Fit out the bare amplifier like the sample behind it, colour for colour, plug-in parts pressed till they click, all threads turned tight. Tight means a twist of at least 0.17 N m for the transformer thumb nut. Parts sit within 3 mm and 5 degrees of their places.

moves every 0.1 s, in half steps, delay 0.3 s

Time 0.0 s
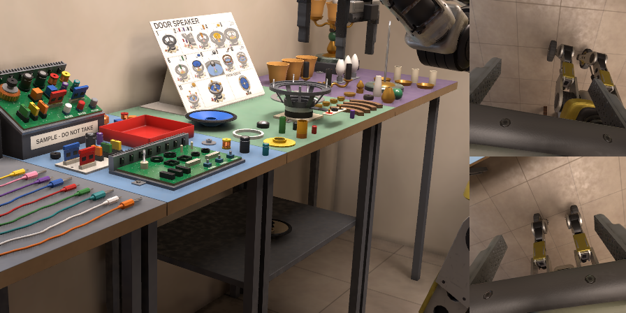C517 R572570694500600500568500574110e632527732 L544551617500600500568500573110e551508547

hold
B500500503
B500500512
B500500523
R499500498 L499500498 B500500534
B500500545
R499500498 B500500554
L501500497 B500500562
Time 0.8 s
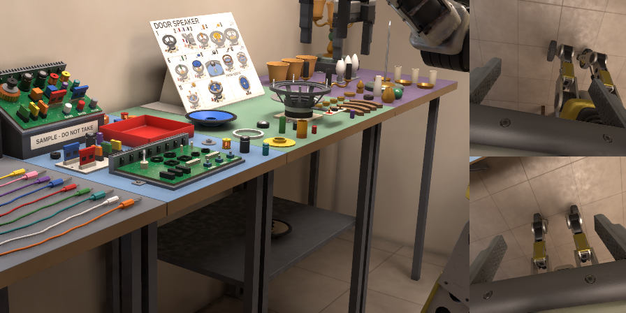C517 R568570690500600500564500577110e628527732 L544551613500600500564500577110e554508544

B500500568
B500500572
B500500575
B500500576
R499500498 B500500575
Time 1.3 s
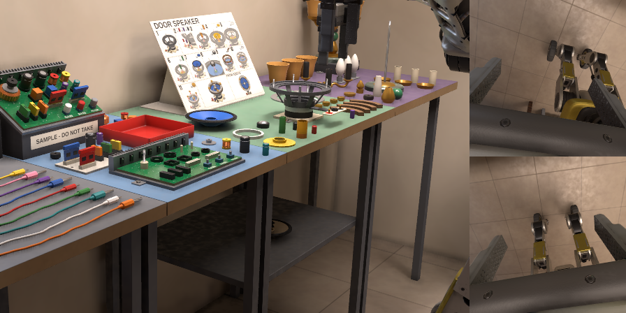C517 R556570673500600500547500588110e605527726 L548551592500600500547500588110e574509526

B500500573
B500500568
B500500562
B500500555
R501500502 B500500546
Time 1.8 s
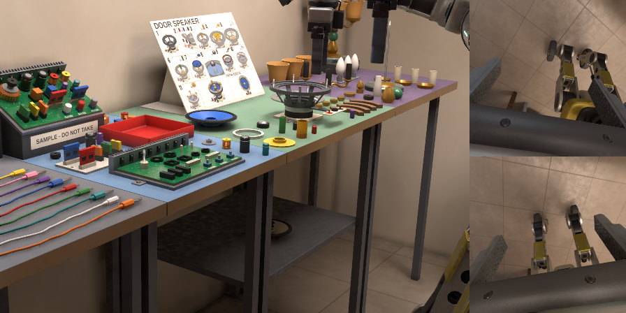C517 R545570643500600500517500599110e577527710 L563551564500600500517500598110e605509510

B500500536
R499500503 L498500501 B500500525
B500500514
R499500503 L499500503 B502500503
L499500503 B508500497
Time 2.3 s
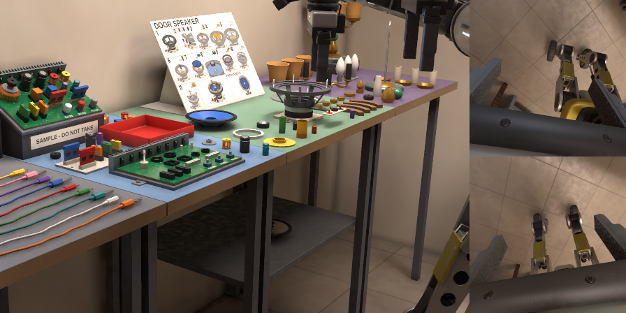C517 R543570625500600500499500600110e562527695 L575551550500600500499500600110e628509504

B518500494
B529500492
B538500489
B546499487
B553499485
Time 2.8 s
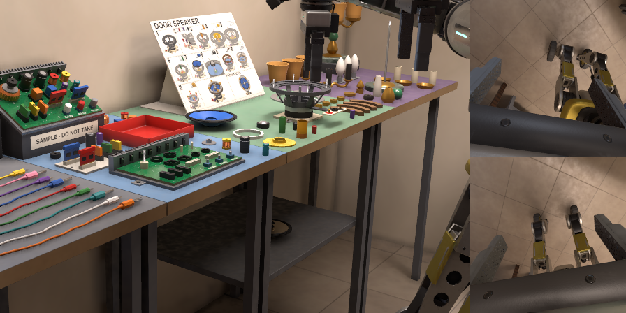C517 R538570625500600500499500600110e557527694 L570550550500600500499500600110e626509504

B559499484
B563499482
B565499481
B566499481
B565499482
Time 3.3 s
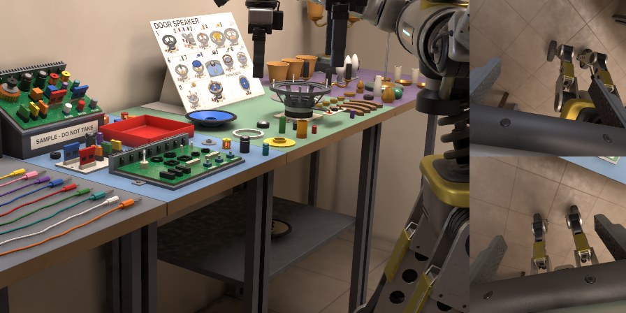C517 R510570631500600500505500600110e534527699 L537551555500600500505500600110e593509505

B563499482
B560499483
B555499484
B549499486
B541499488
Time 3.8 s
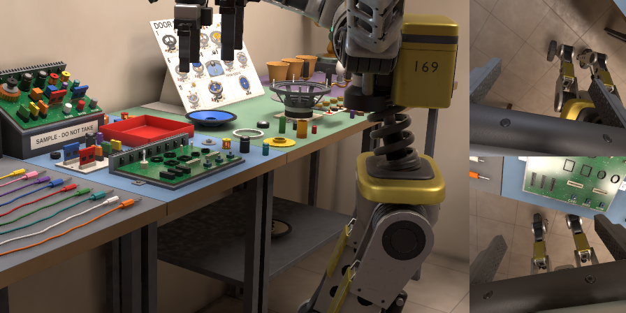C517 R474570642500600500512500599110e503527707 L496551563500600500512500599110e548508510

B532500491
B522500494
B513500496
hold
hold
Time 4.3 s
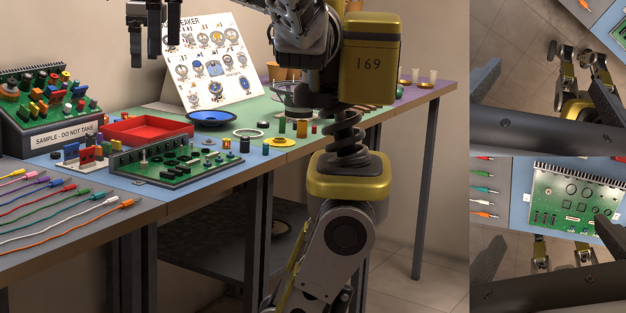C517 R452570650500600500516500599110e482527714 L470551570500600500516500599110e517508515

hold
hold
hold
hold
hold
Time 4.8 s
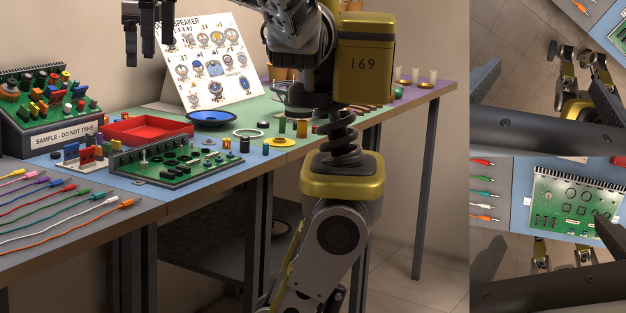C517 R450570650500600500517500599110e480527715 L468551571500600500517500599110e513508516

R488510509500504500460
R473524520500508500460
R453544534500512500460
R436560547500518500460
R426570554500522500500
R424574555500522500500
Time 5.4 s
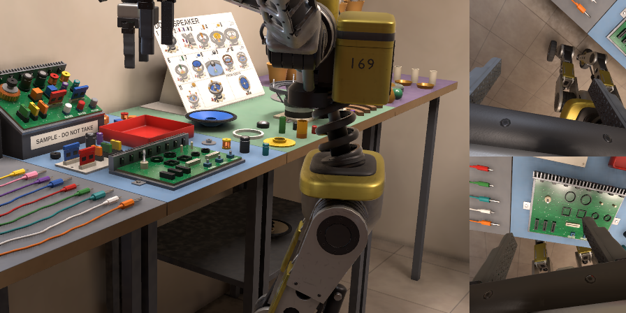C517 R447573652500600500520500598069e480529716 L468551571500600500517500599110e513508516

R424578555500522500500
R424578555501520502500
R425580552501520502500
R427582552501520502500
R432584548501518502500
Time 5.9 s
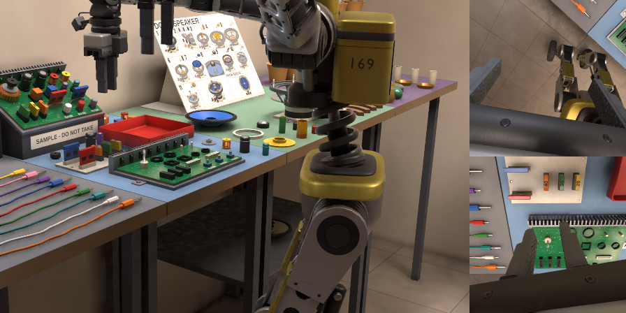C517 R428592667501600500538500592029e478539718 L468551571500600500517500599110e513509516

R441582543501516502500
R463564526499512503500
R481542511
R491520503501502502500
hold
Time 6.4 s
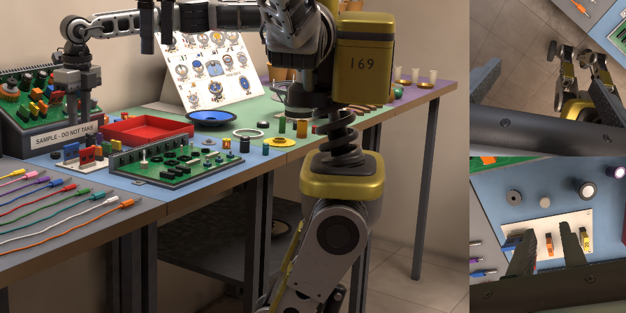C517 R409615681501600500554499584029e475552709 L468551571500600500517500599110e513508516

R499500498
hold
R500500500
R500506500
R499514498
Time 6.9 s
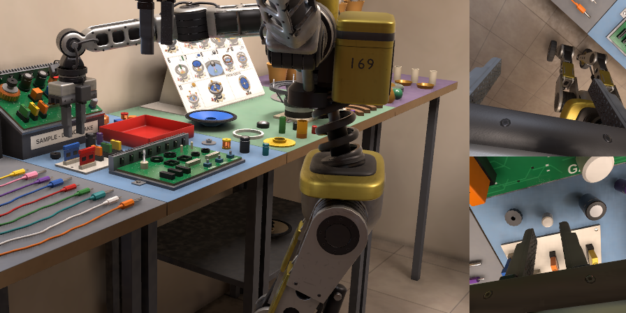C517 R406621682500600500557500582029e474555705 L468551571500600500517500599110e513508516

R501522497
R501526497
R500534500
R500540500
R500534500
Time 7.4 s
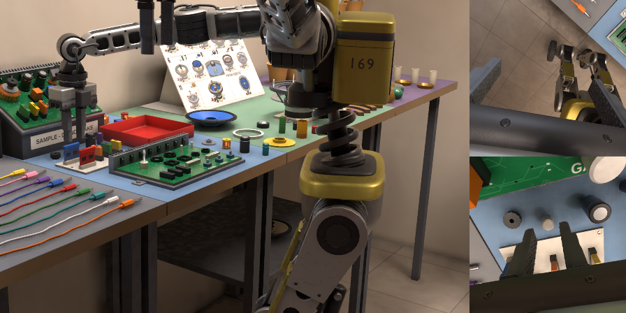C517 R407624682500600500557500582029e474557705 L468551571500600500517500599110e513508516

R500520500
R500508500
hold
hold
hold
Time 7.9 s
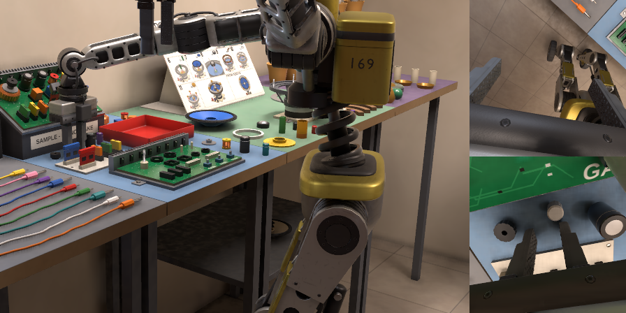C517 R406632682500600500557500582029e474561702 L468551571500600500517500599110e513508516

R499482503501502502500
R495462508505508507500
R487442524516524520500
R481434535525536529500
R483460530521532524500
R489498517514520514500
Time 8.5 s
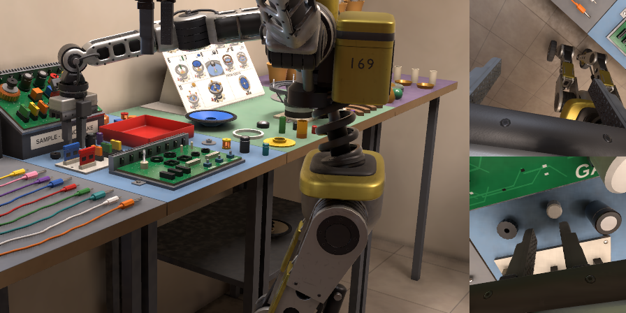C517 R406628683497600502559500581029e474559705 L468551571500600500517500599110e513508516

R495524508508510505500
R501538502
R502544499
R500544500
R500534500
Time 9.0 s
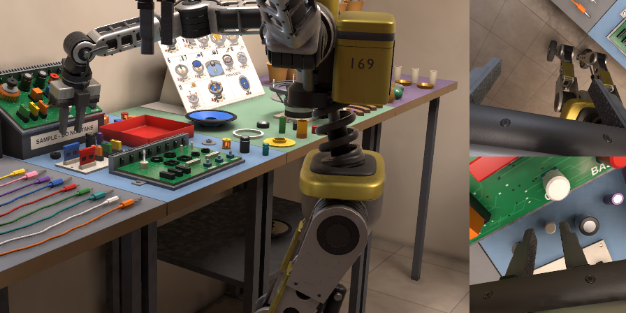C517 R402622689482596521576500565029e475553710 L468551571500600500517500599110e513509516

R500520500
R500508500
hold
hold
R500500500500500500470
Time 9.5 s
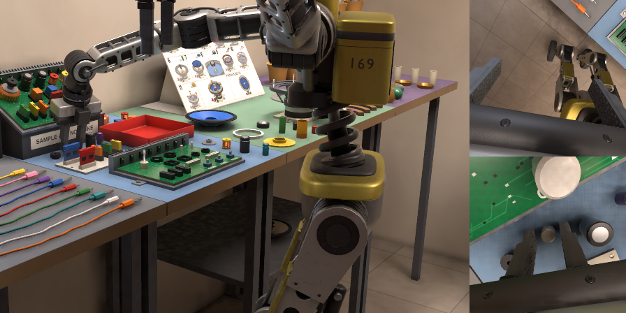C517 R403631689483596521576500565029e475559707 L468551571500600500517500599110e513508516

hold
hold
hold
R500492500
R502474499
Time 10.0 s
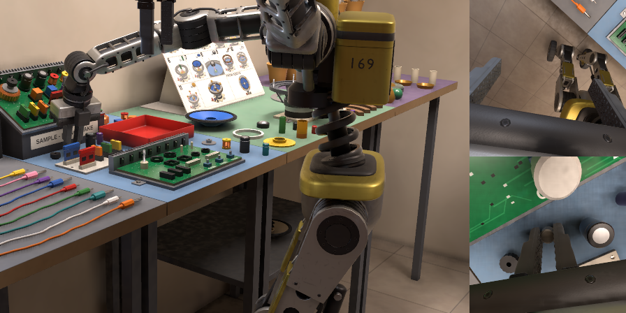C517 R403632689483596521576500565015e475559707 L468551571500600500517500599110e513508516

R521456493
R553444481500504500500
R581446471500508500500
R598458465499510498500
R607472461499510498500e518468543
R610480458499510498500
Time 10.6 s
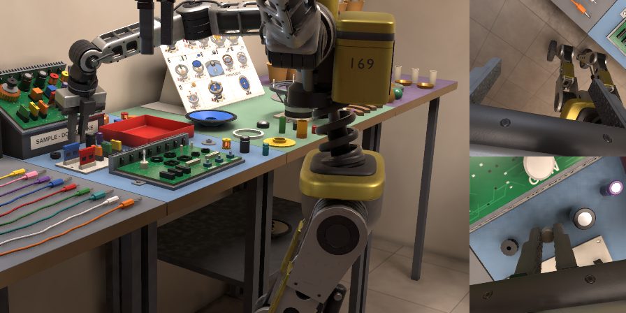C517 R408623687482596521577500564015e477553714 L468551571500600500517500599110e513508516

R612486457499510498500
R613490459499512498500
R613496459499512498500
R612500457502510499500
R613504455502510499500
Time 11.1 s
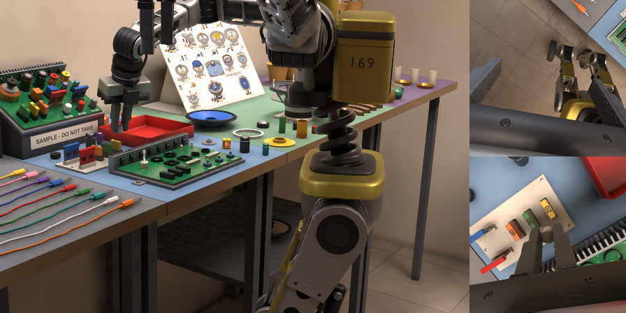C517 R437615676484596522582501557015e481545725 L468551571500600500517500599110e513508516

R614508457499510498500
R610514458499510498500e481512464
R605520460499510498500
R582526468499508498500
R551528482
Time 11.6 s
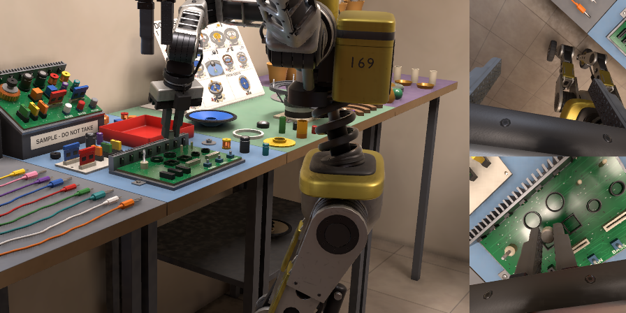C517 R468615665486596524587501549015e480547722 L468551571500600500517500599110e513508516

R524522491500502500500
R508510497500502500500
R502502499
hold
hold
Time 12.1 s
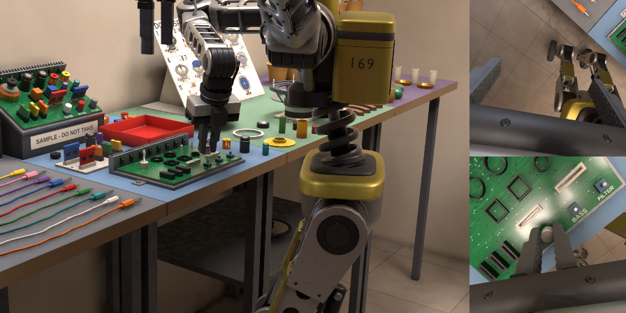C517 R487621658488596524590500544015e476552712 L468551571500600500517500599110e513508516

R499508498
R499516498
R499522498
R498524501
R500530500
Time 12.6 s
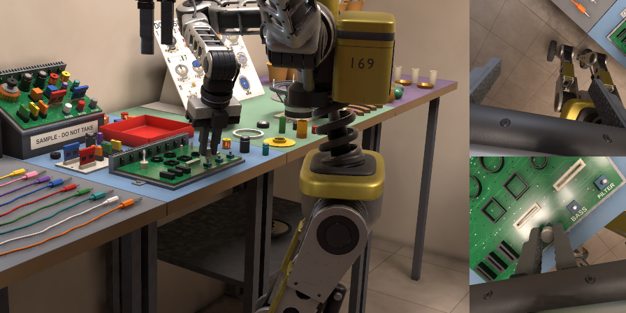C517 R487623657488596524590500543015e476553712 L468551571500600500517500599110e513508516

R500536500
R500536500499500498500
R500532500
R500518500
R500508500
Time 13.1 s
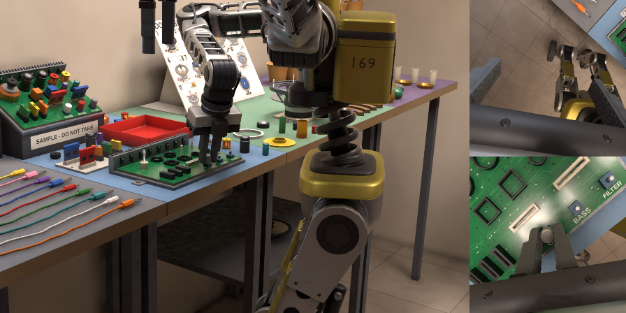C517 R487627657487596526590501543015e476556711 L469550571500600500517500599110e513508516

R500506500
hold
hold
hold
R499502498499500498519
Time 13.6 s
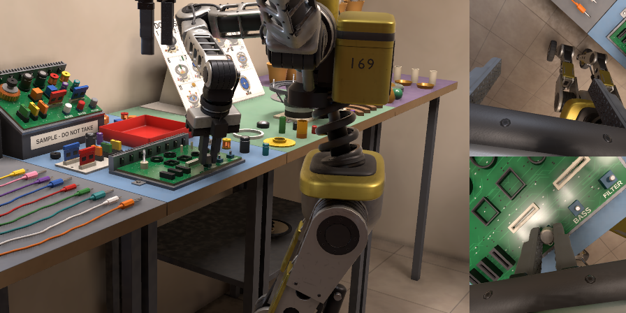C517 R487627657488596525590500543015e476556711 L468551571500600500517500599110e513509516

R499500498
hold
R500498500
R500496500
R499492503
R496480506
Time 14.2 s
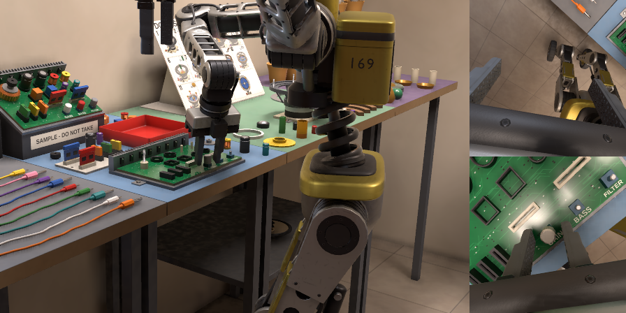C517 R487627657489596525590499543034e476556711 L468551571500600500517500599110e513508516

R491468516
R473464548498500501500
R453466583497500499500
R443474601497500497500
R439480607497500499500
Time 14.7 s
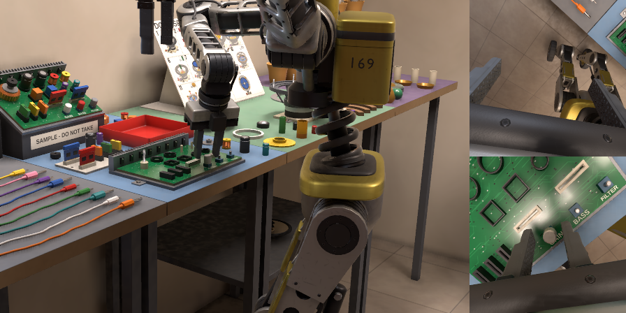C517 R486623659489596524590499543034e477553714 L468551571500600500517500599110e513508516

R438486610497500499500
R438490612496500499500
R438492612496500499500
R438494612
R436494610497498499500
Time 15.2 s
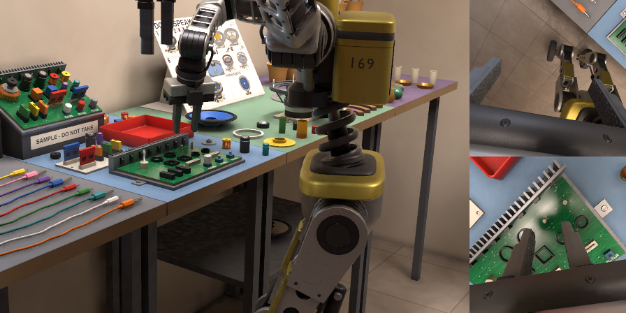C517 R471616686490597521590499543034e494545741 L468551571500600500517500599110e513508516

R436496610
R438498612497500499500e524496513
R438500610497500499500
R436502610497500499500
R438506610497500499500
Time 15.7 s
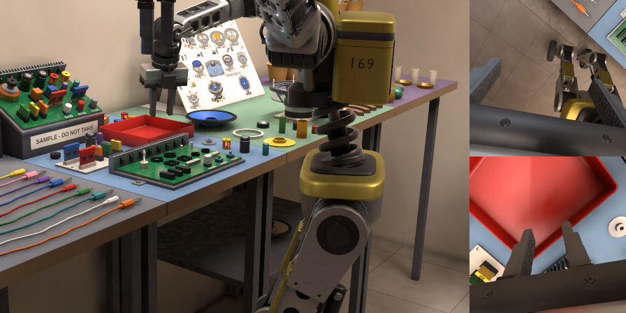C517 R455614714491598518590500543034e511544753 L468551571500600500517500599110e513508516

R438508610497498499500
R438510605497498499500
R445514590
R455518576499500498500
R461518563
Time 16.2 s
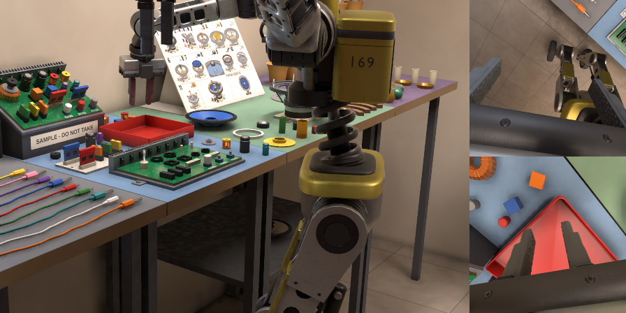C517 R436615748494599514590500543034e509545752 L468551571500600500517500599110e513508516

R469522545
R482524526500498500500
R490514508
R496504499
hold
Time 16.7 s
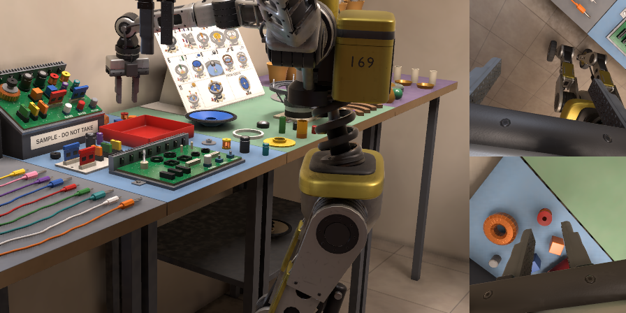C517 R424619769495599512590499543034e495551742 L468551571500600500517500599110e513508516

hold
hold
R499506498501502502500
R499510498
R500514500
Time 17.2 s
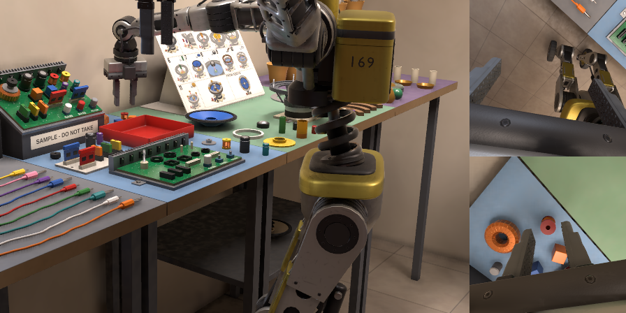C517 R423621770495599512590499544034e493553740 L468551571500600500517500599110e513508516

R499518498
R499530498
R500540500
R500534500
R500522500
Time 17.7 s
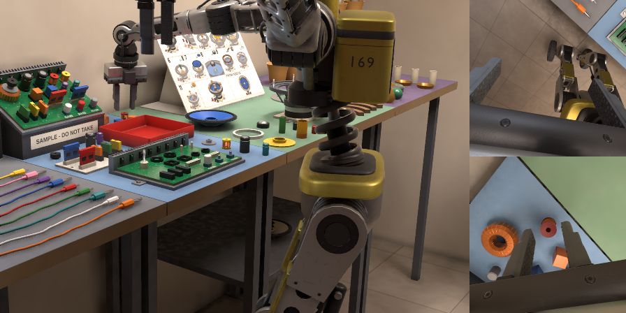C517 R423625770494599513590500543034e493555739 L468551571500600500517500599110e513508516

hold
R500502500
hold
hold
R500500500500500500466
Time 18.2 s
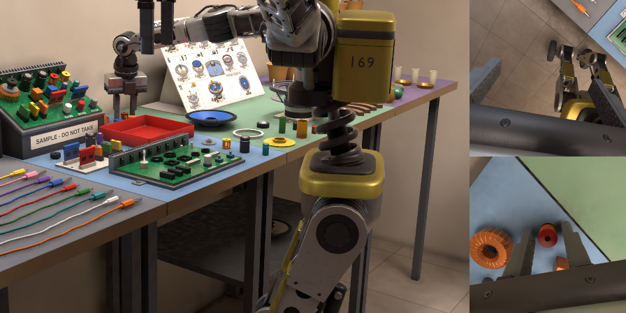C517 R423632770494599512590500543034e491559737 L468551571500600500517500599110e513508516

hold
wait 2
R500490500
R501474497
R508460487500502500500
R519456465500504500500
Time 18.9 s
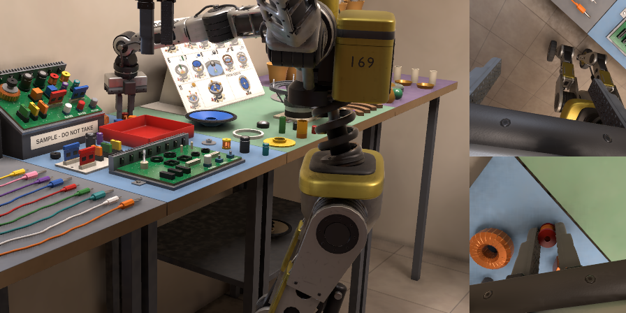C517 R423631770494599513590500543020e491559737 L468551571500600500517500599110e513508516

R528458449500504500500
R536462434498506501500
R548468415497508499500e547464536 Le501500502
R557472399499508498500
R560478389499508498500
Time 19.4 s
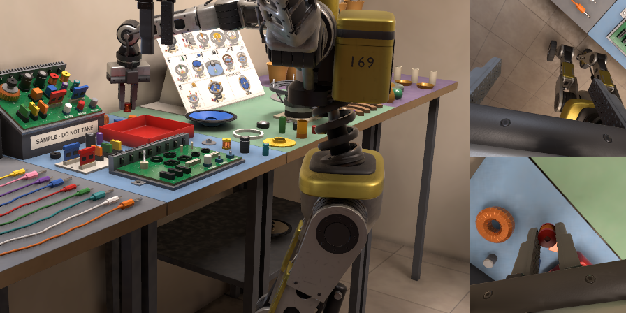C517 R427622763494599513591500541020e500551746 L468551571500600500517500599110e513508516

R561484387499510498500
R563490386497510499500
R561494387497510499500
R561496387499510498500
R562500384499508498500e476490485
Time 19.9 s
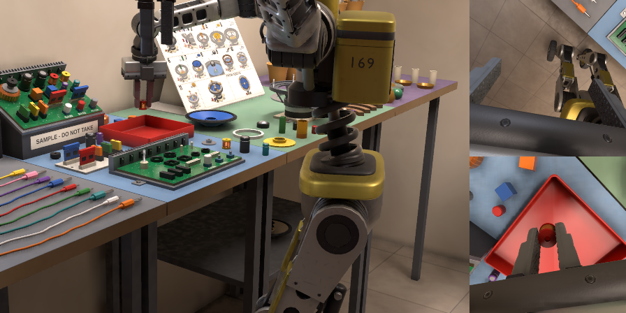C517 R442615736495599514594500533020e510544753 L468551571500600500517500599110e513508516

R562506384499508498500
R561512387499510498500
R557518392498510501500
R548524410498508501500
R534528441
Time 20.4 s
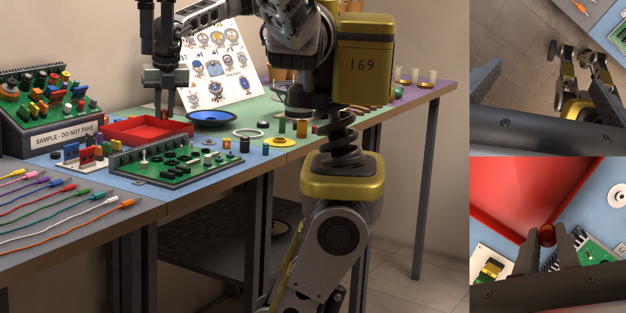C517 R459614705496599514597500524020e506543751 L468551571500600500517500599110e513509516

R517524470499502498500
R507514489
hold
hold
R498508501
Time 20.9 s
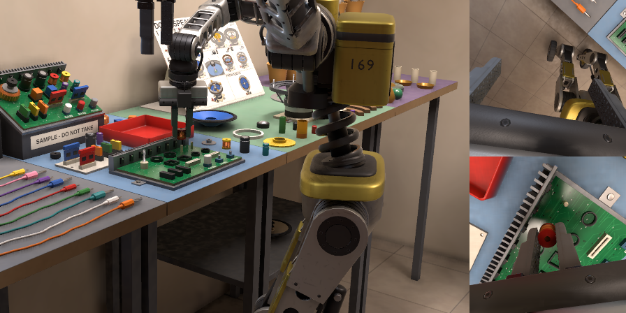C517 R470620684497599514598500519020e495546742 L468551571500600500517500599110e513509516

R498520501
R500528500501500502500
R500530500
R500524500
R500516500
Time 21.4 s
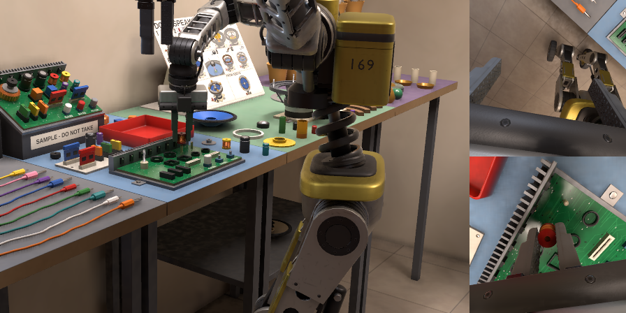C517 R470623684497599513598500519020e495548742 L468551571500600500517500599110e513509516

hold
hold
hold
R500500500500500500510
R498500501500500500509
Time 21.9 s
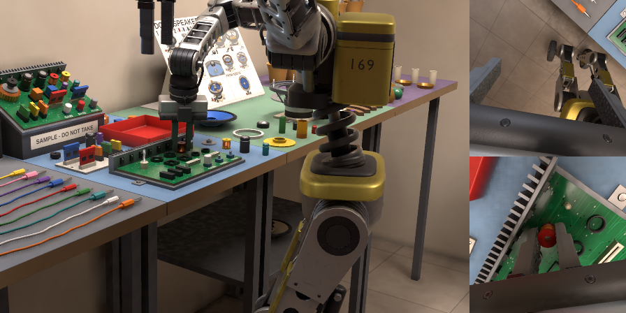C517 R470628684496599514598501519020e494551741 L468551571500600500517500599110e513509516

hold
R500498500
R500494500
R500490500
R501478502
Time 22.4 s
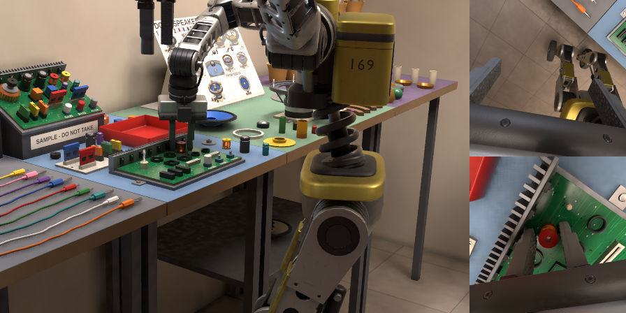C517 R470628684497599514598501519030e494551741 L468551571500600500517500599110e513509516

R496464508497504499500
R481454537491518499500
R466448570484530497500
R452456590480540499500e574482552
R441470596477546500500e566492540
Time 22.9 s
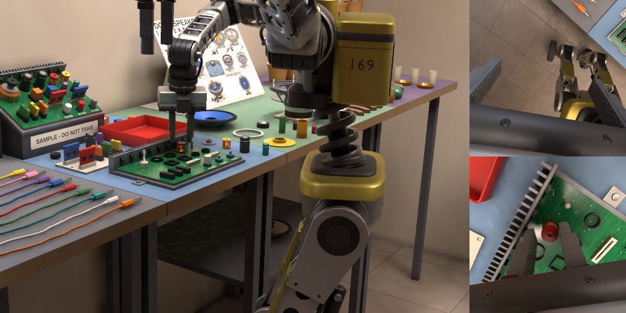C517 R469622686497599512599501516029e496548743 L468551571500600500517500599110e513509516

R433480597475548503500e556500531
R428488594477550506500e537506519
R421492588477550508500e515508507
R415496584478550510500
R407500578479550514500
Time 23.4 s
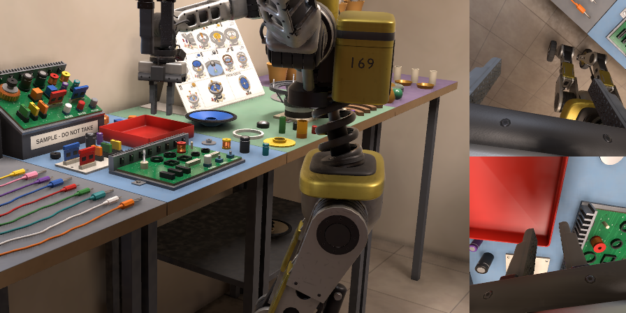C517 R454612711498600492597500474029e513545755 L468551571500600500517500599110e513508516

R403504573480552516500
R400508564481550518500
R397514556483548519500
R396522548486546520500
R404528539490542519500
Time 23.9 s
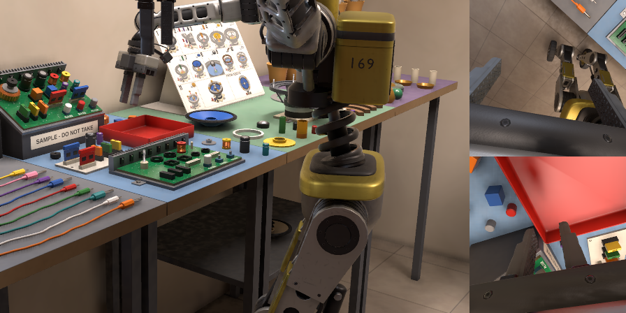C517 R429612733478595476573500432029e513548754 L468551571500600500517500599110e513508516

R432530524494530513500
R463528509496516508500
R484518502
R495506498501502502500
hold
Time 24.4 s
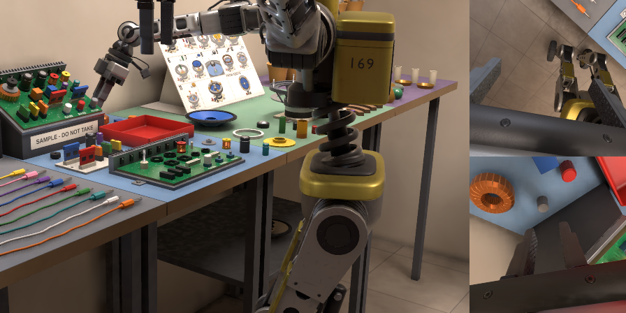C517 R406618744456587478544499410029e501556746 L468551571500600500517500599110e513508516

hold
R499508498
R499514496502498499500
R501520496
R500524500
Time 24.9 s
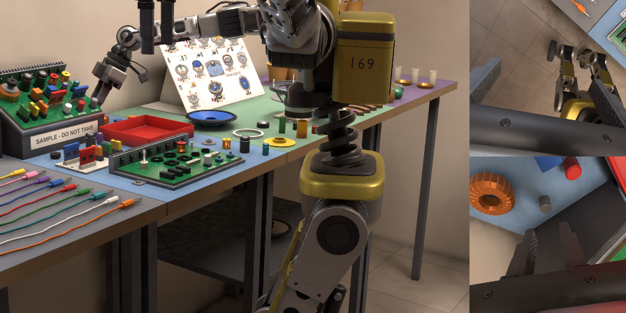C517 R405620744455586478543500410029e499557745 L468551571500600500517500599110e513508516

R500534500
R499540498
R500532500
R500520500
R500510500
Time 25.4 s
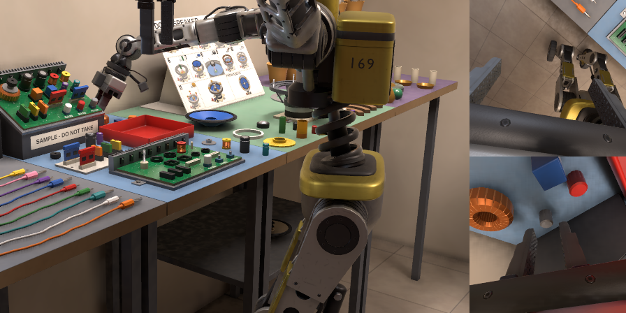C517 R405627744455587478544500410029e498560743 L468551571500600500517500599110e513508516

hold
hold
hold
R500500500500500500471
hold
hold
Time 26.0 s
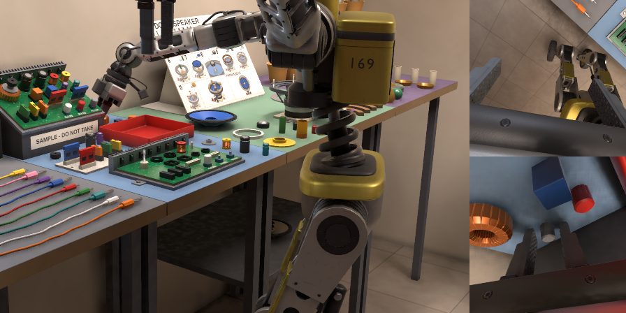C517 R405631744455587478544500410029e497563741 L468551571500600500517500599110e513508516

hold
R502490499
R505474496500496500500
R524454483500480500500
R550440463500456500500e538464540
R575442448500436500500
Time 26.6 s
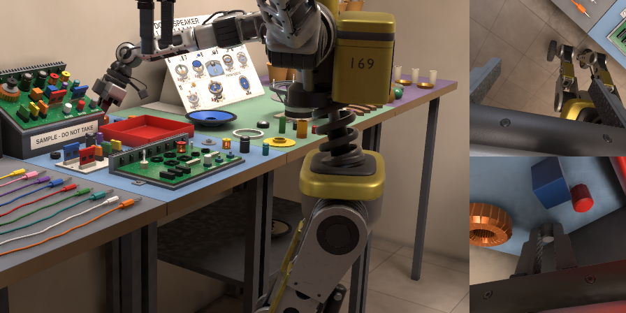C517 R405630743455587478543500410015e498563742 L468551571500600500517500599110e513508516

R590454436499424498500
R594468432499416498500
R596476429497414499500
R598482429497416499500
R598488431499416498500
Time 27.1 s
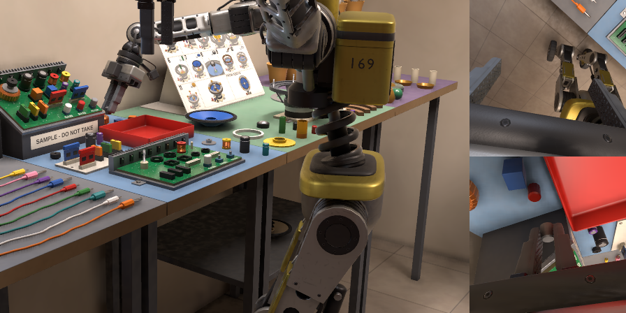C517 R420617733469587462578501438015e508556751 L468551571500600500517500599110e513508516

R596492431499416498500
R596494431499416498500e496492499
R598498431499416498500
R598500429497416499500
R596502429497416499500
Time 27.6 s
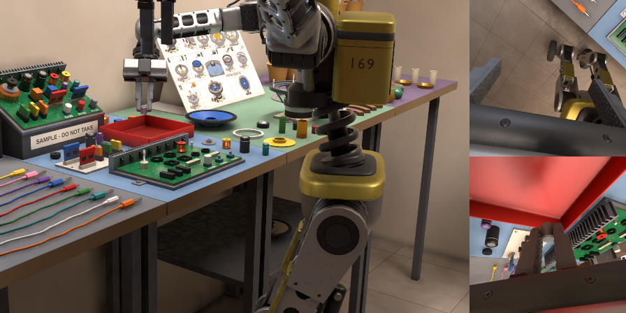C517 R446612714506587451599500512015e513555754 L468551571500600500517500599110e513508516

R594506432500416500500
R596508431500416500500
R596512431499416498500e456506471
R593518434499420498500e445510458
R590524436500424500500e439516450
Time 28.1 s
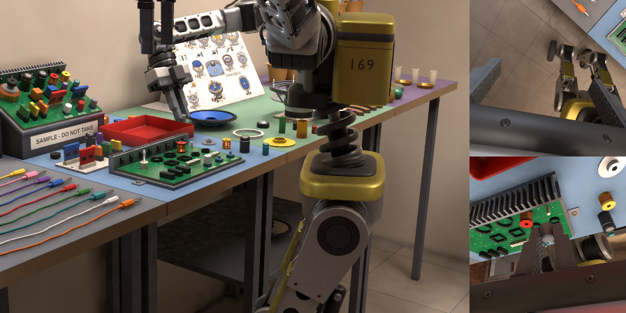C517 R473613695539587470560500580015e510555752 L468551571500600500517500599110e513509516

R573526448500438500500e446522449
R545526467500460500500e465526462
R522520484499480498500e482516479
R507510495e496508495
Re500500500
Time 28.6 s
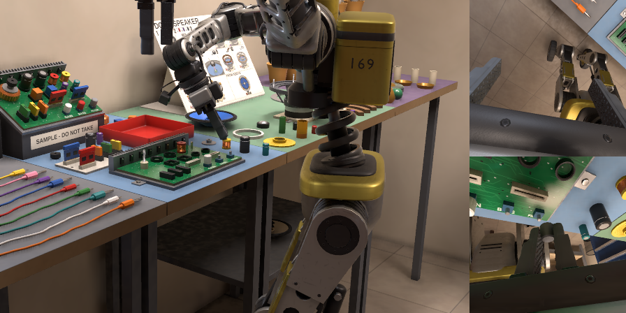C517 R498618677549587505491500600015e496558741 L468551571500600500517500599110e513508516

R500500500
hold
R500506500
R501516502501500502500
R499522503
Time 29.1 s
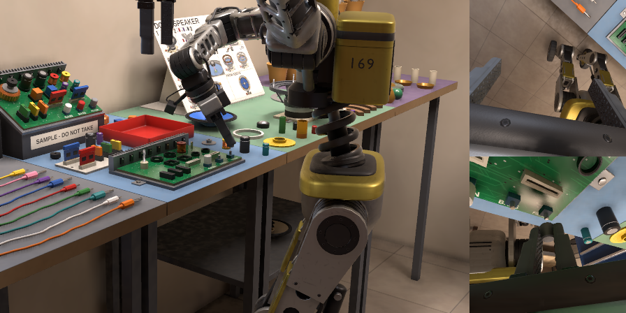C517 R500621675549587509482500598015e493561739 L468551571500600500517500599110e513508516

R499522503
R500528500
R500536500
R500538500
hold
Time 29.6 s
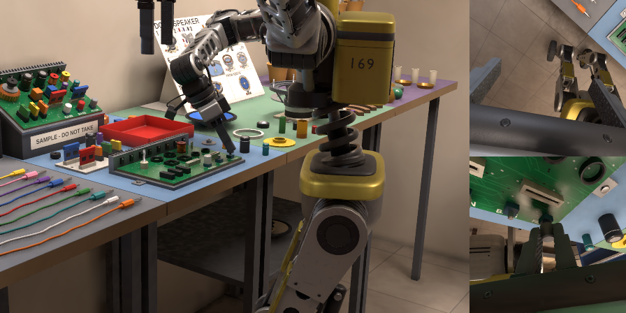C517 R500625676549587509482500598015e494563738 L468551571500600500517500599110e513508516

R500524500
R500512500
R500506500
hold
hold
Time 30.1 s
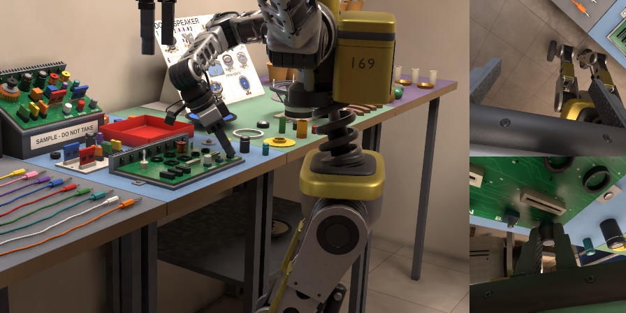C517 R500627676550586510481500598015e493564738 L468551571500600500517500599110e513508516

hold
hold
R500502500501502502519
R500500500
hold
R500498500
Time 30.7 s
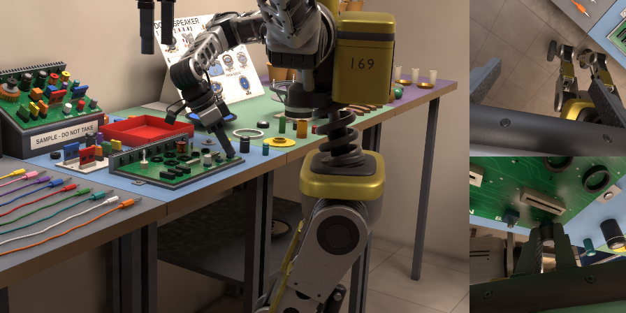C517 R500627676549587509482500598015e494564738 L468551571500600500517500599110e513508516

R500496500
R500492500
R499480503
R499468509499500503500
R497456533498500511500
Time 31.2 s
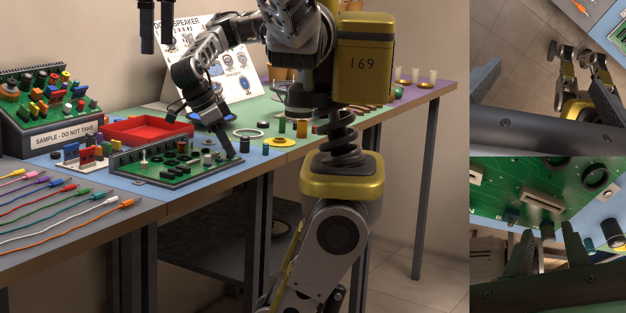C517 R501626676548587509482499598034e494564738 L468551571500600500517500599110e513508516

R495450563497500520500
R493460587494500525500
R491480599493500528500
R491504599496500529500
R494522589497500527500
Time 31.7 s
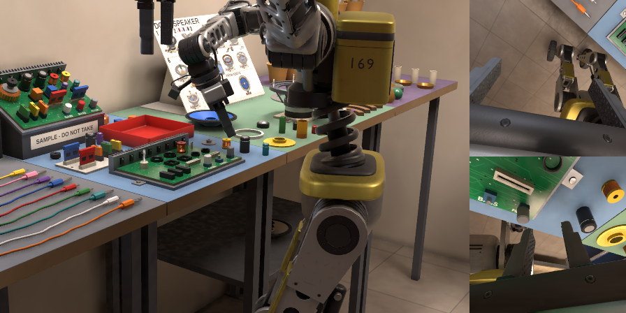C517 R500617683540591508482499598034e501557746 L468551571500600500517500599110e513508516

R496530559498500518500
R497530527
R498518507501500502500
R501506502
hold
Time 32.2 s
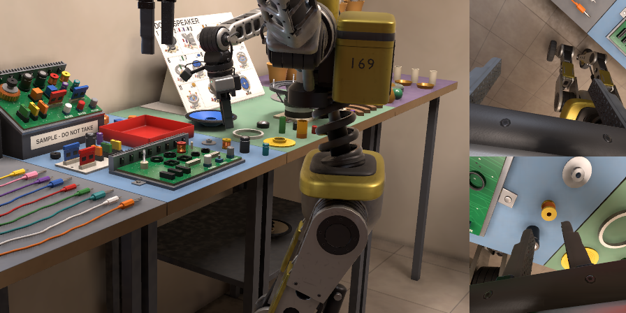C517 R498619707517599503483500598034e532552761 L468551571500600500517500599110e513508516

hold
R497508499
R497516497499498498500
R497518499
R498520501
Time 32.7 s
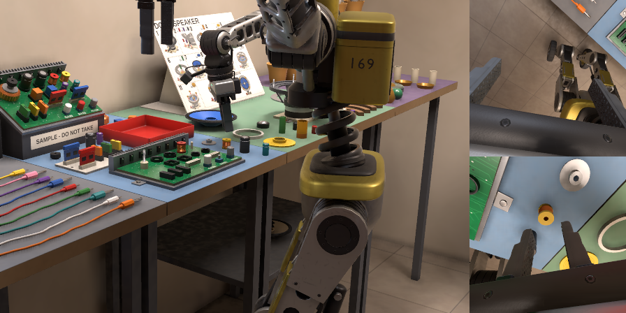C517 R498621708516599503483500598034e534552761 L468551571500600500517500599110e513508516

R500530500
R500540500
R500534500
R500520500
R500508500e496496499
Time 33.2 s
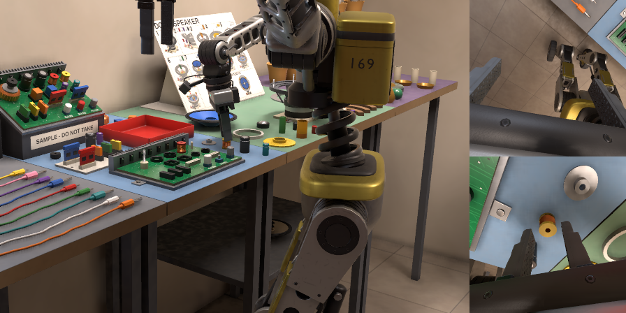C517 R497628708517598503482500598034e532554760 L468551571500600500517500599110e513508516

hold
hold
hold
R500500500500500500466
hold
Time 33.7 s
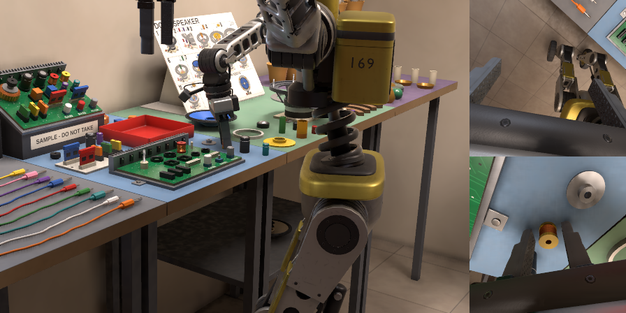C517 R497632708517598503482500598034e530555760 L468551571500600500517500599110e513508516

hold
hold
R500498500
R497486497
R486470490
R462458471
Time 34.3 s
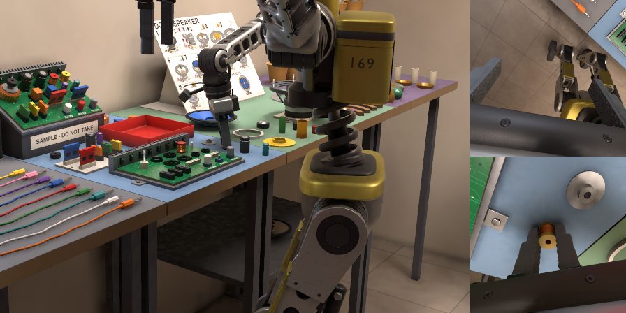C517 R497632708517598503482500598019e530555760 L468551571500600500517500599110e513508516

R437452455
R425458444
R425472444
R445492458
R468508475
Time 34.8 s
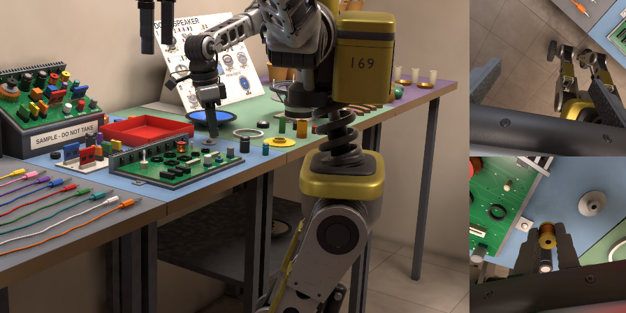C517 R487622700517598503482500598019e521554757 L468551571500600500517500599110e513508516

R486510490
hold
R500502500
hold
hold
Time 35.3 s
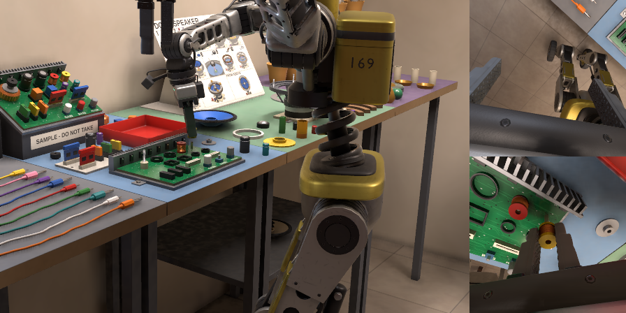C517 R476621692517598503482500598019e506556750 L468551571500600500517500599110e513508516

hold
R500508500
R500518500
R500526500e497504499
R500530500
R500524500
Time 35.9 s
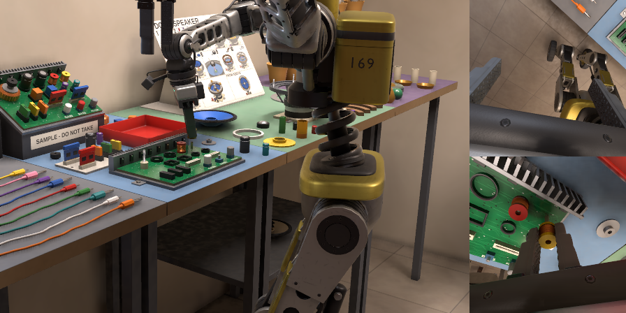C517 R476622692517598503482500598019e506556750 L468551571500600500517500599110e513508516

R500514500
R500506500
hold
hold
R500502500500500500518
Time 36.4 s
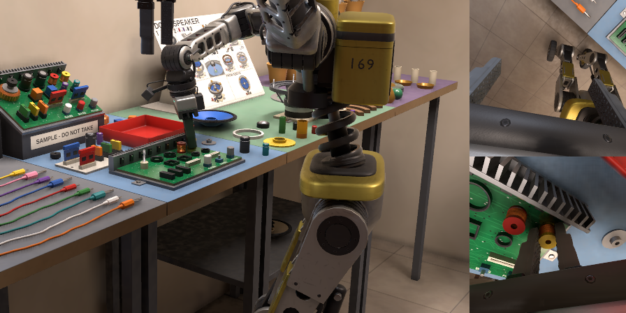C517 R476628692517598503482500598019e506558749 L468551571500600500517500599110e513508516

hold
R500500500
hold
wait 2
R500498500
R500494500
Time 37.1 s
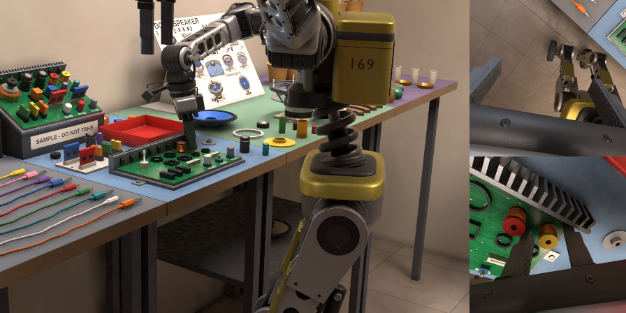C517 R476628692517598503482500598037e505558749 L468551571500600500517500599110e513508516

R500486500
R502474499
R518458504501504497500
R549444512502512493500
R579448518500518489500
R597464522501522485500
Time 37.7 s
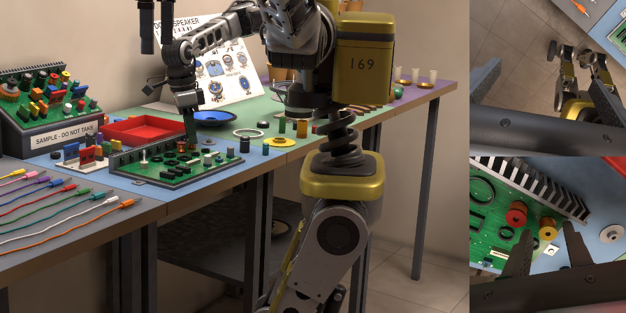C517 R477624692517598503482500598037e506557750 L468551571500600500517500599110e513508516

R604486524500524483500
R602508523500524483500
R579524518502518487500
R544530510499510492500
R516526503499504496500
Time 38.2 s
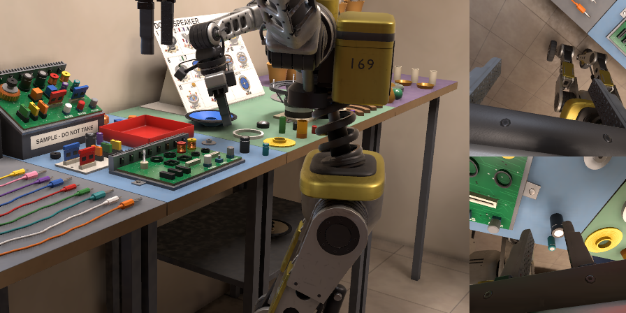C517 R501614698529596499501500600037e521552758 L468551571500600500517500599110e513508516

R504512501
hold
R500500500
hold
R499504503
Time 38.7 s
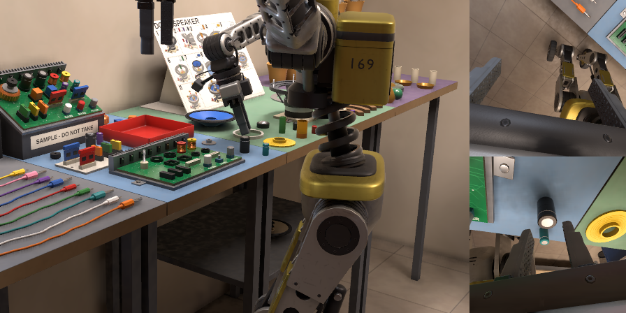C517 R509620700534594497508500600037e530554760 L468551571500600500517500599110e513508516

R499510503
R499520503
R498530501e490502497
R500530500
R500522500
R500514500
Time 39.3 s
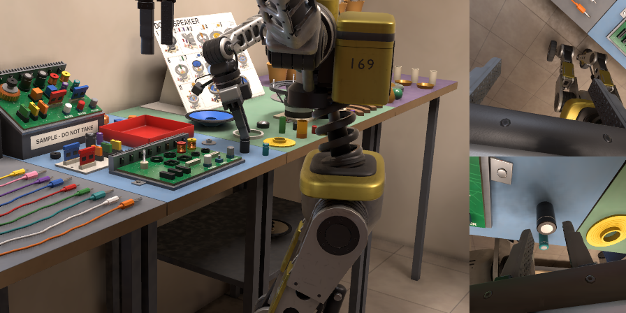C517 R509623700534594497508500600037e530555760 L468551571500600500517500599110e513508516

hold
hold
hold
R500500500502500499463
hold
R500500500500500500500
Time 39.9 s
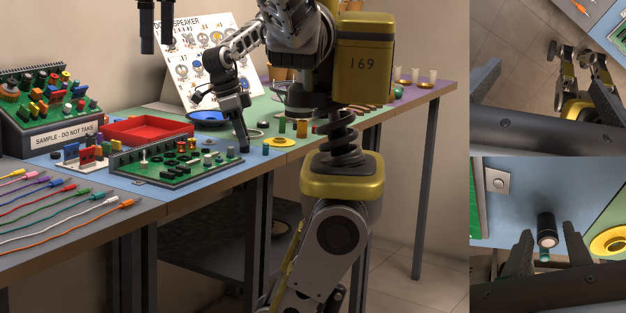C517 R509627700534594497508500600037e529556760 L468551571500600500517500599110e513508516

hold
R497492499
R494476496500502500500
R473462484500510500500
R444454467500520500500
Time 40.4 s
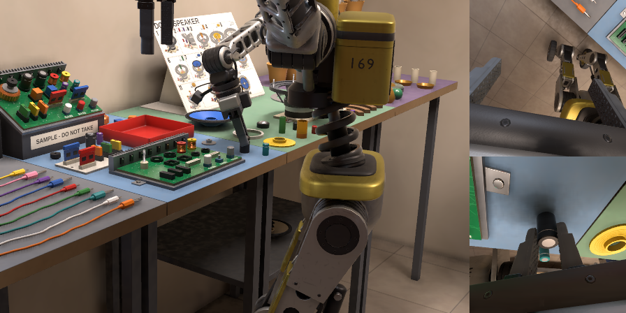C517 R509627700534594497508500600023e528556760 L468551571500600500517500599110e513508516

R420456455500526500500
R408466446500530500500
R403476444500532500500
R401486442500534500500
R401498442498534501500e431498455
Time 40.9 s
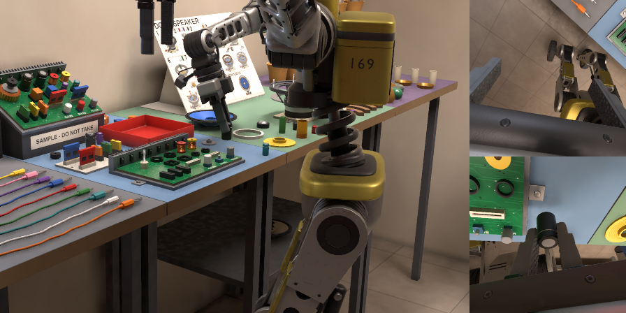C517 R495617692533594492524500597023e519554757 L468551571500600500517500599110e513508516

R406510445499532503500e438506452
R425520457501526502500e453512459
R457530475501514502500
R482526492499506503500
R496512499
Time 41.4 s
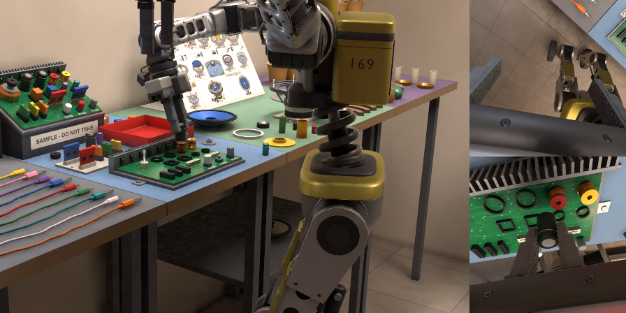C517 R469616677530594482552499585023e498555744 L468551571500600500517500599110e513508516

hold
hold
R500510500
R500520500
R502522499
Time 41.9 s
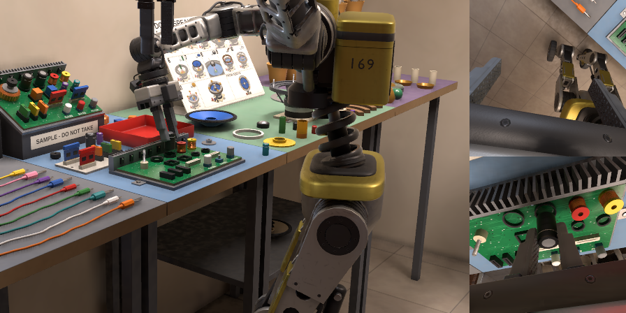C517 R465619674528594481557500583023e494557741 L468551571500600500517500599110e513508516

R500520500
R500526500
R500532500
R500534500
R500532500
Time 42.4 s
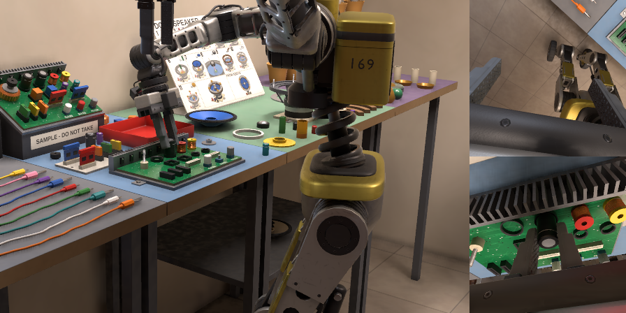C517 R465624674528594481556500583023e494559740 L468551571500600500517500599110e513508516

R500520500
R500510500
R500506500
hold
R500506500
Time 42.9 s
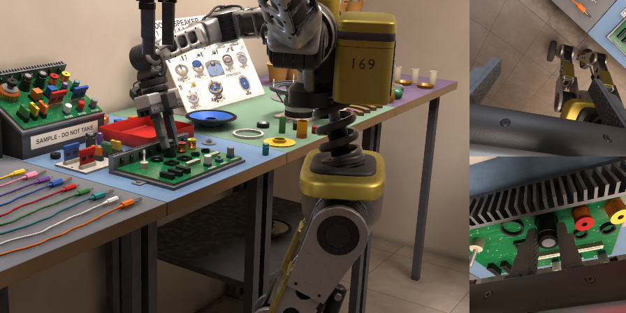C517 R465624674528594481556500583023e494560740 L468551571500600500517500599110e513509516

hold
R500506500500500500510
R500504500
R500496500
hold
R500496500
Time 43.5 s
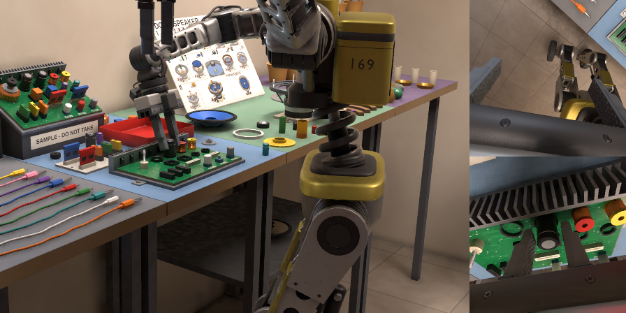C517 R465625674528594481556500583033e494560740 L468551571500600500517500599110e513508516

R500496500
R498492501
R496478501503500501500
R488464509504500505500
R458458530509500514500
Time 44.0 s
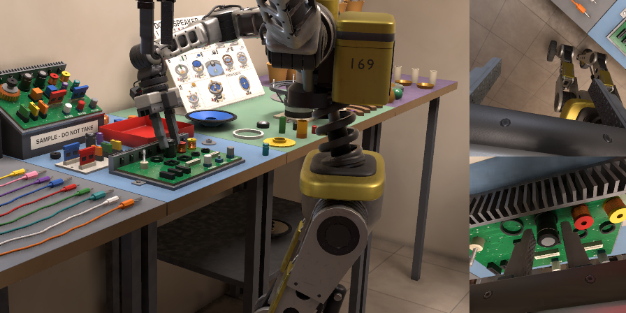C517 R465623674528594481556500583033e494559740 L468551571500600500517500599110e513508516

R424458553517500524500
R401468568521502529500
R393482575522500532500e492468495
R392496577523500534500
R392506577523500534500
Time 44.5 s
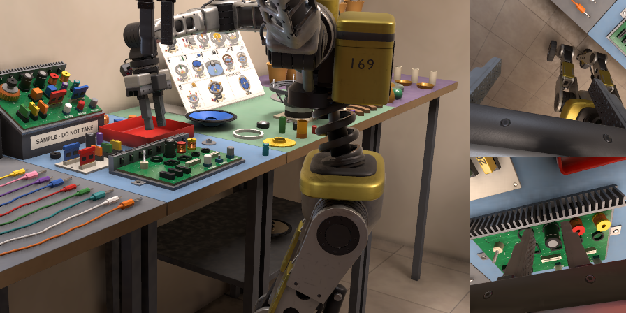C517 R452613683515598490556500583033e494554741 L468551571500600500517500599110e513508516

R397518573522500532500
R407528566522500530500
R435536545516500522500
R466536523509500512500
R486522509
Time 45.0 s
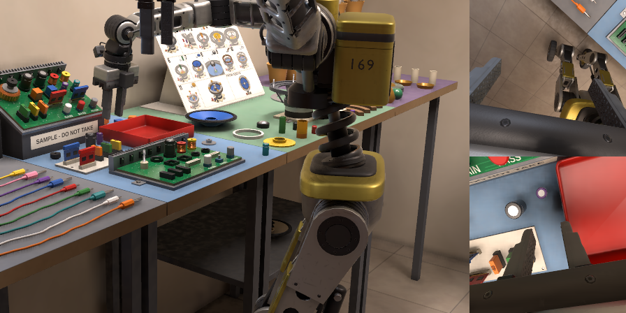C517 R423614703485598511557500582033e491550738 L468551571500600500517500599110e513509516

hold
hold
hold
hold
hold
R500500500500500500492
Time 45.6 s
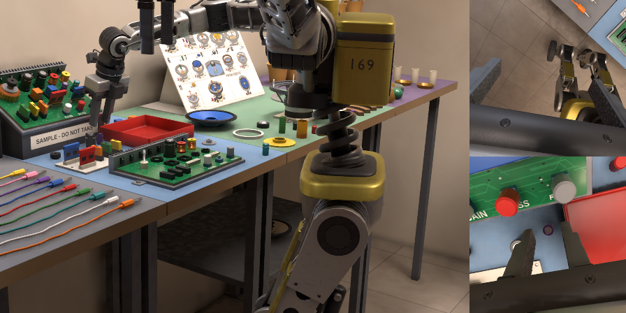C517 R416620708477596516557500582033e489553736 L468551571500600500517500599110e513509516

hold
R500508500500498500500
R500518500
R500532500
R500542500
R500536500
R499520498
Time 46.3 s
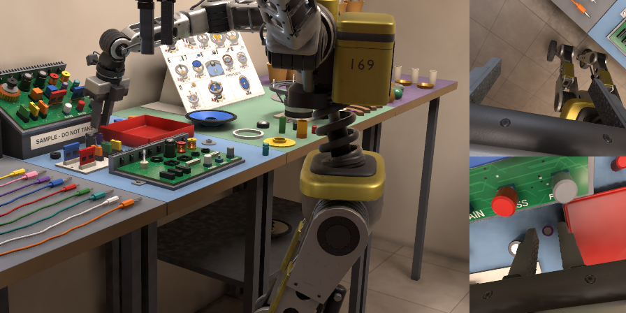C517 R417622708477596516556500583025e489553736 L468551571500600500517500599110e513509516

R500508500
hold
hold
R500500500
R500500500498500501475
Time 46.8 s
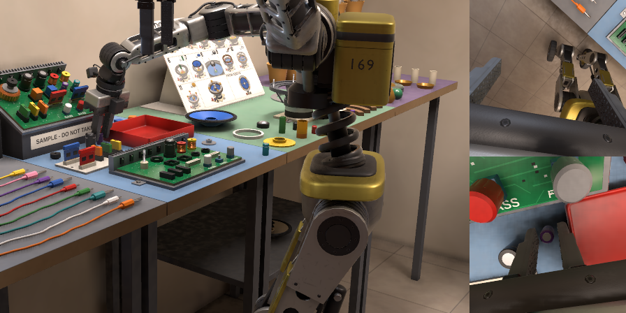C517 R416629708477596516556500583025e489557735 L468551571500600500517500599110e513509516

hold
R500500500500500500500
hold
R500498500
R502482499
R508462497
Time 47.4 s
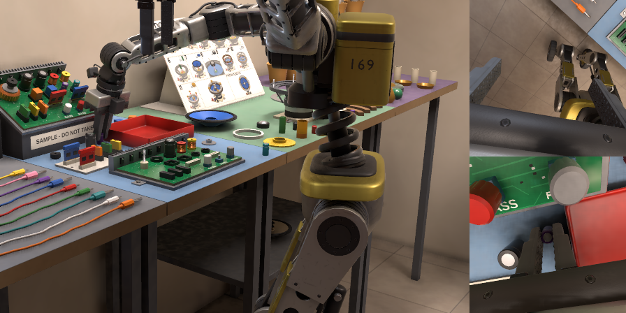C517 R417629708477596515556500583014e489557735 L468551571500600500517500599110e513509516

R536444483
R571438466
R596450455
R611468447
R616482445
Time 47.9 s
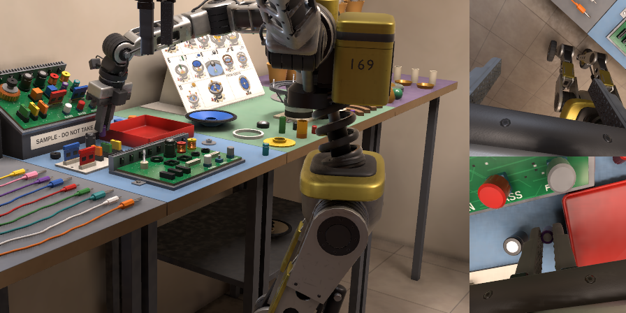C517 R420622707477596516556500583014e491553738 L468551571500600500517500599110e513509516

R620492444e515492512
R619502442
R618510443
R613520447
R602530453
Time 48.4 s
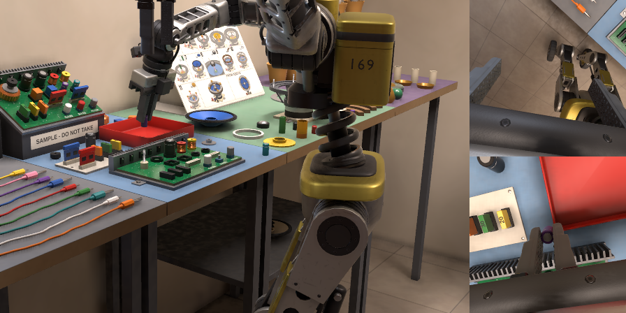C517 R450613692476596516556500583014e499549745 L468551571500600500517500599110e513508516

R571534466
R538532482
R516520492
hold
hold
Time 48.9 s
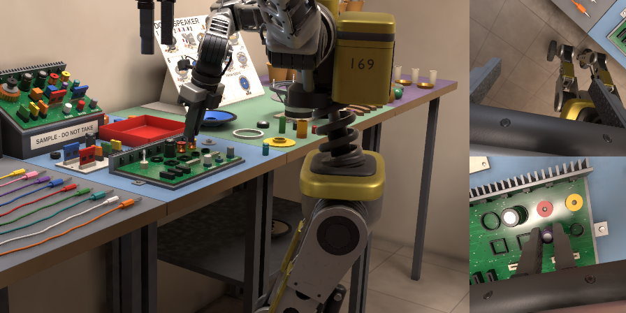C517 R477618679476596516556500583014e495554742 L468551571500600500517500599110e513508516

hold
R498510501
R496518499502500499500
R497520499
R499520498
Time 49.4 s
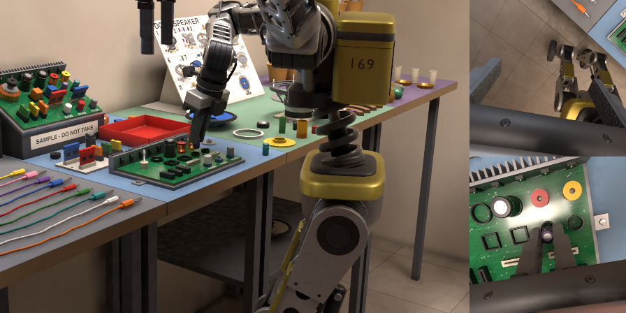C517 R479621678477596515556500583014e495556741 L468551571500600500517500599110e513508516

R500526500
R500534500
R500532500
R500530500
R500518500
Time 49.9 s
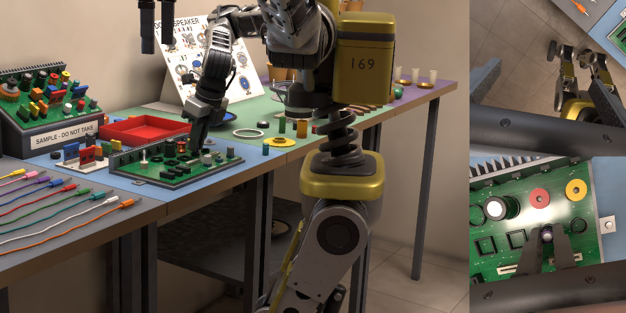C517 R479626678477596517556500583014e494559740 L468550571500600500517500599110e513508516

R500510500
R500506500
hold
hold
hold
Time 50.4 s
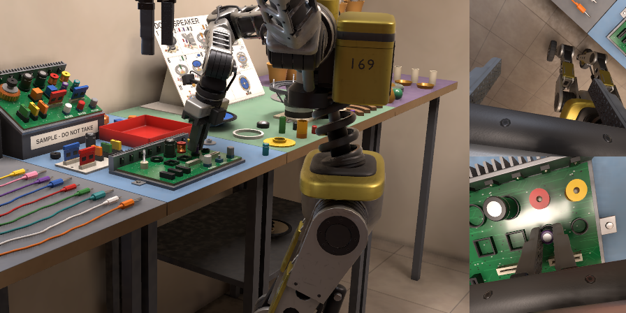C517 R478626678476596517556500583014e494559740 L468551571500600500517500599110e513509516

R500504500499500496518
R500500500
hold
R498496501
R498496501
R498492501
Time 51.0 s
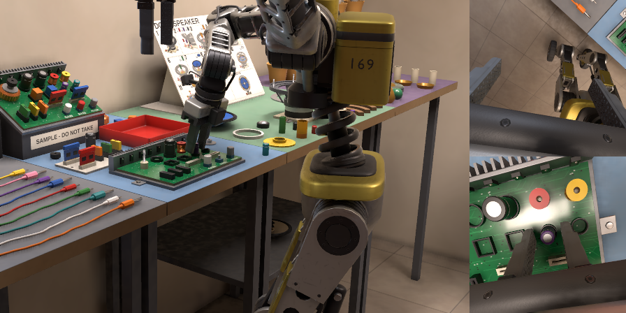C517 R478626678477596516556499583032e494559740 L468551571500600500517500599110e513508516

R498480505500502500500
R492468513500504500500
R475464543497516497500
R457466575495528493500
R444474592493536492500e563464552
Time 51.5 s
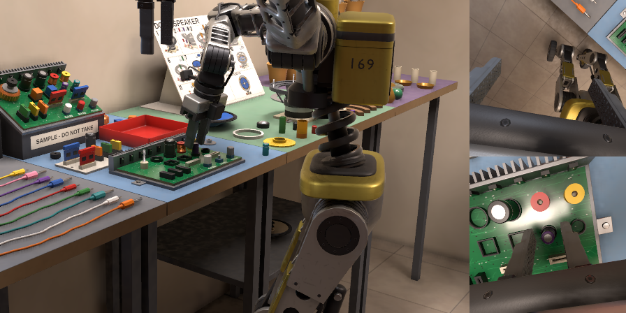C517 R478623679478596516557499582032e495558741 L468551571500600500517500599110e513508516

R440480598493538492500e557472541
R439486603494538494500
R439492603492538495500
R439496603492538495500
R439498603492538495500
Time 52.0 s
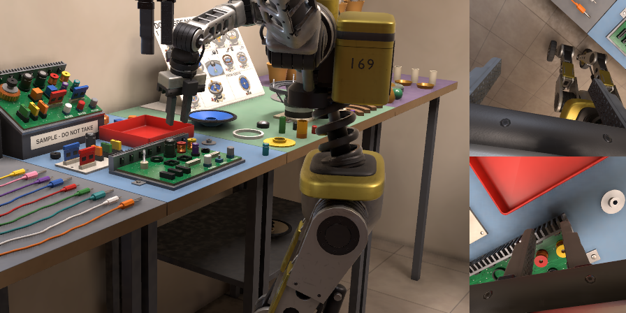C517 R464615702489598516579499562032e508549752 L468551571500600500517500599110e513508516

R437500603492540496500
R437504603490540497500
R439508603491538499500
R440512600491538499500
R442516593492536501500
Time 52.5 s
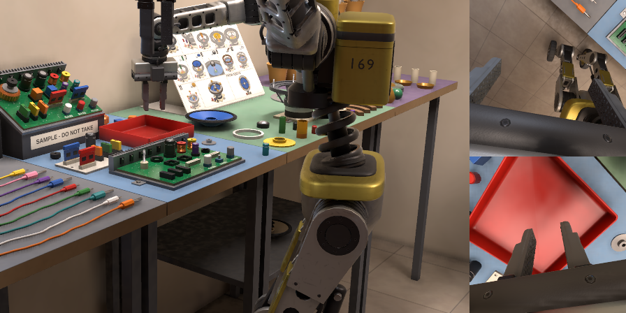C517 R447614730499600509596499529032e514549755 L468551571500600500517500599110e513508516

R448522585494532500500
R463526562496522499500
R478528533498514501500
R490520514
hold
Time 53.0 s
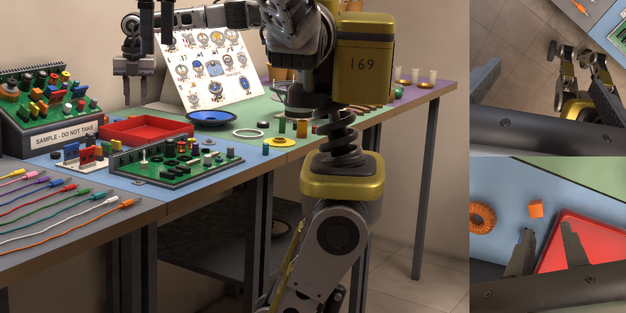C517 R432618756502600500600498496032e504552749 L468551571500600500517500599110e513508516

R498502501
hold
hold
R499502496501502502500
R499508496501504504500
R499528498
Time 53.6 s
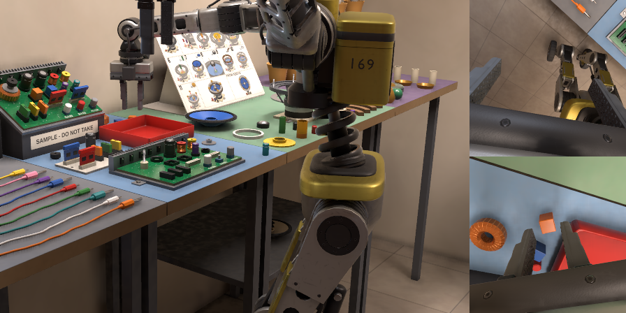C517 R430622759501600499600499492032e500555745 L468551571500600500517500599110e513508516

R500544500
R500538500
R500520500
R500508500
hold
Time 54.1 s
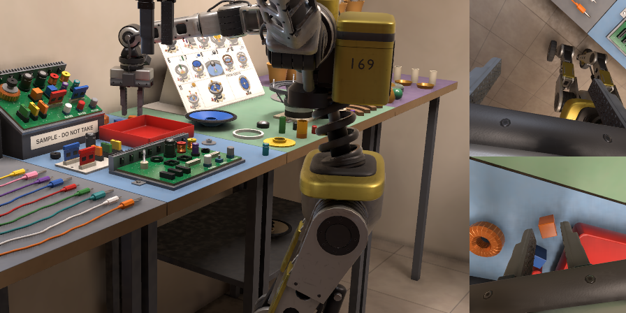C517 R430627759500600500599500490032e500557745 L468551571500600500517500599110e513508516

hold
R500500500
R500500500500500500468
hold
hold
hold
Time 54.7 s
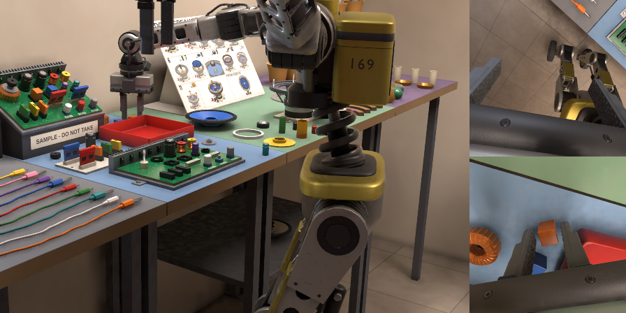C517 R430630759500600500599500490032e499559744 L468551571500600500517500599110e513508516

R500498500
R501482497
R503460490
R512436468500504500500
R521422441500510500500
R531428414499514498500e530460525
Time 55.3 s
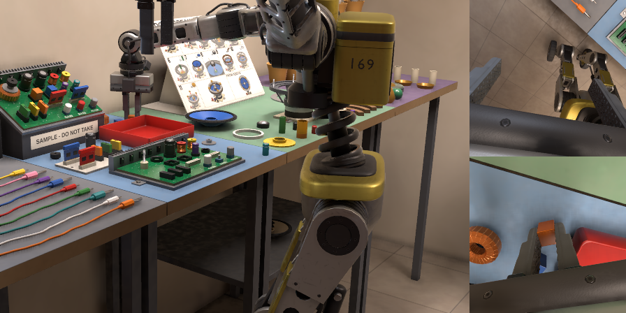C517 R430629758500600500599500490018e500558745 L468551571500600500517500599110e513508516

R539446395499514498500
R543464383499516498500
R544478380499518498500
R545486377499518498500
R544494376498518501500
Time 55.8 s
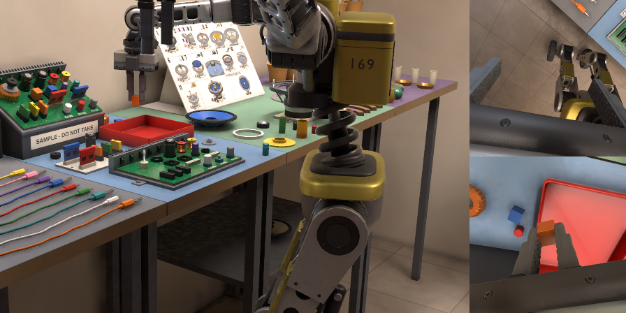C517 R437611740499600501598501481018e508549752 L468551571500600500517500599110e513508516

R544500376498518501500
R545506377499518498500e465496479
R545512377499518498500
R545516377499518498500
R543520378497518499500
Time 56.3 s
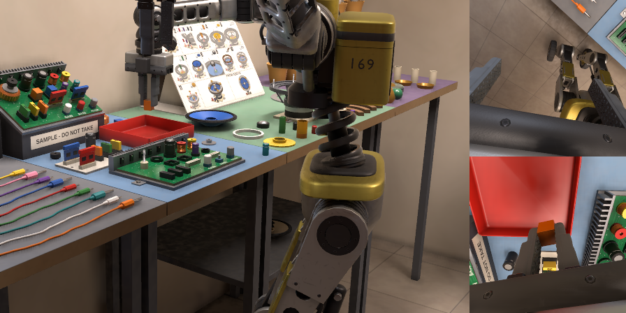C517 R449607707499600501594501465018e506548751 L468551571500600500517500599110e513508516

R543526383498518501500
R541536390500516500500
R535542402500514500500
R523544439498510501500
R508540476
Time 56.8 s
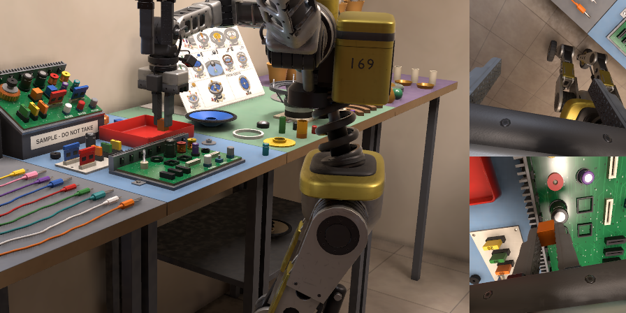C517 R461612673500600501586500450018e491550738 L468551571500600500517500599110e513508516

R502522495
hold
R498500501
hold
R501502502
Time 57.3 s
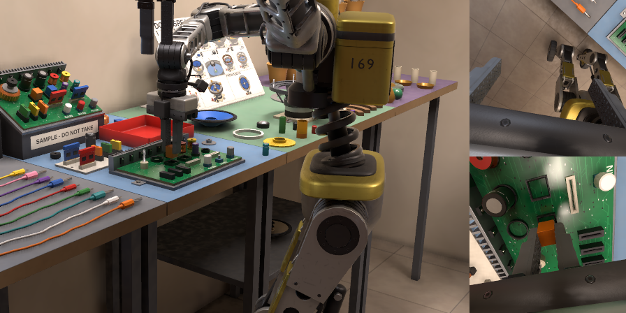C517 R467622659500600500582500443018e484557728 L468551571500600500517500599110e513508516

R501508502502500499500
R501516502
R500520500502500499500
R500520500
R499530503
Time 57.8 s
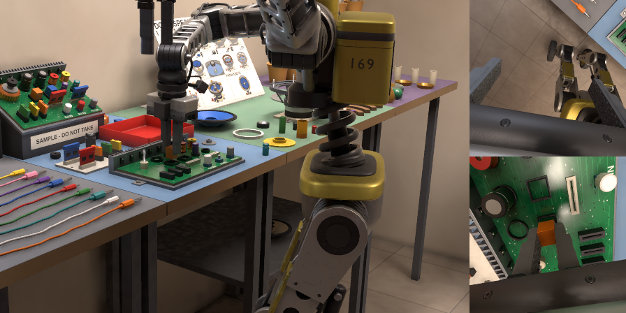C517 R467623659500600501582500443018e484558728 L468551571500600500517500599110e513508516

R499542503
R499536503
R499532503
R499520503e499504498
R499508503e497494499
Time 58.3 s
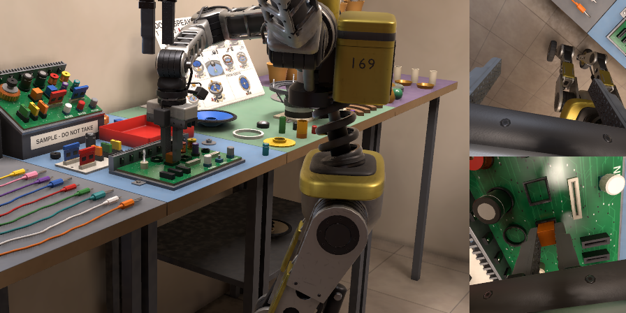C517 R467627659500600501583501444018e484560727 L469550571500600500517500599110e513508516

R499506503
hold
hold
hold
R499502503501500497510
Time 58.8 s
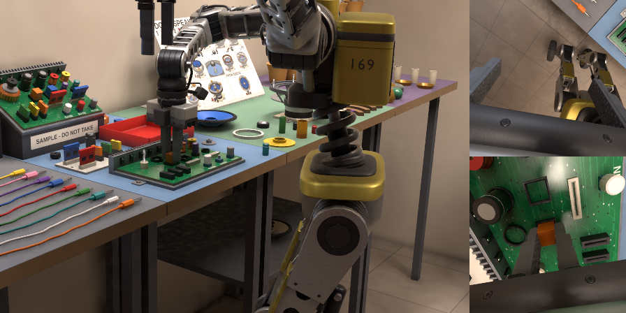C517 R467627659500600501583501444018e484559727 L468551571500600500517500599110e513509516

R499500503
hold
R500498500
R500496500
R500490500
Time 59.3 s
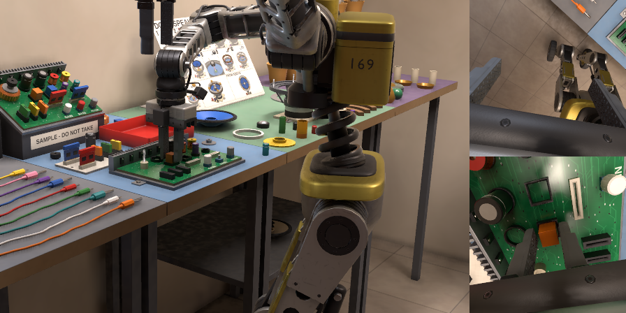C517 R466627659501600501583500444028e484558727 L468551571500600500517500599110e513508516

R500476500
R496464506499502503500
R478454538495502504500
R456450573493500505500
R444458597489500506500
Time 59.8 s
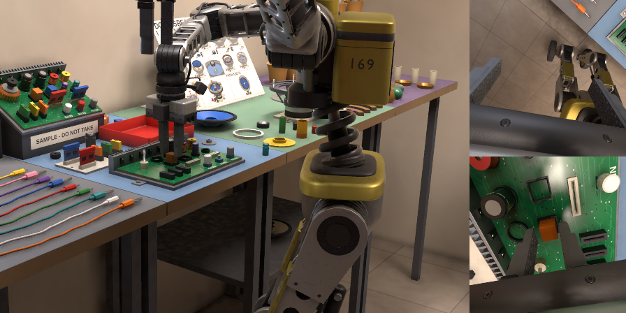C517 R466623659500600501583500443028e484557727 L468551571500600500517500599110e513508516

R438468605488500507500
R436476606490500508500
R437482608490500508500
R435486609488500509500
R436490610490500508500
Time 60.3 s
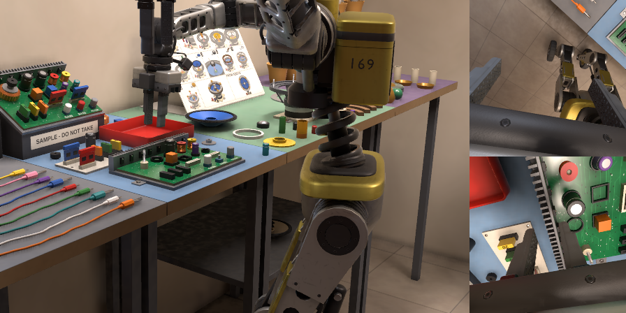C517 R453611682495600492582500443028e496551743 L468551571500600500517500599110e513508516

R436494610490498508500
R437498608488498509500
R437504608488500509500
R437512608490500508500
R440528600492500507500
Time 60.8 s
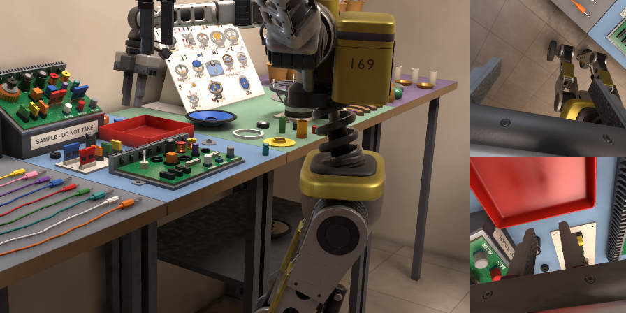C517 R435608712488598481582499443028e507551751 L468551571500600500517500599110e513508516

R450544584492500507500
R470548551496500506500
R487542517
R496526501
hold
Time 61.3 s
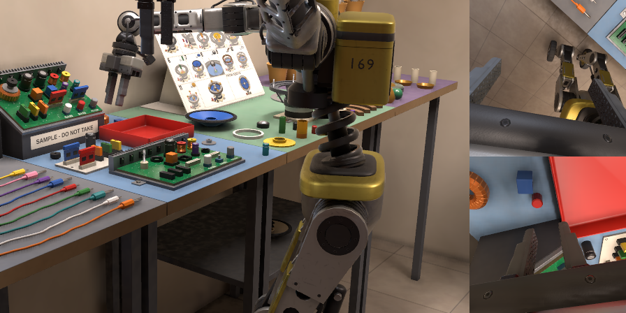C517 R420615739482594472582499443028e502556747 L468551571500600500517500599110e513508516

hold
hold
R500500500500500500496
hold
R499502498
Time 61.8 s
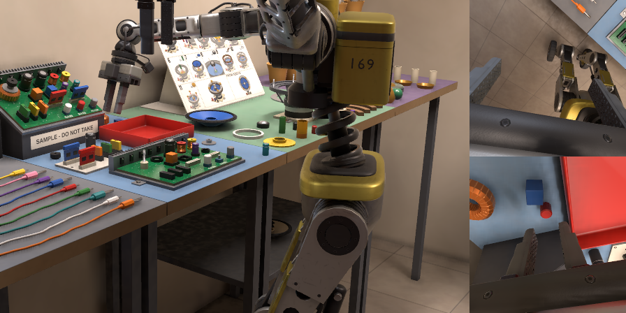C517 R419620740481594472582500443028e500559746 L468551571500600500517500599110e513508516

R499508496
R498516494
R499520496
R499524498
R500534500
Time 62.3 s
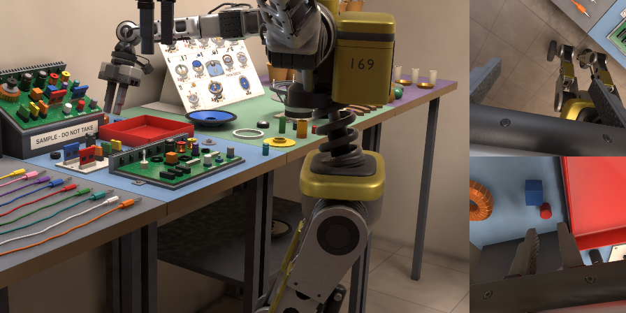C517 R419621740481594472582500443024e500559745 L468551571500600500517500599110e513508516

R500540500
R500532500
R500520500
R500508500
R500502500
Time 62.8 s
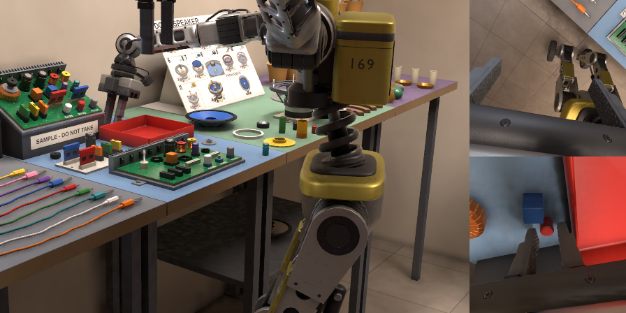C517 R419630739481594472582500443024e499563743 L468551571500600500517500599110e513508516

hold
hold
R500500500500498500475
hold
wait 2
R500490500
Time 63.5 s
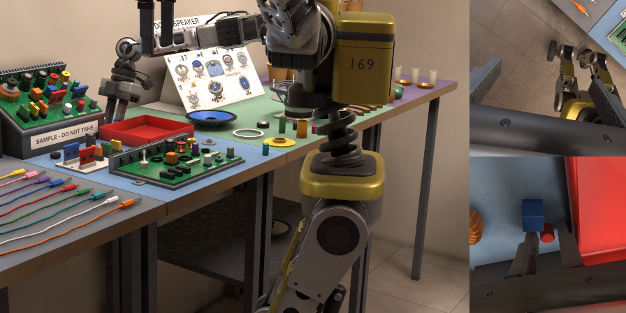C517 R419632739481594472583500444022e499564743 L468551571500600500517500599110e513508516

R500472500
R506446494500498500500e518466519
R520418480498492501500
R543414461498484501500
R568434435500474500500
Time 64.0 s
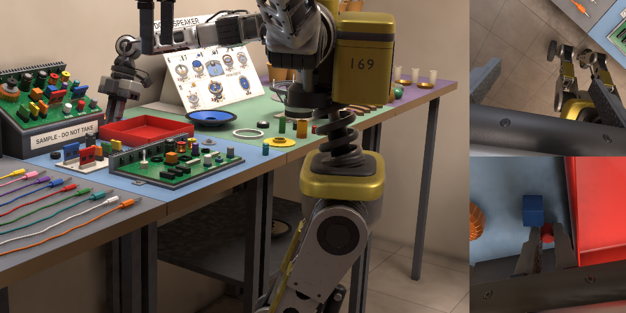C517 R419629739481594472583500444015e499563743 L468551571500600500517500599110e513508516

R583458419499466498500
R591474412499462498500
R593486409499462498500
R593494409499462498500
R595502408497462499500
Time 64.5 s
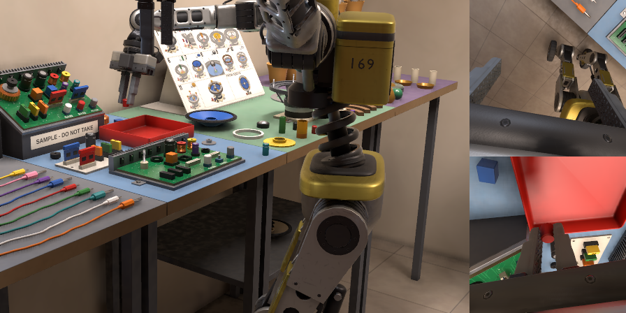C517 R433610726486594469592501460015e512554753 L468551571500600500517500599110e513508516

R595506408497462499500
R593508409499462498500e508498504
R593512409500462500500
R593516409500462500500
R593522411499462498500
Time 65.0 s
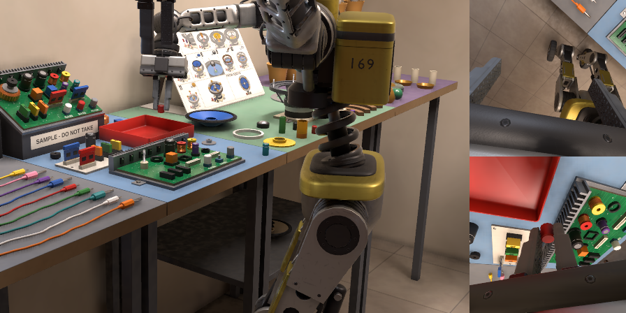C517 R459609701498594466600501495015e521553758 L468551571500600500517500599110e513508516

R588528415499464498500
R583534419499466498500
R565534434498474501500e459526474
R541532460498484501500e472516482
R521524482500492500500e486512490
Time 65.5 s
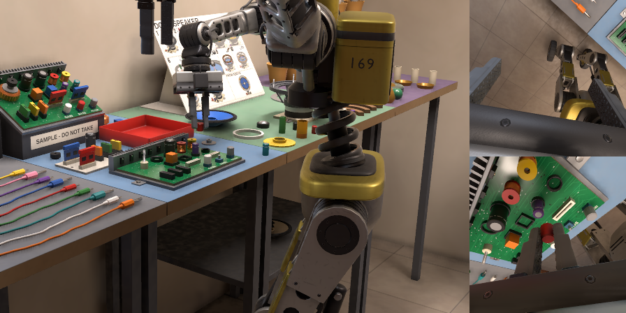C517 R484614676510594468595500530015e516556755 L468551571500600500517500599110e513508516

hold
R500502500
hold
hold
R496510499
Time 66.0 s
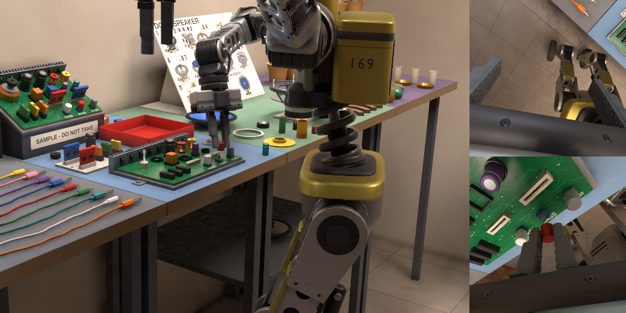C517 R495621666514594470590500544015e509561751 L468551571500600500517500599110e513508516

R493520498
R496524499
R500526500
R500532500500500500500
R500536500
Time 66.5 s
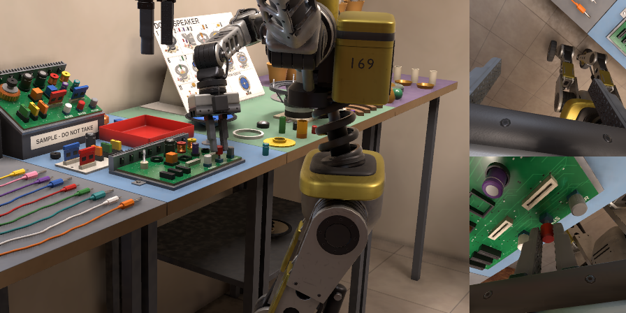C517 R494624666514594470590500543015e509562750 L468551571500600500517500599110e513508516

R498536501
hold
R499518503
R499508503
R498506501
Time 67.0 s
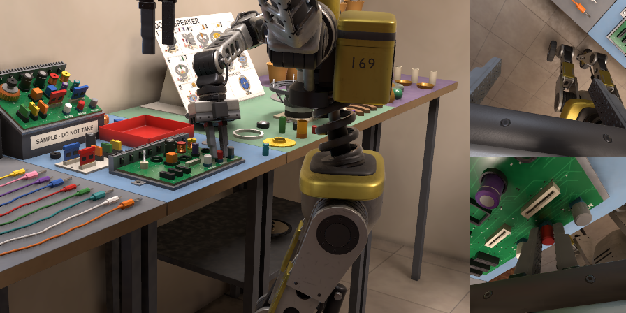C517 R494627666515594468590501544016e509564750 L469551571500600500517500599110e513508516

hold
hold
hold
R498504501502500499512
R498502501
R500500500
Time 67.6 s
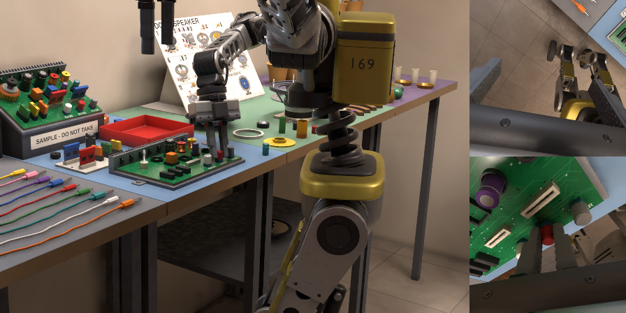C517 R494627666515594469590500544015e509564750 L468551571500600500517500599110e513508516

R500496500
R500494500
R500490500
R503478501
R509464507498494501500
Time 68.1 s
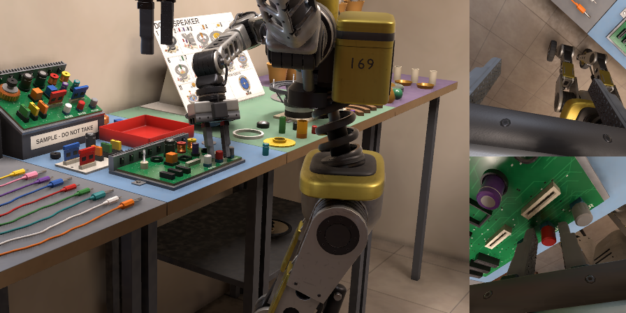C517 R494627666515594470590500544027e509564750 L468551571500600500517500599110e513508516

R533452533495474498500
R560448559491454493500
R577460578490440489500
R584478586490432489500
R584500586491432486500
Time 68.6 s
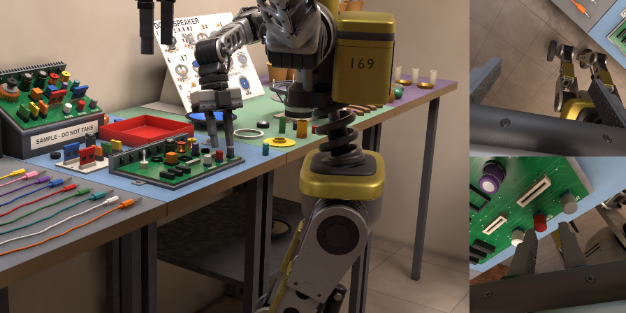C517 R497619669518594470586500552027e513560753 L468551571500600500517500599110e513508516

R579518578493438486500
R553528553497458491500
R527532528501478496500
R510522511501492497500
hold
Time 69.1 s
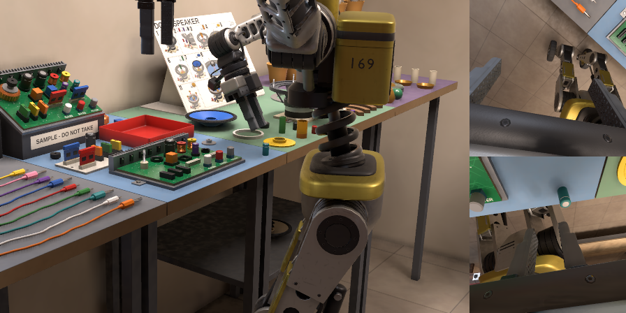C517 R519615691543588479542500591027e535554761 L468551571500600500517500599110e513508516

hold
hold
R500508500
R500520500
R500532500498498501500
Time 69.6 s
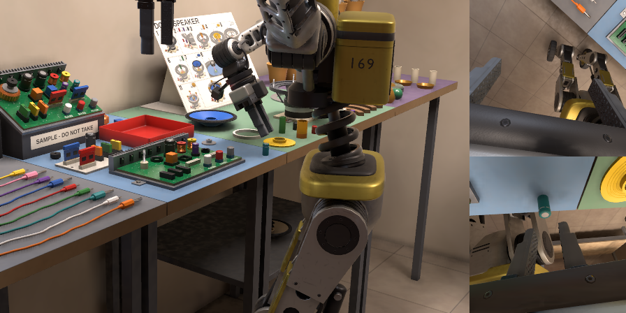C517 R522620695547587484534499594027e537555761 L468551571500600500517500599110e513508516

R498540501
R501534502e490506497
R500522500
hold
R500502500
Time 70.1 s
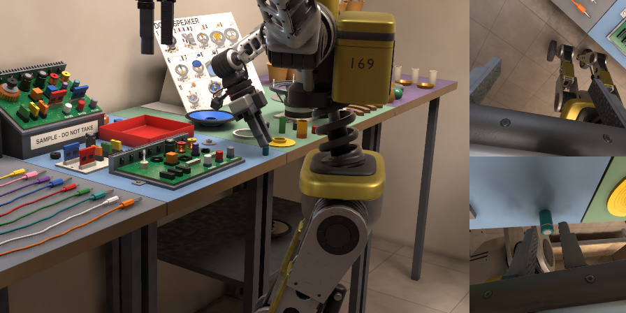C517 R522627695547587484533500594027e535558761 L468551571500600500517500599110e513508516

hold
hold
R500500500500500500472
hold
hold
hold
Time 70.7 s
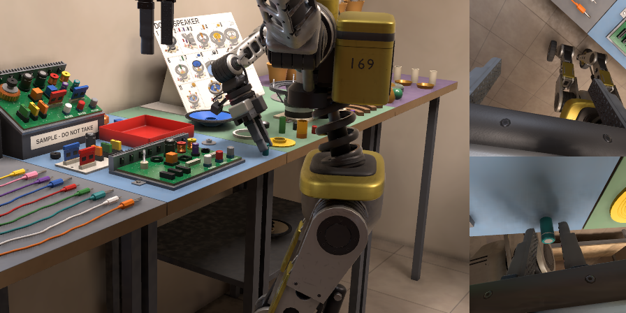C517 R522629695547587484533500595022e534558761 L468551571500600500517500599110e513508516

R497492499500502500500
R493476498500504500500
R472460493500512500500
R441450485499524498500
R412452479499536498500
R395462474500542500500
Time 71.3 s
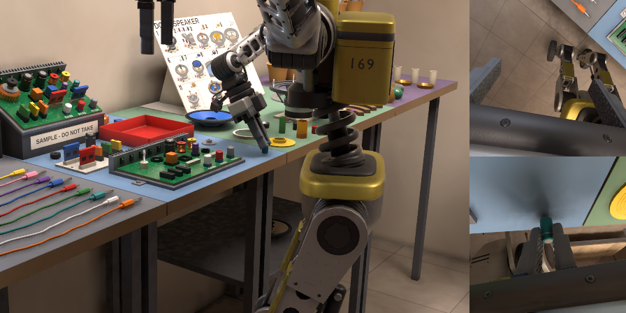C517 R521626695547587483534500594014e535557761 L468551571500600500517500599110e513508516

R391482474500544500500
R395502474500544500500e447502483
R416518479501536502500
R451530488501520502500
R482528496501508502500
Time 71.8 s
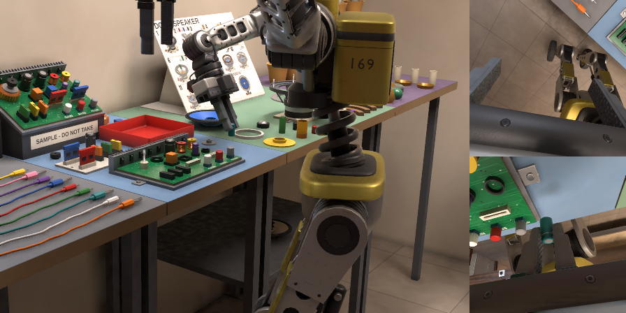C517 R501616690541586470560500580014e524556758 L468551571500600500517500599110e513508516

R496514499
R500502500500502500500
hold
hold
R500508500
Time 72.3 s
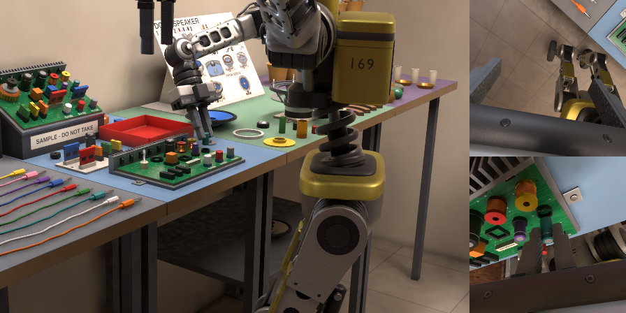C517 R485621686532587462576500565014e518558756 L468551571500600500517500599110e513508516

R500516500
R502520499
R502522499
R500526500
R500530500
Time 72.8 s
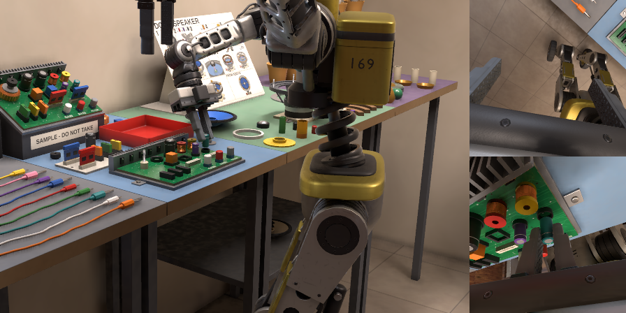C517 R485623686532587462576500564014e518559756 L468551571500600500517500599110e513508516

R501530502
hold
R501520502503500501500
R501510502
R501508502
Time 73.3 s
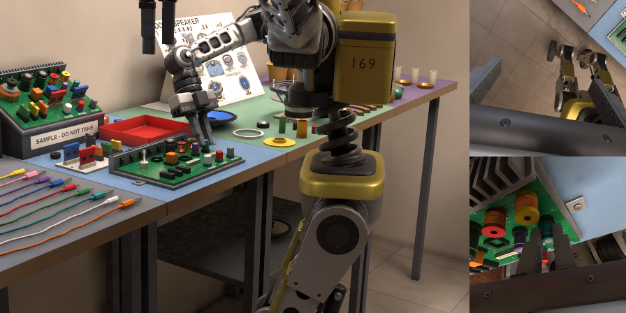C517 R485625686533586461576500565014e517560755 L469551571500600500517500599110e513508516

hold
hold
hold
R501504502503500501518
R501500502
hold
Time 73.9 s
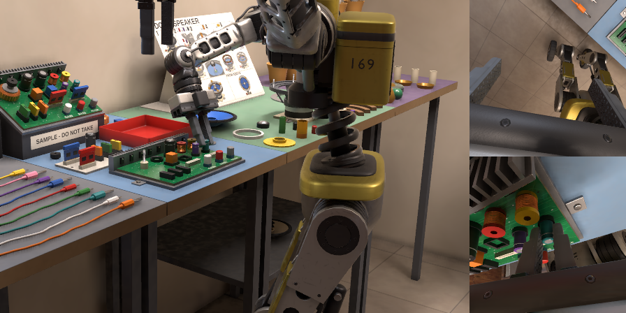C517 R485626686533586461576500565014e518560755 L468551571500600500517500599110e513508516

R500496500
R500496500
R498492501
R495480504
R486468514503500503500
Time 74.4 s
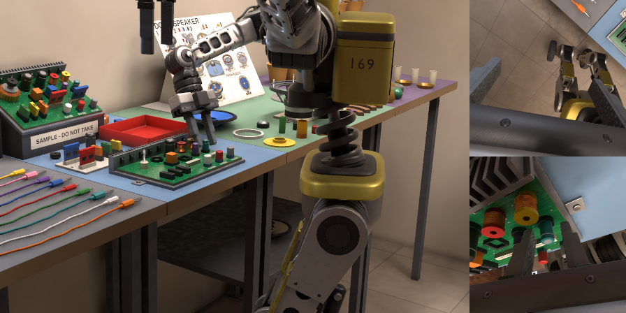C517 R485625686532587462576500565032e518560755 L468551571500600500517500599110e513508516

R459462540507502508500
R433462567512502510500
R415470584515500512500
R409480588517500513500e481480494
R407486591518502515500e476478492
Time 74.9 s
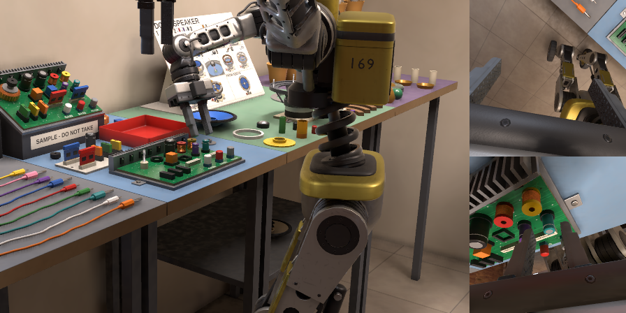C517 R481619690529589464577500564032e518557756 L468551571500600500517500599110e513508516

R408490593518502515500
R408494593518502515500
R408498593519502517500
R408504593521500516500
R407510591520500514500
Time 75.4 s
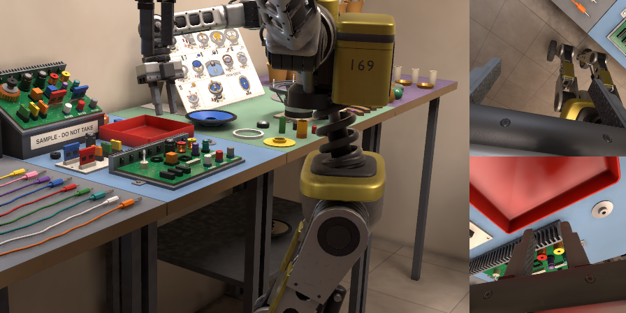C517 R456613715518596478577500563032e513552754 L468551571500600500517500599110e513509516

R410518588518502515500
R418524580517502513500
R442528557512500510500
R467530531508500505500
R486522516505500502500
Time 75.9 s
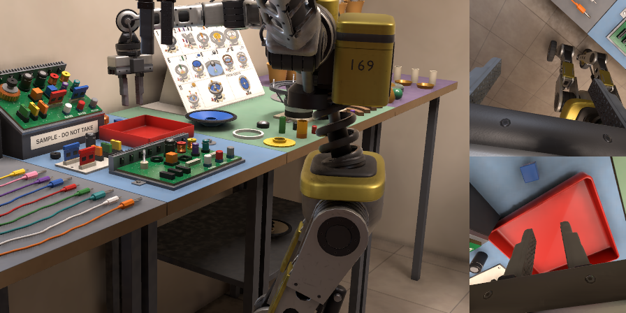C517 R431614740504600494578500562032e501552747 L468551571500600500517500599110e513509516

hold
R500502500501500502500
hold
hold
R499510496500498500500
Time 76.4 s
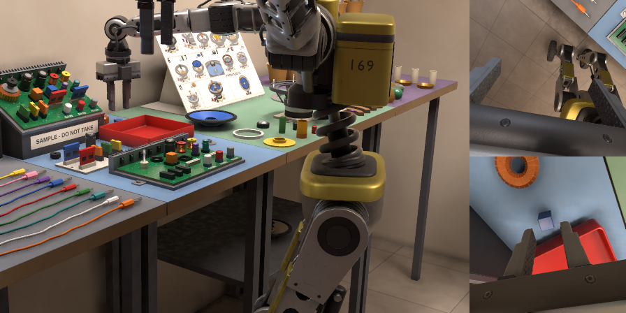C517 R423620748500600501578500562032e494555741 L468551571500600500517500599110e513509516

R496524495497496499500
R497540497
R499546498
R500536500
R500522500
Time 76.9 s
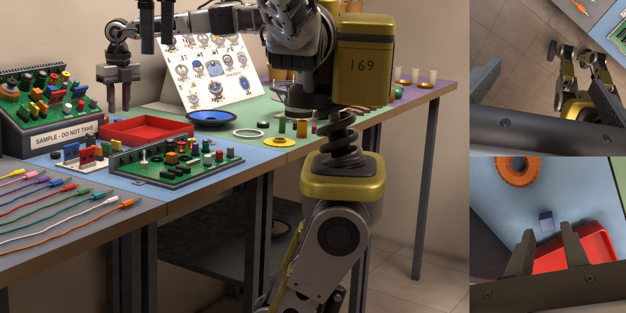C517 R422622748500600500578500563032e493556740 L468551571500600500517500599110e513509516

R500510500
hold
hold
R500500500500500500468
hold
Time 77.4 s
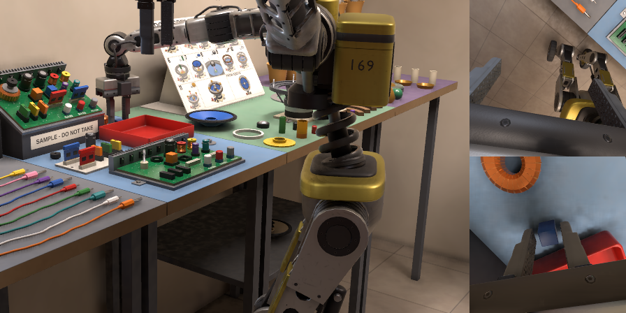C517 R422630747500600500577500563032e492560738 L468551571500600500517500599110e513509516

hold
hold
R500496500
R500482500
R503464497
R515446477500498500500
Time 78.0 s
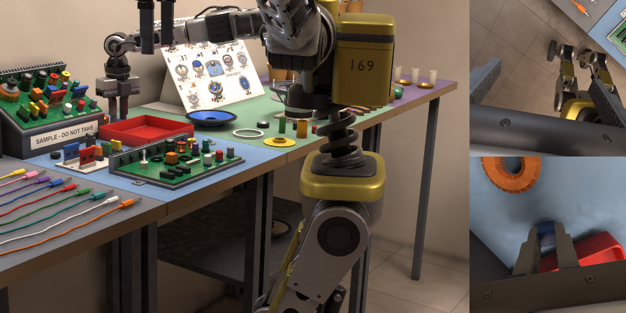C517 R422630748500600500577500563018e492560738 L468551571500600500517500599110e513509516

R530432453500496500500
R545440431500494500500
R556456414499490498500
R562470405499490498500e535478526
R563476403499490498500
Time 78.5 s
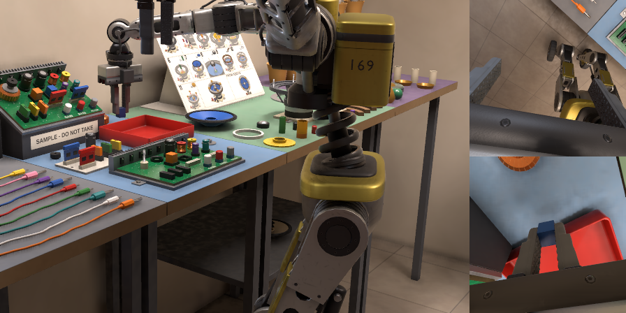C517 R425621744500600500577500564018e497554744 L468551571500600500517500599110e513509516

R564484400497490499500
R564490400497490499500
R562492401499490498500
R561496399499490498500
R563502398499490498500
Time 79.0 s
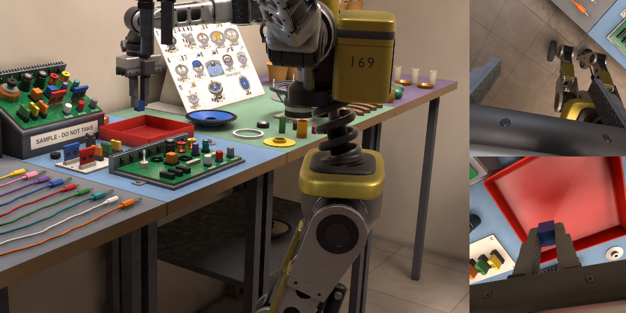C517 R442610717499600500570500571018e506549750 L468551571500600500517500599110e513508516

R564506400499490498500
R563514403499490498500e462504471
R561522404498490501500e457506464
R555534412498490501500
R548546427499492498500
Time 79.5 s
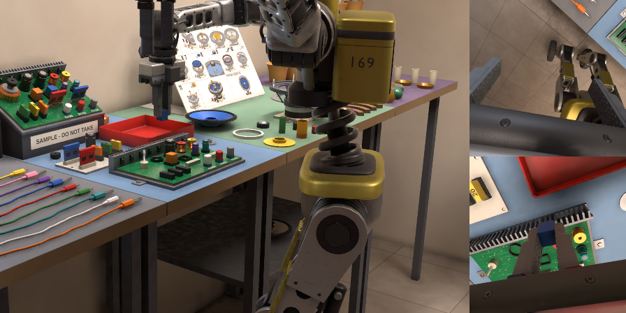C517 R460609689500600501563500578018e502550748 L468551571500600500517500599110e513508516

R529548458
R509540484
R501522497
hold
hold
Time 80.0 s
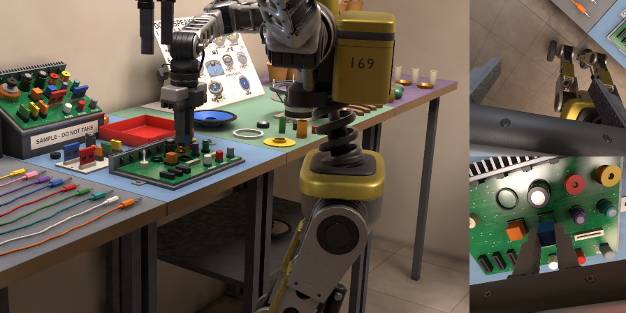C517 R473619669500600501557499582018e491555738 L468551571500600500517500599110e513508516

R499508503499498503500
R499518504
R501522502
R500520500
R498528501
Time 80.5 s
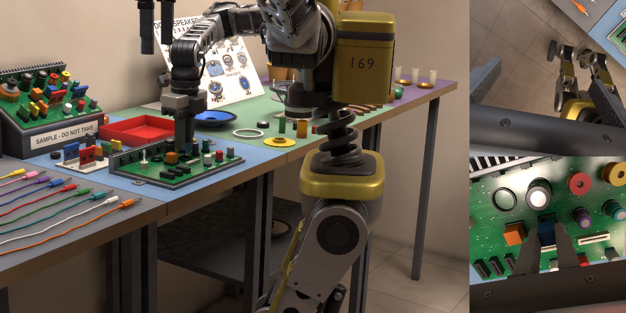C517 R473622668500600500557500582018e492557738 L468551571500600500517500599110e513508516

R499540503
R499538503
R499532503
R499520503
R499508503
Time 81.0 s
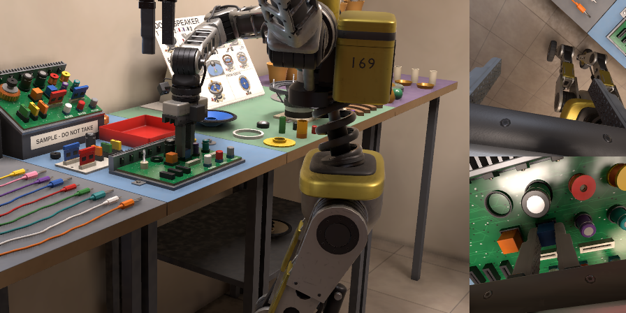C517 R473627669499600500556501583018e492560737 L469550571500600500517500599110e513508516

R499504503
hold
hold
hold
R498502501501500502527
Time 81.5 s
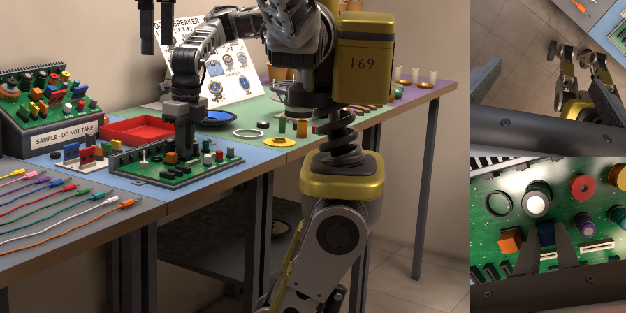C517 R473627669499600499556501583018e492560738 L468551571500600500517500599110e513508516

R498500501
hold
R500498500
R500494500
R500490500
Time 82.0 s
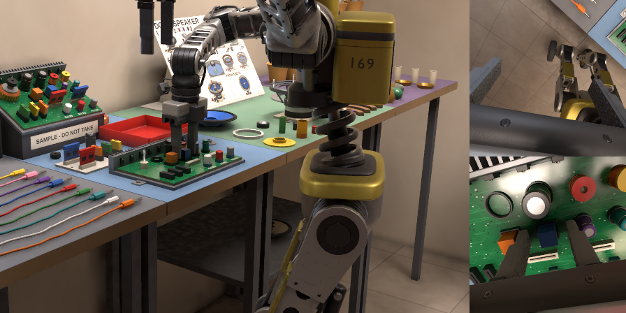C517 R473627669499600500556501583045e492560738 L468551571500600500517500599110e513508516

R500478500
R498466505
R479450529503500501500
R459442557506500504500
R445452577505500509500
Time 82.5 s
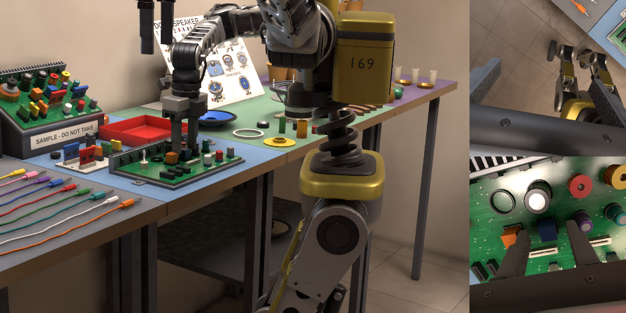C517 R473623669499600500556501583045e492558738 L468551571500600500517500599110e513508516

R436466589506500511500
R432474595508500510500
R432480595508500510500
R432486595508502510500
R430490595508502510500
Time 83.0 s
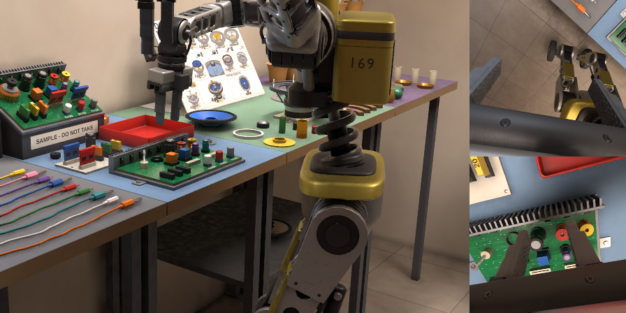C517 R460611688492600504556501583045e500550746 L468551571500600500517500599110e513508516

R430494595508500510500e514492510
R431496597509500512500e511492507
R431498597509500512500
R433502597508500510500
R432506595508500510500
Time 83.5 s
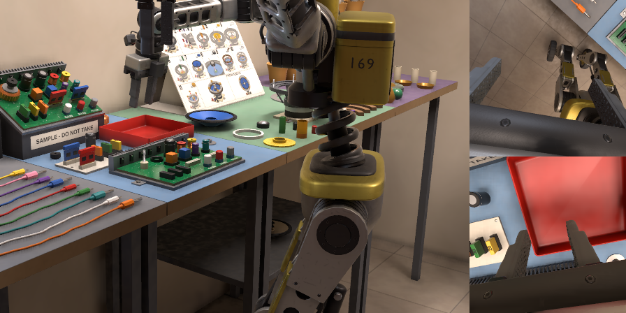C517 R440608714483598511557500582045e507548751 L468551571500600500517500599110e513508516

R430510595509500512500
R430514593509500512500
R431518593509500512500
R436530587508500510500
R442538576505500509500
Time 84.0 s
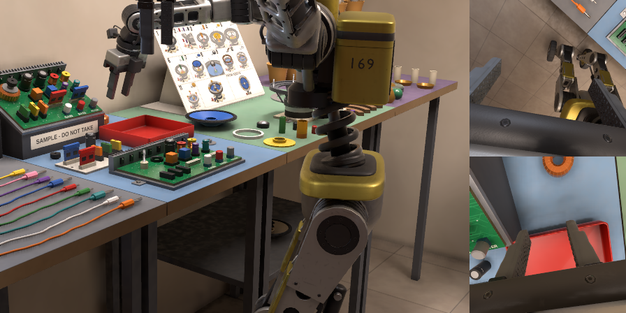C517 R421609741474595518557500582045e506548750 L468551571500600500517500599110e513508516

R461540550505500507500
R480534522
R491520505
R497508499501500502500
hold
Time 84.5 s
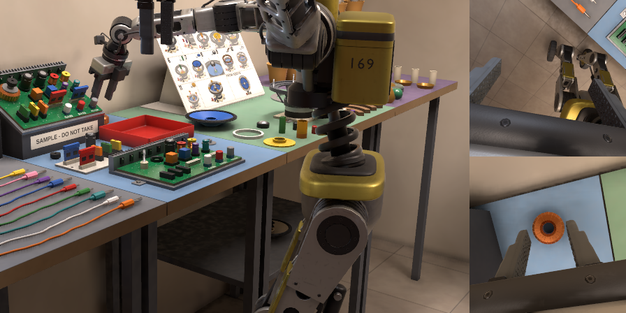C517 R407617761467592523557499582045e497554743 L468551571500600500517500599110e513508516

hold
R500500500500500500518
hold
hold
hold
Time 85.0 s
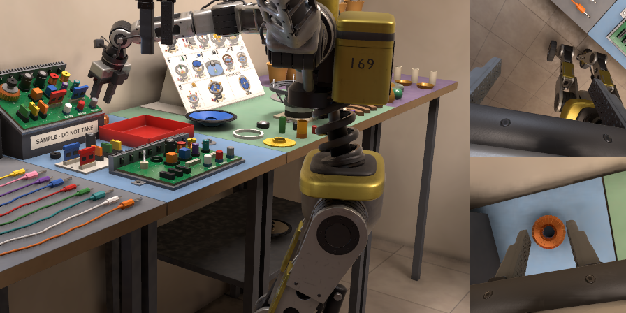C517 R407619762466591524557499582045e496556742 L468551571500600500517500599110e513508516

R499502498
R499510496
R498520494498498501500
R499524496
R500522500
R498530501
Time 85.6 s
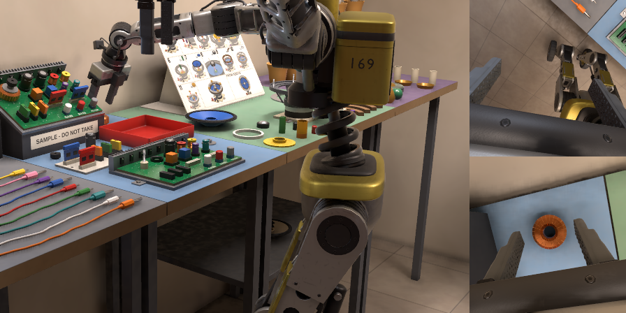C517 R407620761466591524557500582063e496556742 L468551571500600500517500599110e513508516

R500540500
R500534500
R500520500
hold
R500502500
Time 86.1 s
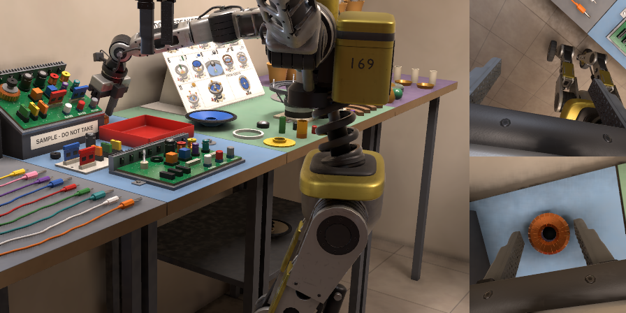C517 R406629761466591523556500583063e495560740 L468551571500600500517500599110e513508516

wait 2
R500500500500500500460
R500500500500500500460
R500500500500500500460
R500500500500500500490
R500496500500500500490
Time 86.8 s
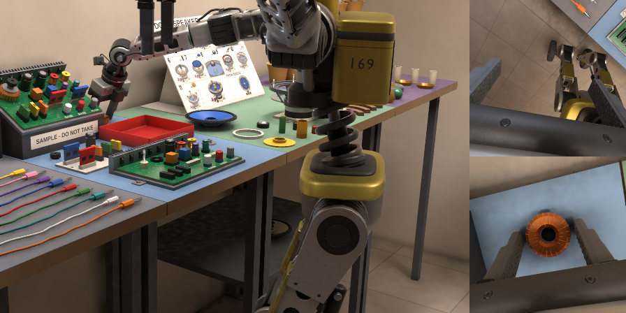C517 R406631761466591523556500583055e494561739 L468551571500600500517500599110e513508516

R502482499500500500490
R504462494
R520438474
R538422452
R554426432
R562440414499500498500
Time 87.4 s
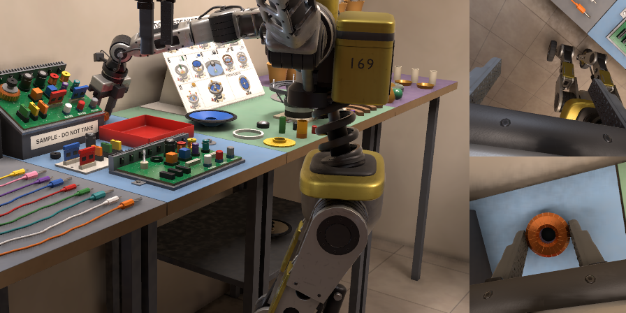C517 R407627760466591523556500583051e496559741 L468551571500600500517500599110e513508516

R567454403
R567464397e523478515
R565474391e508482505
R561482387e492490496
R556486384e478494487
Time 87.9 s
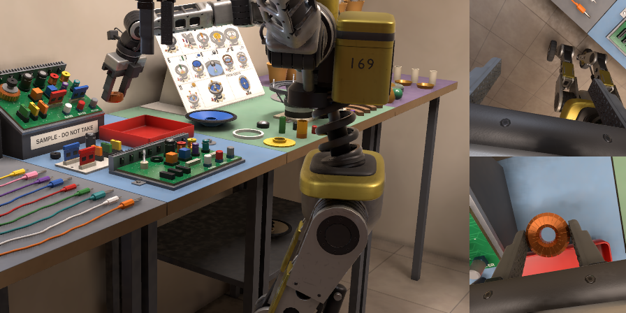C517 R421609740466591523556500583051e508550752 L468551571500600500517500599110e513508516

R551492382e464496477
R546496379e450500467
R543498378e439502454
R539502378e432502442
R534506375
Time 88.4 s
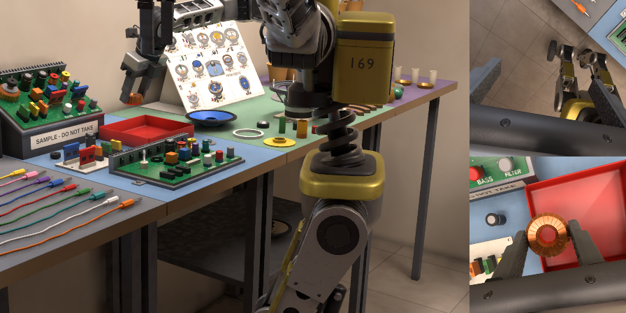C517 R438604710466591523556500583051e505547750 L468551571500600500517500599110e513508516

R529512375
R524516377500502500500
R517520383
R514526391
R509528420
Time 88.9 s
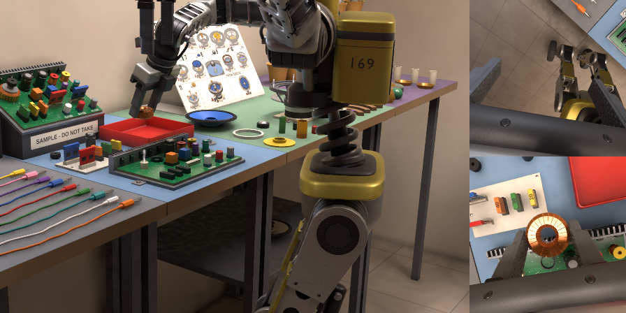C517 R448606676466591523556500583051e486548732 L468551571500600500517500599110e513508516

R505526454
R501516480
R501506496
hold
hold
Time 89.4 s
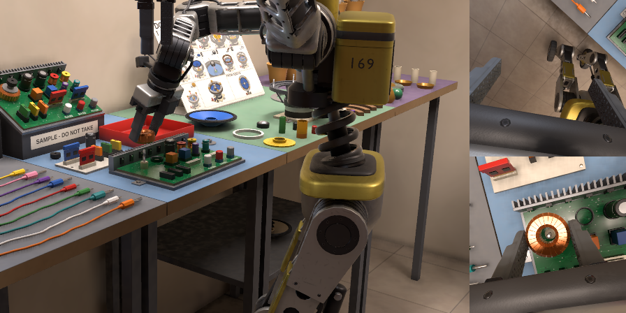C517 R451613651466591524557500582051e475554709 L468551571500600500517500599110e513508516

R500508500
R500518500
R500524500
R500526500498500501500
R500528500
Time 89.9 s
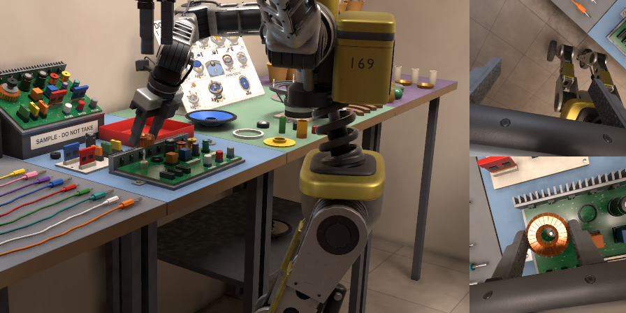C517 R451614650466591523557500582051e475555709 L468551571500600500517500599110e513508516

R500530500
R502530499
R500528500
R500520500
R497516499
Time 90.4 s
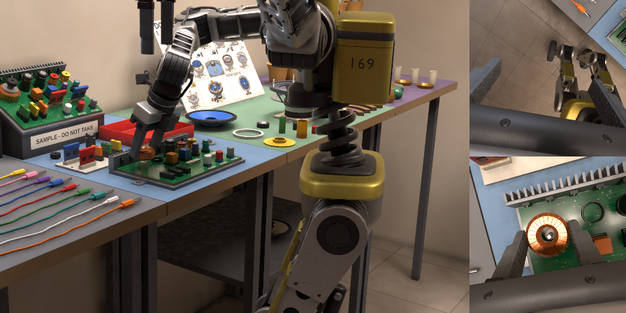C517 R451622650466591523557501582051e475559708 L468551571500600500517500599110e513508516

hold
hold
hold
R497500499501500502510
R497500499501500502509
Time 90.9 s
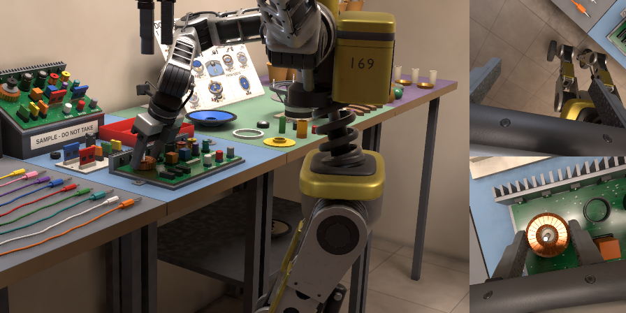C517 R451627650467591523557500582051e476561708 L468551571500600500517500599110e513508516

R498500501
hold
hold
hold
R500496500
R500494500
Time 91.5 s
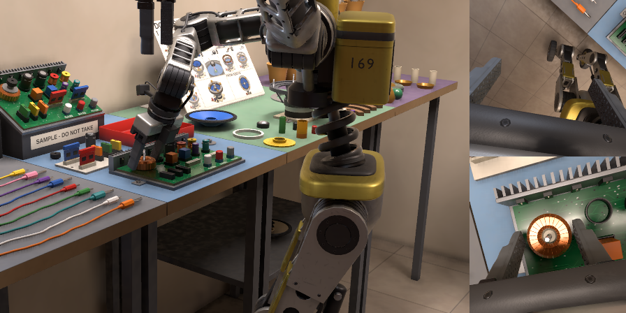C517 R451627650466591523557501582060e476561708 L468551571500600500517500599110e513508516

R499486503
R498474505499500498500
R484464521497500497500
R461460546495500493500
R443462567494500489500
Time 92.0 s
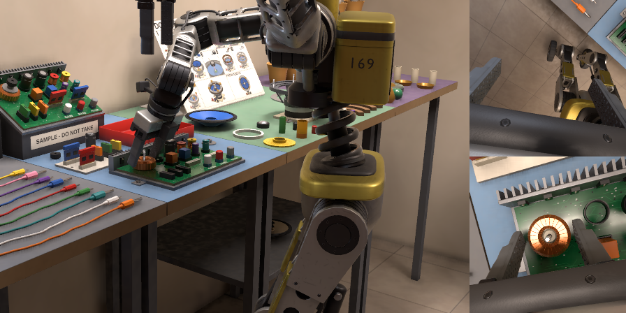C517 R451625651466591523557501582060e476560708 L468551571500600500517500599110e513508516

R434470577491500488500
R432478582491498488500
R431484585491498488500
R428490583492500490500
R428498583494500489500
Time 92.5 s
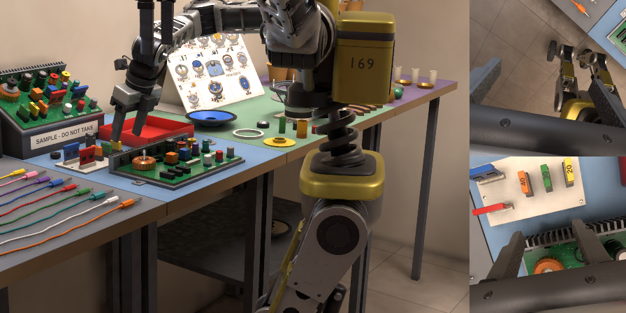C517 R438615666474595517557501582060e480553721 L468551571500600500517500599110e513508516

R432508582493500488500
R437518578492500490500
R450524561495498493500
R470526534498498494500
R486522514499500498500
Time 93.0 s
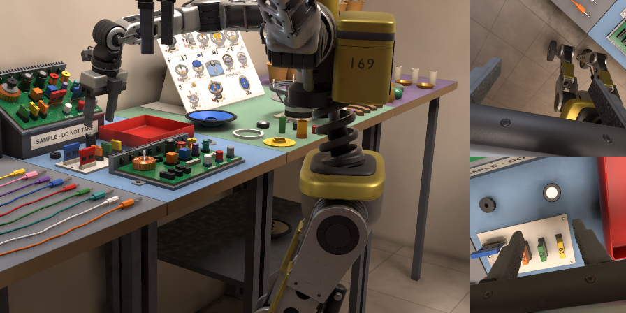C517 R418615689485598510557500582060e483552728 L468551571500600500517500599110e513508516

R495510504
hold
hold
hold
R503510501500500500477
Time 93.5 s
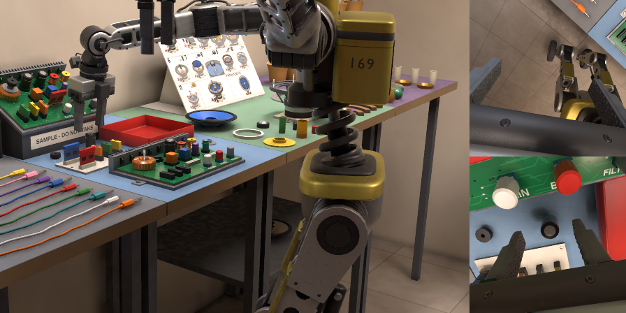C517 R412620696488599508556500583060e482555725 L468551571500600500517500599110e513508516

R504518501
R504528499
R500532500
R500528500
R500520500
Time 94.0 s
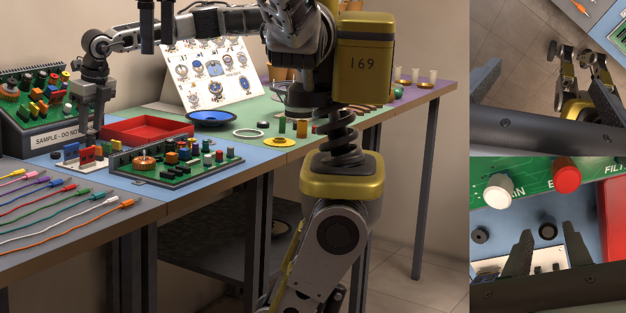C517 R413622697488599508556500583037e483556726 L468551571500600500517500599110e513508516

hold
R500502500
hold
hold
R500500500500500500463
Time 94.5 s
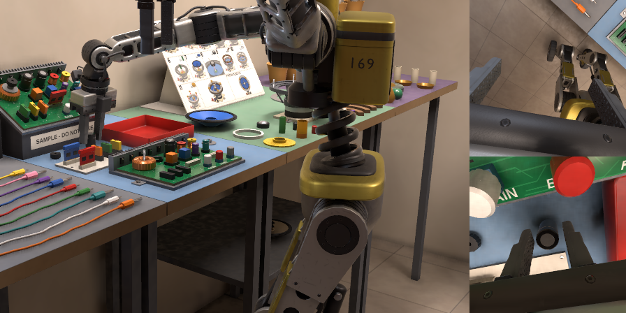C517 R413628696488599508556500583037e482559725 L468551571500600500517500599110e513508516

hold
hold
hold
R500490500
R502472499
R517450488
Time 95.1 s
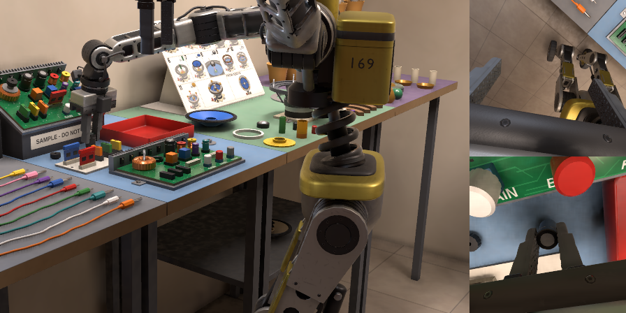C517 R413628696488599508556500583023e482559725 L468551571500600500517500599110e513508516

R547434466
R575438448
R593456434499500498500
R603478427
R607494425
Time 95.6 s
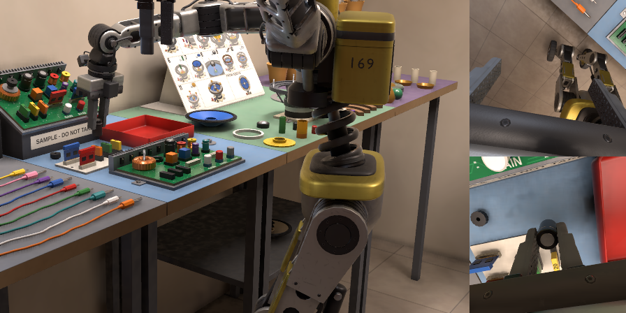C517 R420616691487599508556501583023e484554728 L468551571500600500517500599110e513508516

R605508426
R602524429
R580534444
R547536466
R520528484
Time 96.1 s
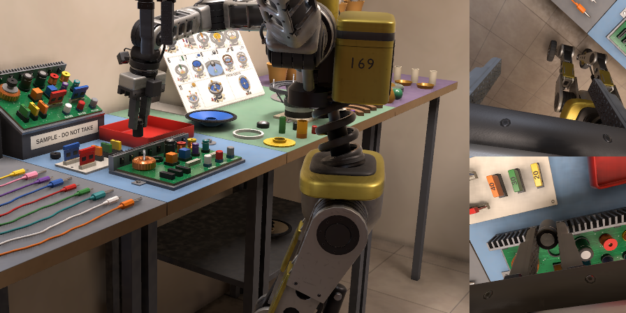C517 R448613672488599508556500583023e487552732 L468551571500600500517500599110e513508516

R506514494
hold
hold
R501510502
R501520502
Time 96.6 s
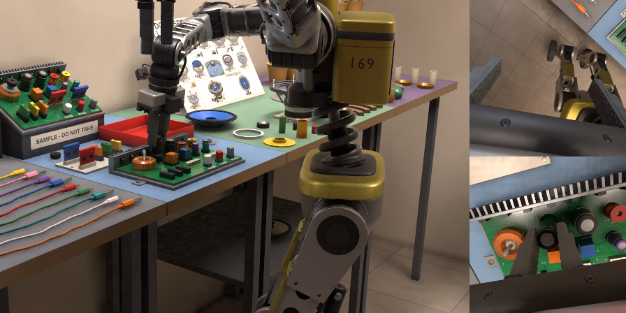C517 R457620665488599508556500583023e485557729 L468551571500600500517500599110e513508516

R501522502
R500522500501500502500
R500526500
R500530500
R500534500
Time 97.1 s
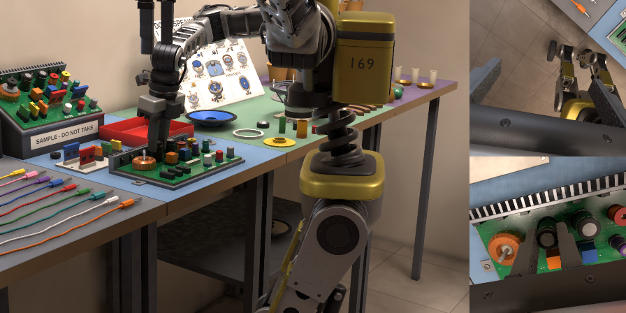C517 R457623665488599508556500583023e485558729 L468551571500600500517500599110e513508516

R501530502
R501520502
R501508502
R500506500
hold
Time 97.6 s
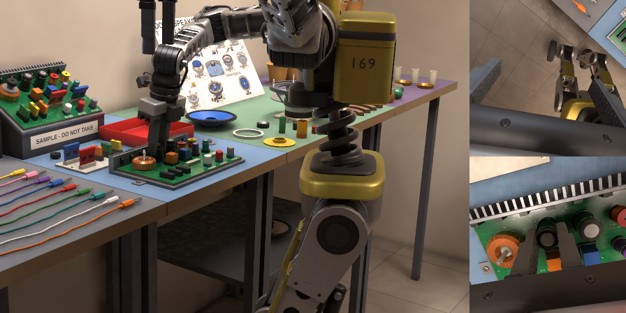C517 R457624665487599508556501583023e485559729 L469551571500600500517500599110e513508516

hold
hold
R500502500499500498510
R500500500
hold
R500498500
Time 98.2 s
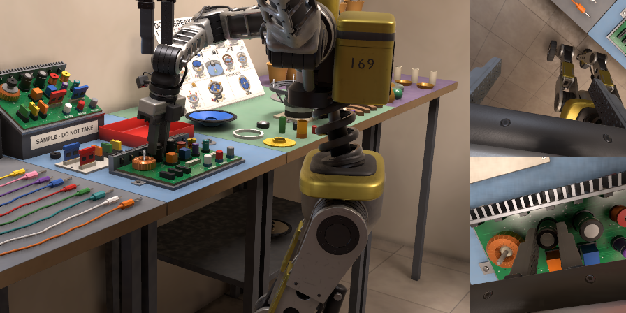C517 R457624665487599508556500583023e485559729 L468551571500600500517500599110e513508516

R501494502
R500490500
R500478500
R494464500
R465450504499502496500
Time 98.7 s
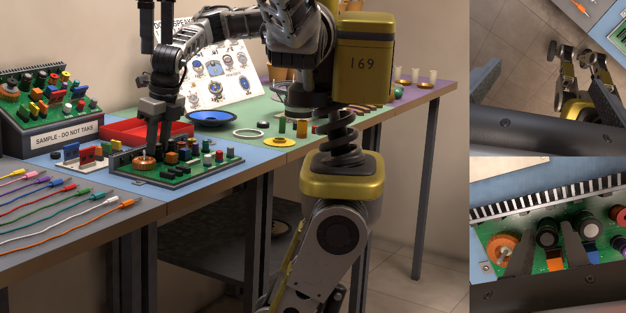C517 R457624665488599508556500583033e485559729 L468551571500600500517500599110e513508516

R433444509495502493500
R403464514495500491500
R387490515494500489500
R388518515491500488500
R402536512492500490500
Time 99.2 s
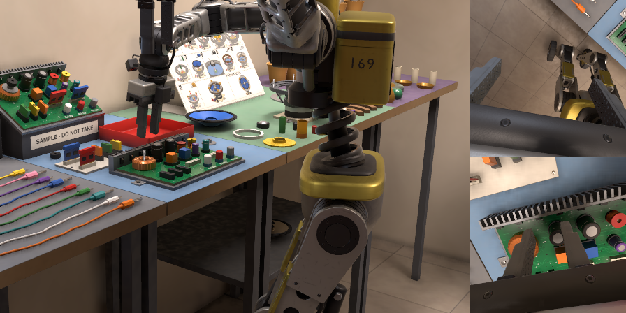C517 R450613666491599506557500582033e484554729 L468551571500600500517500599110e513508516

R435542509496500495500
R470538505
R490524502500500500500
hold
R500502500
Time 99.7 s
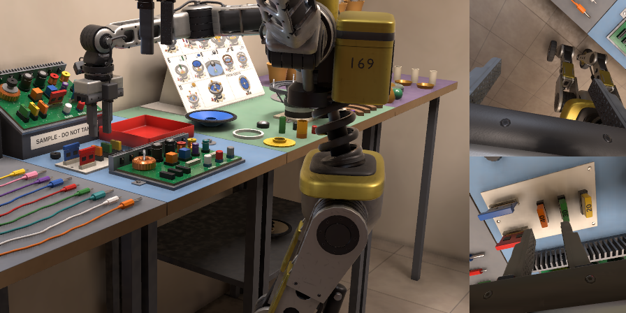C517 R423617670501600500557500582033e478556716 L468551571500600500517500599110e513508516

hold
hold
hold
R500500500500500500488
hold
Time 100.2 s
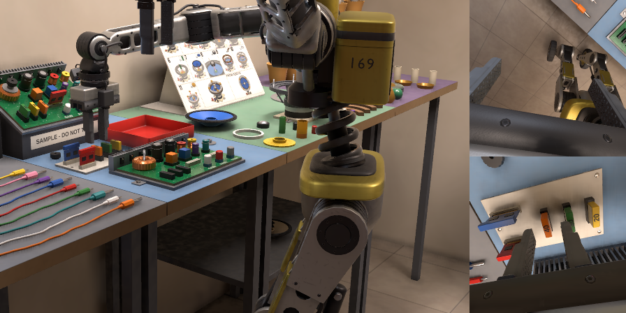C517 R422620670501600500557500582033e478558715 L468551571500600500517500599110e513508516

hold
hold
R499504498500498500500
R499512496501498502500
R501520496499498503500
R501526497
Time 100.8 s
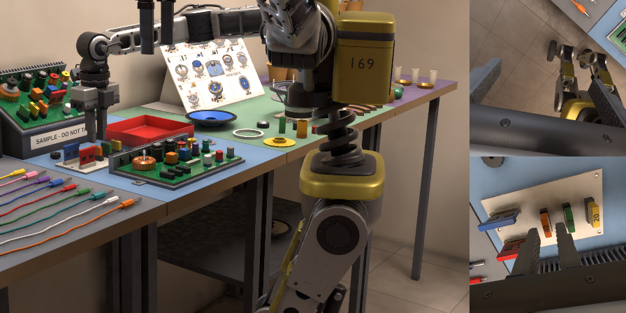C517 R422620670501600500557500582021e478558715 L468551571500600500517500599110e513508516

R500526500
R500520500
R500512500
hold
hold
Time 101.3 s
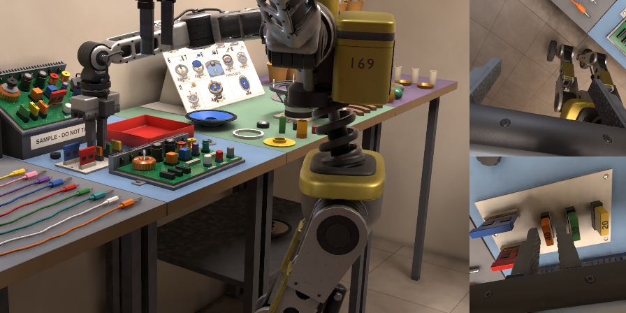C517 R422626669500600500556501583021e478560715 L468551571500600500517500599110e513508516

R500500500
hold
R500500500500500500479
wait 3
R500492500
R500476500
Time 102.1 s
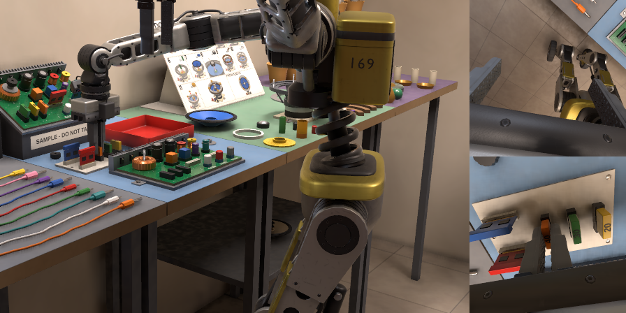C517 R422627669500600499556501583008e478561714 L468551571500600500517500599110e513508516

R514456493
R540440481
R565440468
R586456461
R596474455501500497500
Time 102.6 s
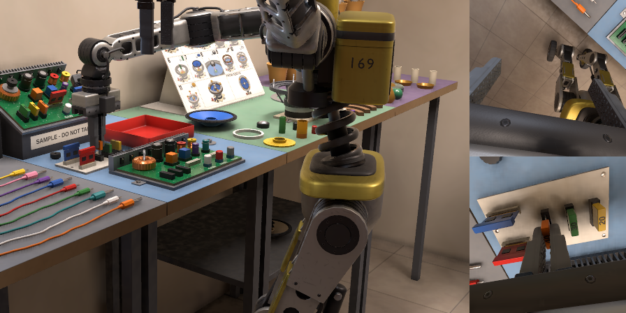C517 R423622669499600499556501583007e478558716 L468551571500600500517500599110e513508516

R600486453
R602496453
R604506452
R599518451
R593528456
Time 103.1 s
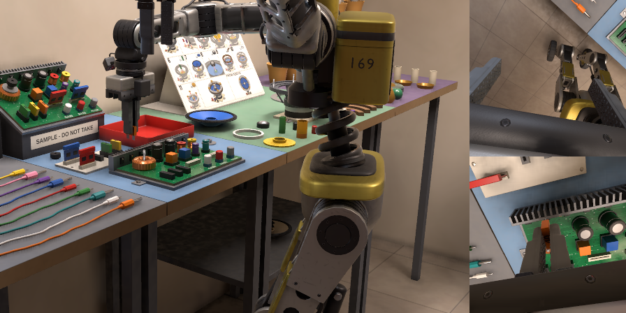C517 R446611658499600500556500583007e480554722 L468551571500600500517500599110e513508516

R573534465
R544534480
R518524491
R505510496
hold
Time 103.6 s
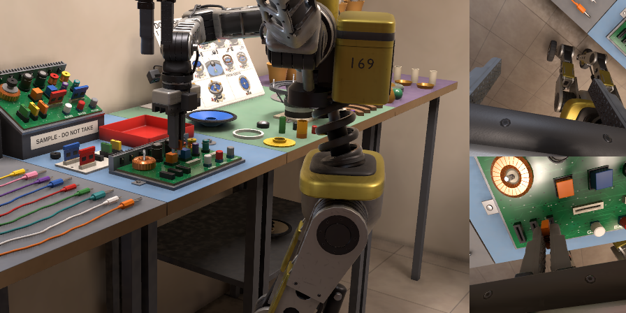C517 R472617646500600500556500583007e479559718 L468551571500600500517500599110e513508516

hold
R499500503
R499506503
R499514503
R500522500498502501500
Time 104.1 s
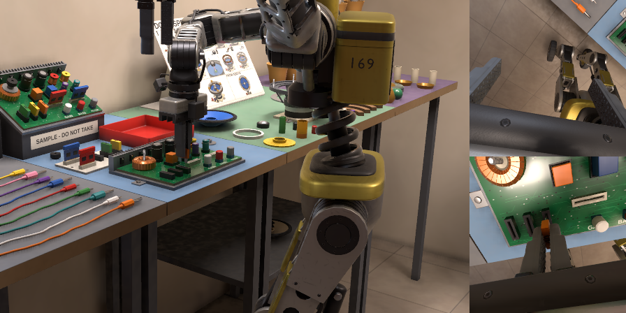C517 R474620645500600500556500583007e479561717 L468551571500600500517500599110e513508516

R500526500
R500530500
R499542503
R499544503
R499538503
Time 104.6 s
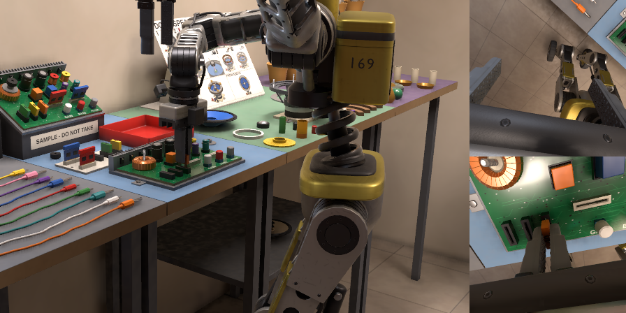C517 R474623645500600499557501582007e480563717 L468551571500600500517500599110e513508516

R499528503502500499500
R499514503
R499506503
hold
R499504503
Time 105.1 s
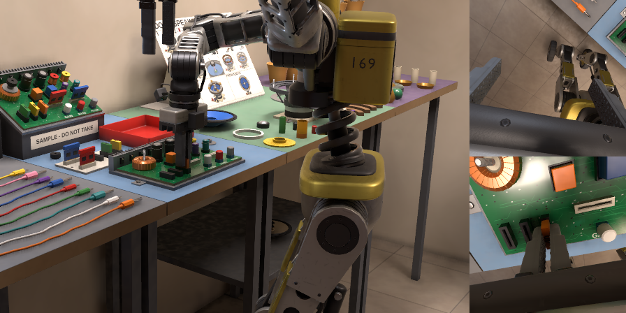C517 R474625645499600499556501583007e480564717 L469551571500600500517500599110e513508516

hold
hold
R499502503500500500513
R499500503
hold
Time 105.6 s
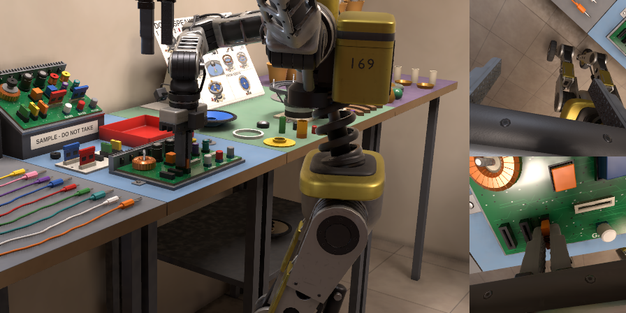C517 R474625645500600499556501583007e480564717 L468551571500600500517500599110e513508516

hold
R499496498
R499490498
R498478501
R488464509
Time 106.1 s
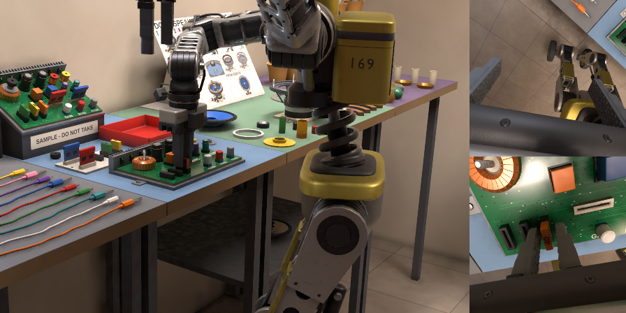C517 R474625645500600499556501583020e480564717 L468551571500600500517500599110e513508516

R458456530
R425456551
R404468564
R395480570
R392492571
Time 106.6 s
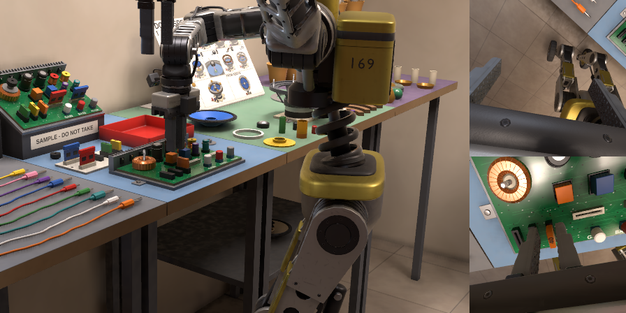C517 R470618648499600499556501583020e480559720 L468551571500600500517500599110e513508516

R392502571
R397516567503500501500
R407526561
R438534541
R470534522
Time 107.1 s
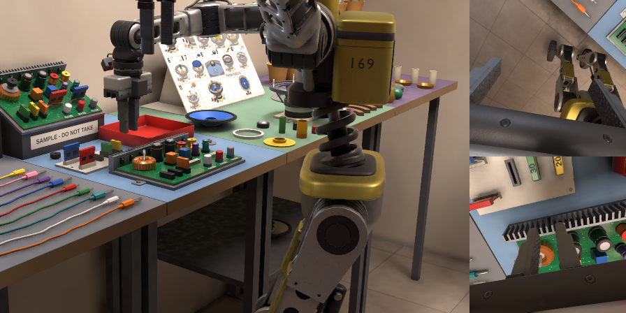C517 R438613669500600499557501582020e483555726 L468551571500600500517500599110e513508516

R488522507
hold
hold
hold
hold
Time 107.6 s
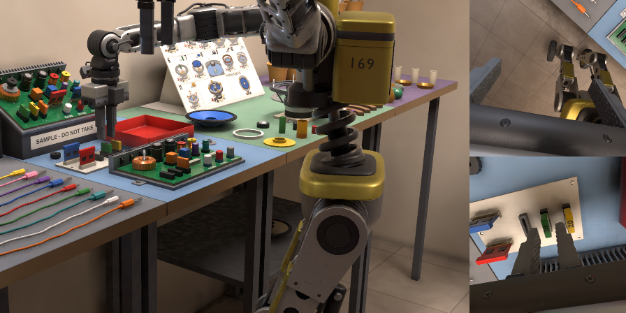C517 R426620677500600500556500583020e481557723 L468551571500600500517500599110e513508516

R501508497
R500516494
R501524496499500498500
R501526497
R500524500
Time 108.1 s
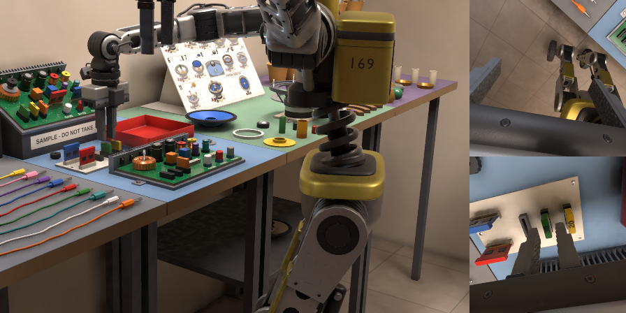C517 R427621677500600500556500583020e481558723 L468551571500600500517500599110e513508516

R500518500
hold
hold
R500500500
hold
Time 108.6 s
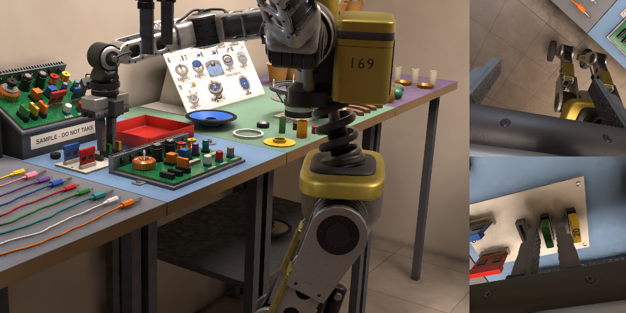C517 R427627676501600500556500583020e481561722 L468551571500600500517500599110e513508516

R500500500500500500479
hold
hold
hold
R500498500
R500484500
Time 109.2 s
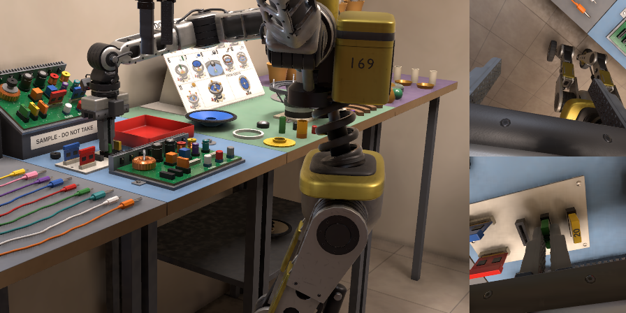C517 R427627676500600500556500583007e481561722 L468551571500600500517500599110e513508516

R504466494
R525452474
R546444451
R563450433
R572462423
R575476420e489488481
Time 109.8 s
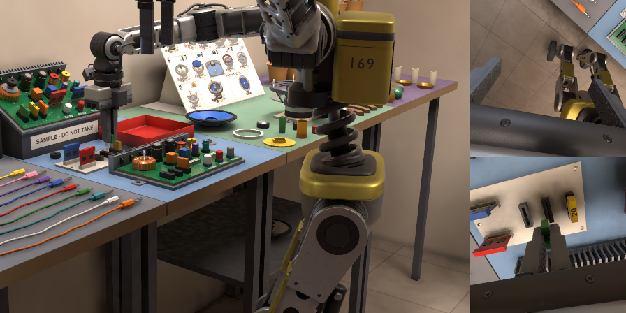C517 R430619672500600500556500583007e481558723 L468551571500600500517500599110e513508516

R577484419e485492471
R579492418e482496462
R577502419e482502456
R572520423e484518449
R561536433
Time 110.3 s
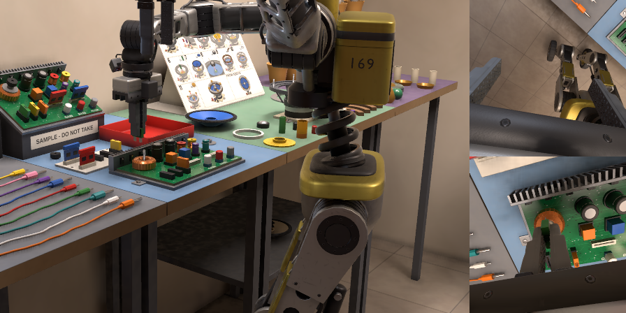C517 R451611651500600500556500583007e479554718 L468551571500600500517500599110e513508516

R540542458
R517536481
R504520494
hold
hold
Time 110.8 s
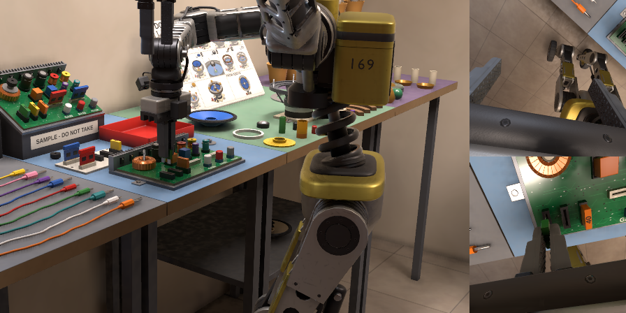C517 R466618634500600500556500583007e475558706 L468551571500600500517500599110e513508516

R501508502
R501518502
R499524503
R499526503
R501534502
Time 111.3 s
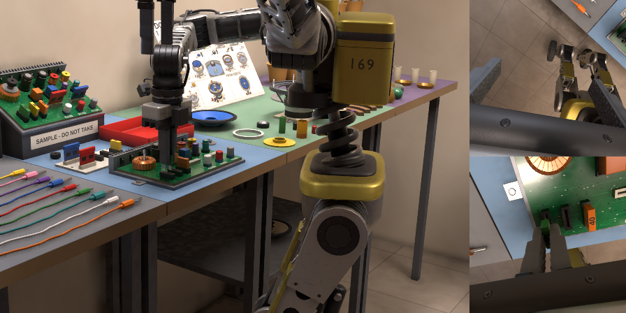C517 R467621634500600500556500583007e475560705 L468551571500600500517500599110e513508516

R499546503
R499542503
R499532503
R499520503
R501506502
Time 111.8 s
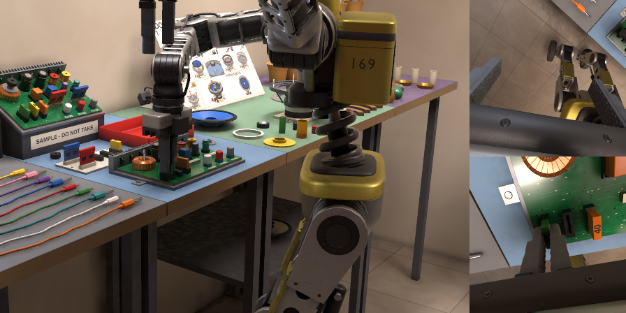C517 R467625634500600500556500583007e475562705 L469550571500600500517500599110e513508516

R501504502500500500500
hold
hold
hold
R498502501500500500512
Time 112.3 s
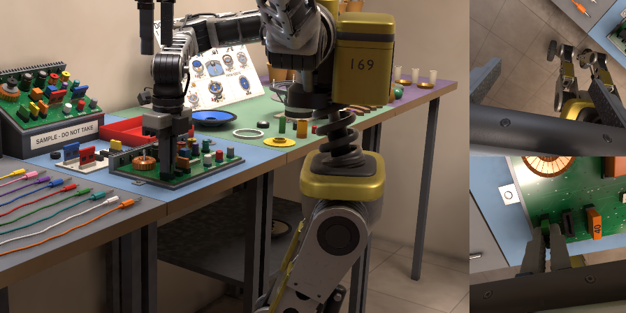C517 R467625634500600500556501583007e475562705 L468551571500600500517500599110e513509516

R500500500
R500498500
hold
R500496500
R500490500
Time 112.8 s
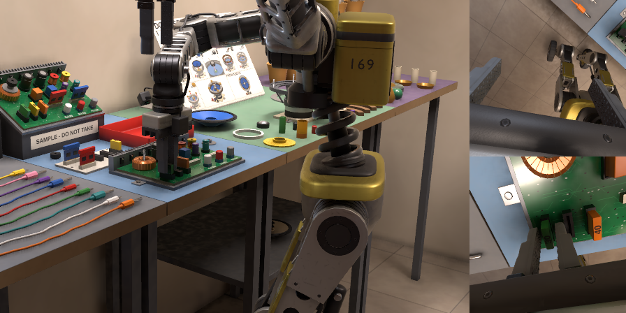C517 R467625634500600500556500583019e475562705 L468551571500600500517500599110e513508516

R496478501500502500500
R489466506500510500500
R466458517500534500500
R437454527502560499500
R423464534502574499500
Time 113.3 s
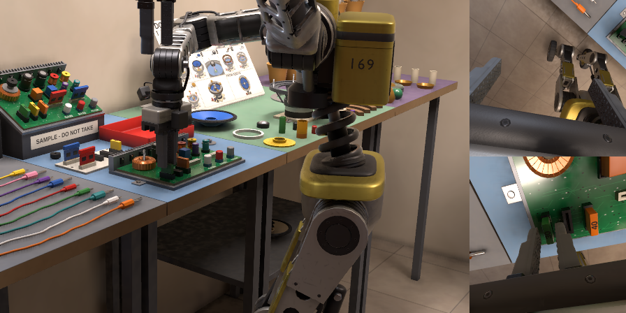C517 R466622634500600499558501582019e475561706 L468551571500600500517500599110e513508516

R418474538500578500500
R417484536500578500500
R417490536500578500500
R417496536501578502500
R418502538501578502500
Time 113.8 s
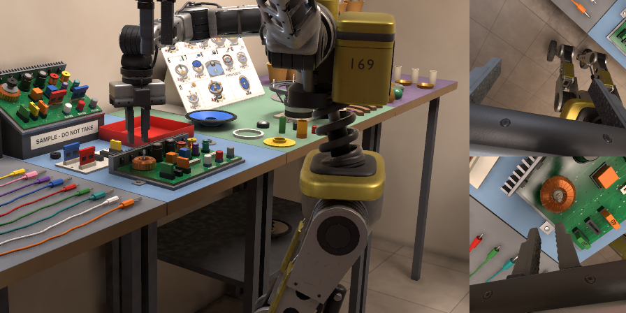C517 R448612643500600500594500533019e475556709 L468551571500600500517500599110e513508516

R419510536501576502500
R427520533501570502500
R449528523500550500500
R472530512500526500500
R489518504501510502500
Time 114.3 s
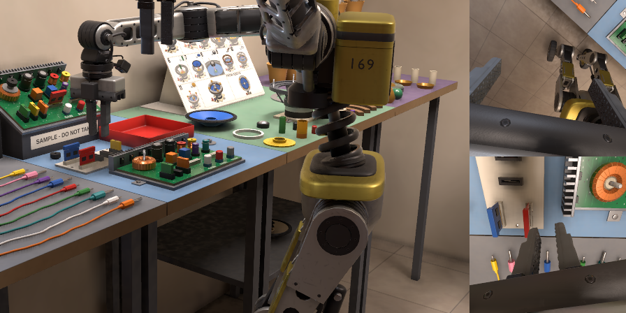C517 R425612653500600500592500460019e474555706 L468551571500600500517500599110e513508516

hold
hold
hold
hold
R499510498
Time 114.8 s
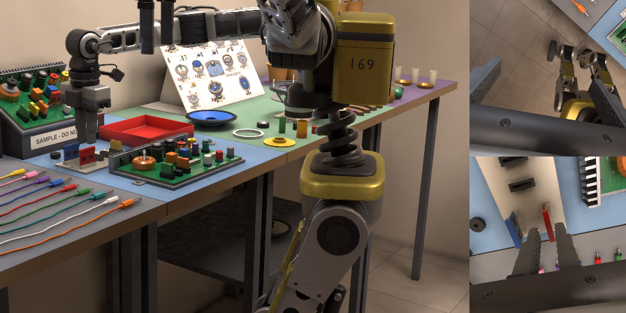C517 R419617655500600500582500443019e474558702 L468551571500600500517500599110e513508516

R501518496
R501522497
R500522500
R500520500
R500516500
hold
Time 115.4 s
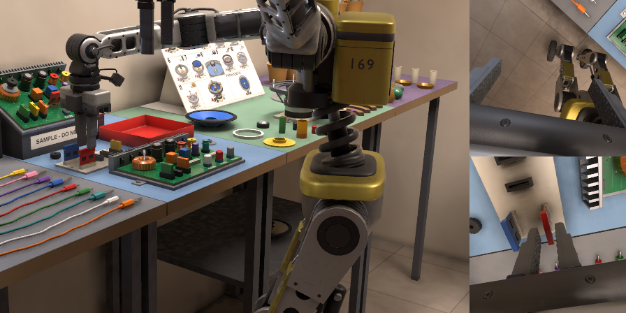C517 R419620655500600500583500444019e474559702 L468551571500600500517500599110e513508516

hold
R500500500
hold
R500500500500500500480
hold
hold
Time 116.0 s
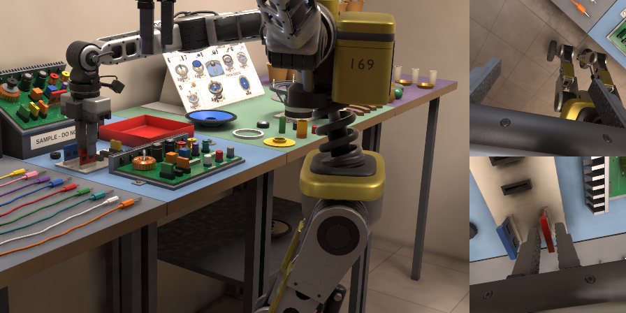C517 R419623655500600500583500444019e474561701 L468551571500600500517500599110e513508516

hold
R500498500
R500484500
R507466502
R537450504
R570444505
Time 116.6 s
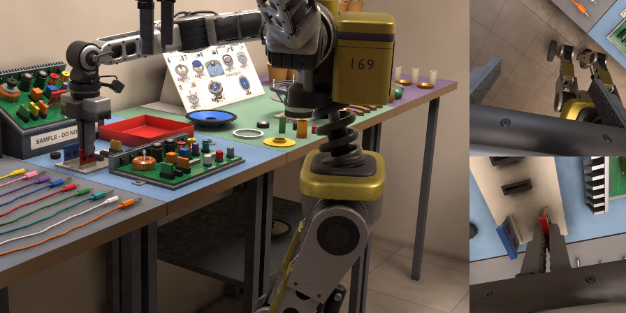C517 R419623655500600500583500444006e474561701 L468551571500600500517500599110e513508516

R594452508
R610464509
R614476510
R616484509
R618494508
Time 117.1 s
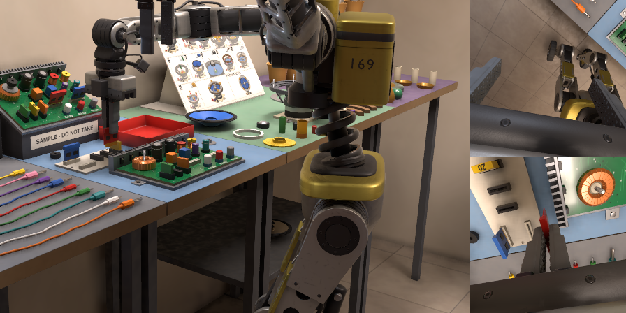C517 R436610656499600500583501444006e477555713 L468551571500600500517500599110e513509516

R616506509
R608524510
R594538508
R561540504
R528536501
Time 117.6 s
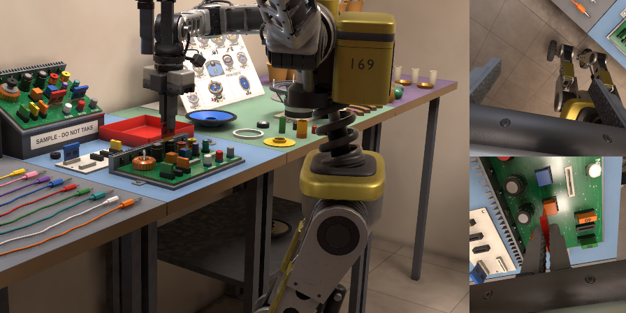C517 R467608659499600500583501444006e484556728 L468551571500600500517500599110e513509516

R508522499
R502508499
hold
hold
R500508500
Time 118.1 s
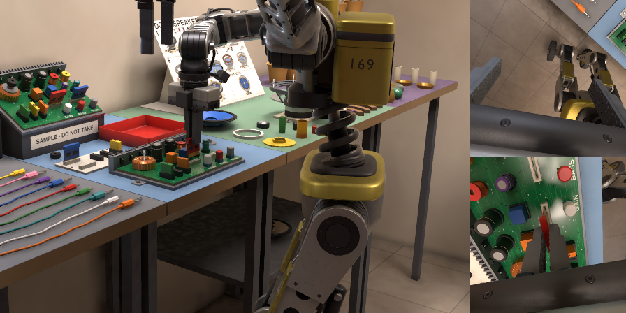C517 R479617659500600500583500444006e487561731 L468551571500600500517500599110e513509516

R501518502501498502500
R499522503
R501522502
R500528500
R500534500
R500530500
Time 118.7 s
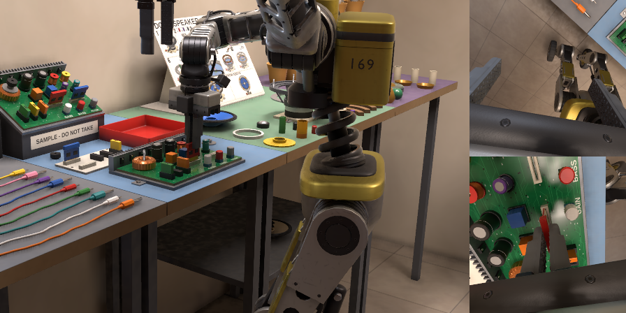C517 R479620660499600501583501444006e487563731 L468551571500600500517500599110e513508516

R500528500
R501518502
R501508502
R500506500
hold
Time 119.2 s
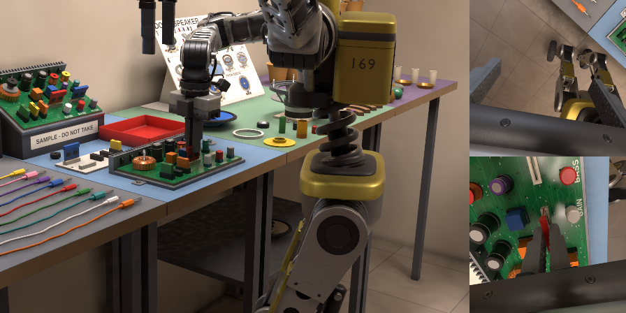C517 R479621660498600501583502444006e488564731 L469551571500600500517500599110e513508516

hold
hold
R500502500499500498513
R500500500
R500498500
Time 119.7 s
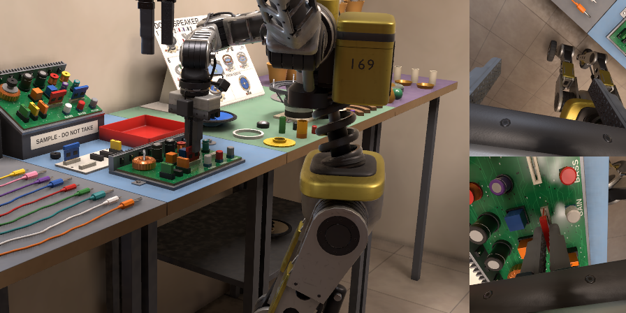C517 R479621660499600500583501444006e488564731 L468551571500600500517500599110e513509516

R500496500
R500494500
R498492501
R494480500
R481468500
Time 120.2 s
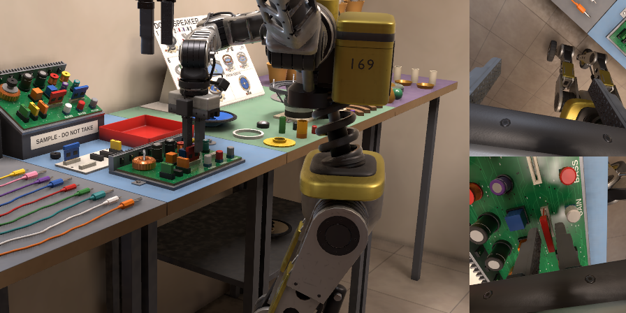C517 R479621660500600500583500444019e488564731 L468551571500600500517500599110e513508516

R446464503
R410464503
R389472504
R380482503
R376490504500502500500
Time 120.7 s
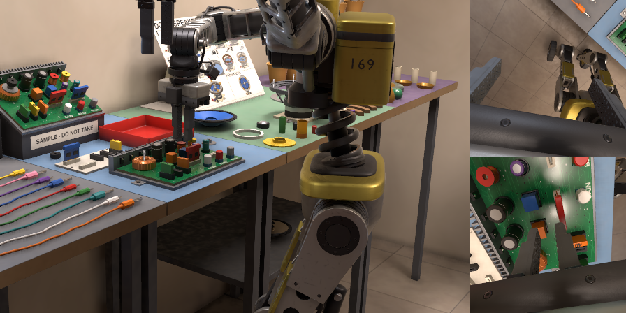C517 R470614660500600500583500444019e487560731 L468551571500600500517500599110e513508516

R376496504
R374502505
R379508506
R393516505
R406522504501500502500
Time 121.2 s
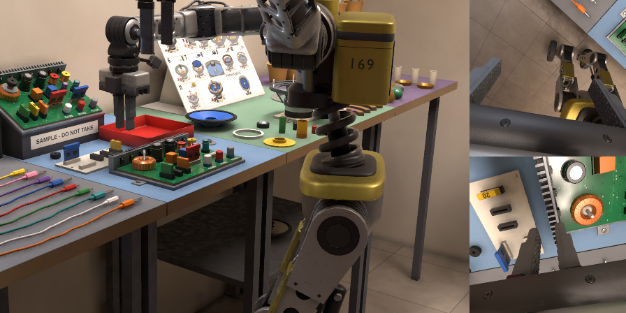C517 R437610661501600500583499444019e480556721 L468551571500600500517500599110e513508516

R425526504
R452530502
R475526501
R490516502
hold
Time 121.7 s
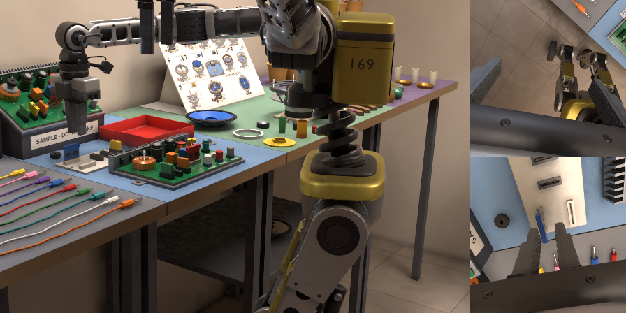C517 R411615662501600500583499444019e473556700 L468551571500600500517500599110e513508516

hold
hold
R499506498
R499514496
R499520496
R499522498
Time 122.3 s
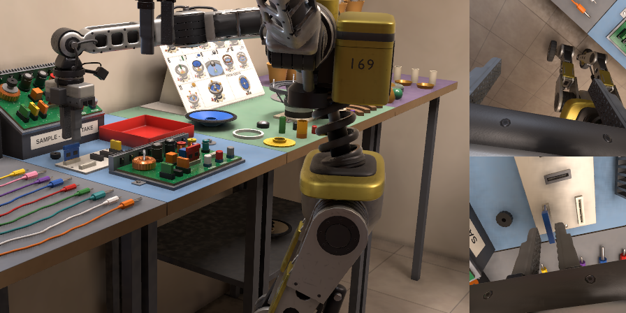C517 R409618662500600500583500444019e473557696 L468551571500600500517500599110e513508516

R500520500
R500516500
R500508500
hold
hold
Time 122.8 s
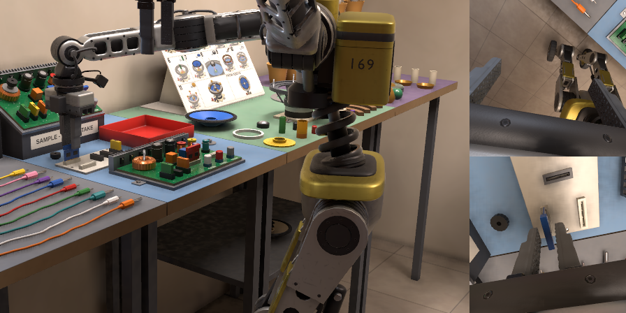C517 R409623662500600500583500444019e473559694 L468551571500600500517500599110e513508516

R500500500500502500480
hold
hold
hold
R500490500
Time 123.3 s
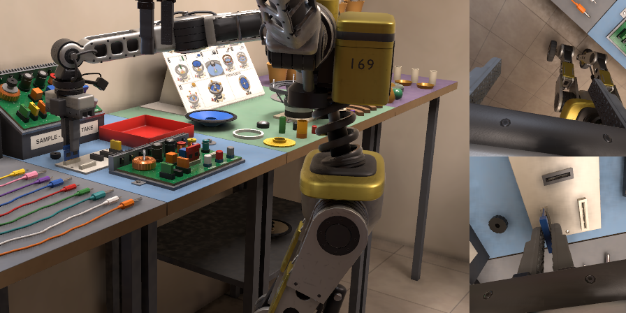C517 R409624662500600500582500443007e473560694 L468551571500600500517500599110e513508516

R503472501
R518462504
R547460506
R568462512
R584464514
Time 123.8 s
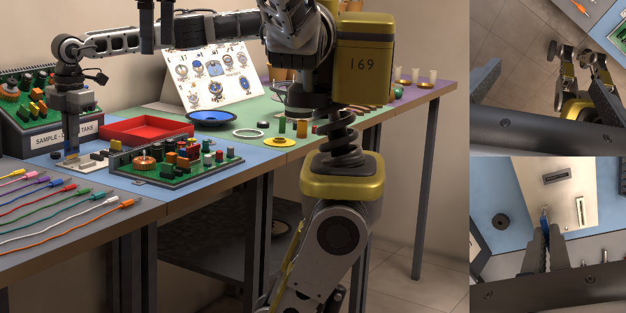C517 R410620662500600500582500443006e473559695 L468551571500600500517500599110e513508516

R602470516
R615476518
R622482520
R624488519
R626492520
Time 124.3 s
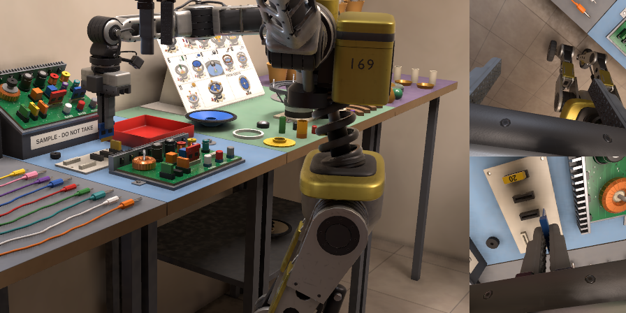C517 R432610665499600500582501443006e478555718 L468551571500600500517500599110e513509516

R628498520
R628504520e546500551
R622516520e546506545
R612530517e541512536
R588540513e532520525
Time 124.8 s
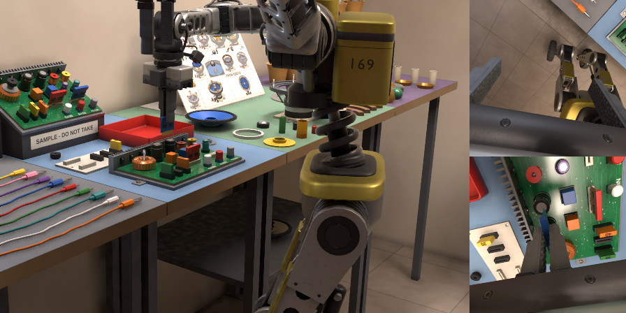C517 R467608671499600500582501443006e491555737 L468551571500600500517500599110e513509516

R550540508
R522530503
R506512500500498500500
R500502500
hold
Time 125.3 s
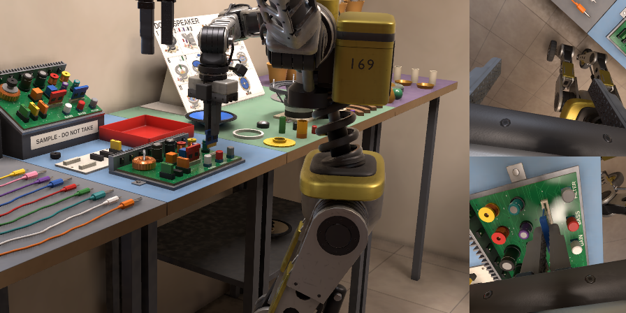C517 R489616675500600500582500443006e501559746 L468551571500600500517500599110e513509516

hold
R499508503
R498518505
R499522503
R500522500
R500526500
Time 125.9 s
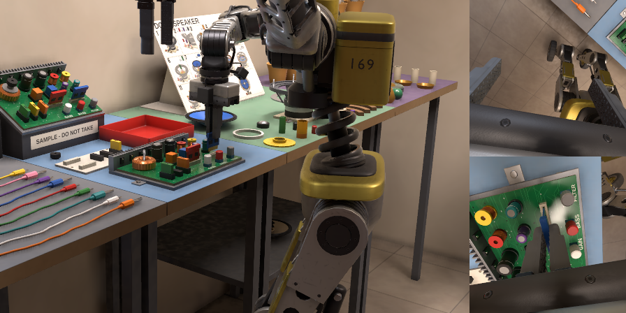C517 R490618675500600500583500444006e501560746 L468551571500600500517500599110e513508516

R500534500
R501530502502500499500
R501528502
R501518502
R501508502
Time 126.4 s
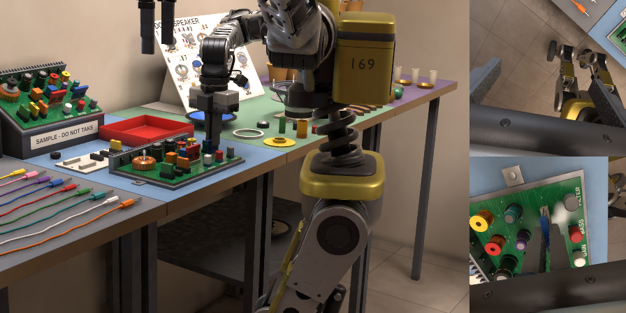C517 R489622675499600500583501444006e502563746 L468550571500600500517500599110e513508516

R501504502
hold
hold
hold
R500502500501500497521
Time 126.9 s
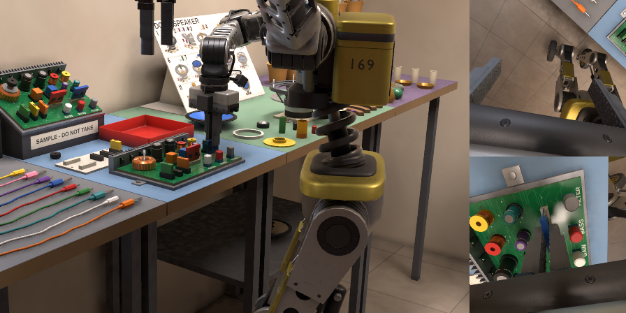C517 R489622675499600500583501444006e502563746 L468551571500600500517500599110e513509516

R500500500
hold
R500498500
R500496500
R499490503
R499478504500498500500
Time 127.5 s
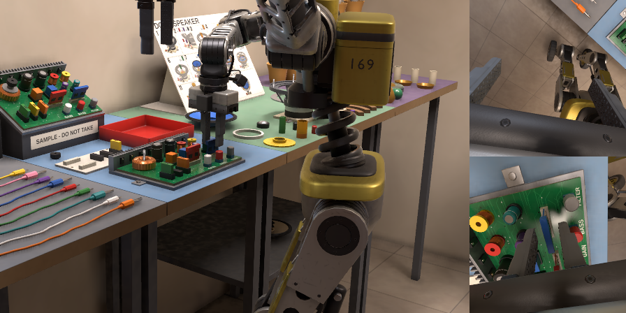C517 R489622675500600501583500444027e502563746 L468551571500600500517500599110e513508516

R499466515500494500500
R494460555504482499500
R492464594509468495500
R491480616511458494500
R490498625511456494500
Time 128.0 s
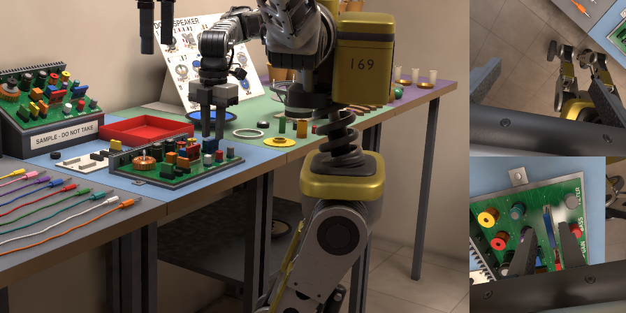C517 R489617677500600501584500445027e503560747 L468551571500600500517500599110e513508516

R491516622511456496500
R491532610510460498500
R494538572508474497500
R498536535504486499500
R498522511
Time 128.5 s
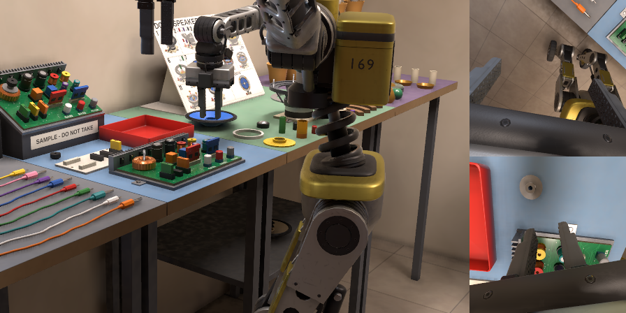C517 R487613704503600509597500475027e528553760 L468551571500600500517500599110e513509516

hold
R500500500
hold
R500502500
R499508498501500502500
R499514498e496498499
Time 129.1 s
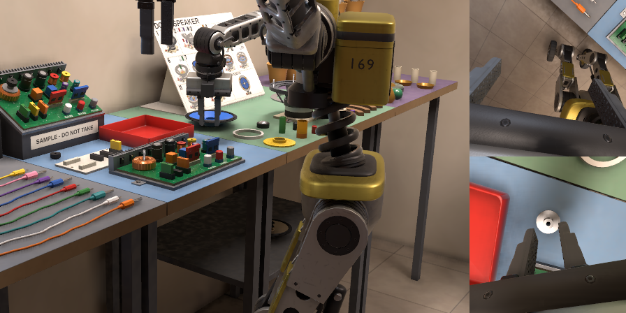C517 R486620718502599514600499492027e534553761 L468551571500600500517500599110e513508516

R499518498
R498522501
R500534500
R500540500
R500532500
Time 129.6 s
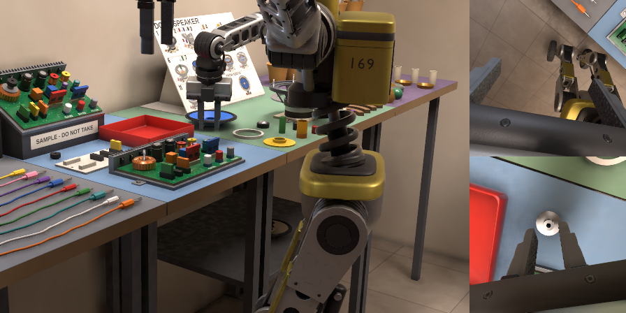C517 R486624718501599514600500492027e534553761 L468551571500600500517500599110e513508516

R500520500
hold
R500502500
hold
hold
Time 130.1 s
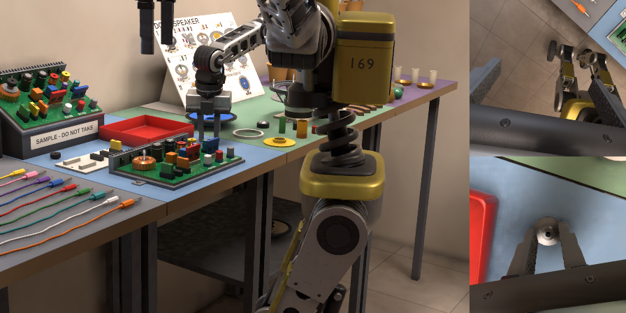C517 R485632718501599514600500492027e532556760 L468551571500600500517500599110e513508516

R500500500500500500472
hold
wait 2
R499490498
R499474498500498500500
R491456482500490500500
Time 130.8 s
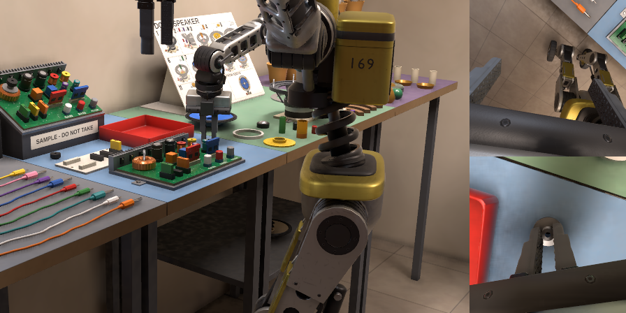C517 R485632718501599514600500492014e532556760 L468551571500600500517500599110e513508516

R479438454500476500500
R465436427500460500500
R455448410500450500500e400492466
R449460401500444500500e389488453
R448470398500442500500
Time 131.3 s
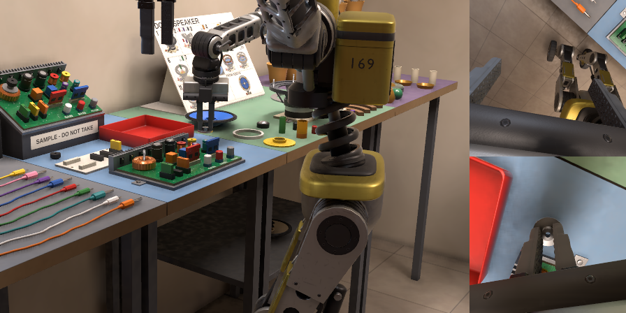C517 R482620711499599514600500505014e529554760 L468551571500600500517500599110e513508516

R449476395500442500500
R449482395500442500500
R449486393498442501500
R448492391498440501500
R449502395498442501500
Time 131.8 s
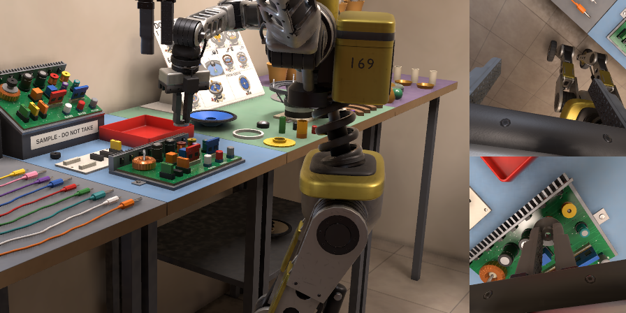C517 R468611683492599512583499556014e500553746 L468551571500600500517500599110e513508516

R451512401498444501500
R461520421501456502500
R476526451501474502500
R488522479498488501500
hold
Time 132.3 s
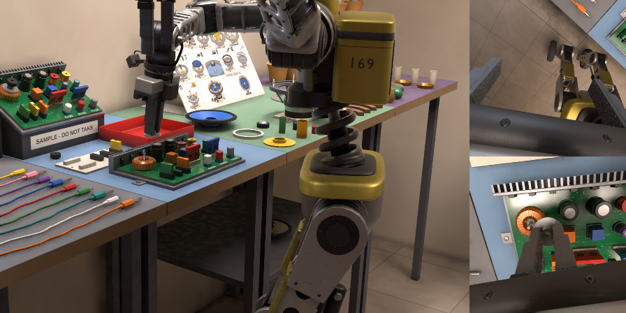C517 R455611654487599506541500591014e481553723 L468551571500600500517500599110e513508516

hold
R501500502500500500500
R500500500
R498506501
R496514501
R499518503
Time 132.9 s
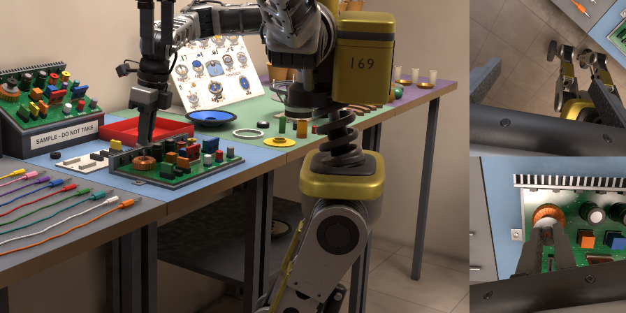C517 R452615650487599505533500594014e478555717 L468551571500600500517500599110e513508516

R501520502
R500522500
R500520500
R500518500
R500514500
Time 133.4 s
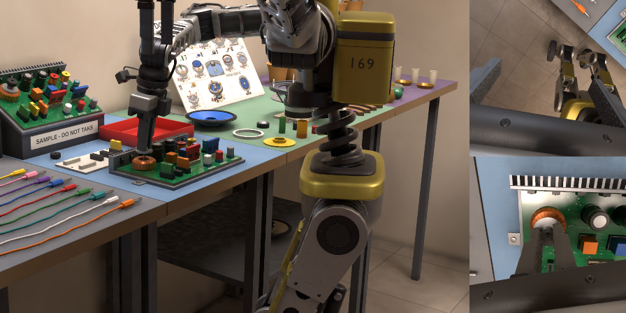C517 R452619650487599505533500594014e478557717 L468551571500600500517500599110e513508516

R500508500
R500504500
hold
hold
R500502500500500500522
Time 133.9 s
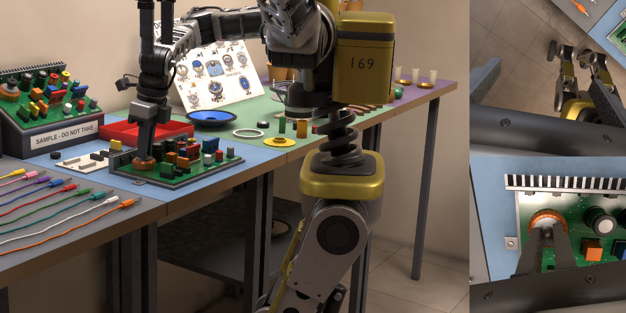C517 R452623650487599505533500594014e478559717 L468551571500600500517500599110e513508516

hold
hold
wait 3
R500496500
R500494500
R498486501
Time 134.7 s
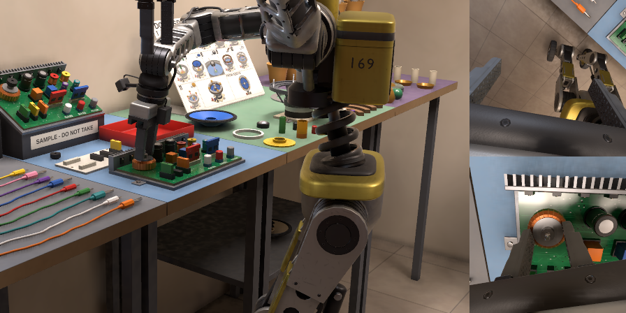C517 R452623650487599505533500594036e478559716 L468551571500600500517500599110e513508516

R496474501
R478462510500496500500
R445454524500492500500
R417458536500490500500
R405468543500486500500
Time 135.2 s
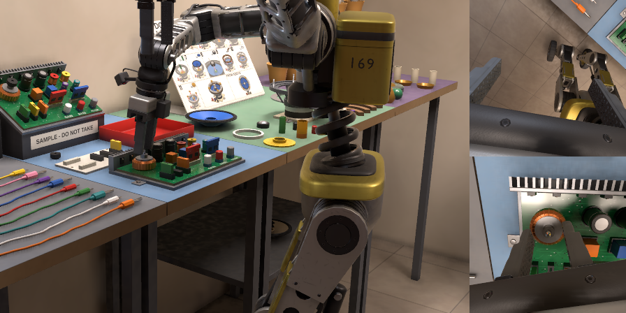C517 R451618650487599505533500595036e478557717 L468551571500600500517500599110e513508516

R399480545500486500500
R397488546500486500500
R397498544500486500500
R397506546501486502500
R404520541501486502500
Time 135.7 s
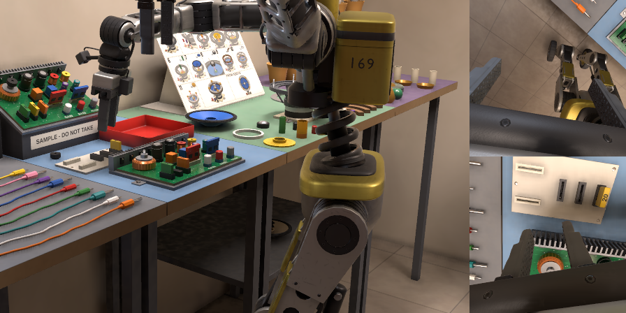C517 R427610661487599503522500598036e478551718 L468551571500600500517500599110e513508516

R419534534501488502500
R436542528501490502500
R460540519
R481536507
R494520500501498502500
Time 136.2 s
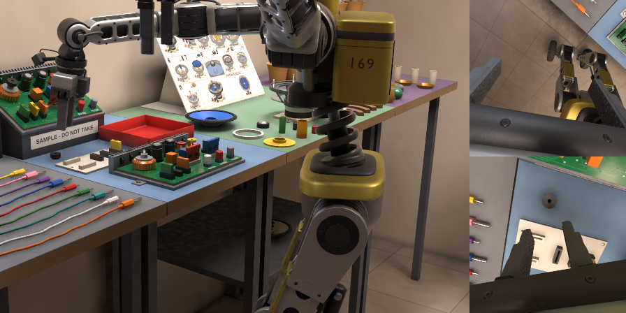C517 R401614673486599501510500600036e474553705 L468551571500600500517500599110e513508516

hold
hold
R500508500
R499516498
R501522497
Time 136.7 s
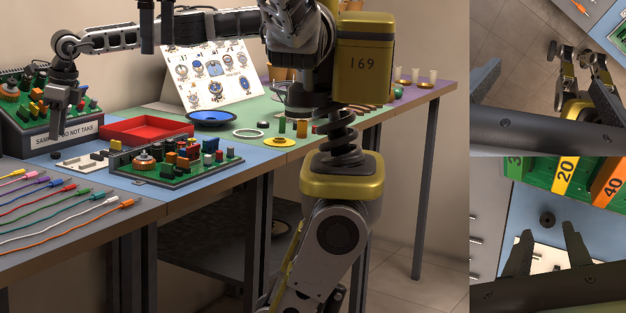C517 R398620674486599501507500600036e473557698 L468551571500600500517500599110e513508516

R502524499
R500534500
R500542500
R500534500
R500520500
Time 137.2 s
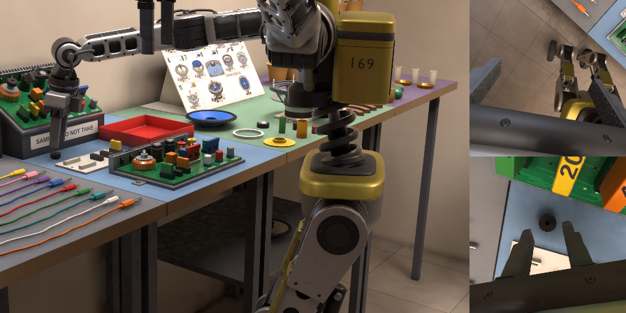C517 R398625674486599501508500600036e473559697 L468551571500600500517500599110e513508516

R500508500
hold
hold
R500500500499500498463
hold
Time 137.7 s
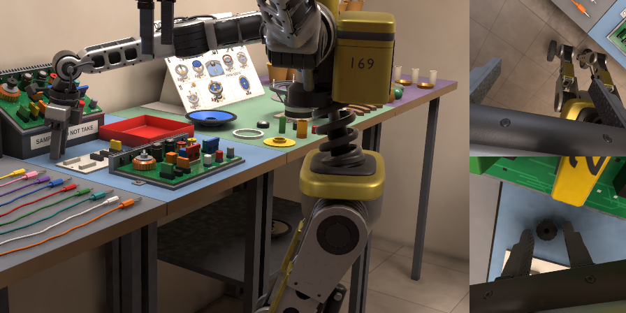C517 R398632674486599501508500600036e473563693 L468551571500600500517500599110e513508516

hold
hold
R500498500
R504486499
R512470493
R531460487
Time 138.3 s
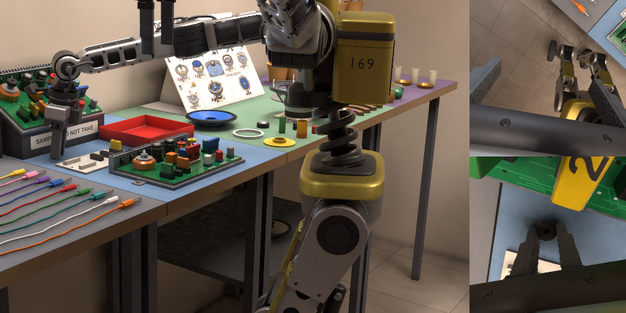C517 R398632674486599501508500600022e473563692 L468551571500600500517500599110e513508516

R549456478
R566456472
R583456464
R594460460
R600466458
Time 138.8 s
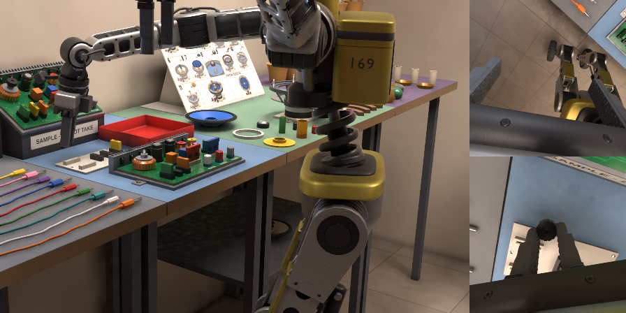C517 R406622670486599501508500600022e474558705 L468551571500600500517500599110e513508516

R601470455
R600476453
R601484455
R597494456
R580506463
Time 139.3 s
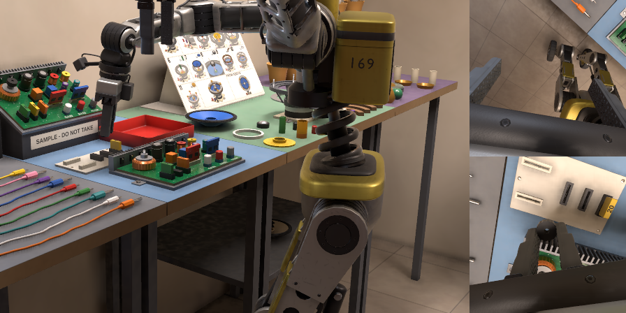C517 R432613659486599501508500600022e479553719 L468551571500600500517500599110e513508516

R551518477
R524520489
R509512495
hold
hold
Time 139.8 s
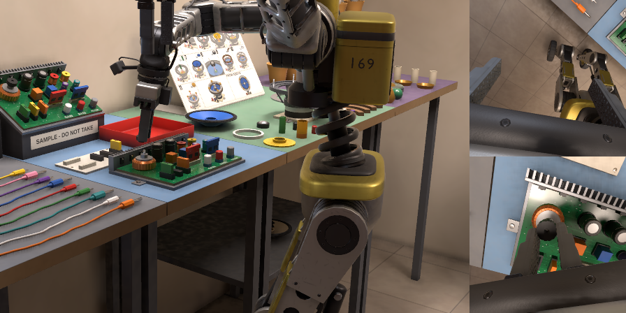C517 R453613650486599501508500600022e479553719 L468551571500600500517500599110e513508516

hold
R499512503501502502500
R499520503
R501518502
R501512502
R500510500
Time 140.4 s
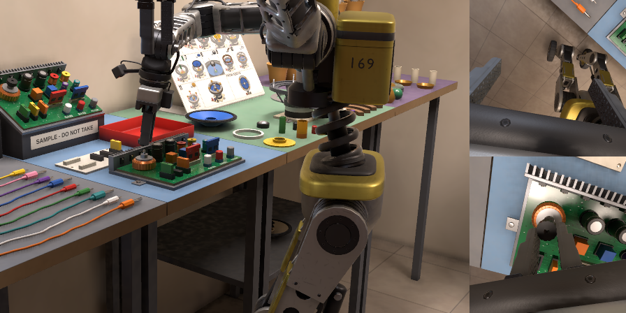C517 R453615650486599501508500600022e479554719 L468551571500600500517500599110e513508516

R500510500
R498508501
hold
hold
R499504498502548499500
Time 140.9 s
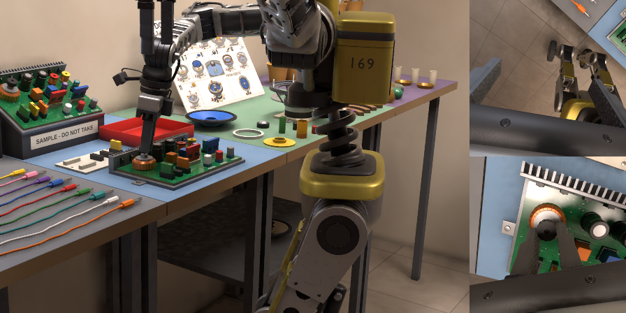C517 R453619650485599501508500600022e479556719 L468551571500600500517500599110e513508516

R499504498502596499500
R497504497500614500500
R497504497500616500500
R495504498501616502500
R495504498501614502500
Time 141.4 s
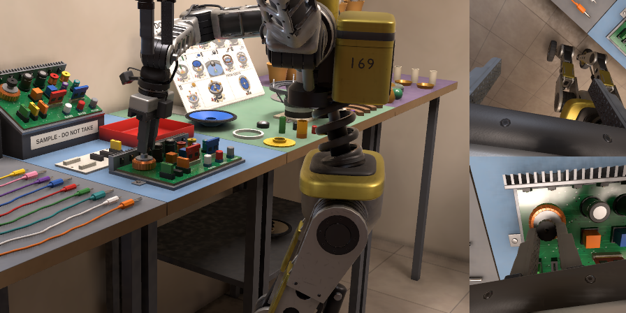C517 R453619649488599508552500585022e478558716 L468551571500600500517500599110e513508516

R496504499500616500500
R494504500500616500500
R494504502501616502500
R494504502501616502500
R494504502500616500500
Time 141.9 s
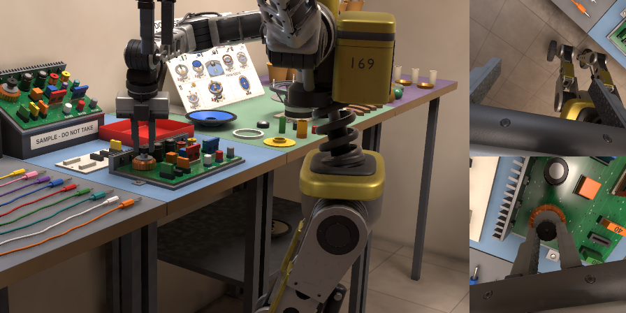C517 R452619649501599515600500493022e476562709 L468551571500600500517500599110e513508516

R495504504501616502500
R495504504503616501500
R497504503500616500500
R498504505501616502500
R498504505503616501500
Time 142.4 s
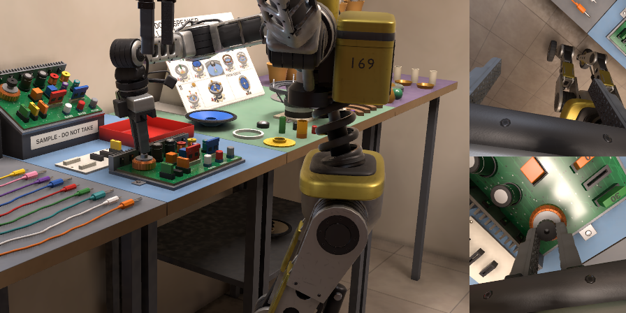C517 R451619650514599506539500408022e478567709 L468551571500600500517500599110e513508516

R499504504503616501500
R499504504503616501500e521528524
R501504504503616501500
R501504504503608501500
R501504502500568500500
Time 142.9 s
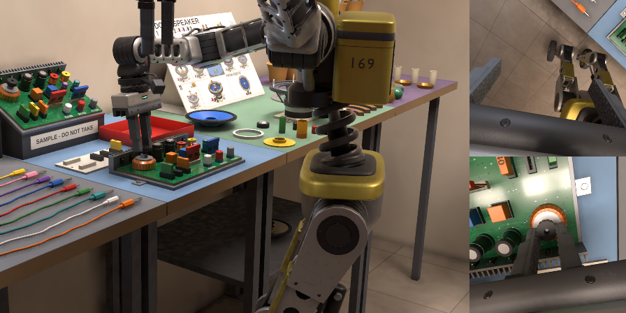C517 R451619651512599491437500423022e482572716 L468551571500600500517500599110e513508516

R499504503
hold
hold
R498502501502502499512
R498500501
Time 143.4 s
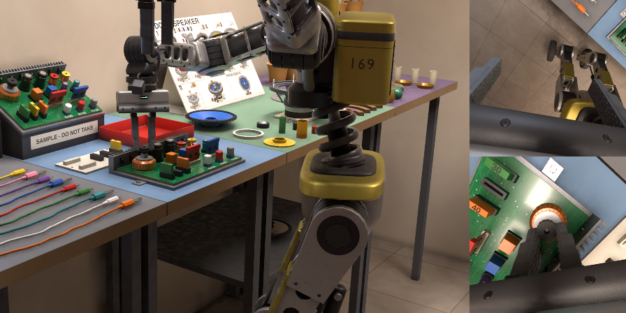C517 R452619651504599486403500474022e486577720 L468551571500600500517500599110e513508516

hold
R502498499500492500500
R501500497501452502500
R499500498501410502500
R499500498503392501500
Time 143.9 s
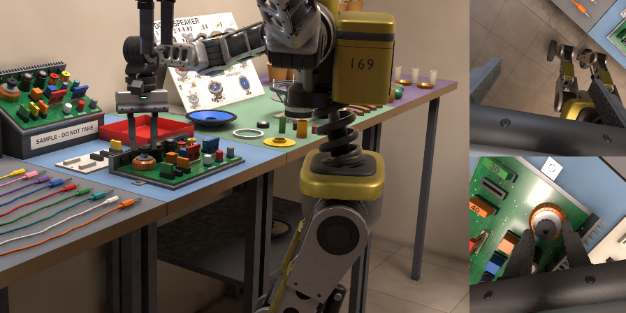C517 R452619651504599487403501474034e486577719 L468551571500600500517500599110e513508516

R500500500503388501500
R502500499501386502500
R499500498499388503500
R499502498499388503500
R500502500499388503500
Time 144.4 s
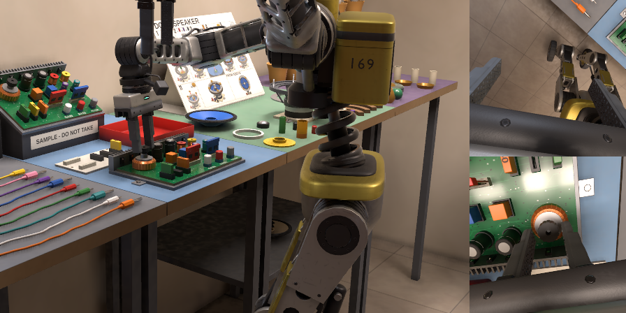C517 R452619651511599496459501409034e482572716 L468551571500600500517500599110e513508516

R499500498499388503500
R501500497497388503500
R501500497496388501500
R500500500496388501500
R500500500496388501500
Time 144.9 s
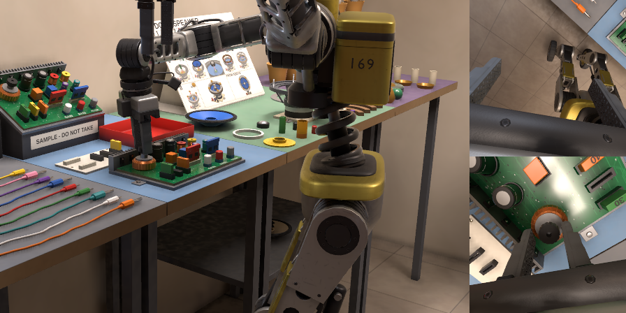C517 R452620650507600506560501420034e479567712 L468551571500600500517500599110e513508516

R501500502497388499500
R500500500497388499500
R500500500496388499500
R500500500497388497500
R500500500499388496500
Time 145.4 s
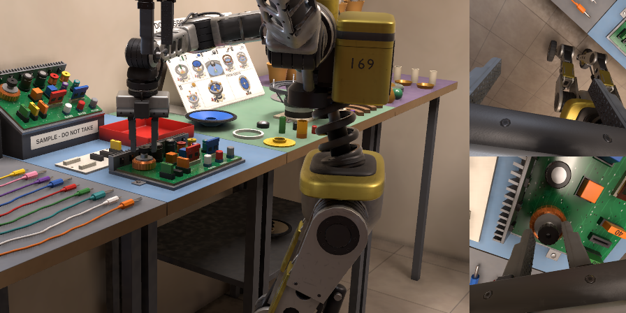C517 R452620650499600507599500515034e478563714 L468551571500600500517500599110e513508516

R499500498497388497500
R500500500499388496500
R500500500499388496500
R500500500501388496500
R500500500501388496500
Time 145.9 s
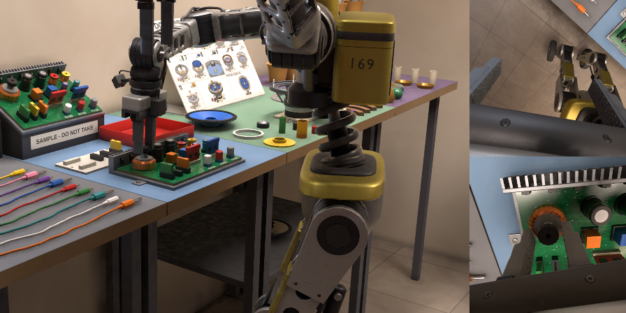C517 R452620650497600501534500594034e478559717 L468551571500600500517500599110e513508516

R500500500501396496500
R500500500501436497500
R500500500500478500500
hold
hold
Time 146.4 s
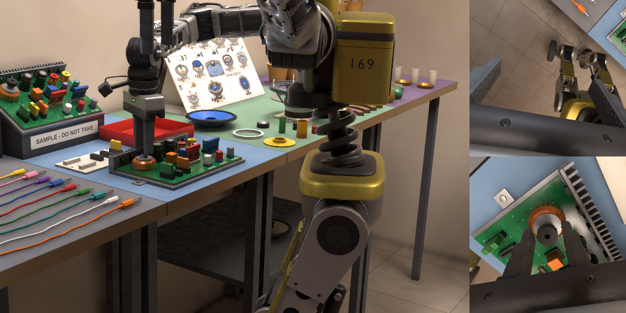C517 R452620650500600500439500580034e478557717 L468551571500600500517500599110e513508516

R500500500500500500466
hold
hold
hold
R498500501500510500500
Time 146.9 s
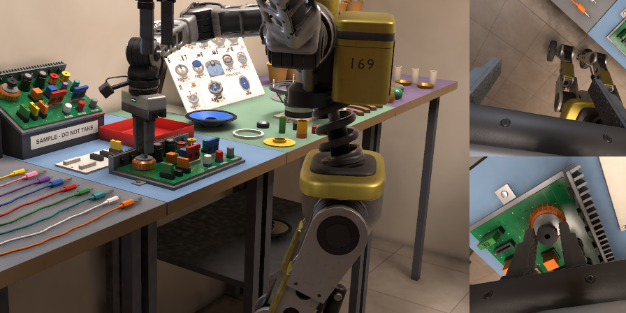C517 R452620650500600500436500577024e478556717 L468551571500600500517500599110e513508516

R498500501500550500500
R499500503500592500500
R499500503500612500500
R499500503502616499500
R501500502502616499500
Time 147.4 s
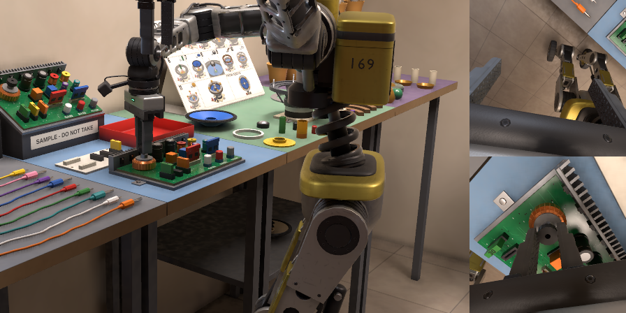C517 R452620650500600500458500591023e478557717 L468551571500600500517500599110e513508516

R501500502500614500500
R500500500500614500500
R500500500502610499500
R500500500500584500500
R500500500500554500500
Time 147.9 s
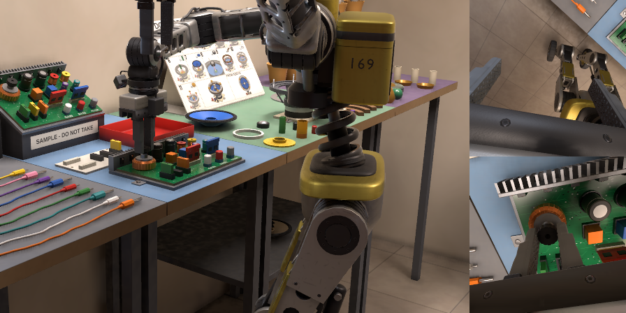C517 R452620650500600500561500579023e479560717 L468551571500600500517500599110e513508516

R500500500502540499500
R500500500500538500500
R500500500500538500500
R500500500500544500500
R500500500500570500500
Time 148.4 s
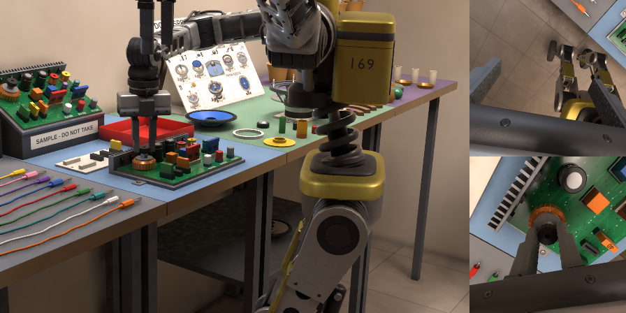C517 R452620650500600500597500526023e479562717 L468551571500600500517500599110e513508516

R500500500500598500500
R500500500500612500500
R500500500500616500500
R500500500500616500500
R500500500500616500500e505522496
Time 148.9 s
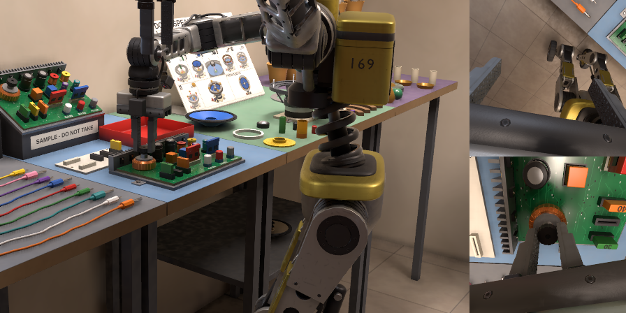C517 R452620650500600500592500460023e480564717 L468551571500600500517500599110e513508516

R500500500500616500500
R498500501500610500500
R498500501500582500500
R498500501500554500500
R498500501500542500500
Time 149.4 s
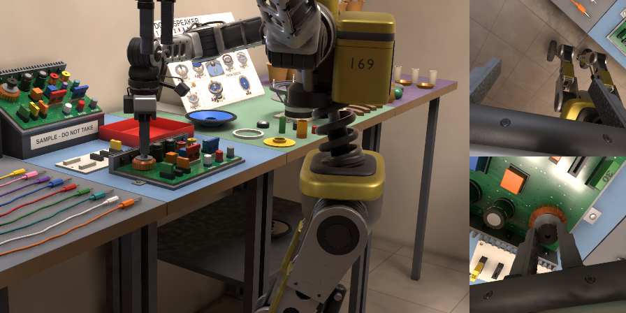C517 R452620650500600500506500400023e481569716 L468551571500600500517500599110e513508516

R498500501500538500500
R498500501500538500500
R498500501500544500500
R498500501500570500500
R498500501500598500500
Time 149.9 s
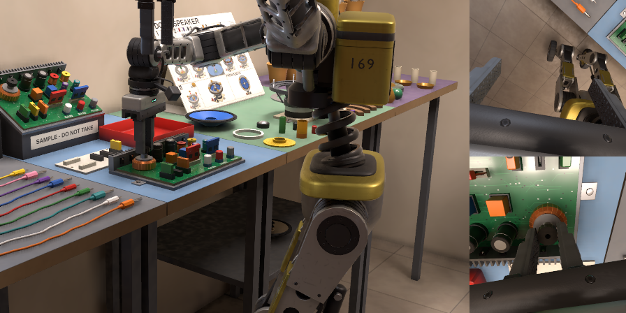C517 R452620650500600500457500410023e481572716 L468551571500600500517500599110e513508516

R498500501500612500500
R498500501500608500500
R498500501500568500500
hold
hold
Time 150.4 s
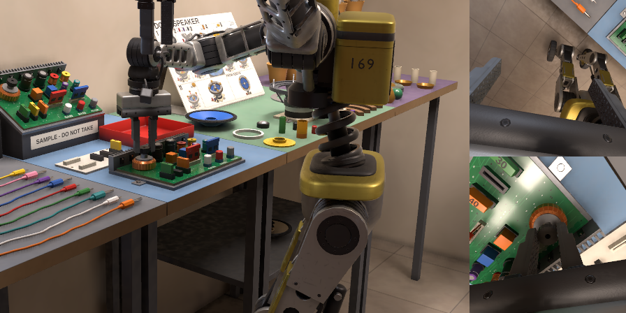C517 R452620650500600500405500469023e483576714 L468551571500600500517500599110e513508516

R498500501500500500500
hold
R498500501500500500510
hold
R500500500500498500500
hold
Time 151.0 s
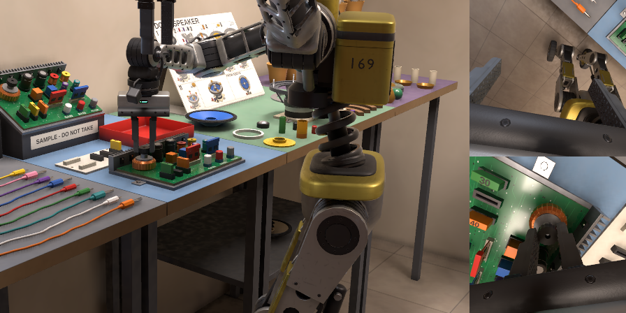C517 R452620650500600500401500489023e483577714 L468551571500600500517500599110e513508516

hold
hold
R500500500500492500500
R500500500500454500500
R500500500500414500500
R500500500500396500500
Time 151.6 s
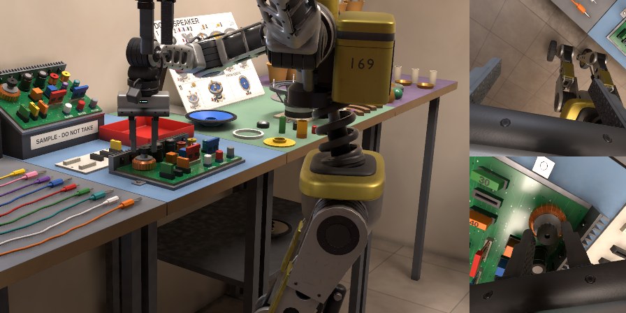C517 R452620650500600500401500489033e483577714 L468551571500600500517500599110e513508516

R500500500500392500500
R500500500500392500500
R500500500500392500500
R500500500500392500500
R498500501500392500500
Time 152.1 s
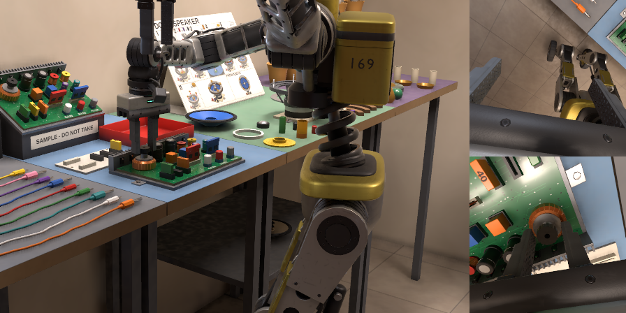C517 R452620650500600500435500424033e482573715 L468551571500600500517500599110e513508516

R501500502500392500500
R500500500500392500500
R500500500500392500500
R500500500500392500500
R500500500500392500500
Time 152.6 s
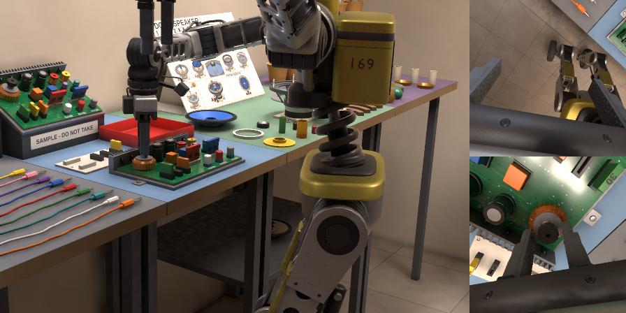C517 R452620650499600500532500405033e480568716 L468551571500600500517500599110e513508516

R500498500500392500500
R500500500500392500500
R500500500500392500500
R500500500502392499500
R500500500502392499500
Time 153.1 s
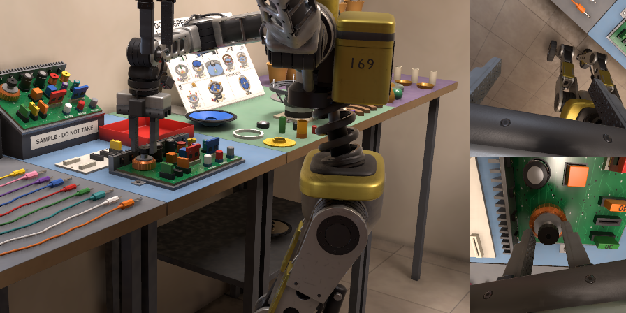C517 R452620650499600500598501479033e480563717 L468551571500600500517500599110e513508516

R500500500500392500500
R500500500499392498500
R500500500499392498500
R500500500500392500500
R500500500500392500500
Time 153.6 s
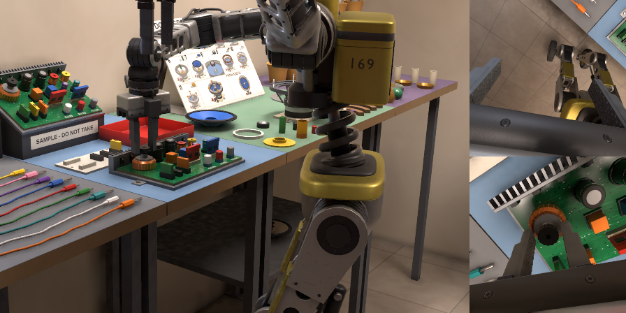C517 R452620650500600500568500573033e479560717 L468551571500600500517500599110e513508516

R500500500500392500500
R498500501500392500500
R500498500500400500500
R500498500500438500500
hold
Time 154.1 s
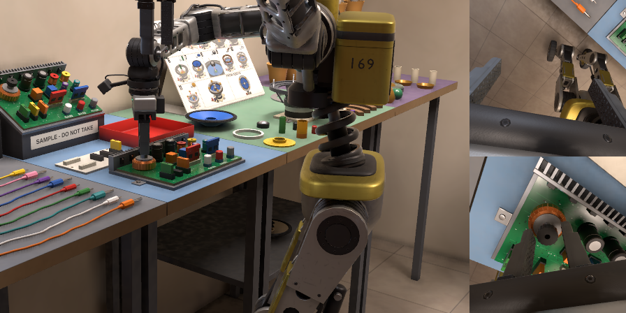C517 R452620650500600500472500596033e478557717 L468551571500600500517500599110e513508516

R500502500500498500500
hold
hold
hold
R500500500500500500466
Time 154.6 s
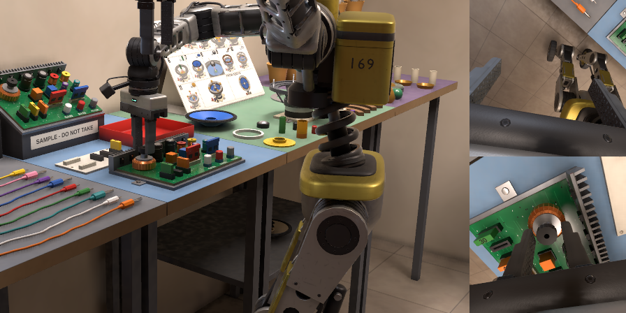C517 R452620650500600500430500572033e478556717 L468551571500600500517500599110e513508516

hold
hold
hold
R499500503500524500500
R499500503500568500500
R499500503500600500500
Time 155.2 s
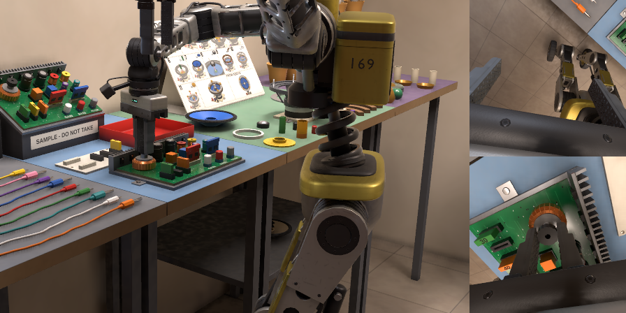C517 R452620650500600500430500572023e478556717 L468551571500600500517500599110e513508516

R499500503500608500500
R501500502502608499500
R501500502502610499500
R501500502500610500500
R501500502500608500500
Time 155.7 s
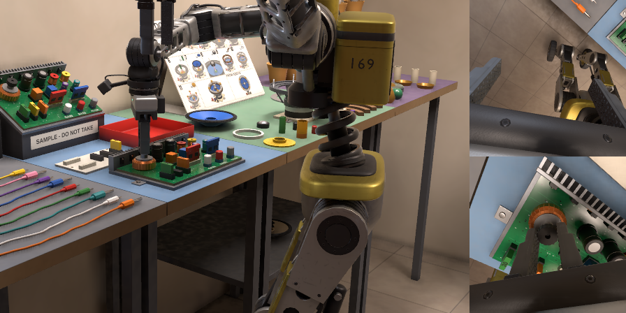C517 R452620650500600500487500599023e478558717 L468551571500600500517500599110e513508516

R501500502502608499500
R501500502502608499500
R501500502500608500500
R502500499500608500500
R502500499500608500500
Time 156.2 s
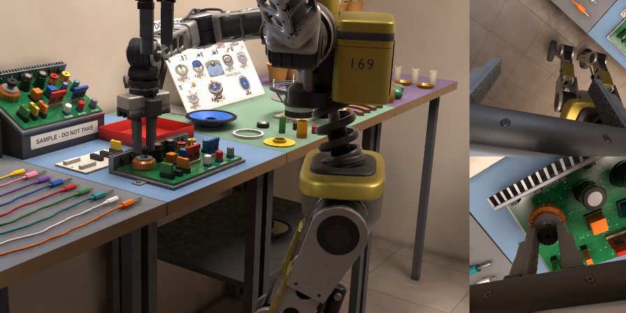C517 R452620650500600500579500561023e479561717 L468551571500600500517500599110e513508516

R502500499500608500500
R500500500500608500500
R500500500500608500500
R499500498500608500500
R499500498499608498500
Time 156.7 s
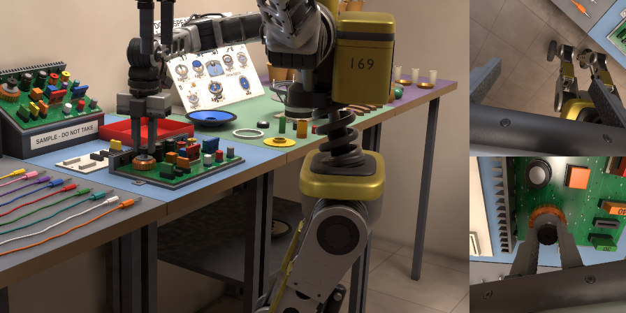C517 R452620650500600500593500463023e480564717 L468551571500600500517500599110e513508516

R499500498500608500500
R499500498500608500500
R499500498500608500500
R497500499500608500500
R497500499500608500500
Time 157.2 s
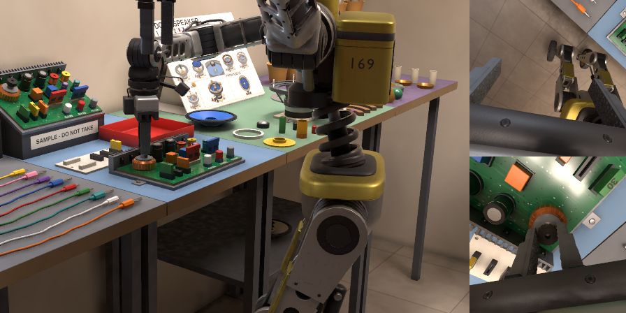C517 R452620650500600500516500401023e481568716 L468551571500600500517500599110e513508516

R497500499500608500500
R498500501500608500500
R498500501500608500500
R498500501500584500500
R498500501500540500500
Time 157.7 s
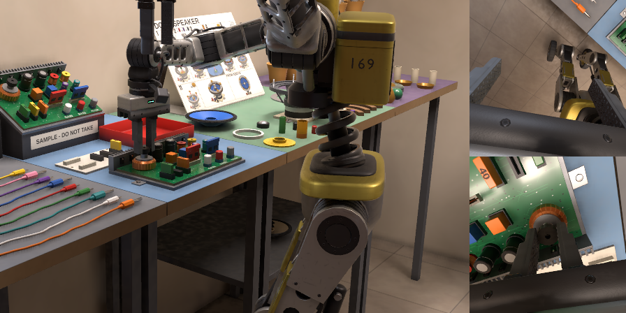C517 R452620650500600500424500435023e482573715 L468551571500600500517500599110e513508516

hold
hold
R498500501500500500510
hold
hold
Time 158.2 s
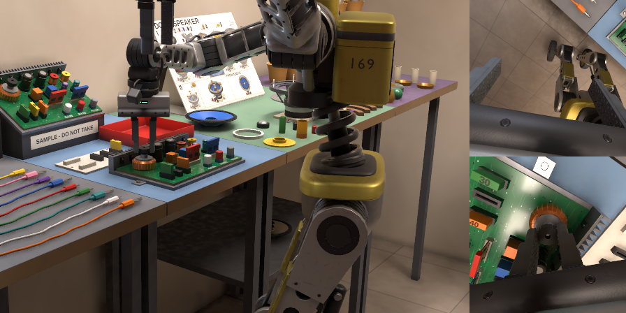C517 R452620650500600500401500489023e483576714 L468551571500600500517500599110e513508516

hold
R500500500500492500500
R500500500500454500500
R500500500500414500500
R500500500500396500500
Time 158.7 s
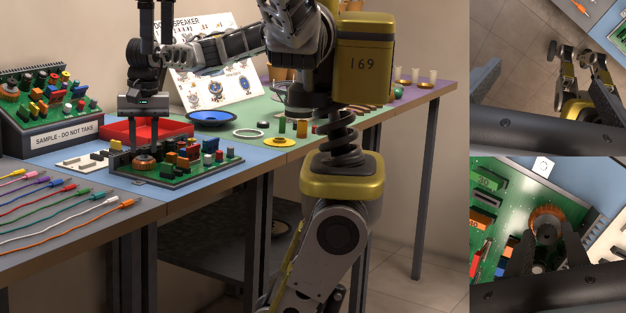C517 R452620650500600500401500488033e483576714 L468551571500600500517500599110e513508516

R500500500500392500500
R500500500500392500500
R500500500500392500500
R500498500498392501500
R501500502500392500500
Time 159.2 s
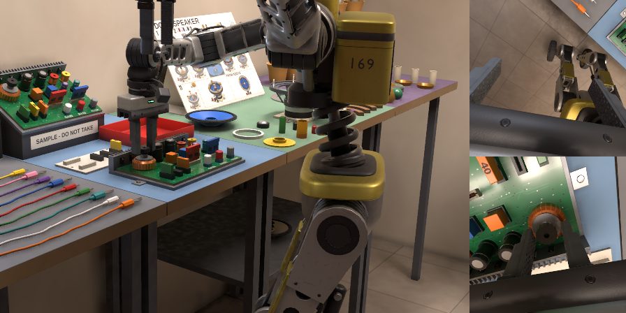C517 R452620650500600500443500418033e482572715 L468551571500600500517500599110e513508516

R500500500500392500500
R500500500500392500500
R498498501500392500500
R500500500500392500500
R500500500500392500500
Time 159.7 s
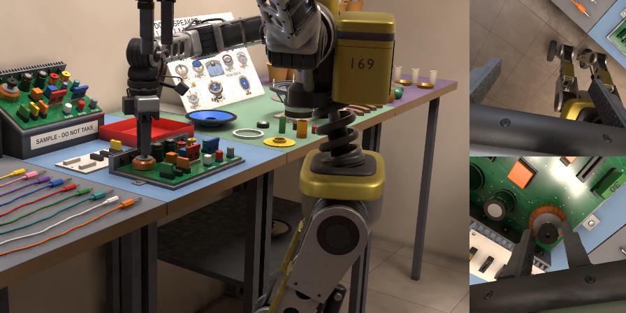C517 R452620650500600500542500409033e480567716 L468551571500600500517500599110e513508516

R500500500500392500500
R500500500500392500500
R500500500500392500500
R500500500500392500500
R500500500500392500500
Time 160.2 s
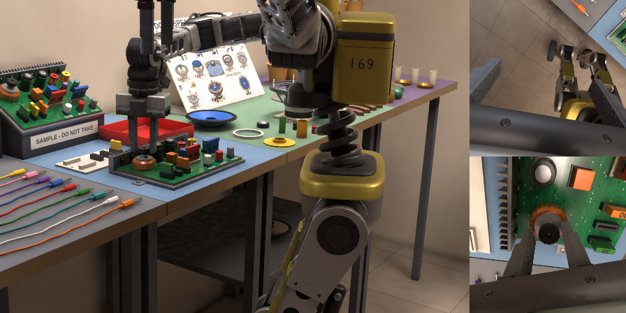C517 R452620650500600500599500489033e479563717 L468551571500600500517500599110e513508516

R500500500500392500500
R500500500500392500500
R500500500500392500500
R500500500500392500500
R500500500500392500500
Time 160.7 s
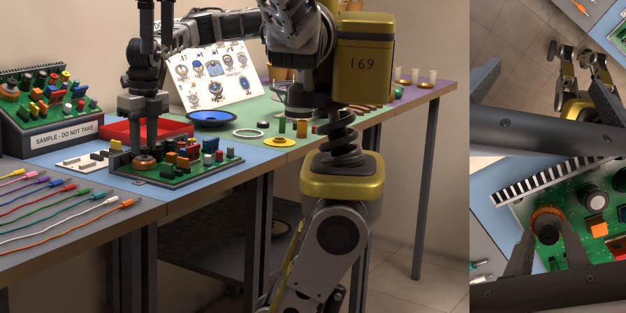C517 R452620650500600500560500580033e479560717 L468551571500600500517500599110e513508516

R500500500500392500500
R500500500500392500500
R500498500500400500500
R500500500500438500500
R500500500500478500500
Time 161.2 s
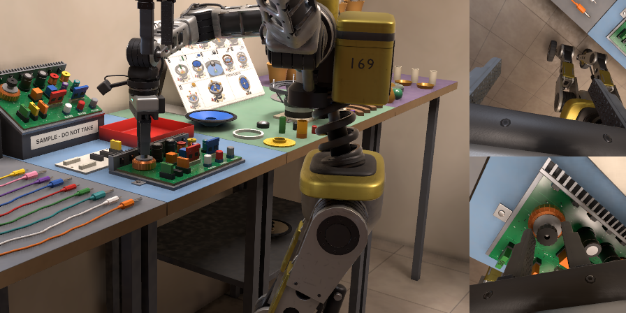C517 R452620650500600500462500592033e478557717 L468551571500600500517500599110e513508516

R500500500
hold
R500500500500502500466
hold
hold
hold
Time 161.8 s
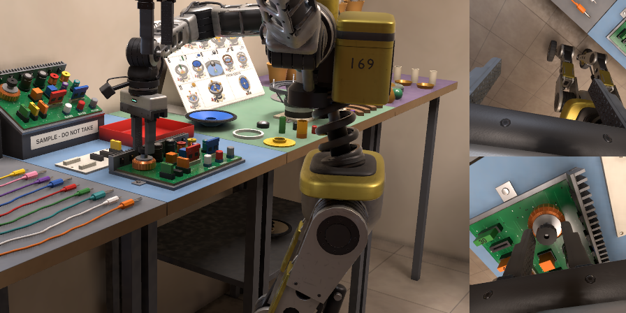C517 R452620650500600500430500571033e478556717 L468551571500600500517500599110e513508516

R499500503500508500500
R499500503500546500500
R499500503502586499500
R499500503502604499500
R499500503501610502500
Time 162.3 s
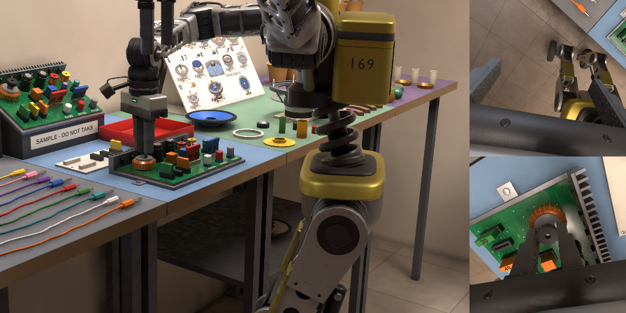C517 R452620650500600499432501573023e478556717 L468551571500600500517500599110e513508516

R501500502501610502500
R501500502500608500500
R501500502500608500500
R501500502500608500500
R503500501500608500500
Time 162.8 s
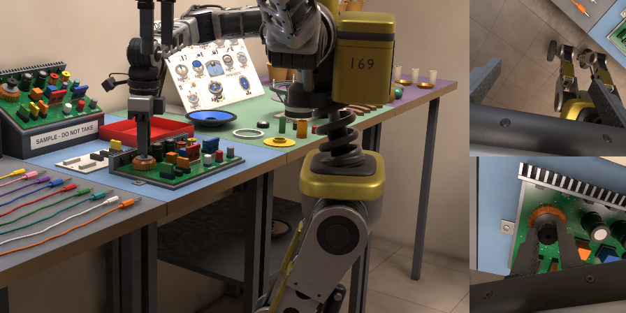C517 R452620650499600500519500598023e479558717 L468551571500600500517500599110e513508516

R503500501500608500500
R503500501500608500500
R502500499500608500500
R502500499500608500500
R502500499500608500500
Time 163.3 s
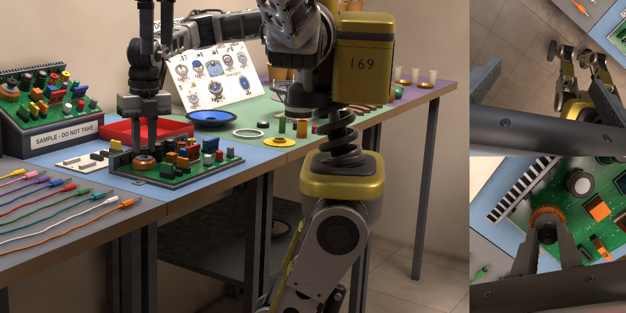C517 R452620650499600500594500534023e479561717 L468551571500600500517500599110e513508516

R502500499500608500500
R501500497500608500500
R501500497500608500500
R499500498500608500500
R499500498500608500500
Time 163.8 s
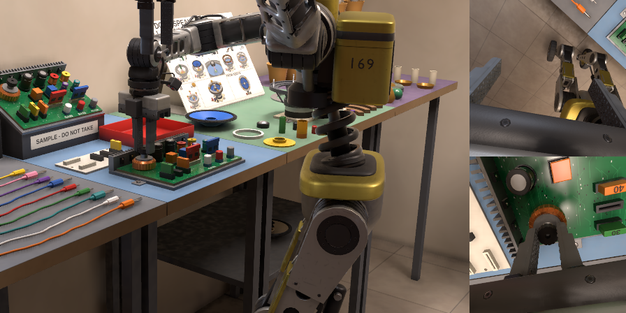C517 R452620650500600500577500437023e480565717 L468551571500600500517500599110e513508516

R499500498500608500500
R499500498500608500500
R497500499500608500500
R497500499500608500500
R497500499500604500500e507526491
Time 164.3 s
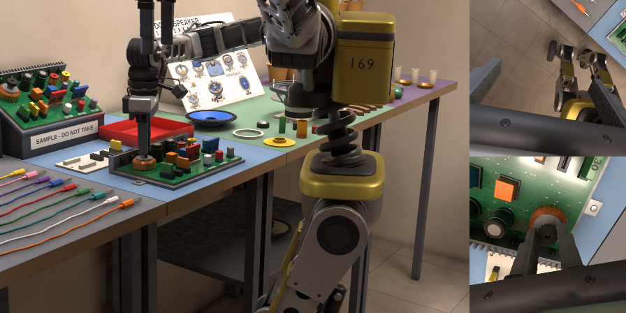C517 R452620650500600500485500401023e481569716 L468551571500600500517500599110e513508516

R497500499500578500500
R497500499500550500500
R497500499500538500500
R498500501502536499500
R498500501502536499500
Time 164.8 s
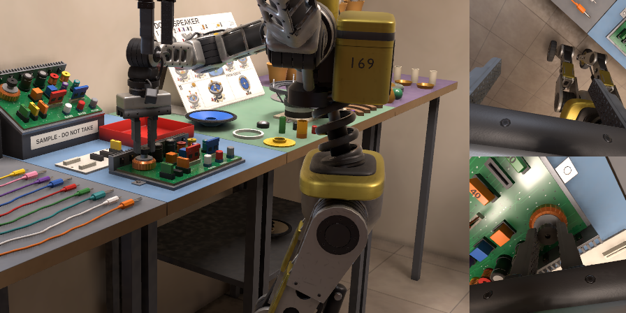C517 R452620650500600500412500453023e483575715 L468551571500600500517500599110e513508516

R498500501500534500500
R498500501500520500500
hold
hold
R500500500500500500511
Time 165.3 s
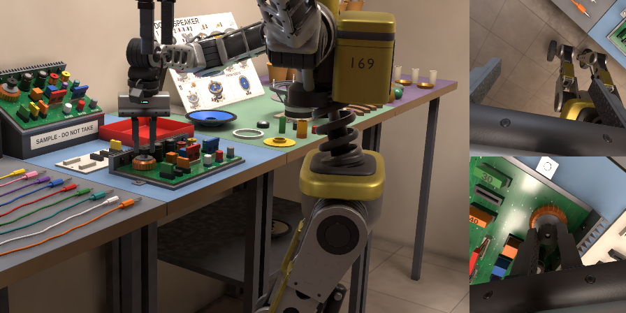C517 R452620650500600500401500487023e483577714 L468551571500600500517500599110e513508516

hold
hold
R500500500500492500500
R500500500500454500500
R500500500500414500500
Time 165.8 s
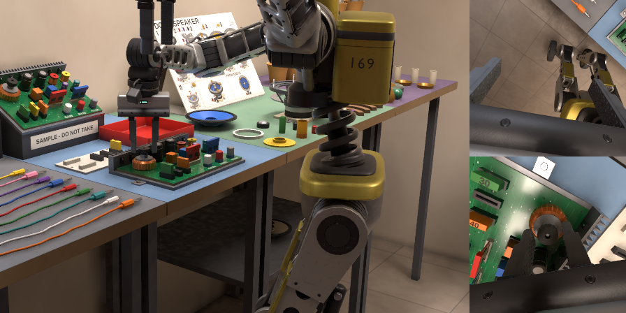C517 R452620650500600500401500490034e483577714 L468551571500600500517500599110e513508516

R500500500500396500500
R500500500500392500500
R501500502500392500500
R500500500500392500500
R500502500500392500500
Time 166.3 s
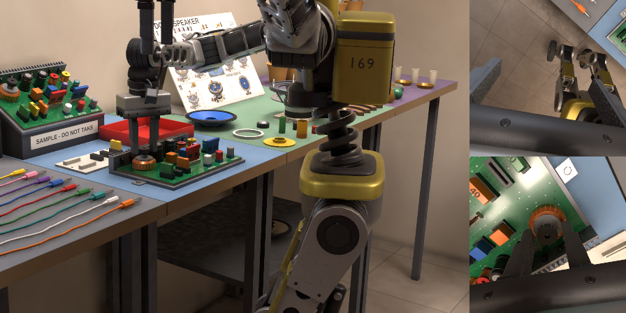C517 R452620650500600500421500439034e482574715 L468551571500600500517500599110e513508516

R500500500500392500500
R501500502500392500500
R500500500500392500500
R500500500500392500500
R500500500500392500500
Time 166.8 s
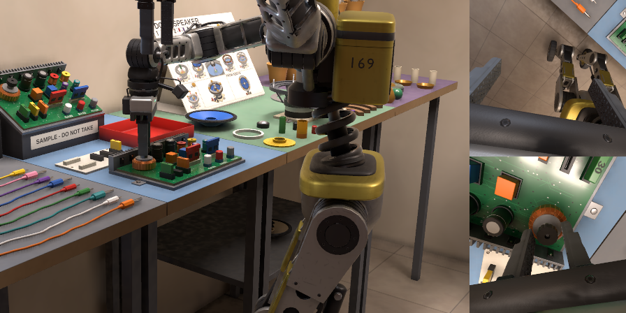C517 R452620650500600500512500401034e481569716 L468551571500600500517500599110e513508516

R500500500499392498500
R500500500499392498500
R500500500500392500500
R500500500500392500500
R500500500500392500500
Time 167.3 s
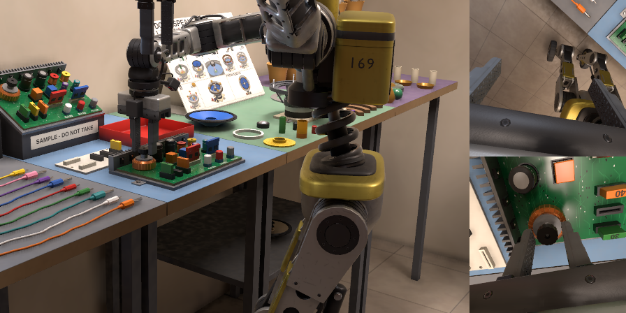C517 R452620650500600501591500459034e480564716 L468551571500600500517500599110e513508516

R500500500499392498500
R498498501499392498500
R500500500498392501500
R500500500498392501500
R500500500500392500500
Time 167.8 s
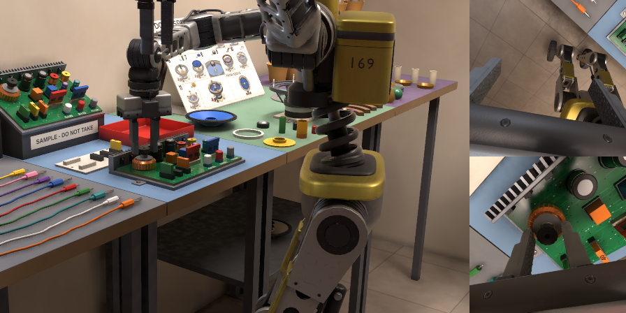C517 R452620650500600501582499558034e479561717 L468551571500600500517500599110e513508516

R500500500500392500500
R500500500500392500500
R500500500500392500500
R500500500500400500500
R500500500500438500500
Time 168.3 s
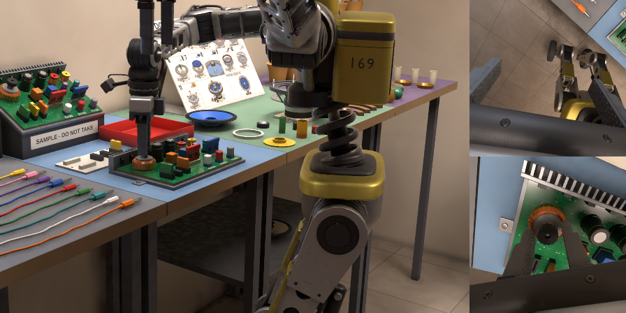C517 R452620650500600500492500600034e478558717 L468551571500600500517500599110e513508516

hold
R500500500
R500500500502500499500
hold
R500500500500500500500
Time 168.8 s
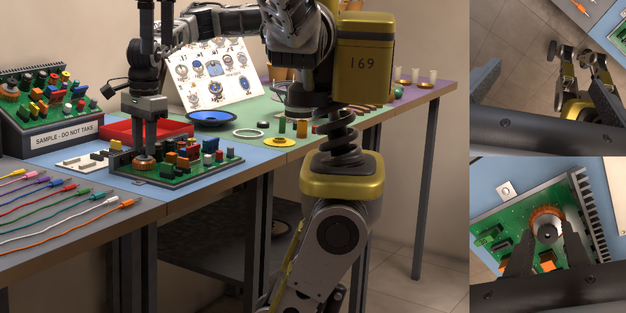C517 R452620650500600500431500572034e478556717 L468551571500600500517500599110e513508516

R500500500500500500466
hold
hold
hold
R500500500500508500500
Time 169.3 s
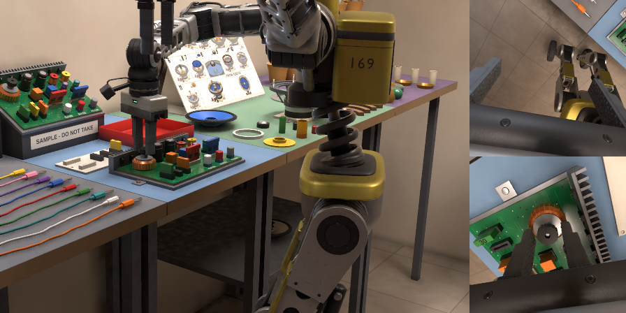C517 R452620650500600500431500572022e478556716 L468551571500600500517500599110e513508516

R500500500500548500500
R500500500500590500500
R500500500500608500500
R500500500500612500500
R498500501500612500500
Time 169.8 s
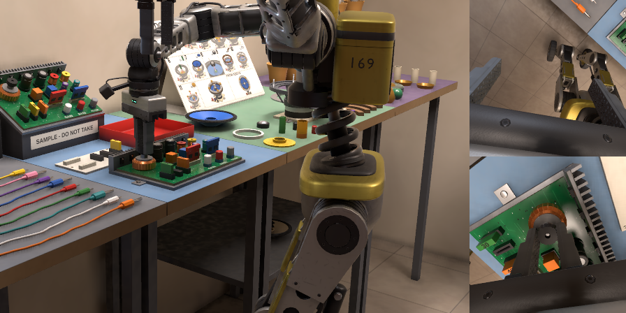C517 R452620650500600501443500582022e478556716 L468551571500600500517500599110e513508516

R498500501500612500500
R497500499500612500500
R498500501500612500500
R498500501500612500500
R498500501500612500500
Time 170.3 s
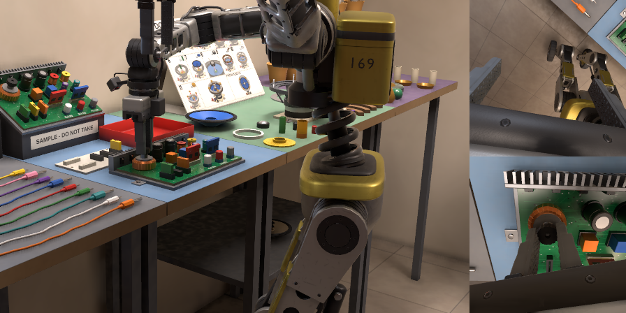C517 R452620650501600500543500590022e479559717 L468551571500600500517500599110e513508516

R498500501500612500500
R498500501500612500500
R498500501500612500500
R498500501500612500500
R498500501500612500500
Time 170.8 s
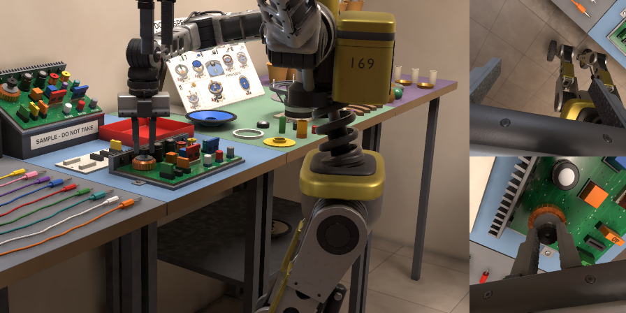C517 R452620650500600499600500506022e479562717 L468551571500600500517500599110e513508516

R498500501500612500500
R498500501500612500500
R499500503500610500500
R499500503500598500500
R499500503500586500500
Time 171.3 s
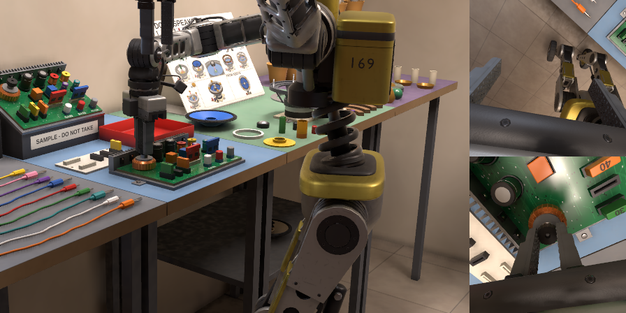C517 R452620650499600499553500415022e480566717 L468551571500600500517500599110e513508516

R499500503500580500500
R499500503499578498500
R499500503499578498500
R501500502500580500500
R501500502500580500500
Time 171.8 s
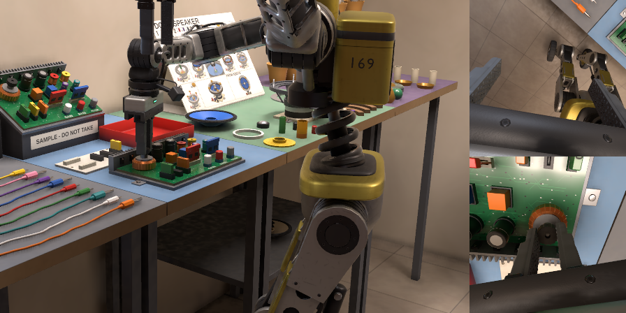C517 R452620650499600500466499406022e481570716 L468551571500600500517500599110e513508516

R500500500500576500500
R500500500500500500500
hold
hold
hold
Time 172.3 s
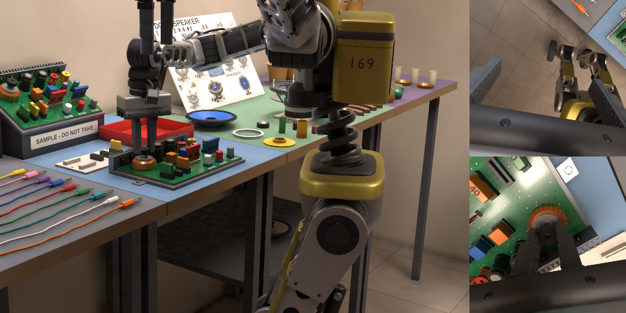C517 R452620650499600500412499452022e482574715 L468551571500600500517500599110e513508516

hold
R500500500500496500511
hold
hold
hold
hold
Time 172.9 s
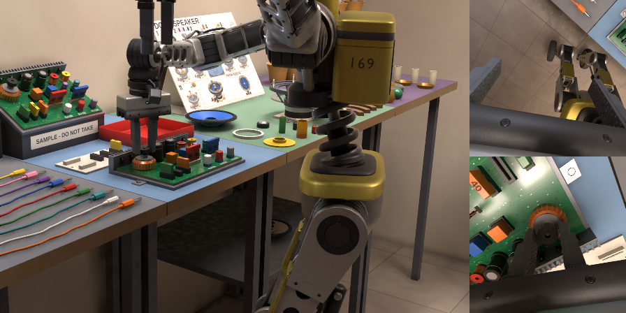C517 R452620650500600500419500441033e482573715 L468551571500600500517500599110e513508516

hold
R500498500
R500496500
R500494500
R499486503
R495474508500498500500
R480466533500490500500
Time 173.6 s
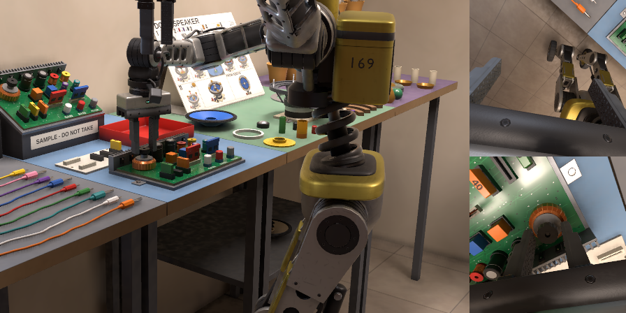C517 R452620650500600500420499440033e482573715 L468551571500600500517500599110e513508516

R459464564500482500500
R443474584500474500500
R438492595500470500500
R438512595500472500500
R443530589502474499500
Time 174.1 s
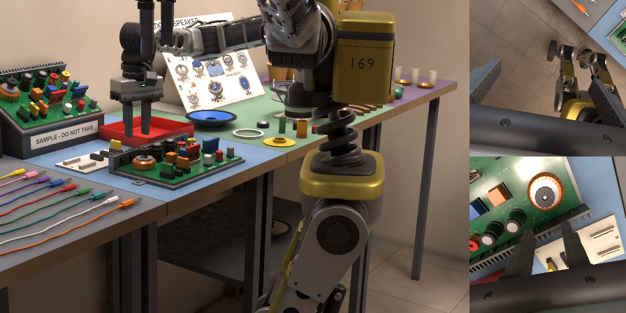C517 R446612660499600500426499433033e483569720 L468551571500600500517500599110e513508516

R457538564502480499500
R476536534501488502500
R490526514501494502500
hold
R500502500
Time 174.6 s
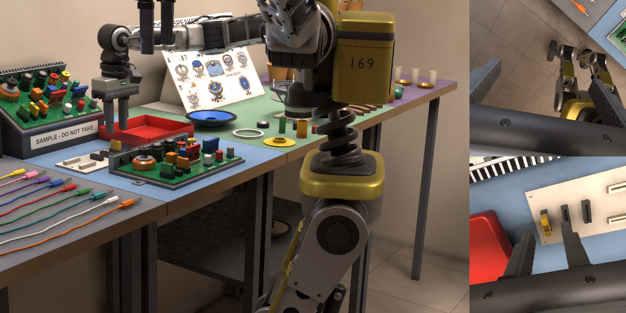C517 R431618682500600500443500418033e486566728 L468551571500600500517500599110e513508516

hold
R500500500500500500488
R502504499500502500500
R502512499
R502520499500502500500
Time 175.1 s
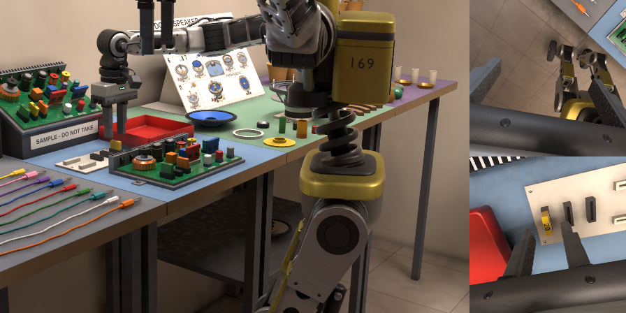C517 R431620683500600500445500417032e487567728 L468551571500600500517500599110e513508516

R500526500
R500526500
R500520500
R500512500
hold
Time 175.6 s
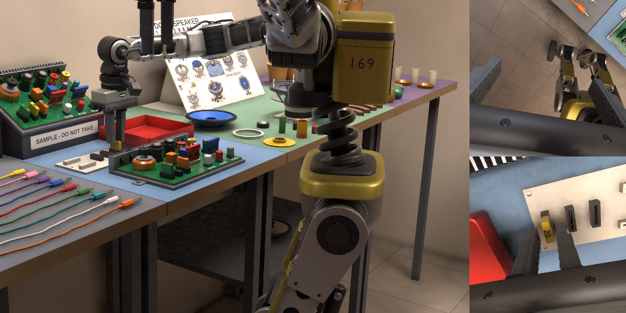C517 R431625683500600500444500417021e487569728 L468551571500600500517500599110e513508516

hold
R500500500500500500479
hold
hold
hold
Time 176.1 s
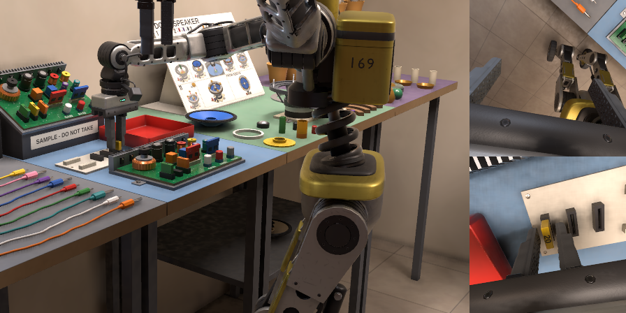C517 R431627683500600500444500417021e488570728 L468551571500600500517500599110e513508516

hold
R500488500
R502472499
R514454484
R533438462
R552440443
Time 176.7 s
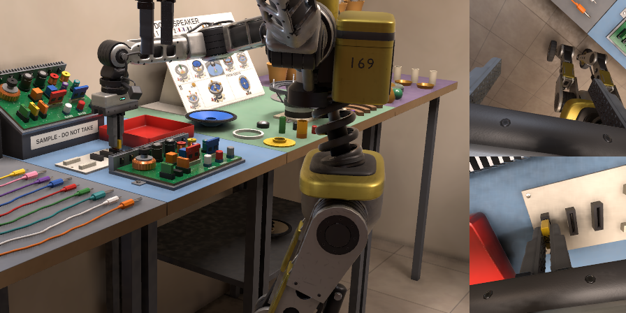C517 R431625683500600500444500417007e488570728 L468551571500600500517500599110e513508516

R567456427
R576472415
R577480413
R577490413e476492464
R579502412e474490458
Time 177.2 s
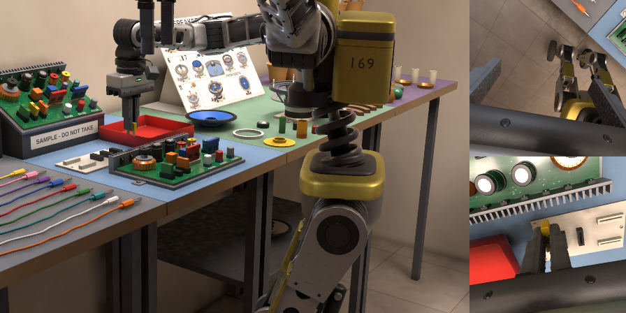C517 R444612669499600500444500417007e486566728 L468551571500600500517500599110e513508516

R575516418
R568534424
R551542446
R526540472
R507528491
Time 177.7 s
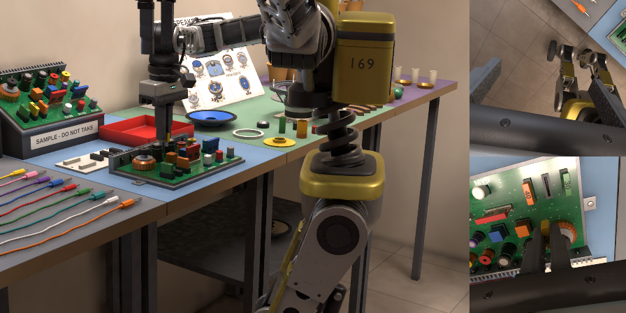C517 R465612645499600500444500417007e480566716 L468551571500600500517500599110e513508516

hold
R500502500
hold
hold
R501506502
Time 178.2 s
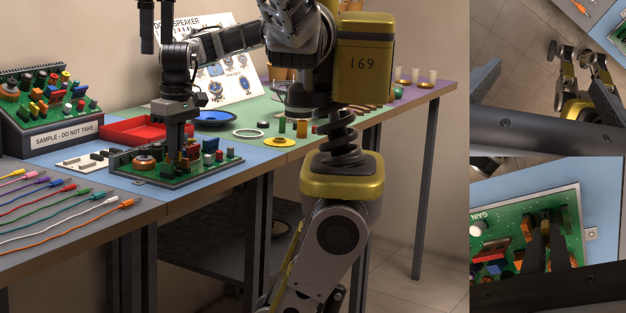C517 R470620639500600500444500417007e480572710 L468551571500600500517500599110e513508516

R501516502
R501522502
R500526500
R500532500
R502542499
R500544500
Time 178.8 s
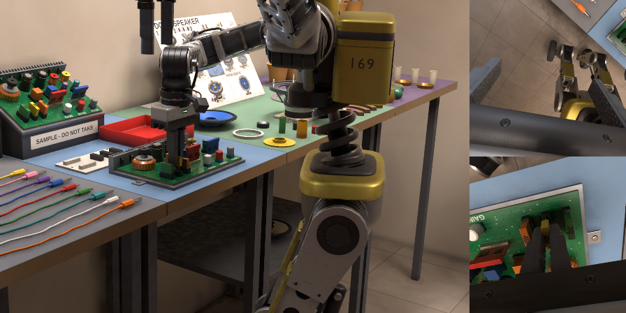C517 R470623639500600500444500417007e480573711 L468551571500600500517500599110e513508516

hold
R500526500
R500512500
R500506500
R500504500
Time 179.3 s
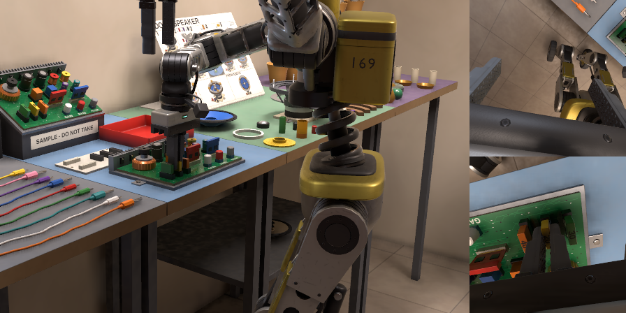C517 R470625639499600500444500417007e481574711 L469551571500600500517500599110e513508516

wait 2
R500504500500500500510
R500502500
R500500500
hold
R500498500
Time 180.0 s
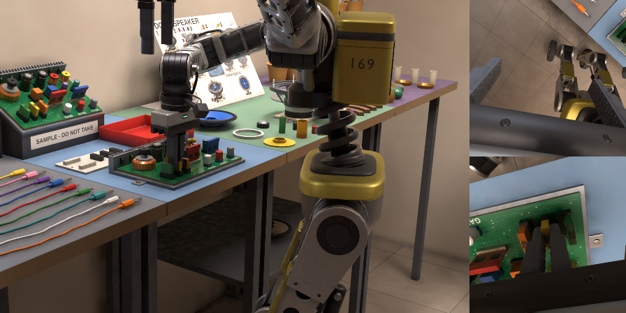C517 R470625639499600500444500417007e481574711 L468551571500600500517500599110e513508516

R500496500
R500490500
R501480502
R498466505
R489444523
R481426543
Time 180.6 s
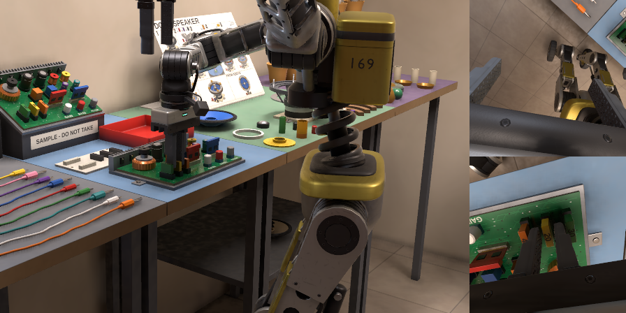C517 R470624639499600500444500417017e481574711 L468551571500600500517500599110e513508516

R476422562e505438556
R470424570e511430560
R470426575e519434559
R468430577e525430557
R468434577499500498500e529442551
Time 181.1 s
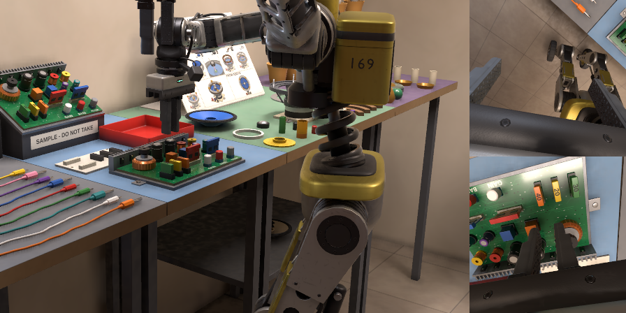C517 R466606650499600500444499417017e480564719 L468551571500600500517500599110e513508516

R471440572e528460543
R477458553e524468532
R486474533e514470516
R493488515e506480506
Re504492505
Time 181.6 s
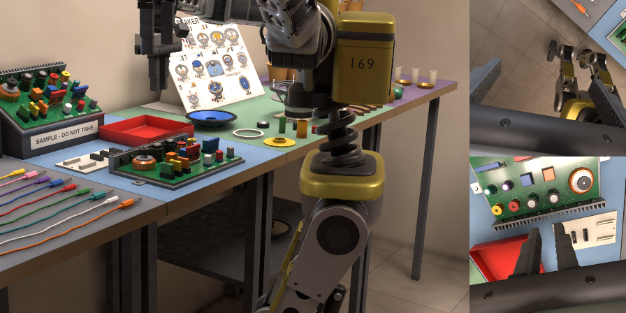C517 R458588671500600499444499417017e488548734 L468551571500600500517500599110e513508516

hold
hold
hold
R500500500
hold
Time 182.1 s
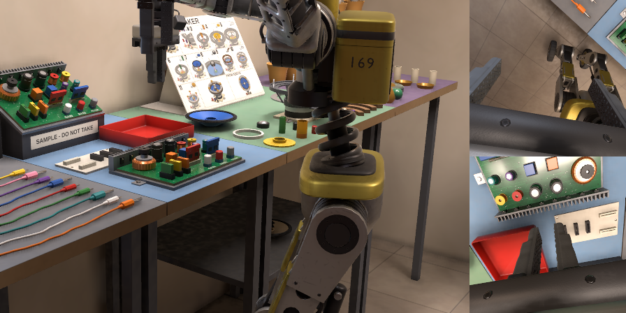C517 R456585674500600500444500417017e490543736 L468551571500600500517500599110e513508516

hold
hold
hold
hold
hold
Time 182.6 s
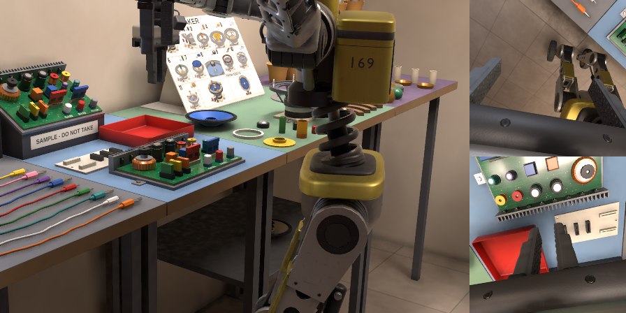C517 R456585674500600500444500417017e490543736 L468551571500600500517500599110e513508516

hold
hold
hold
hold
hold
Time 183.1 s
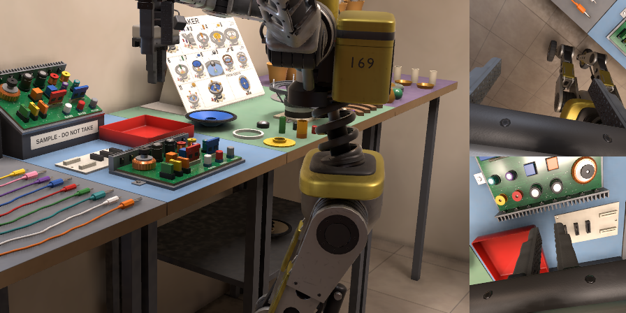C517 R456585674500600500444500417017e490543736 L468551571500600500517500599110e513508516

done
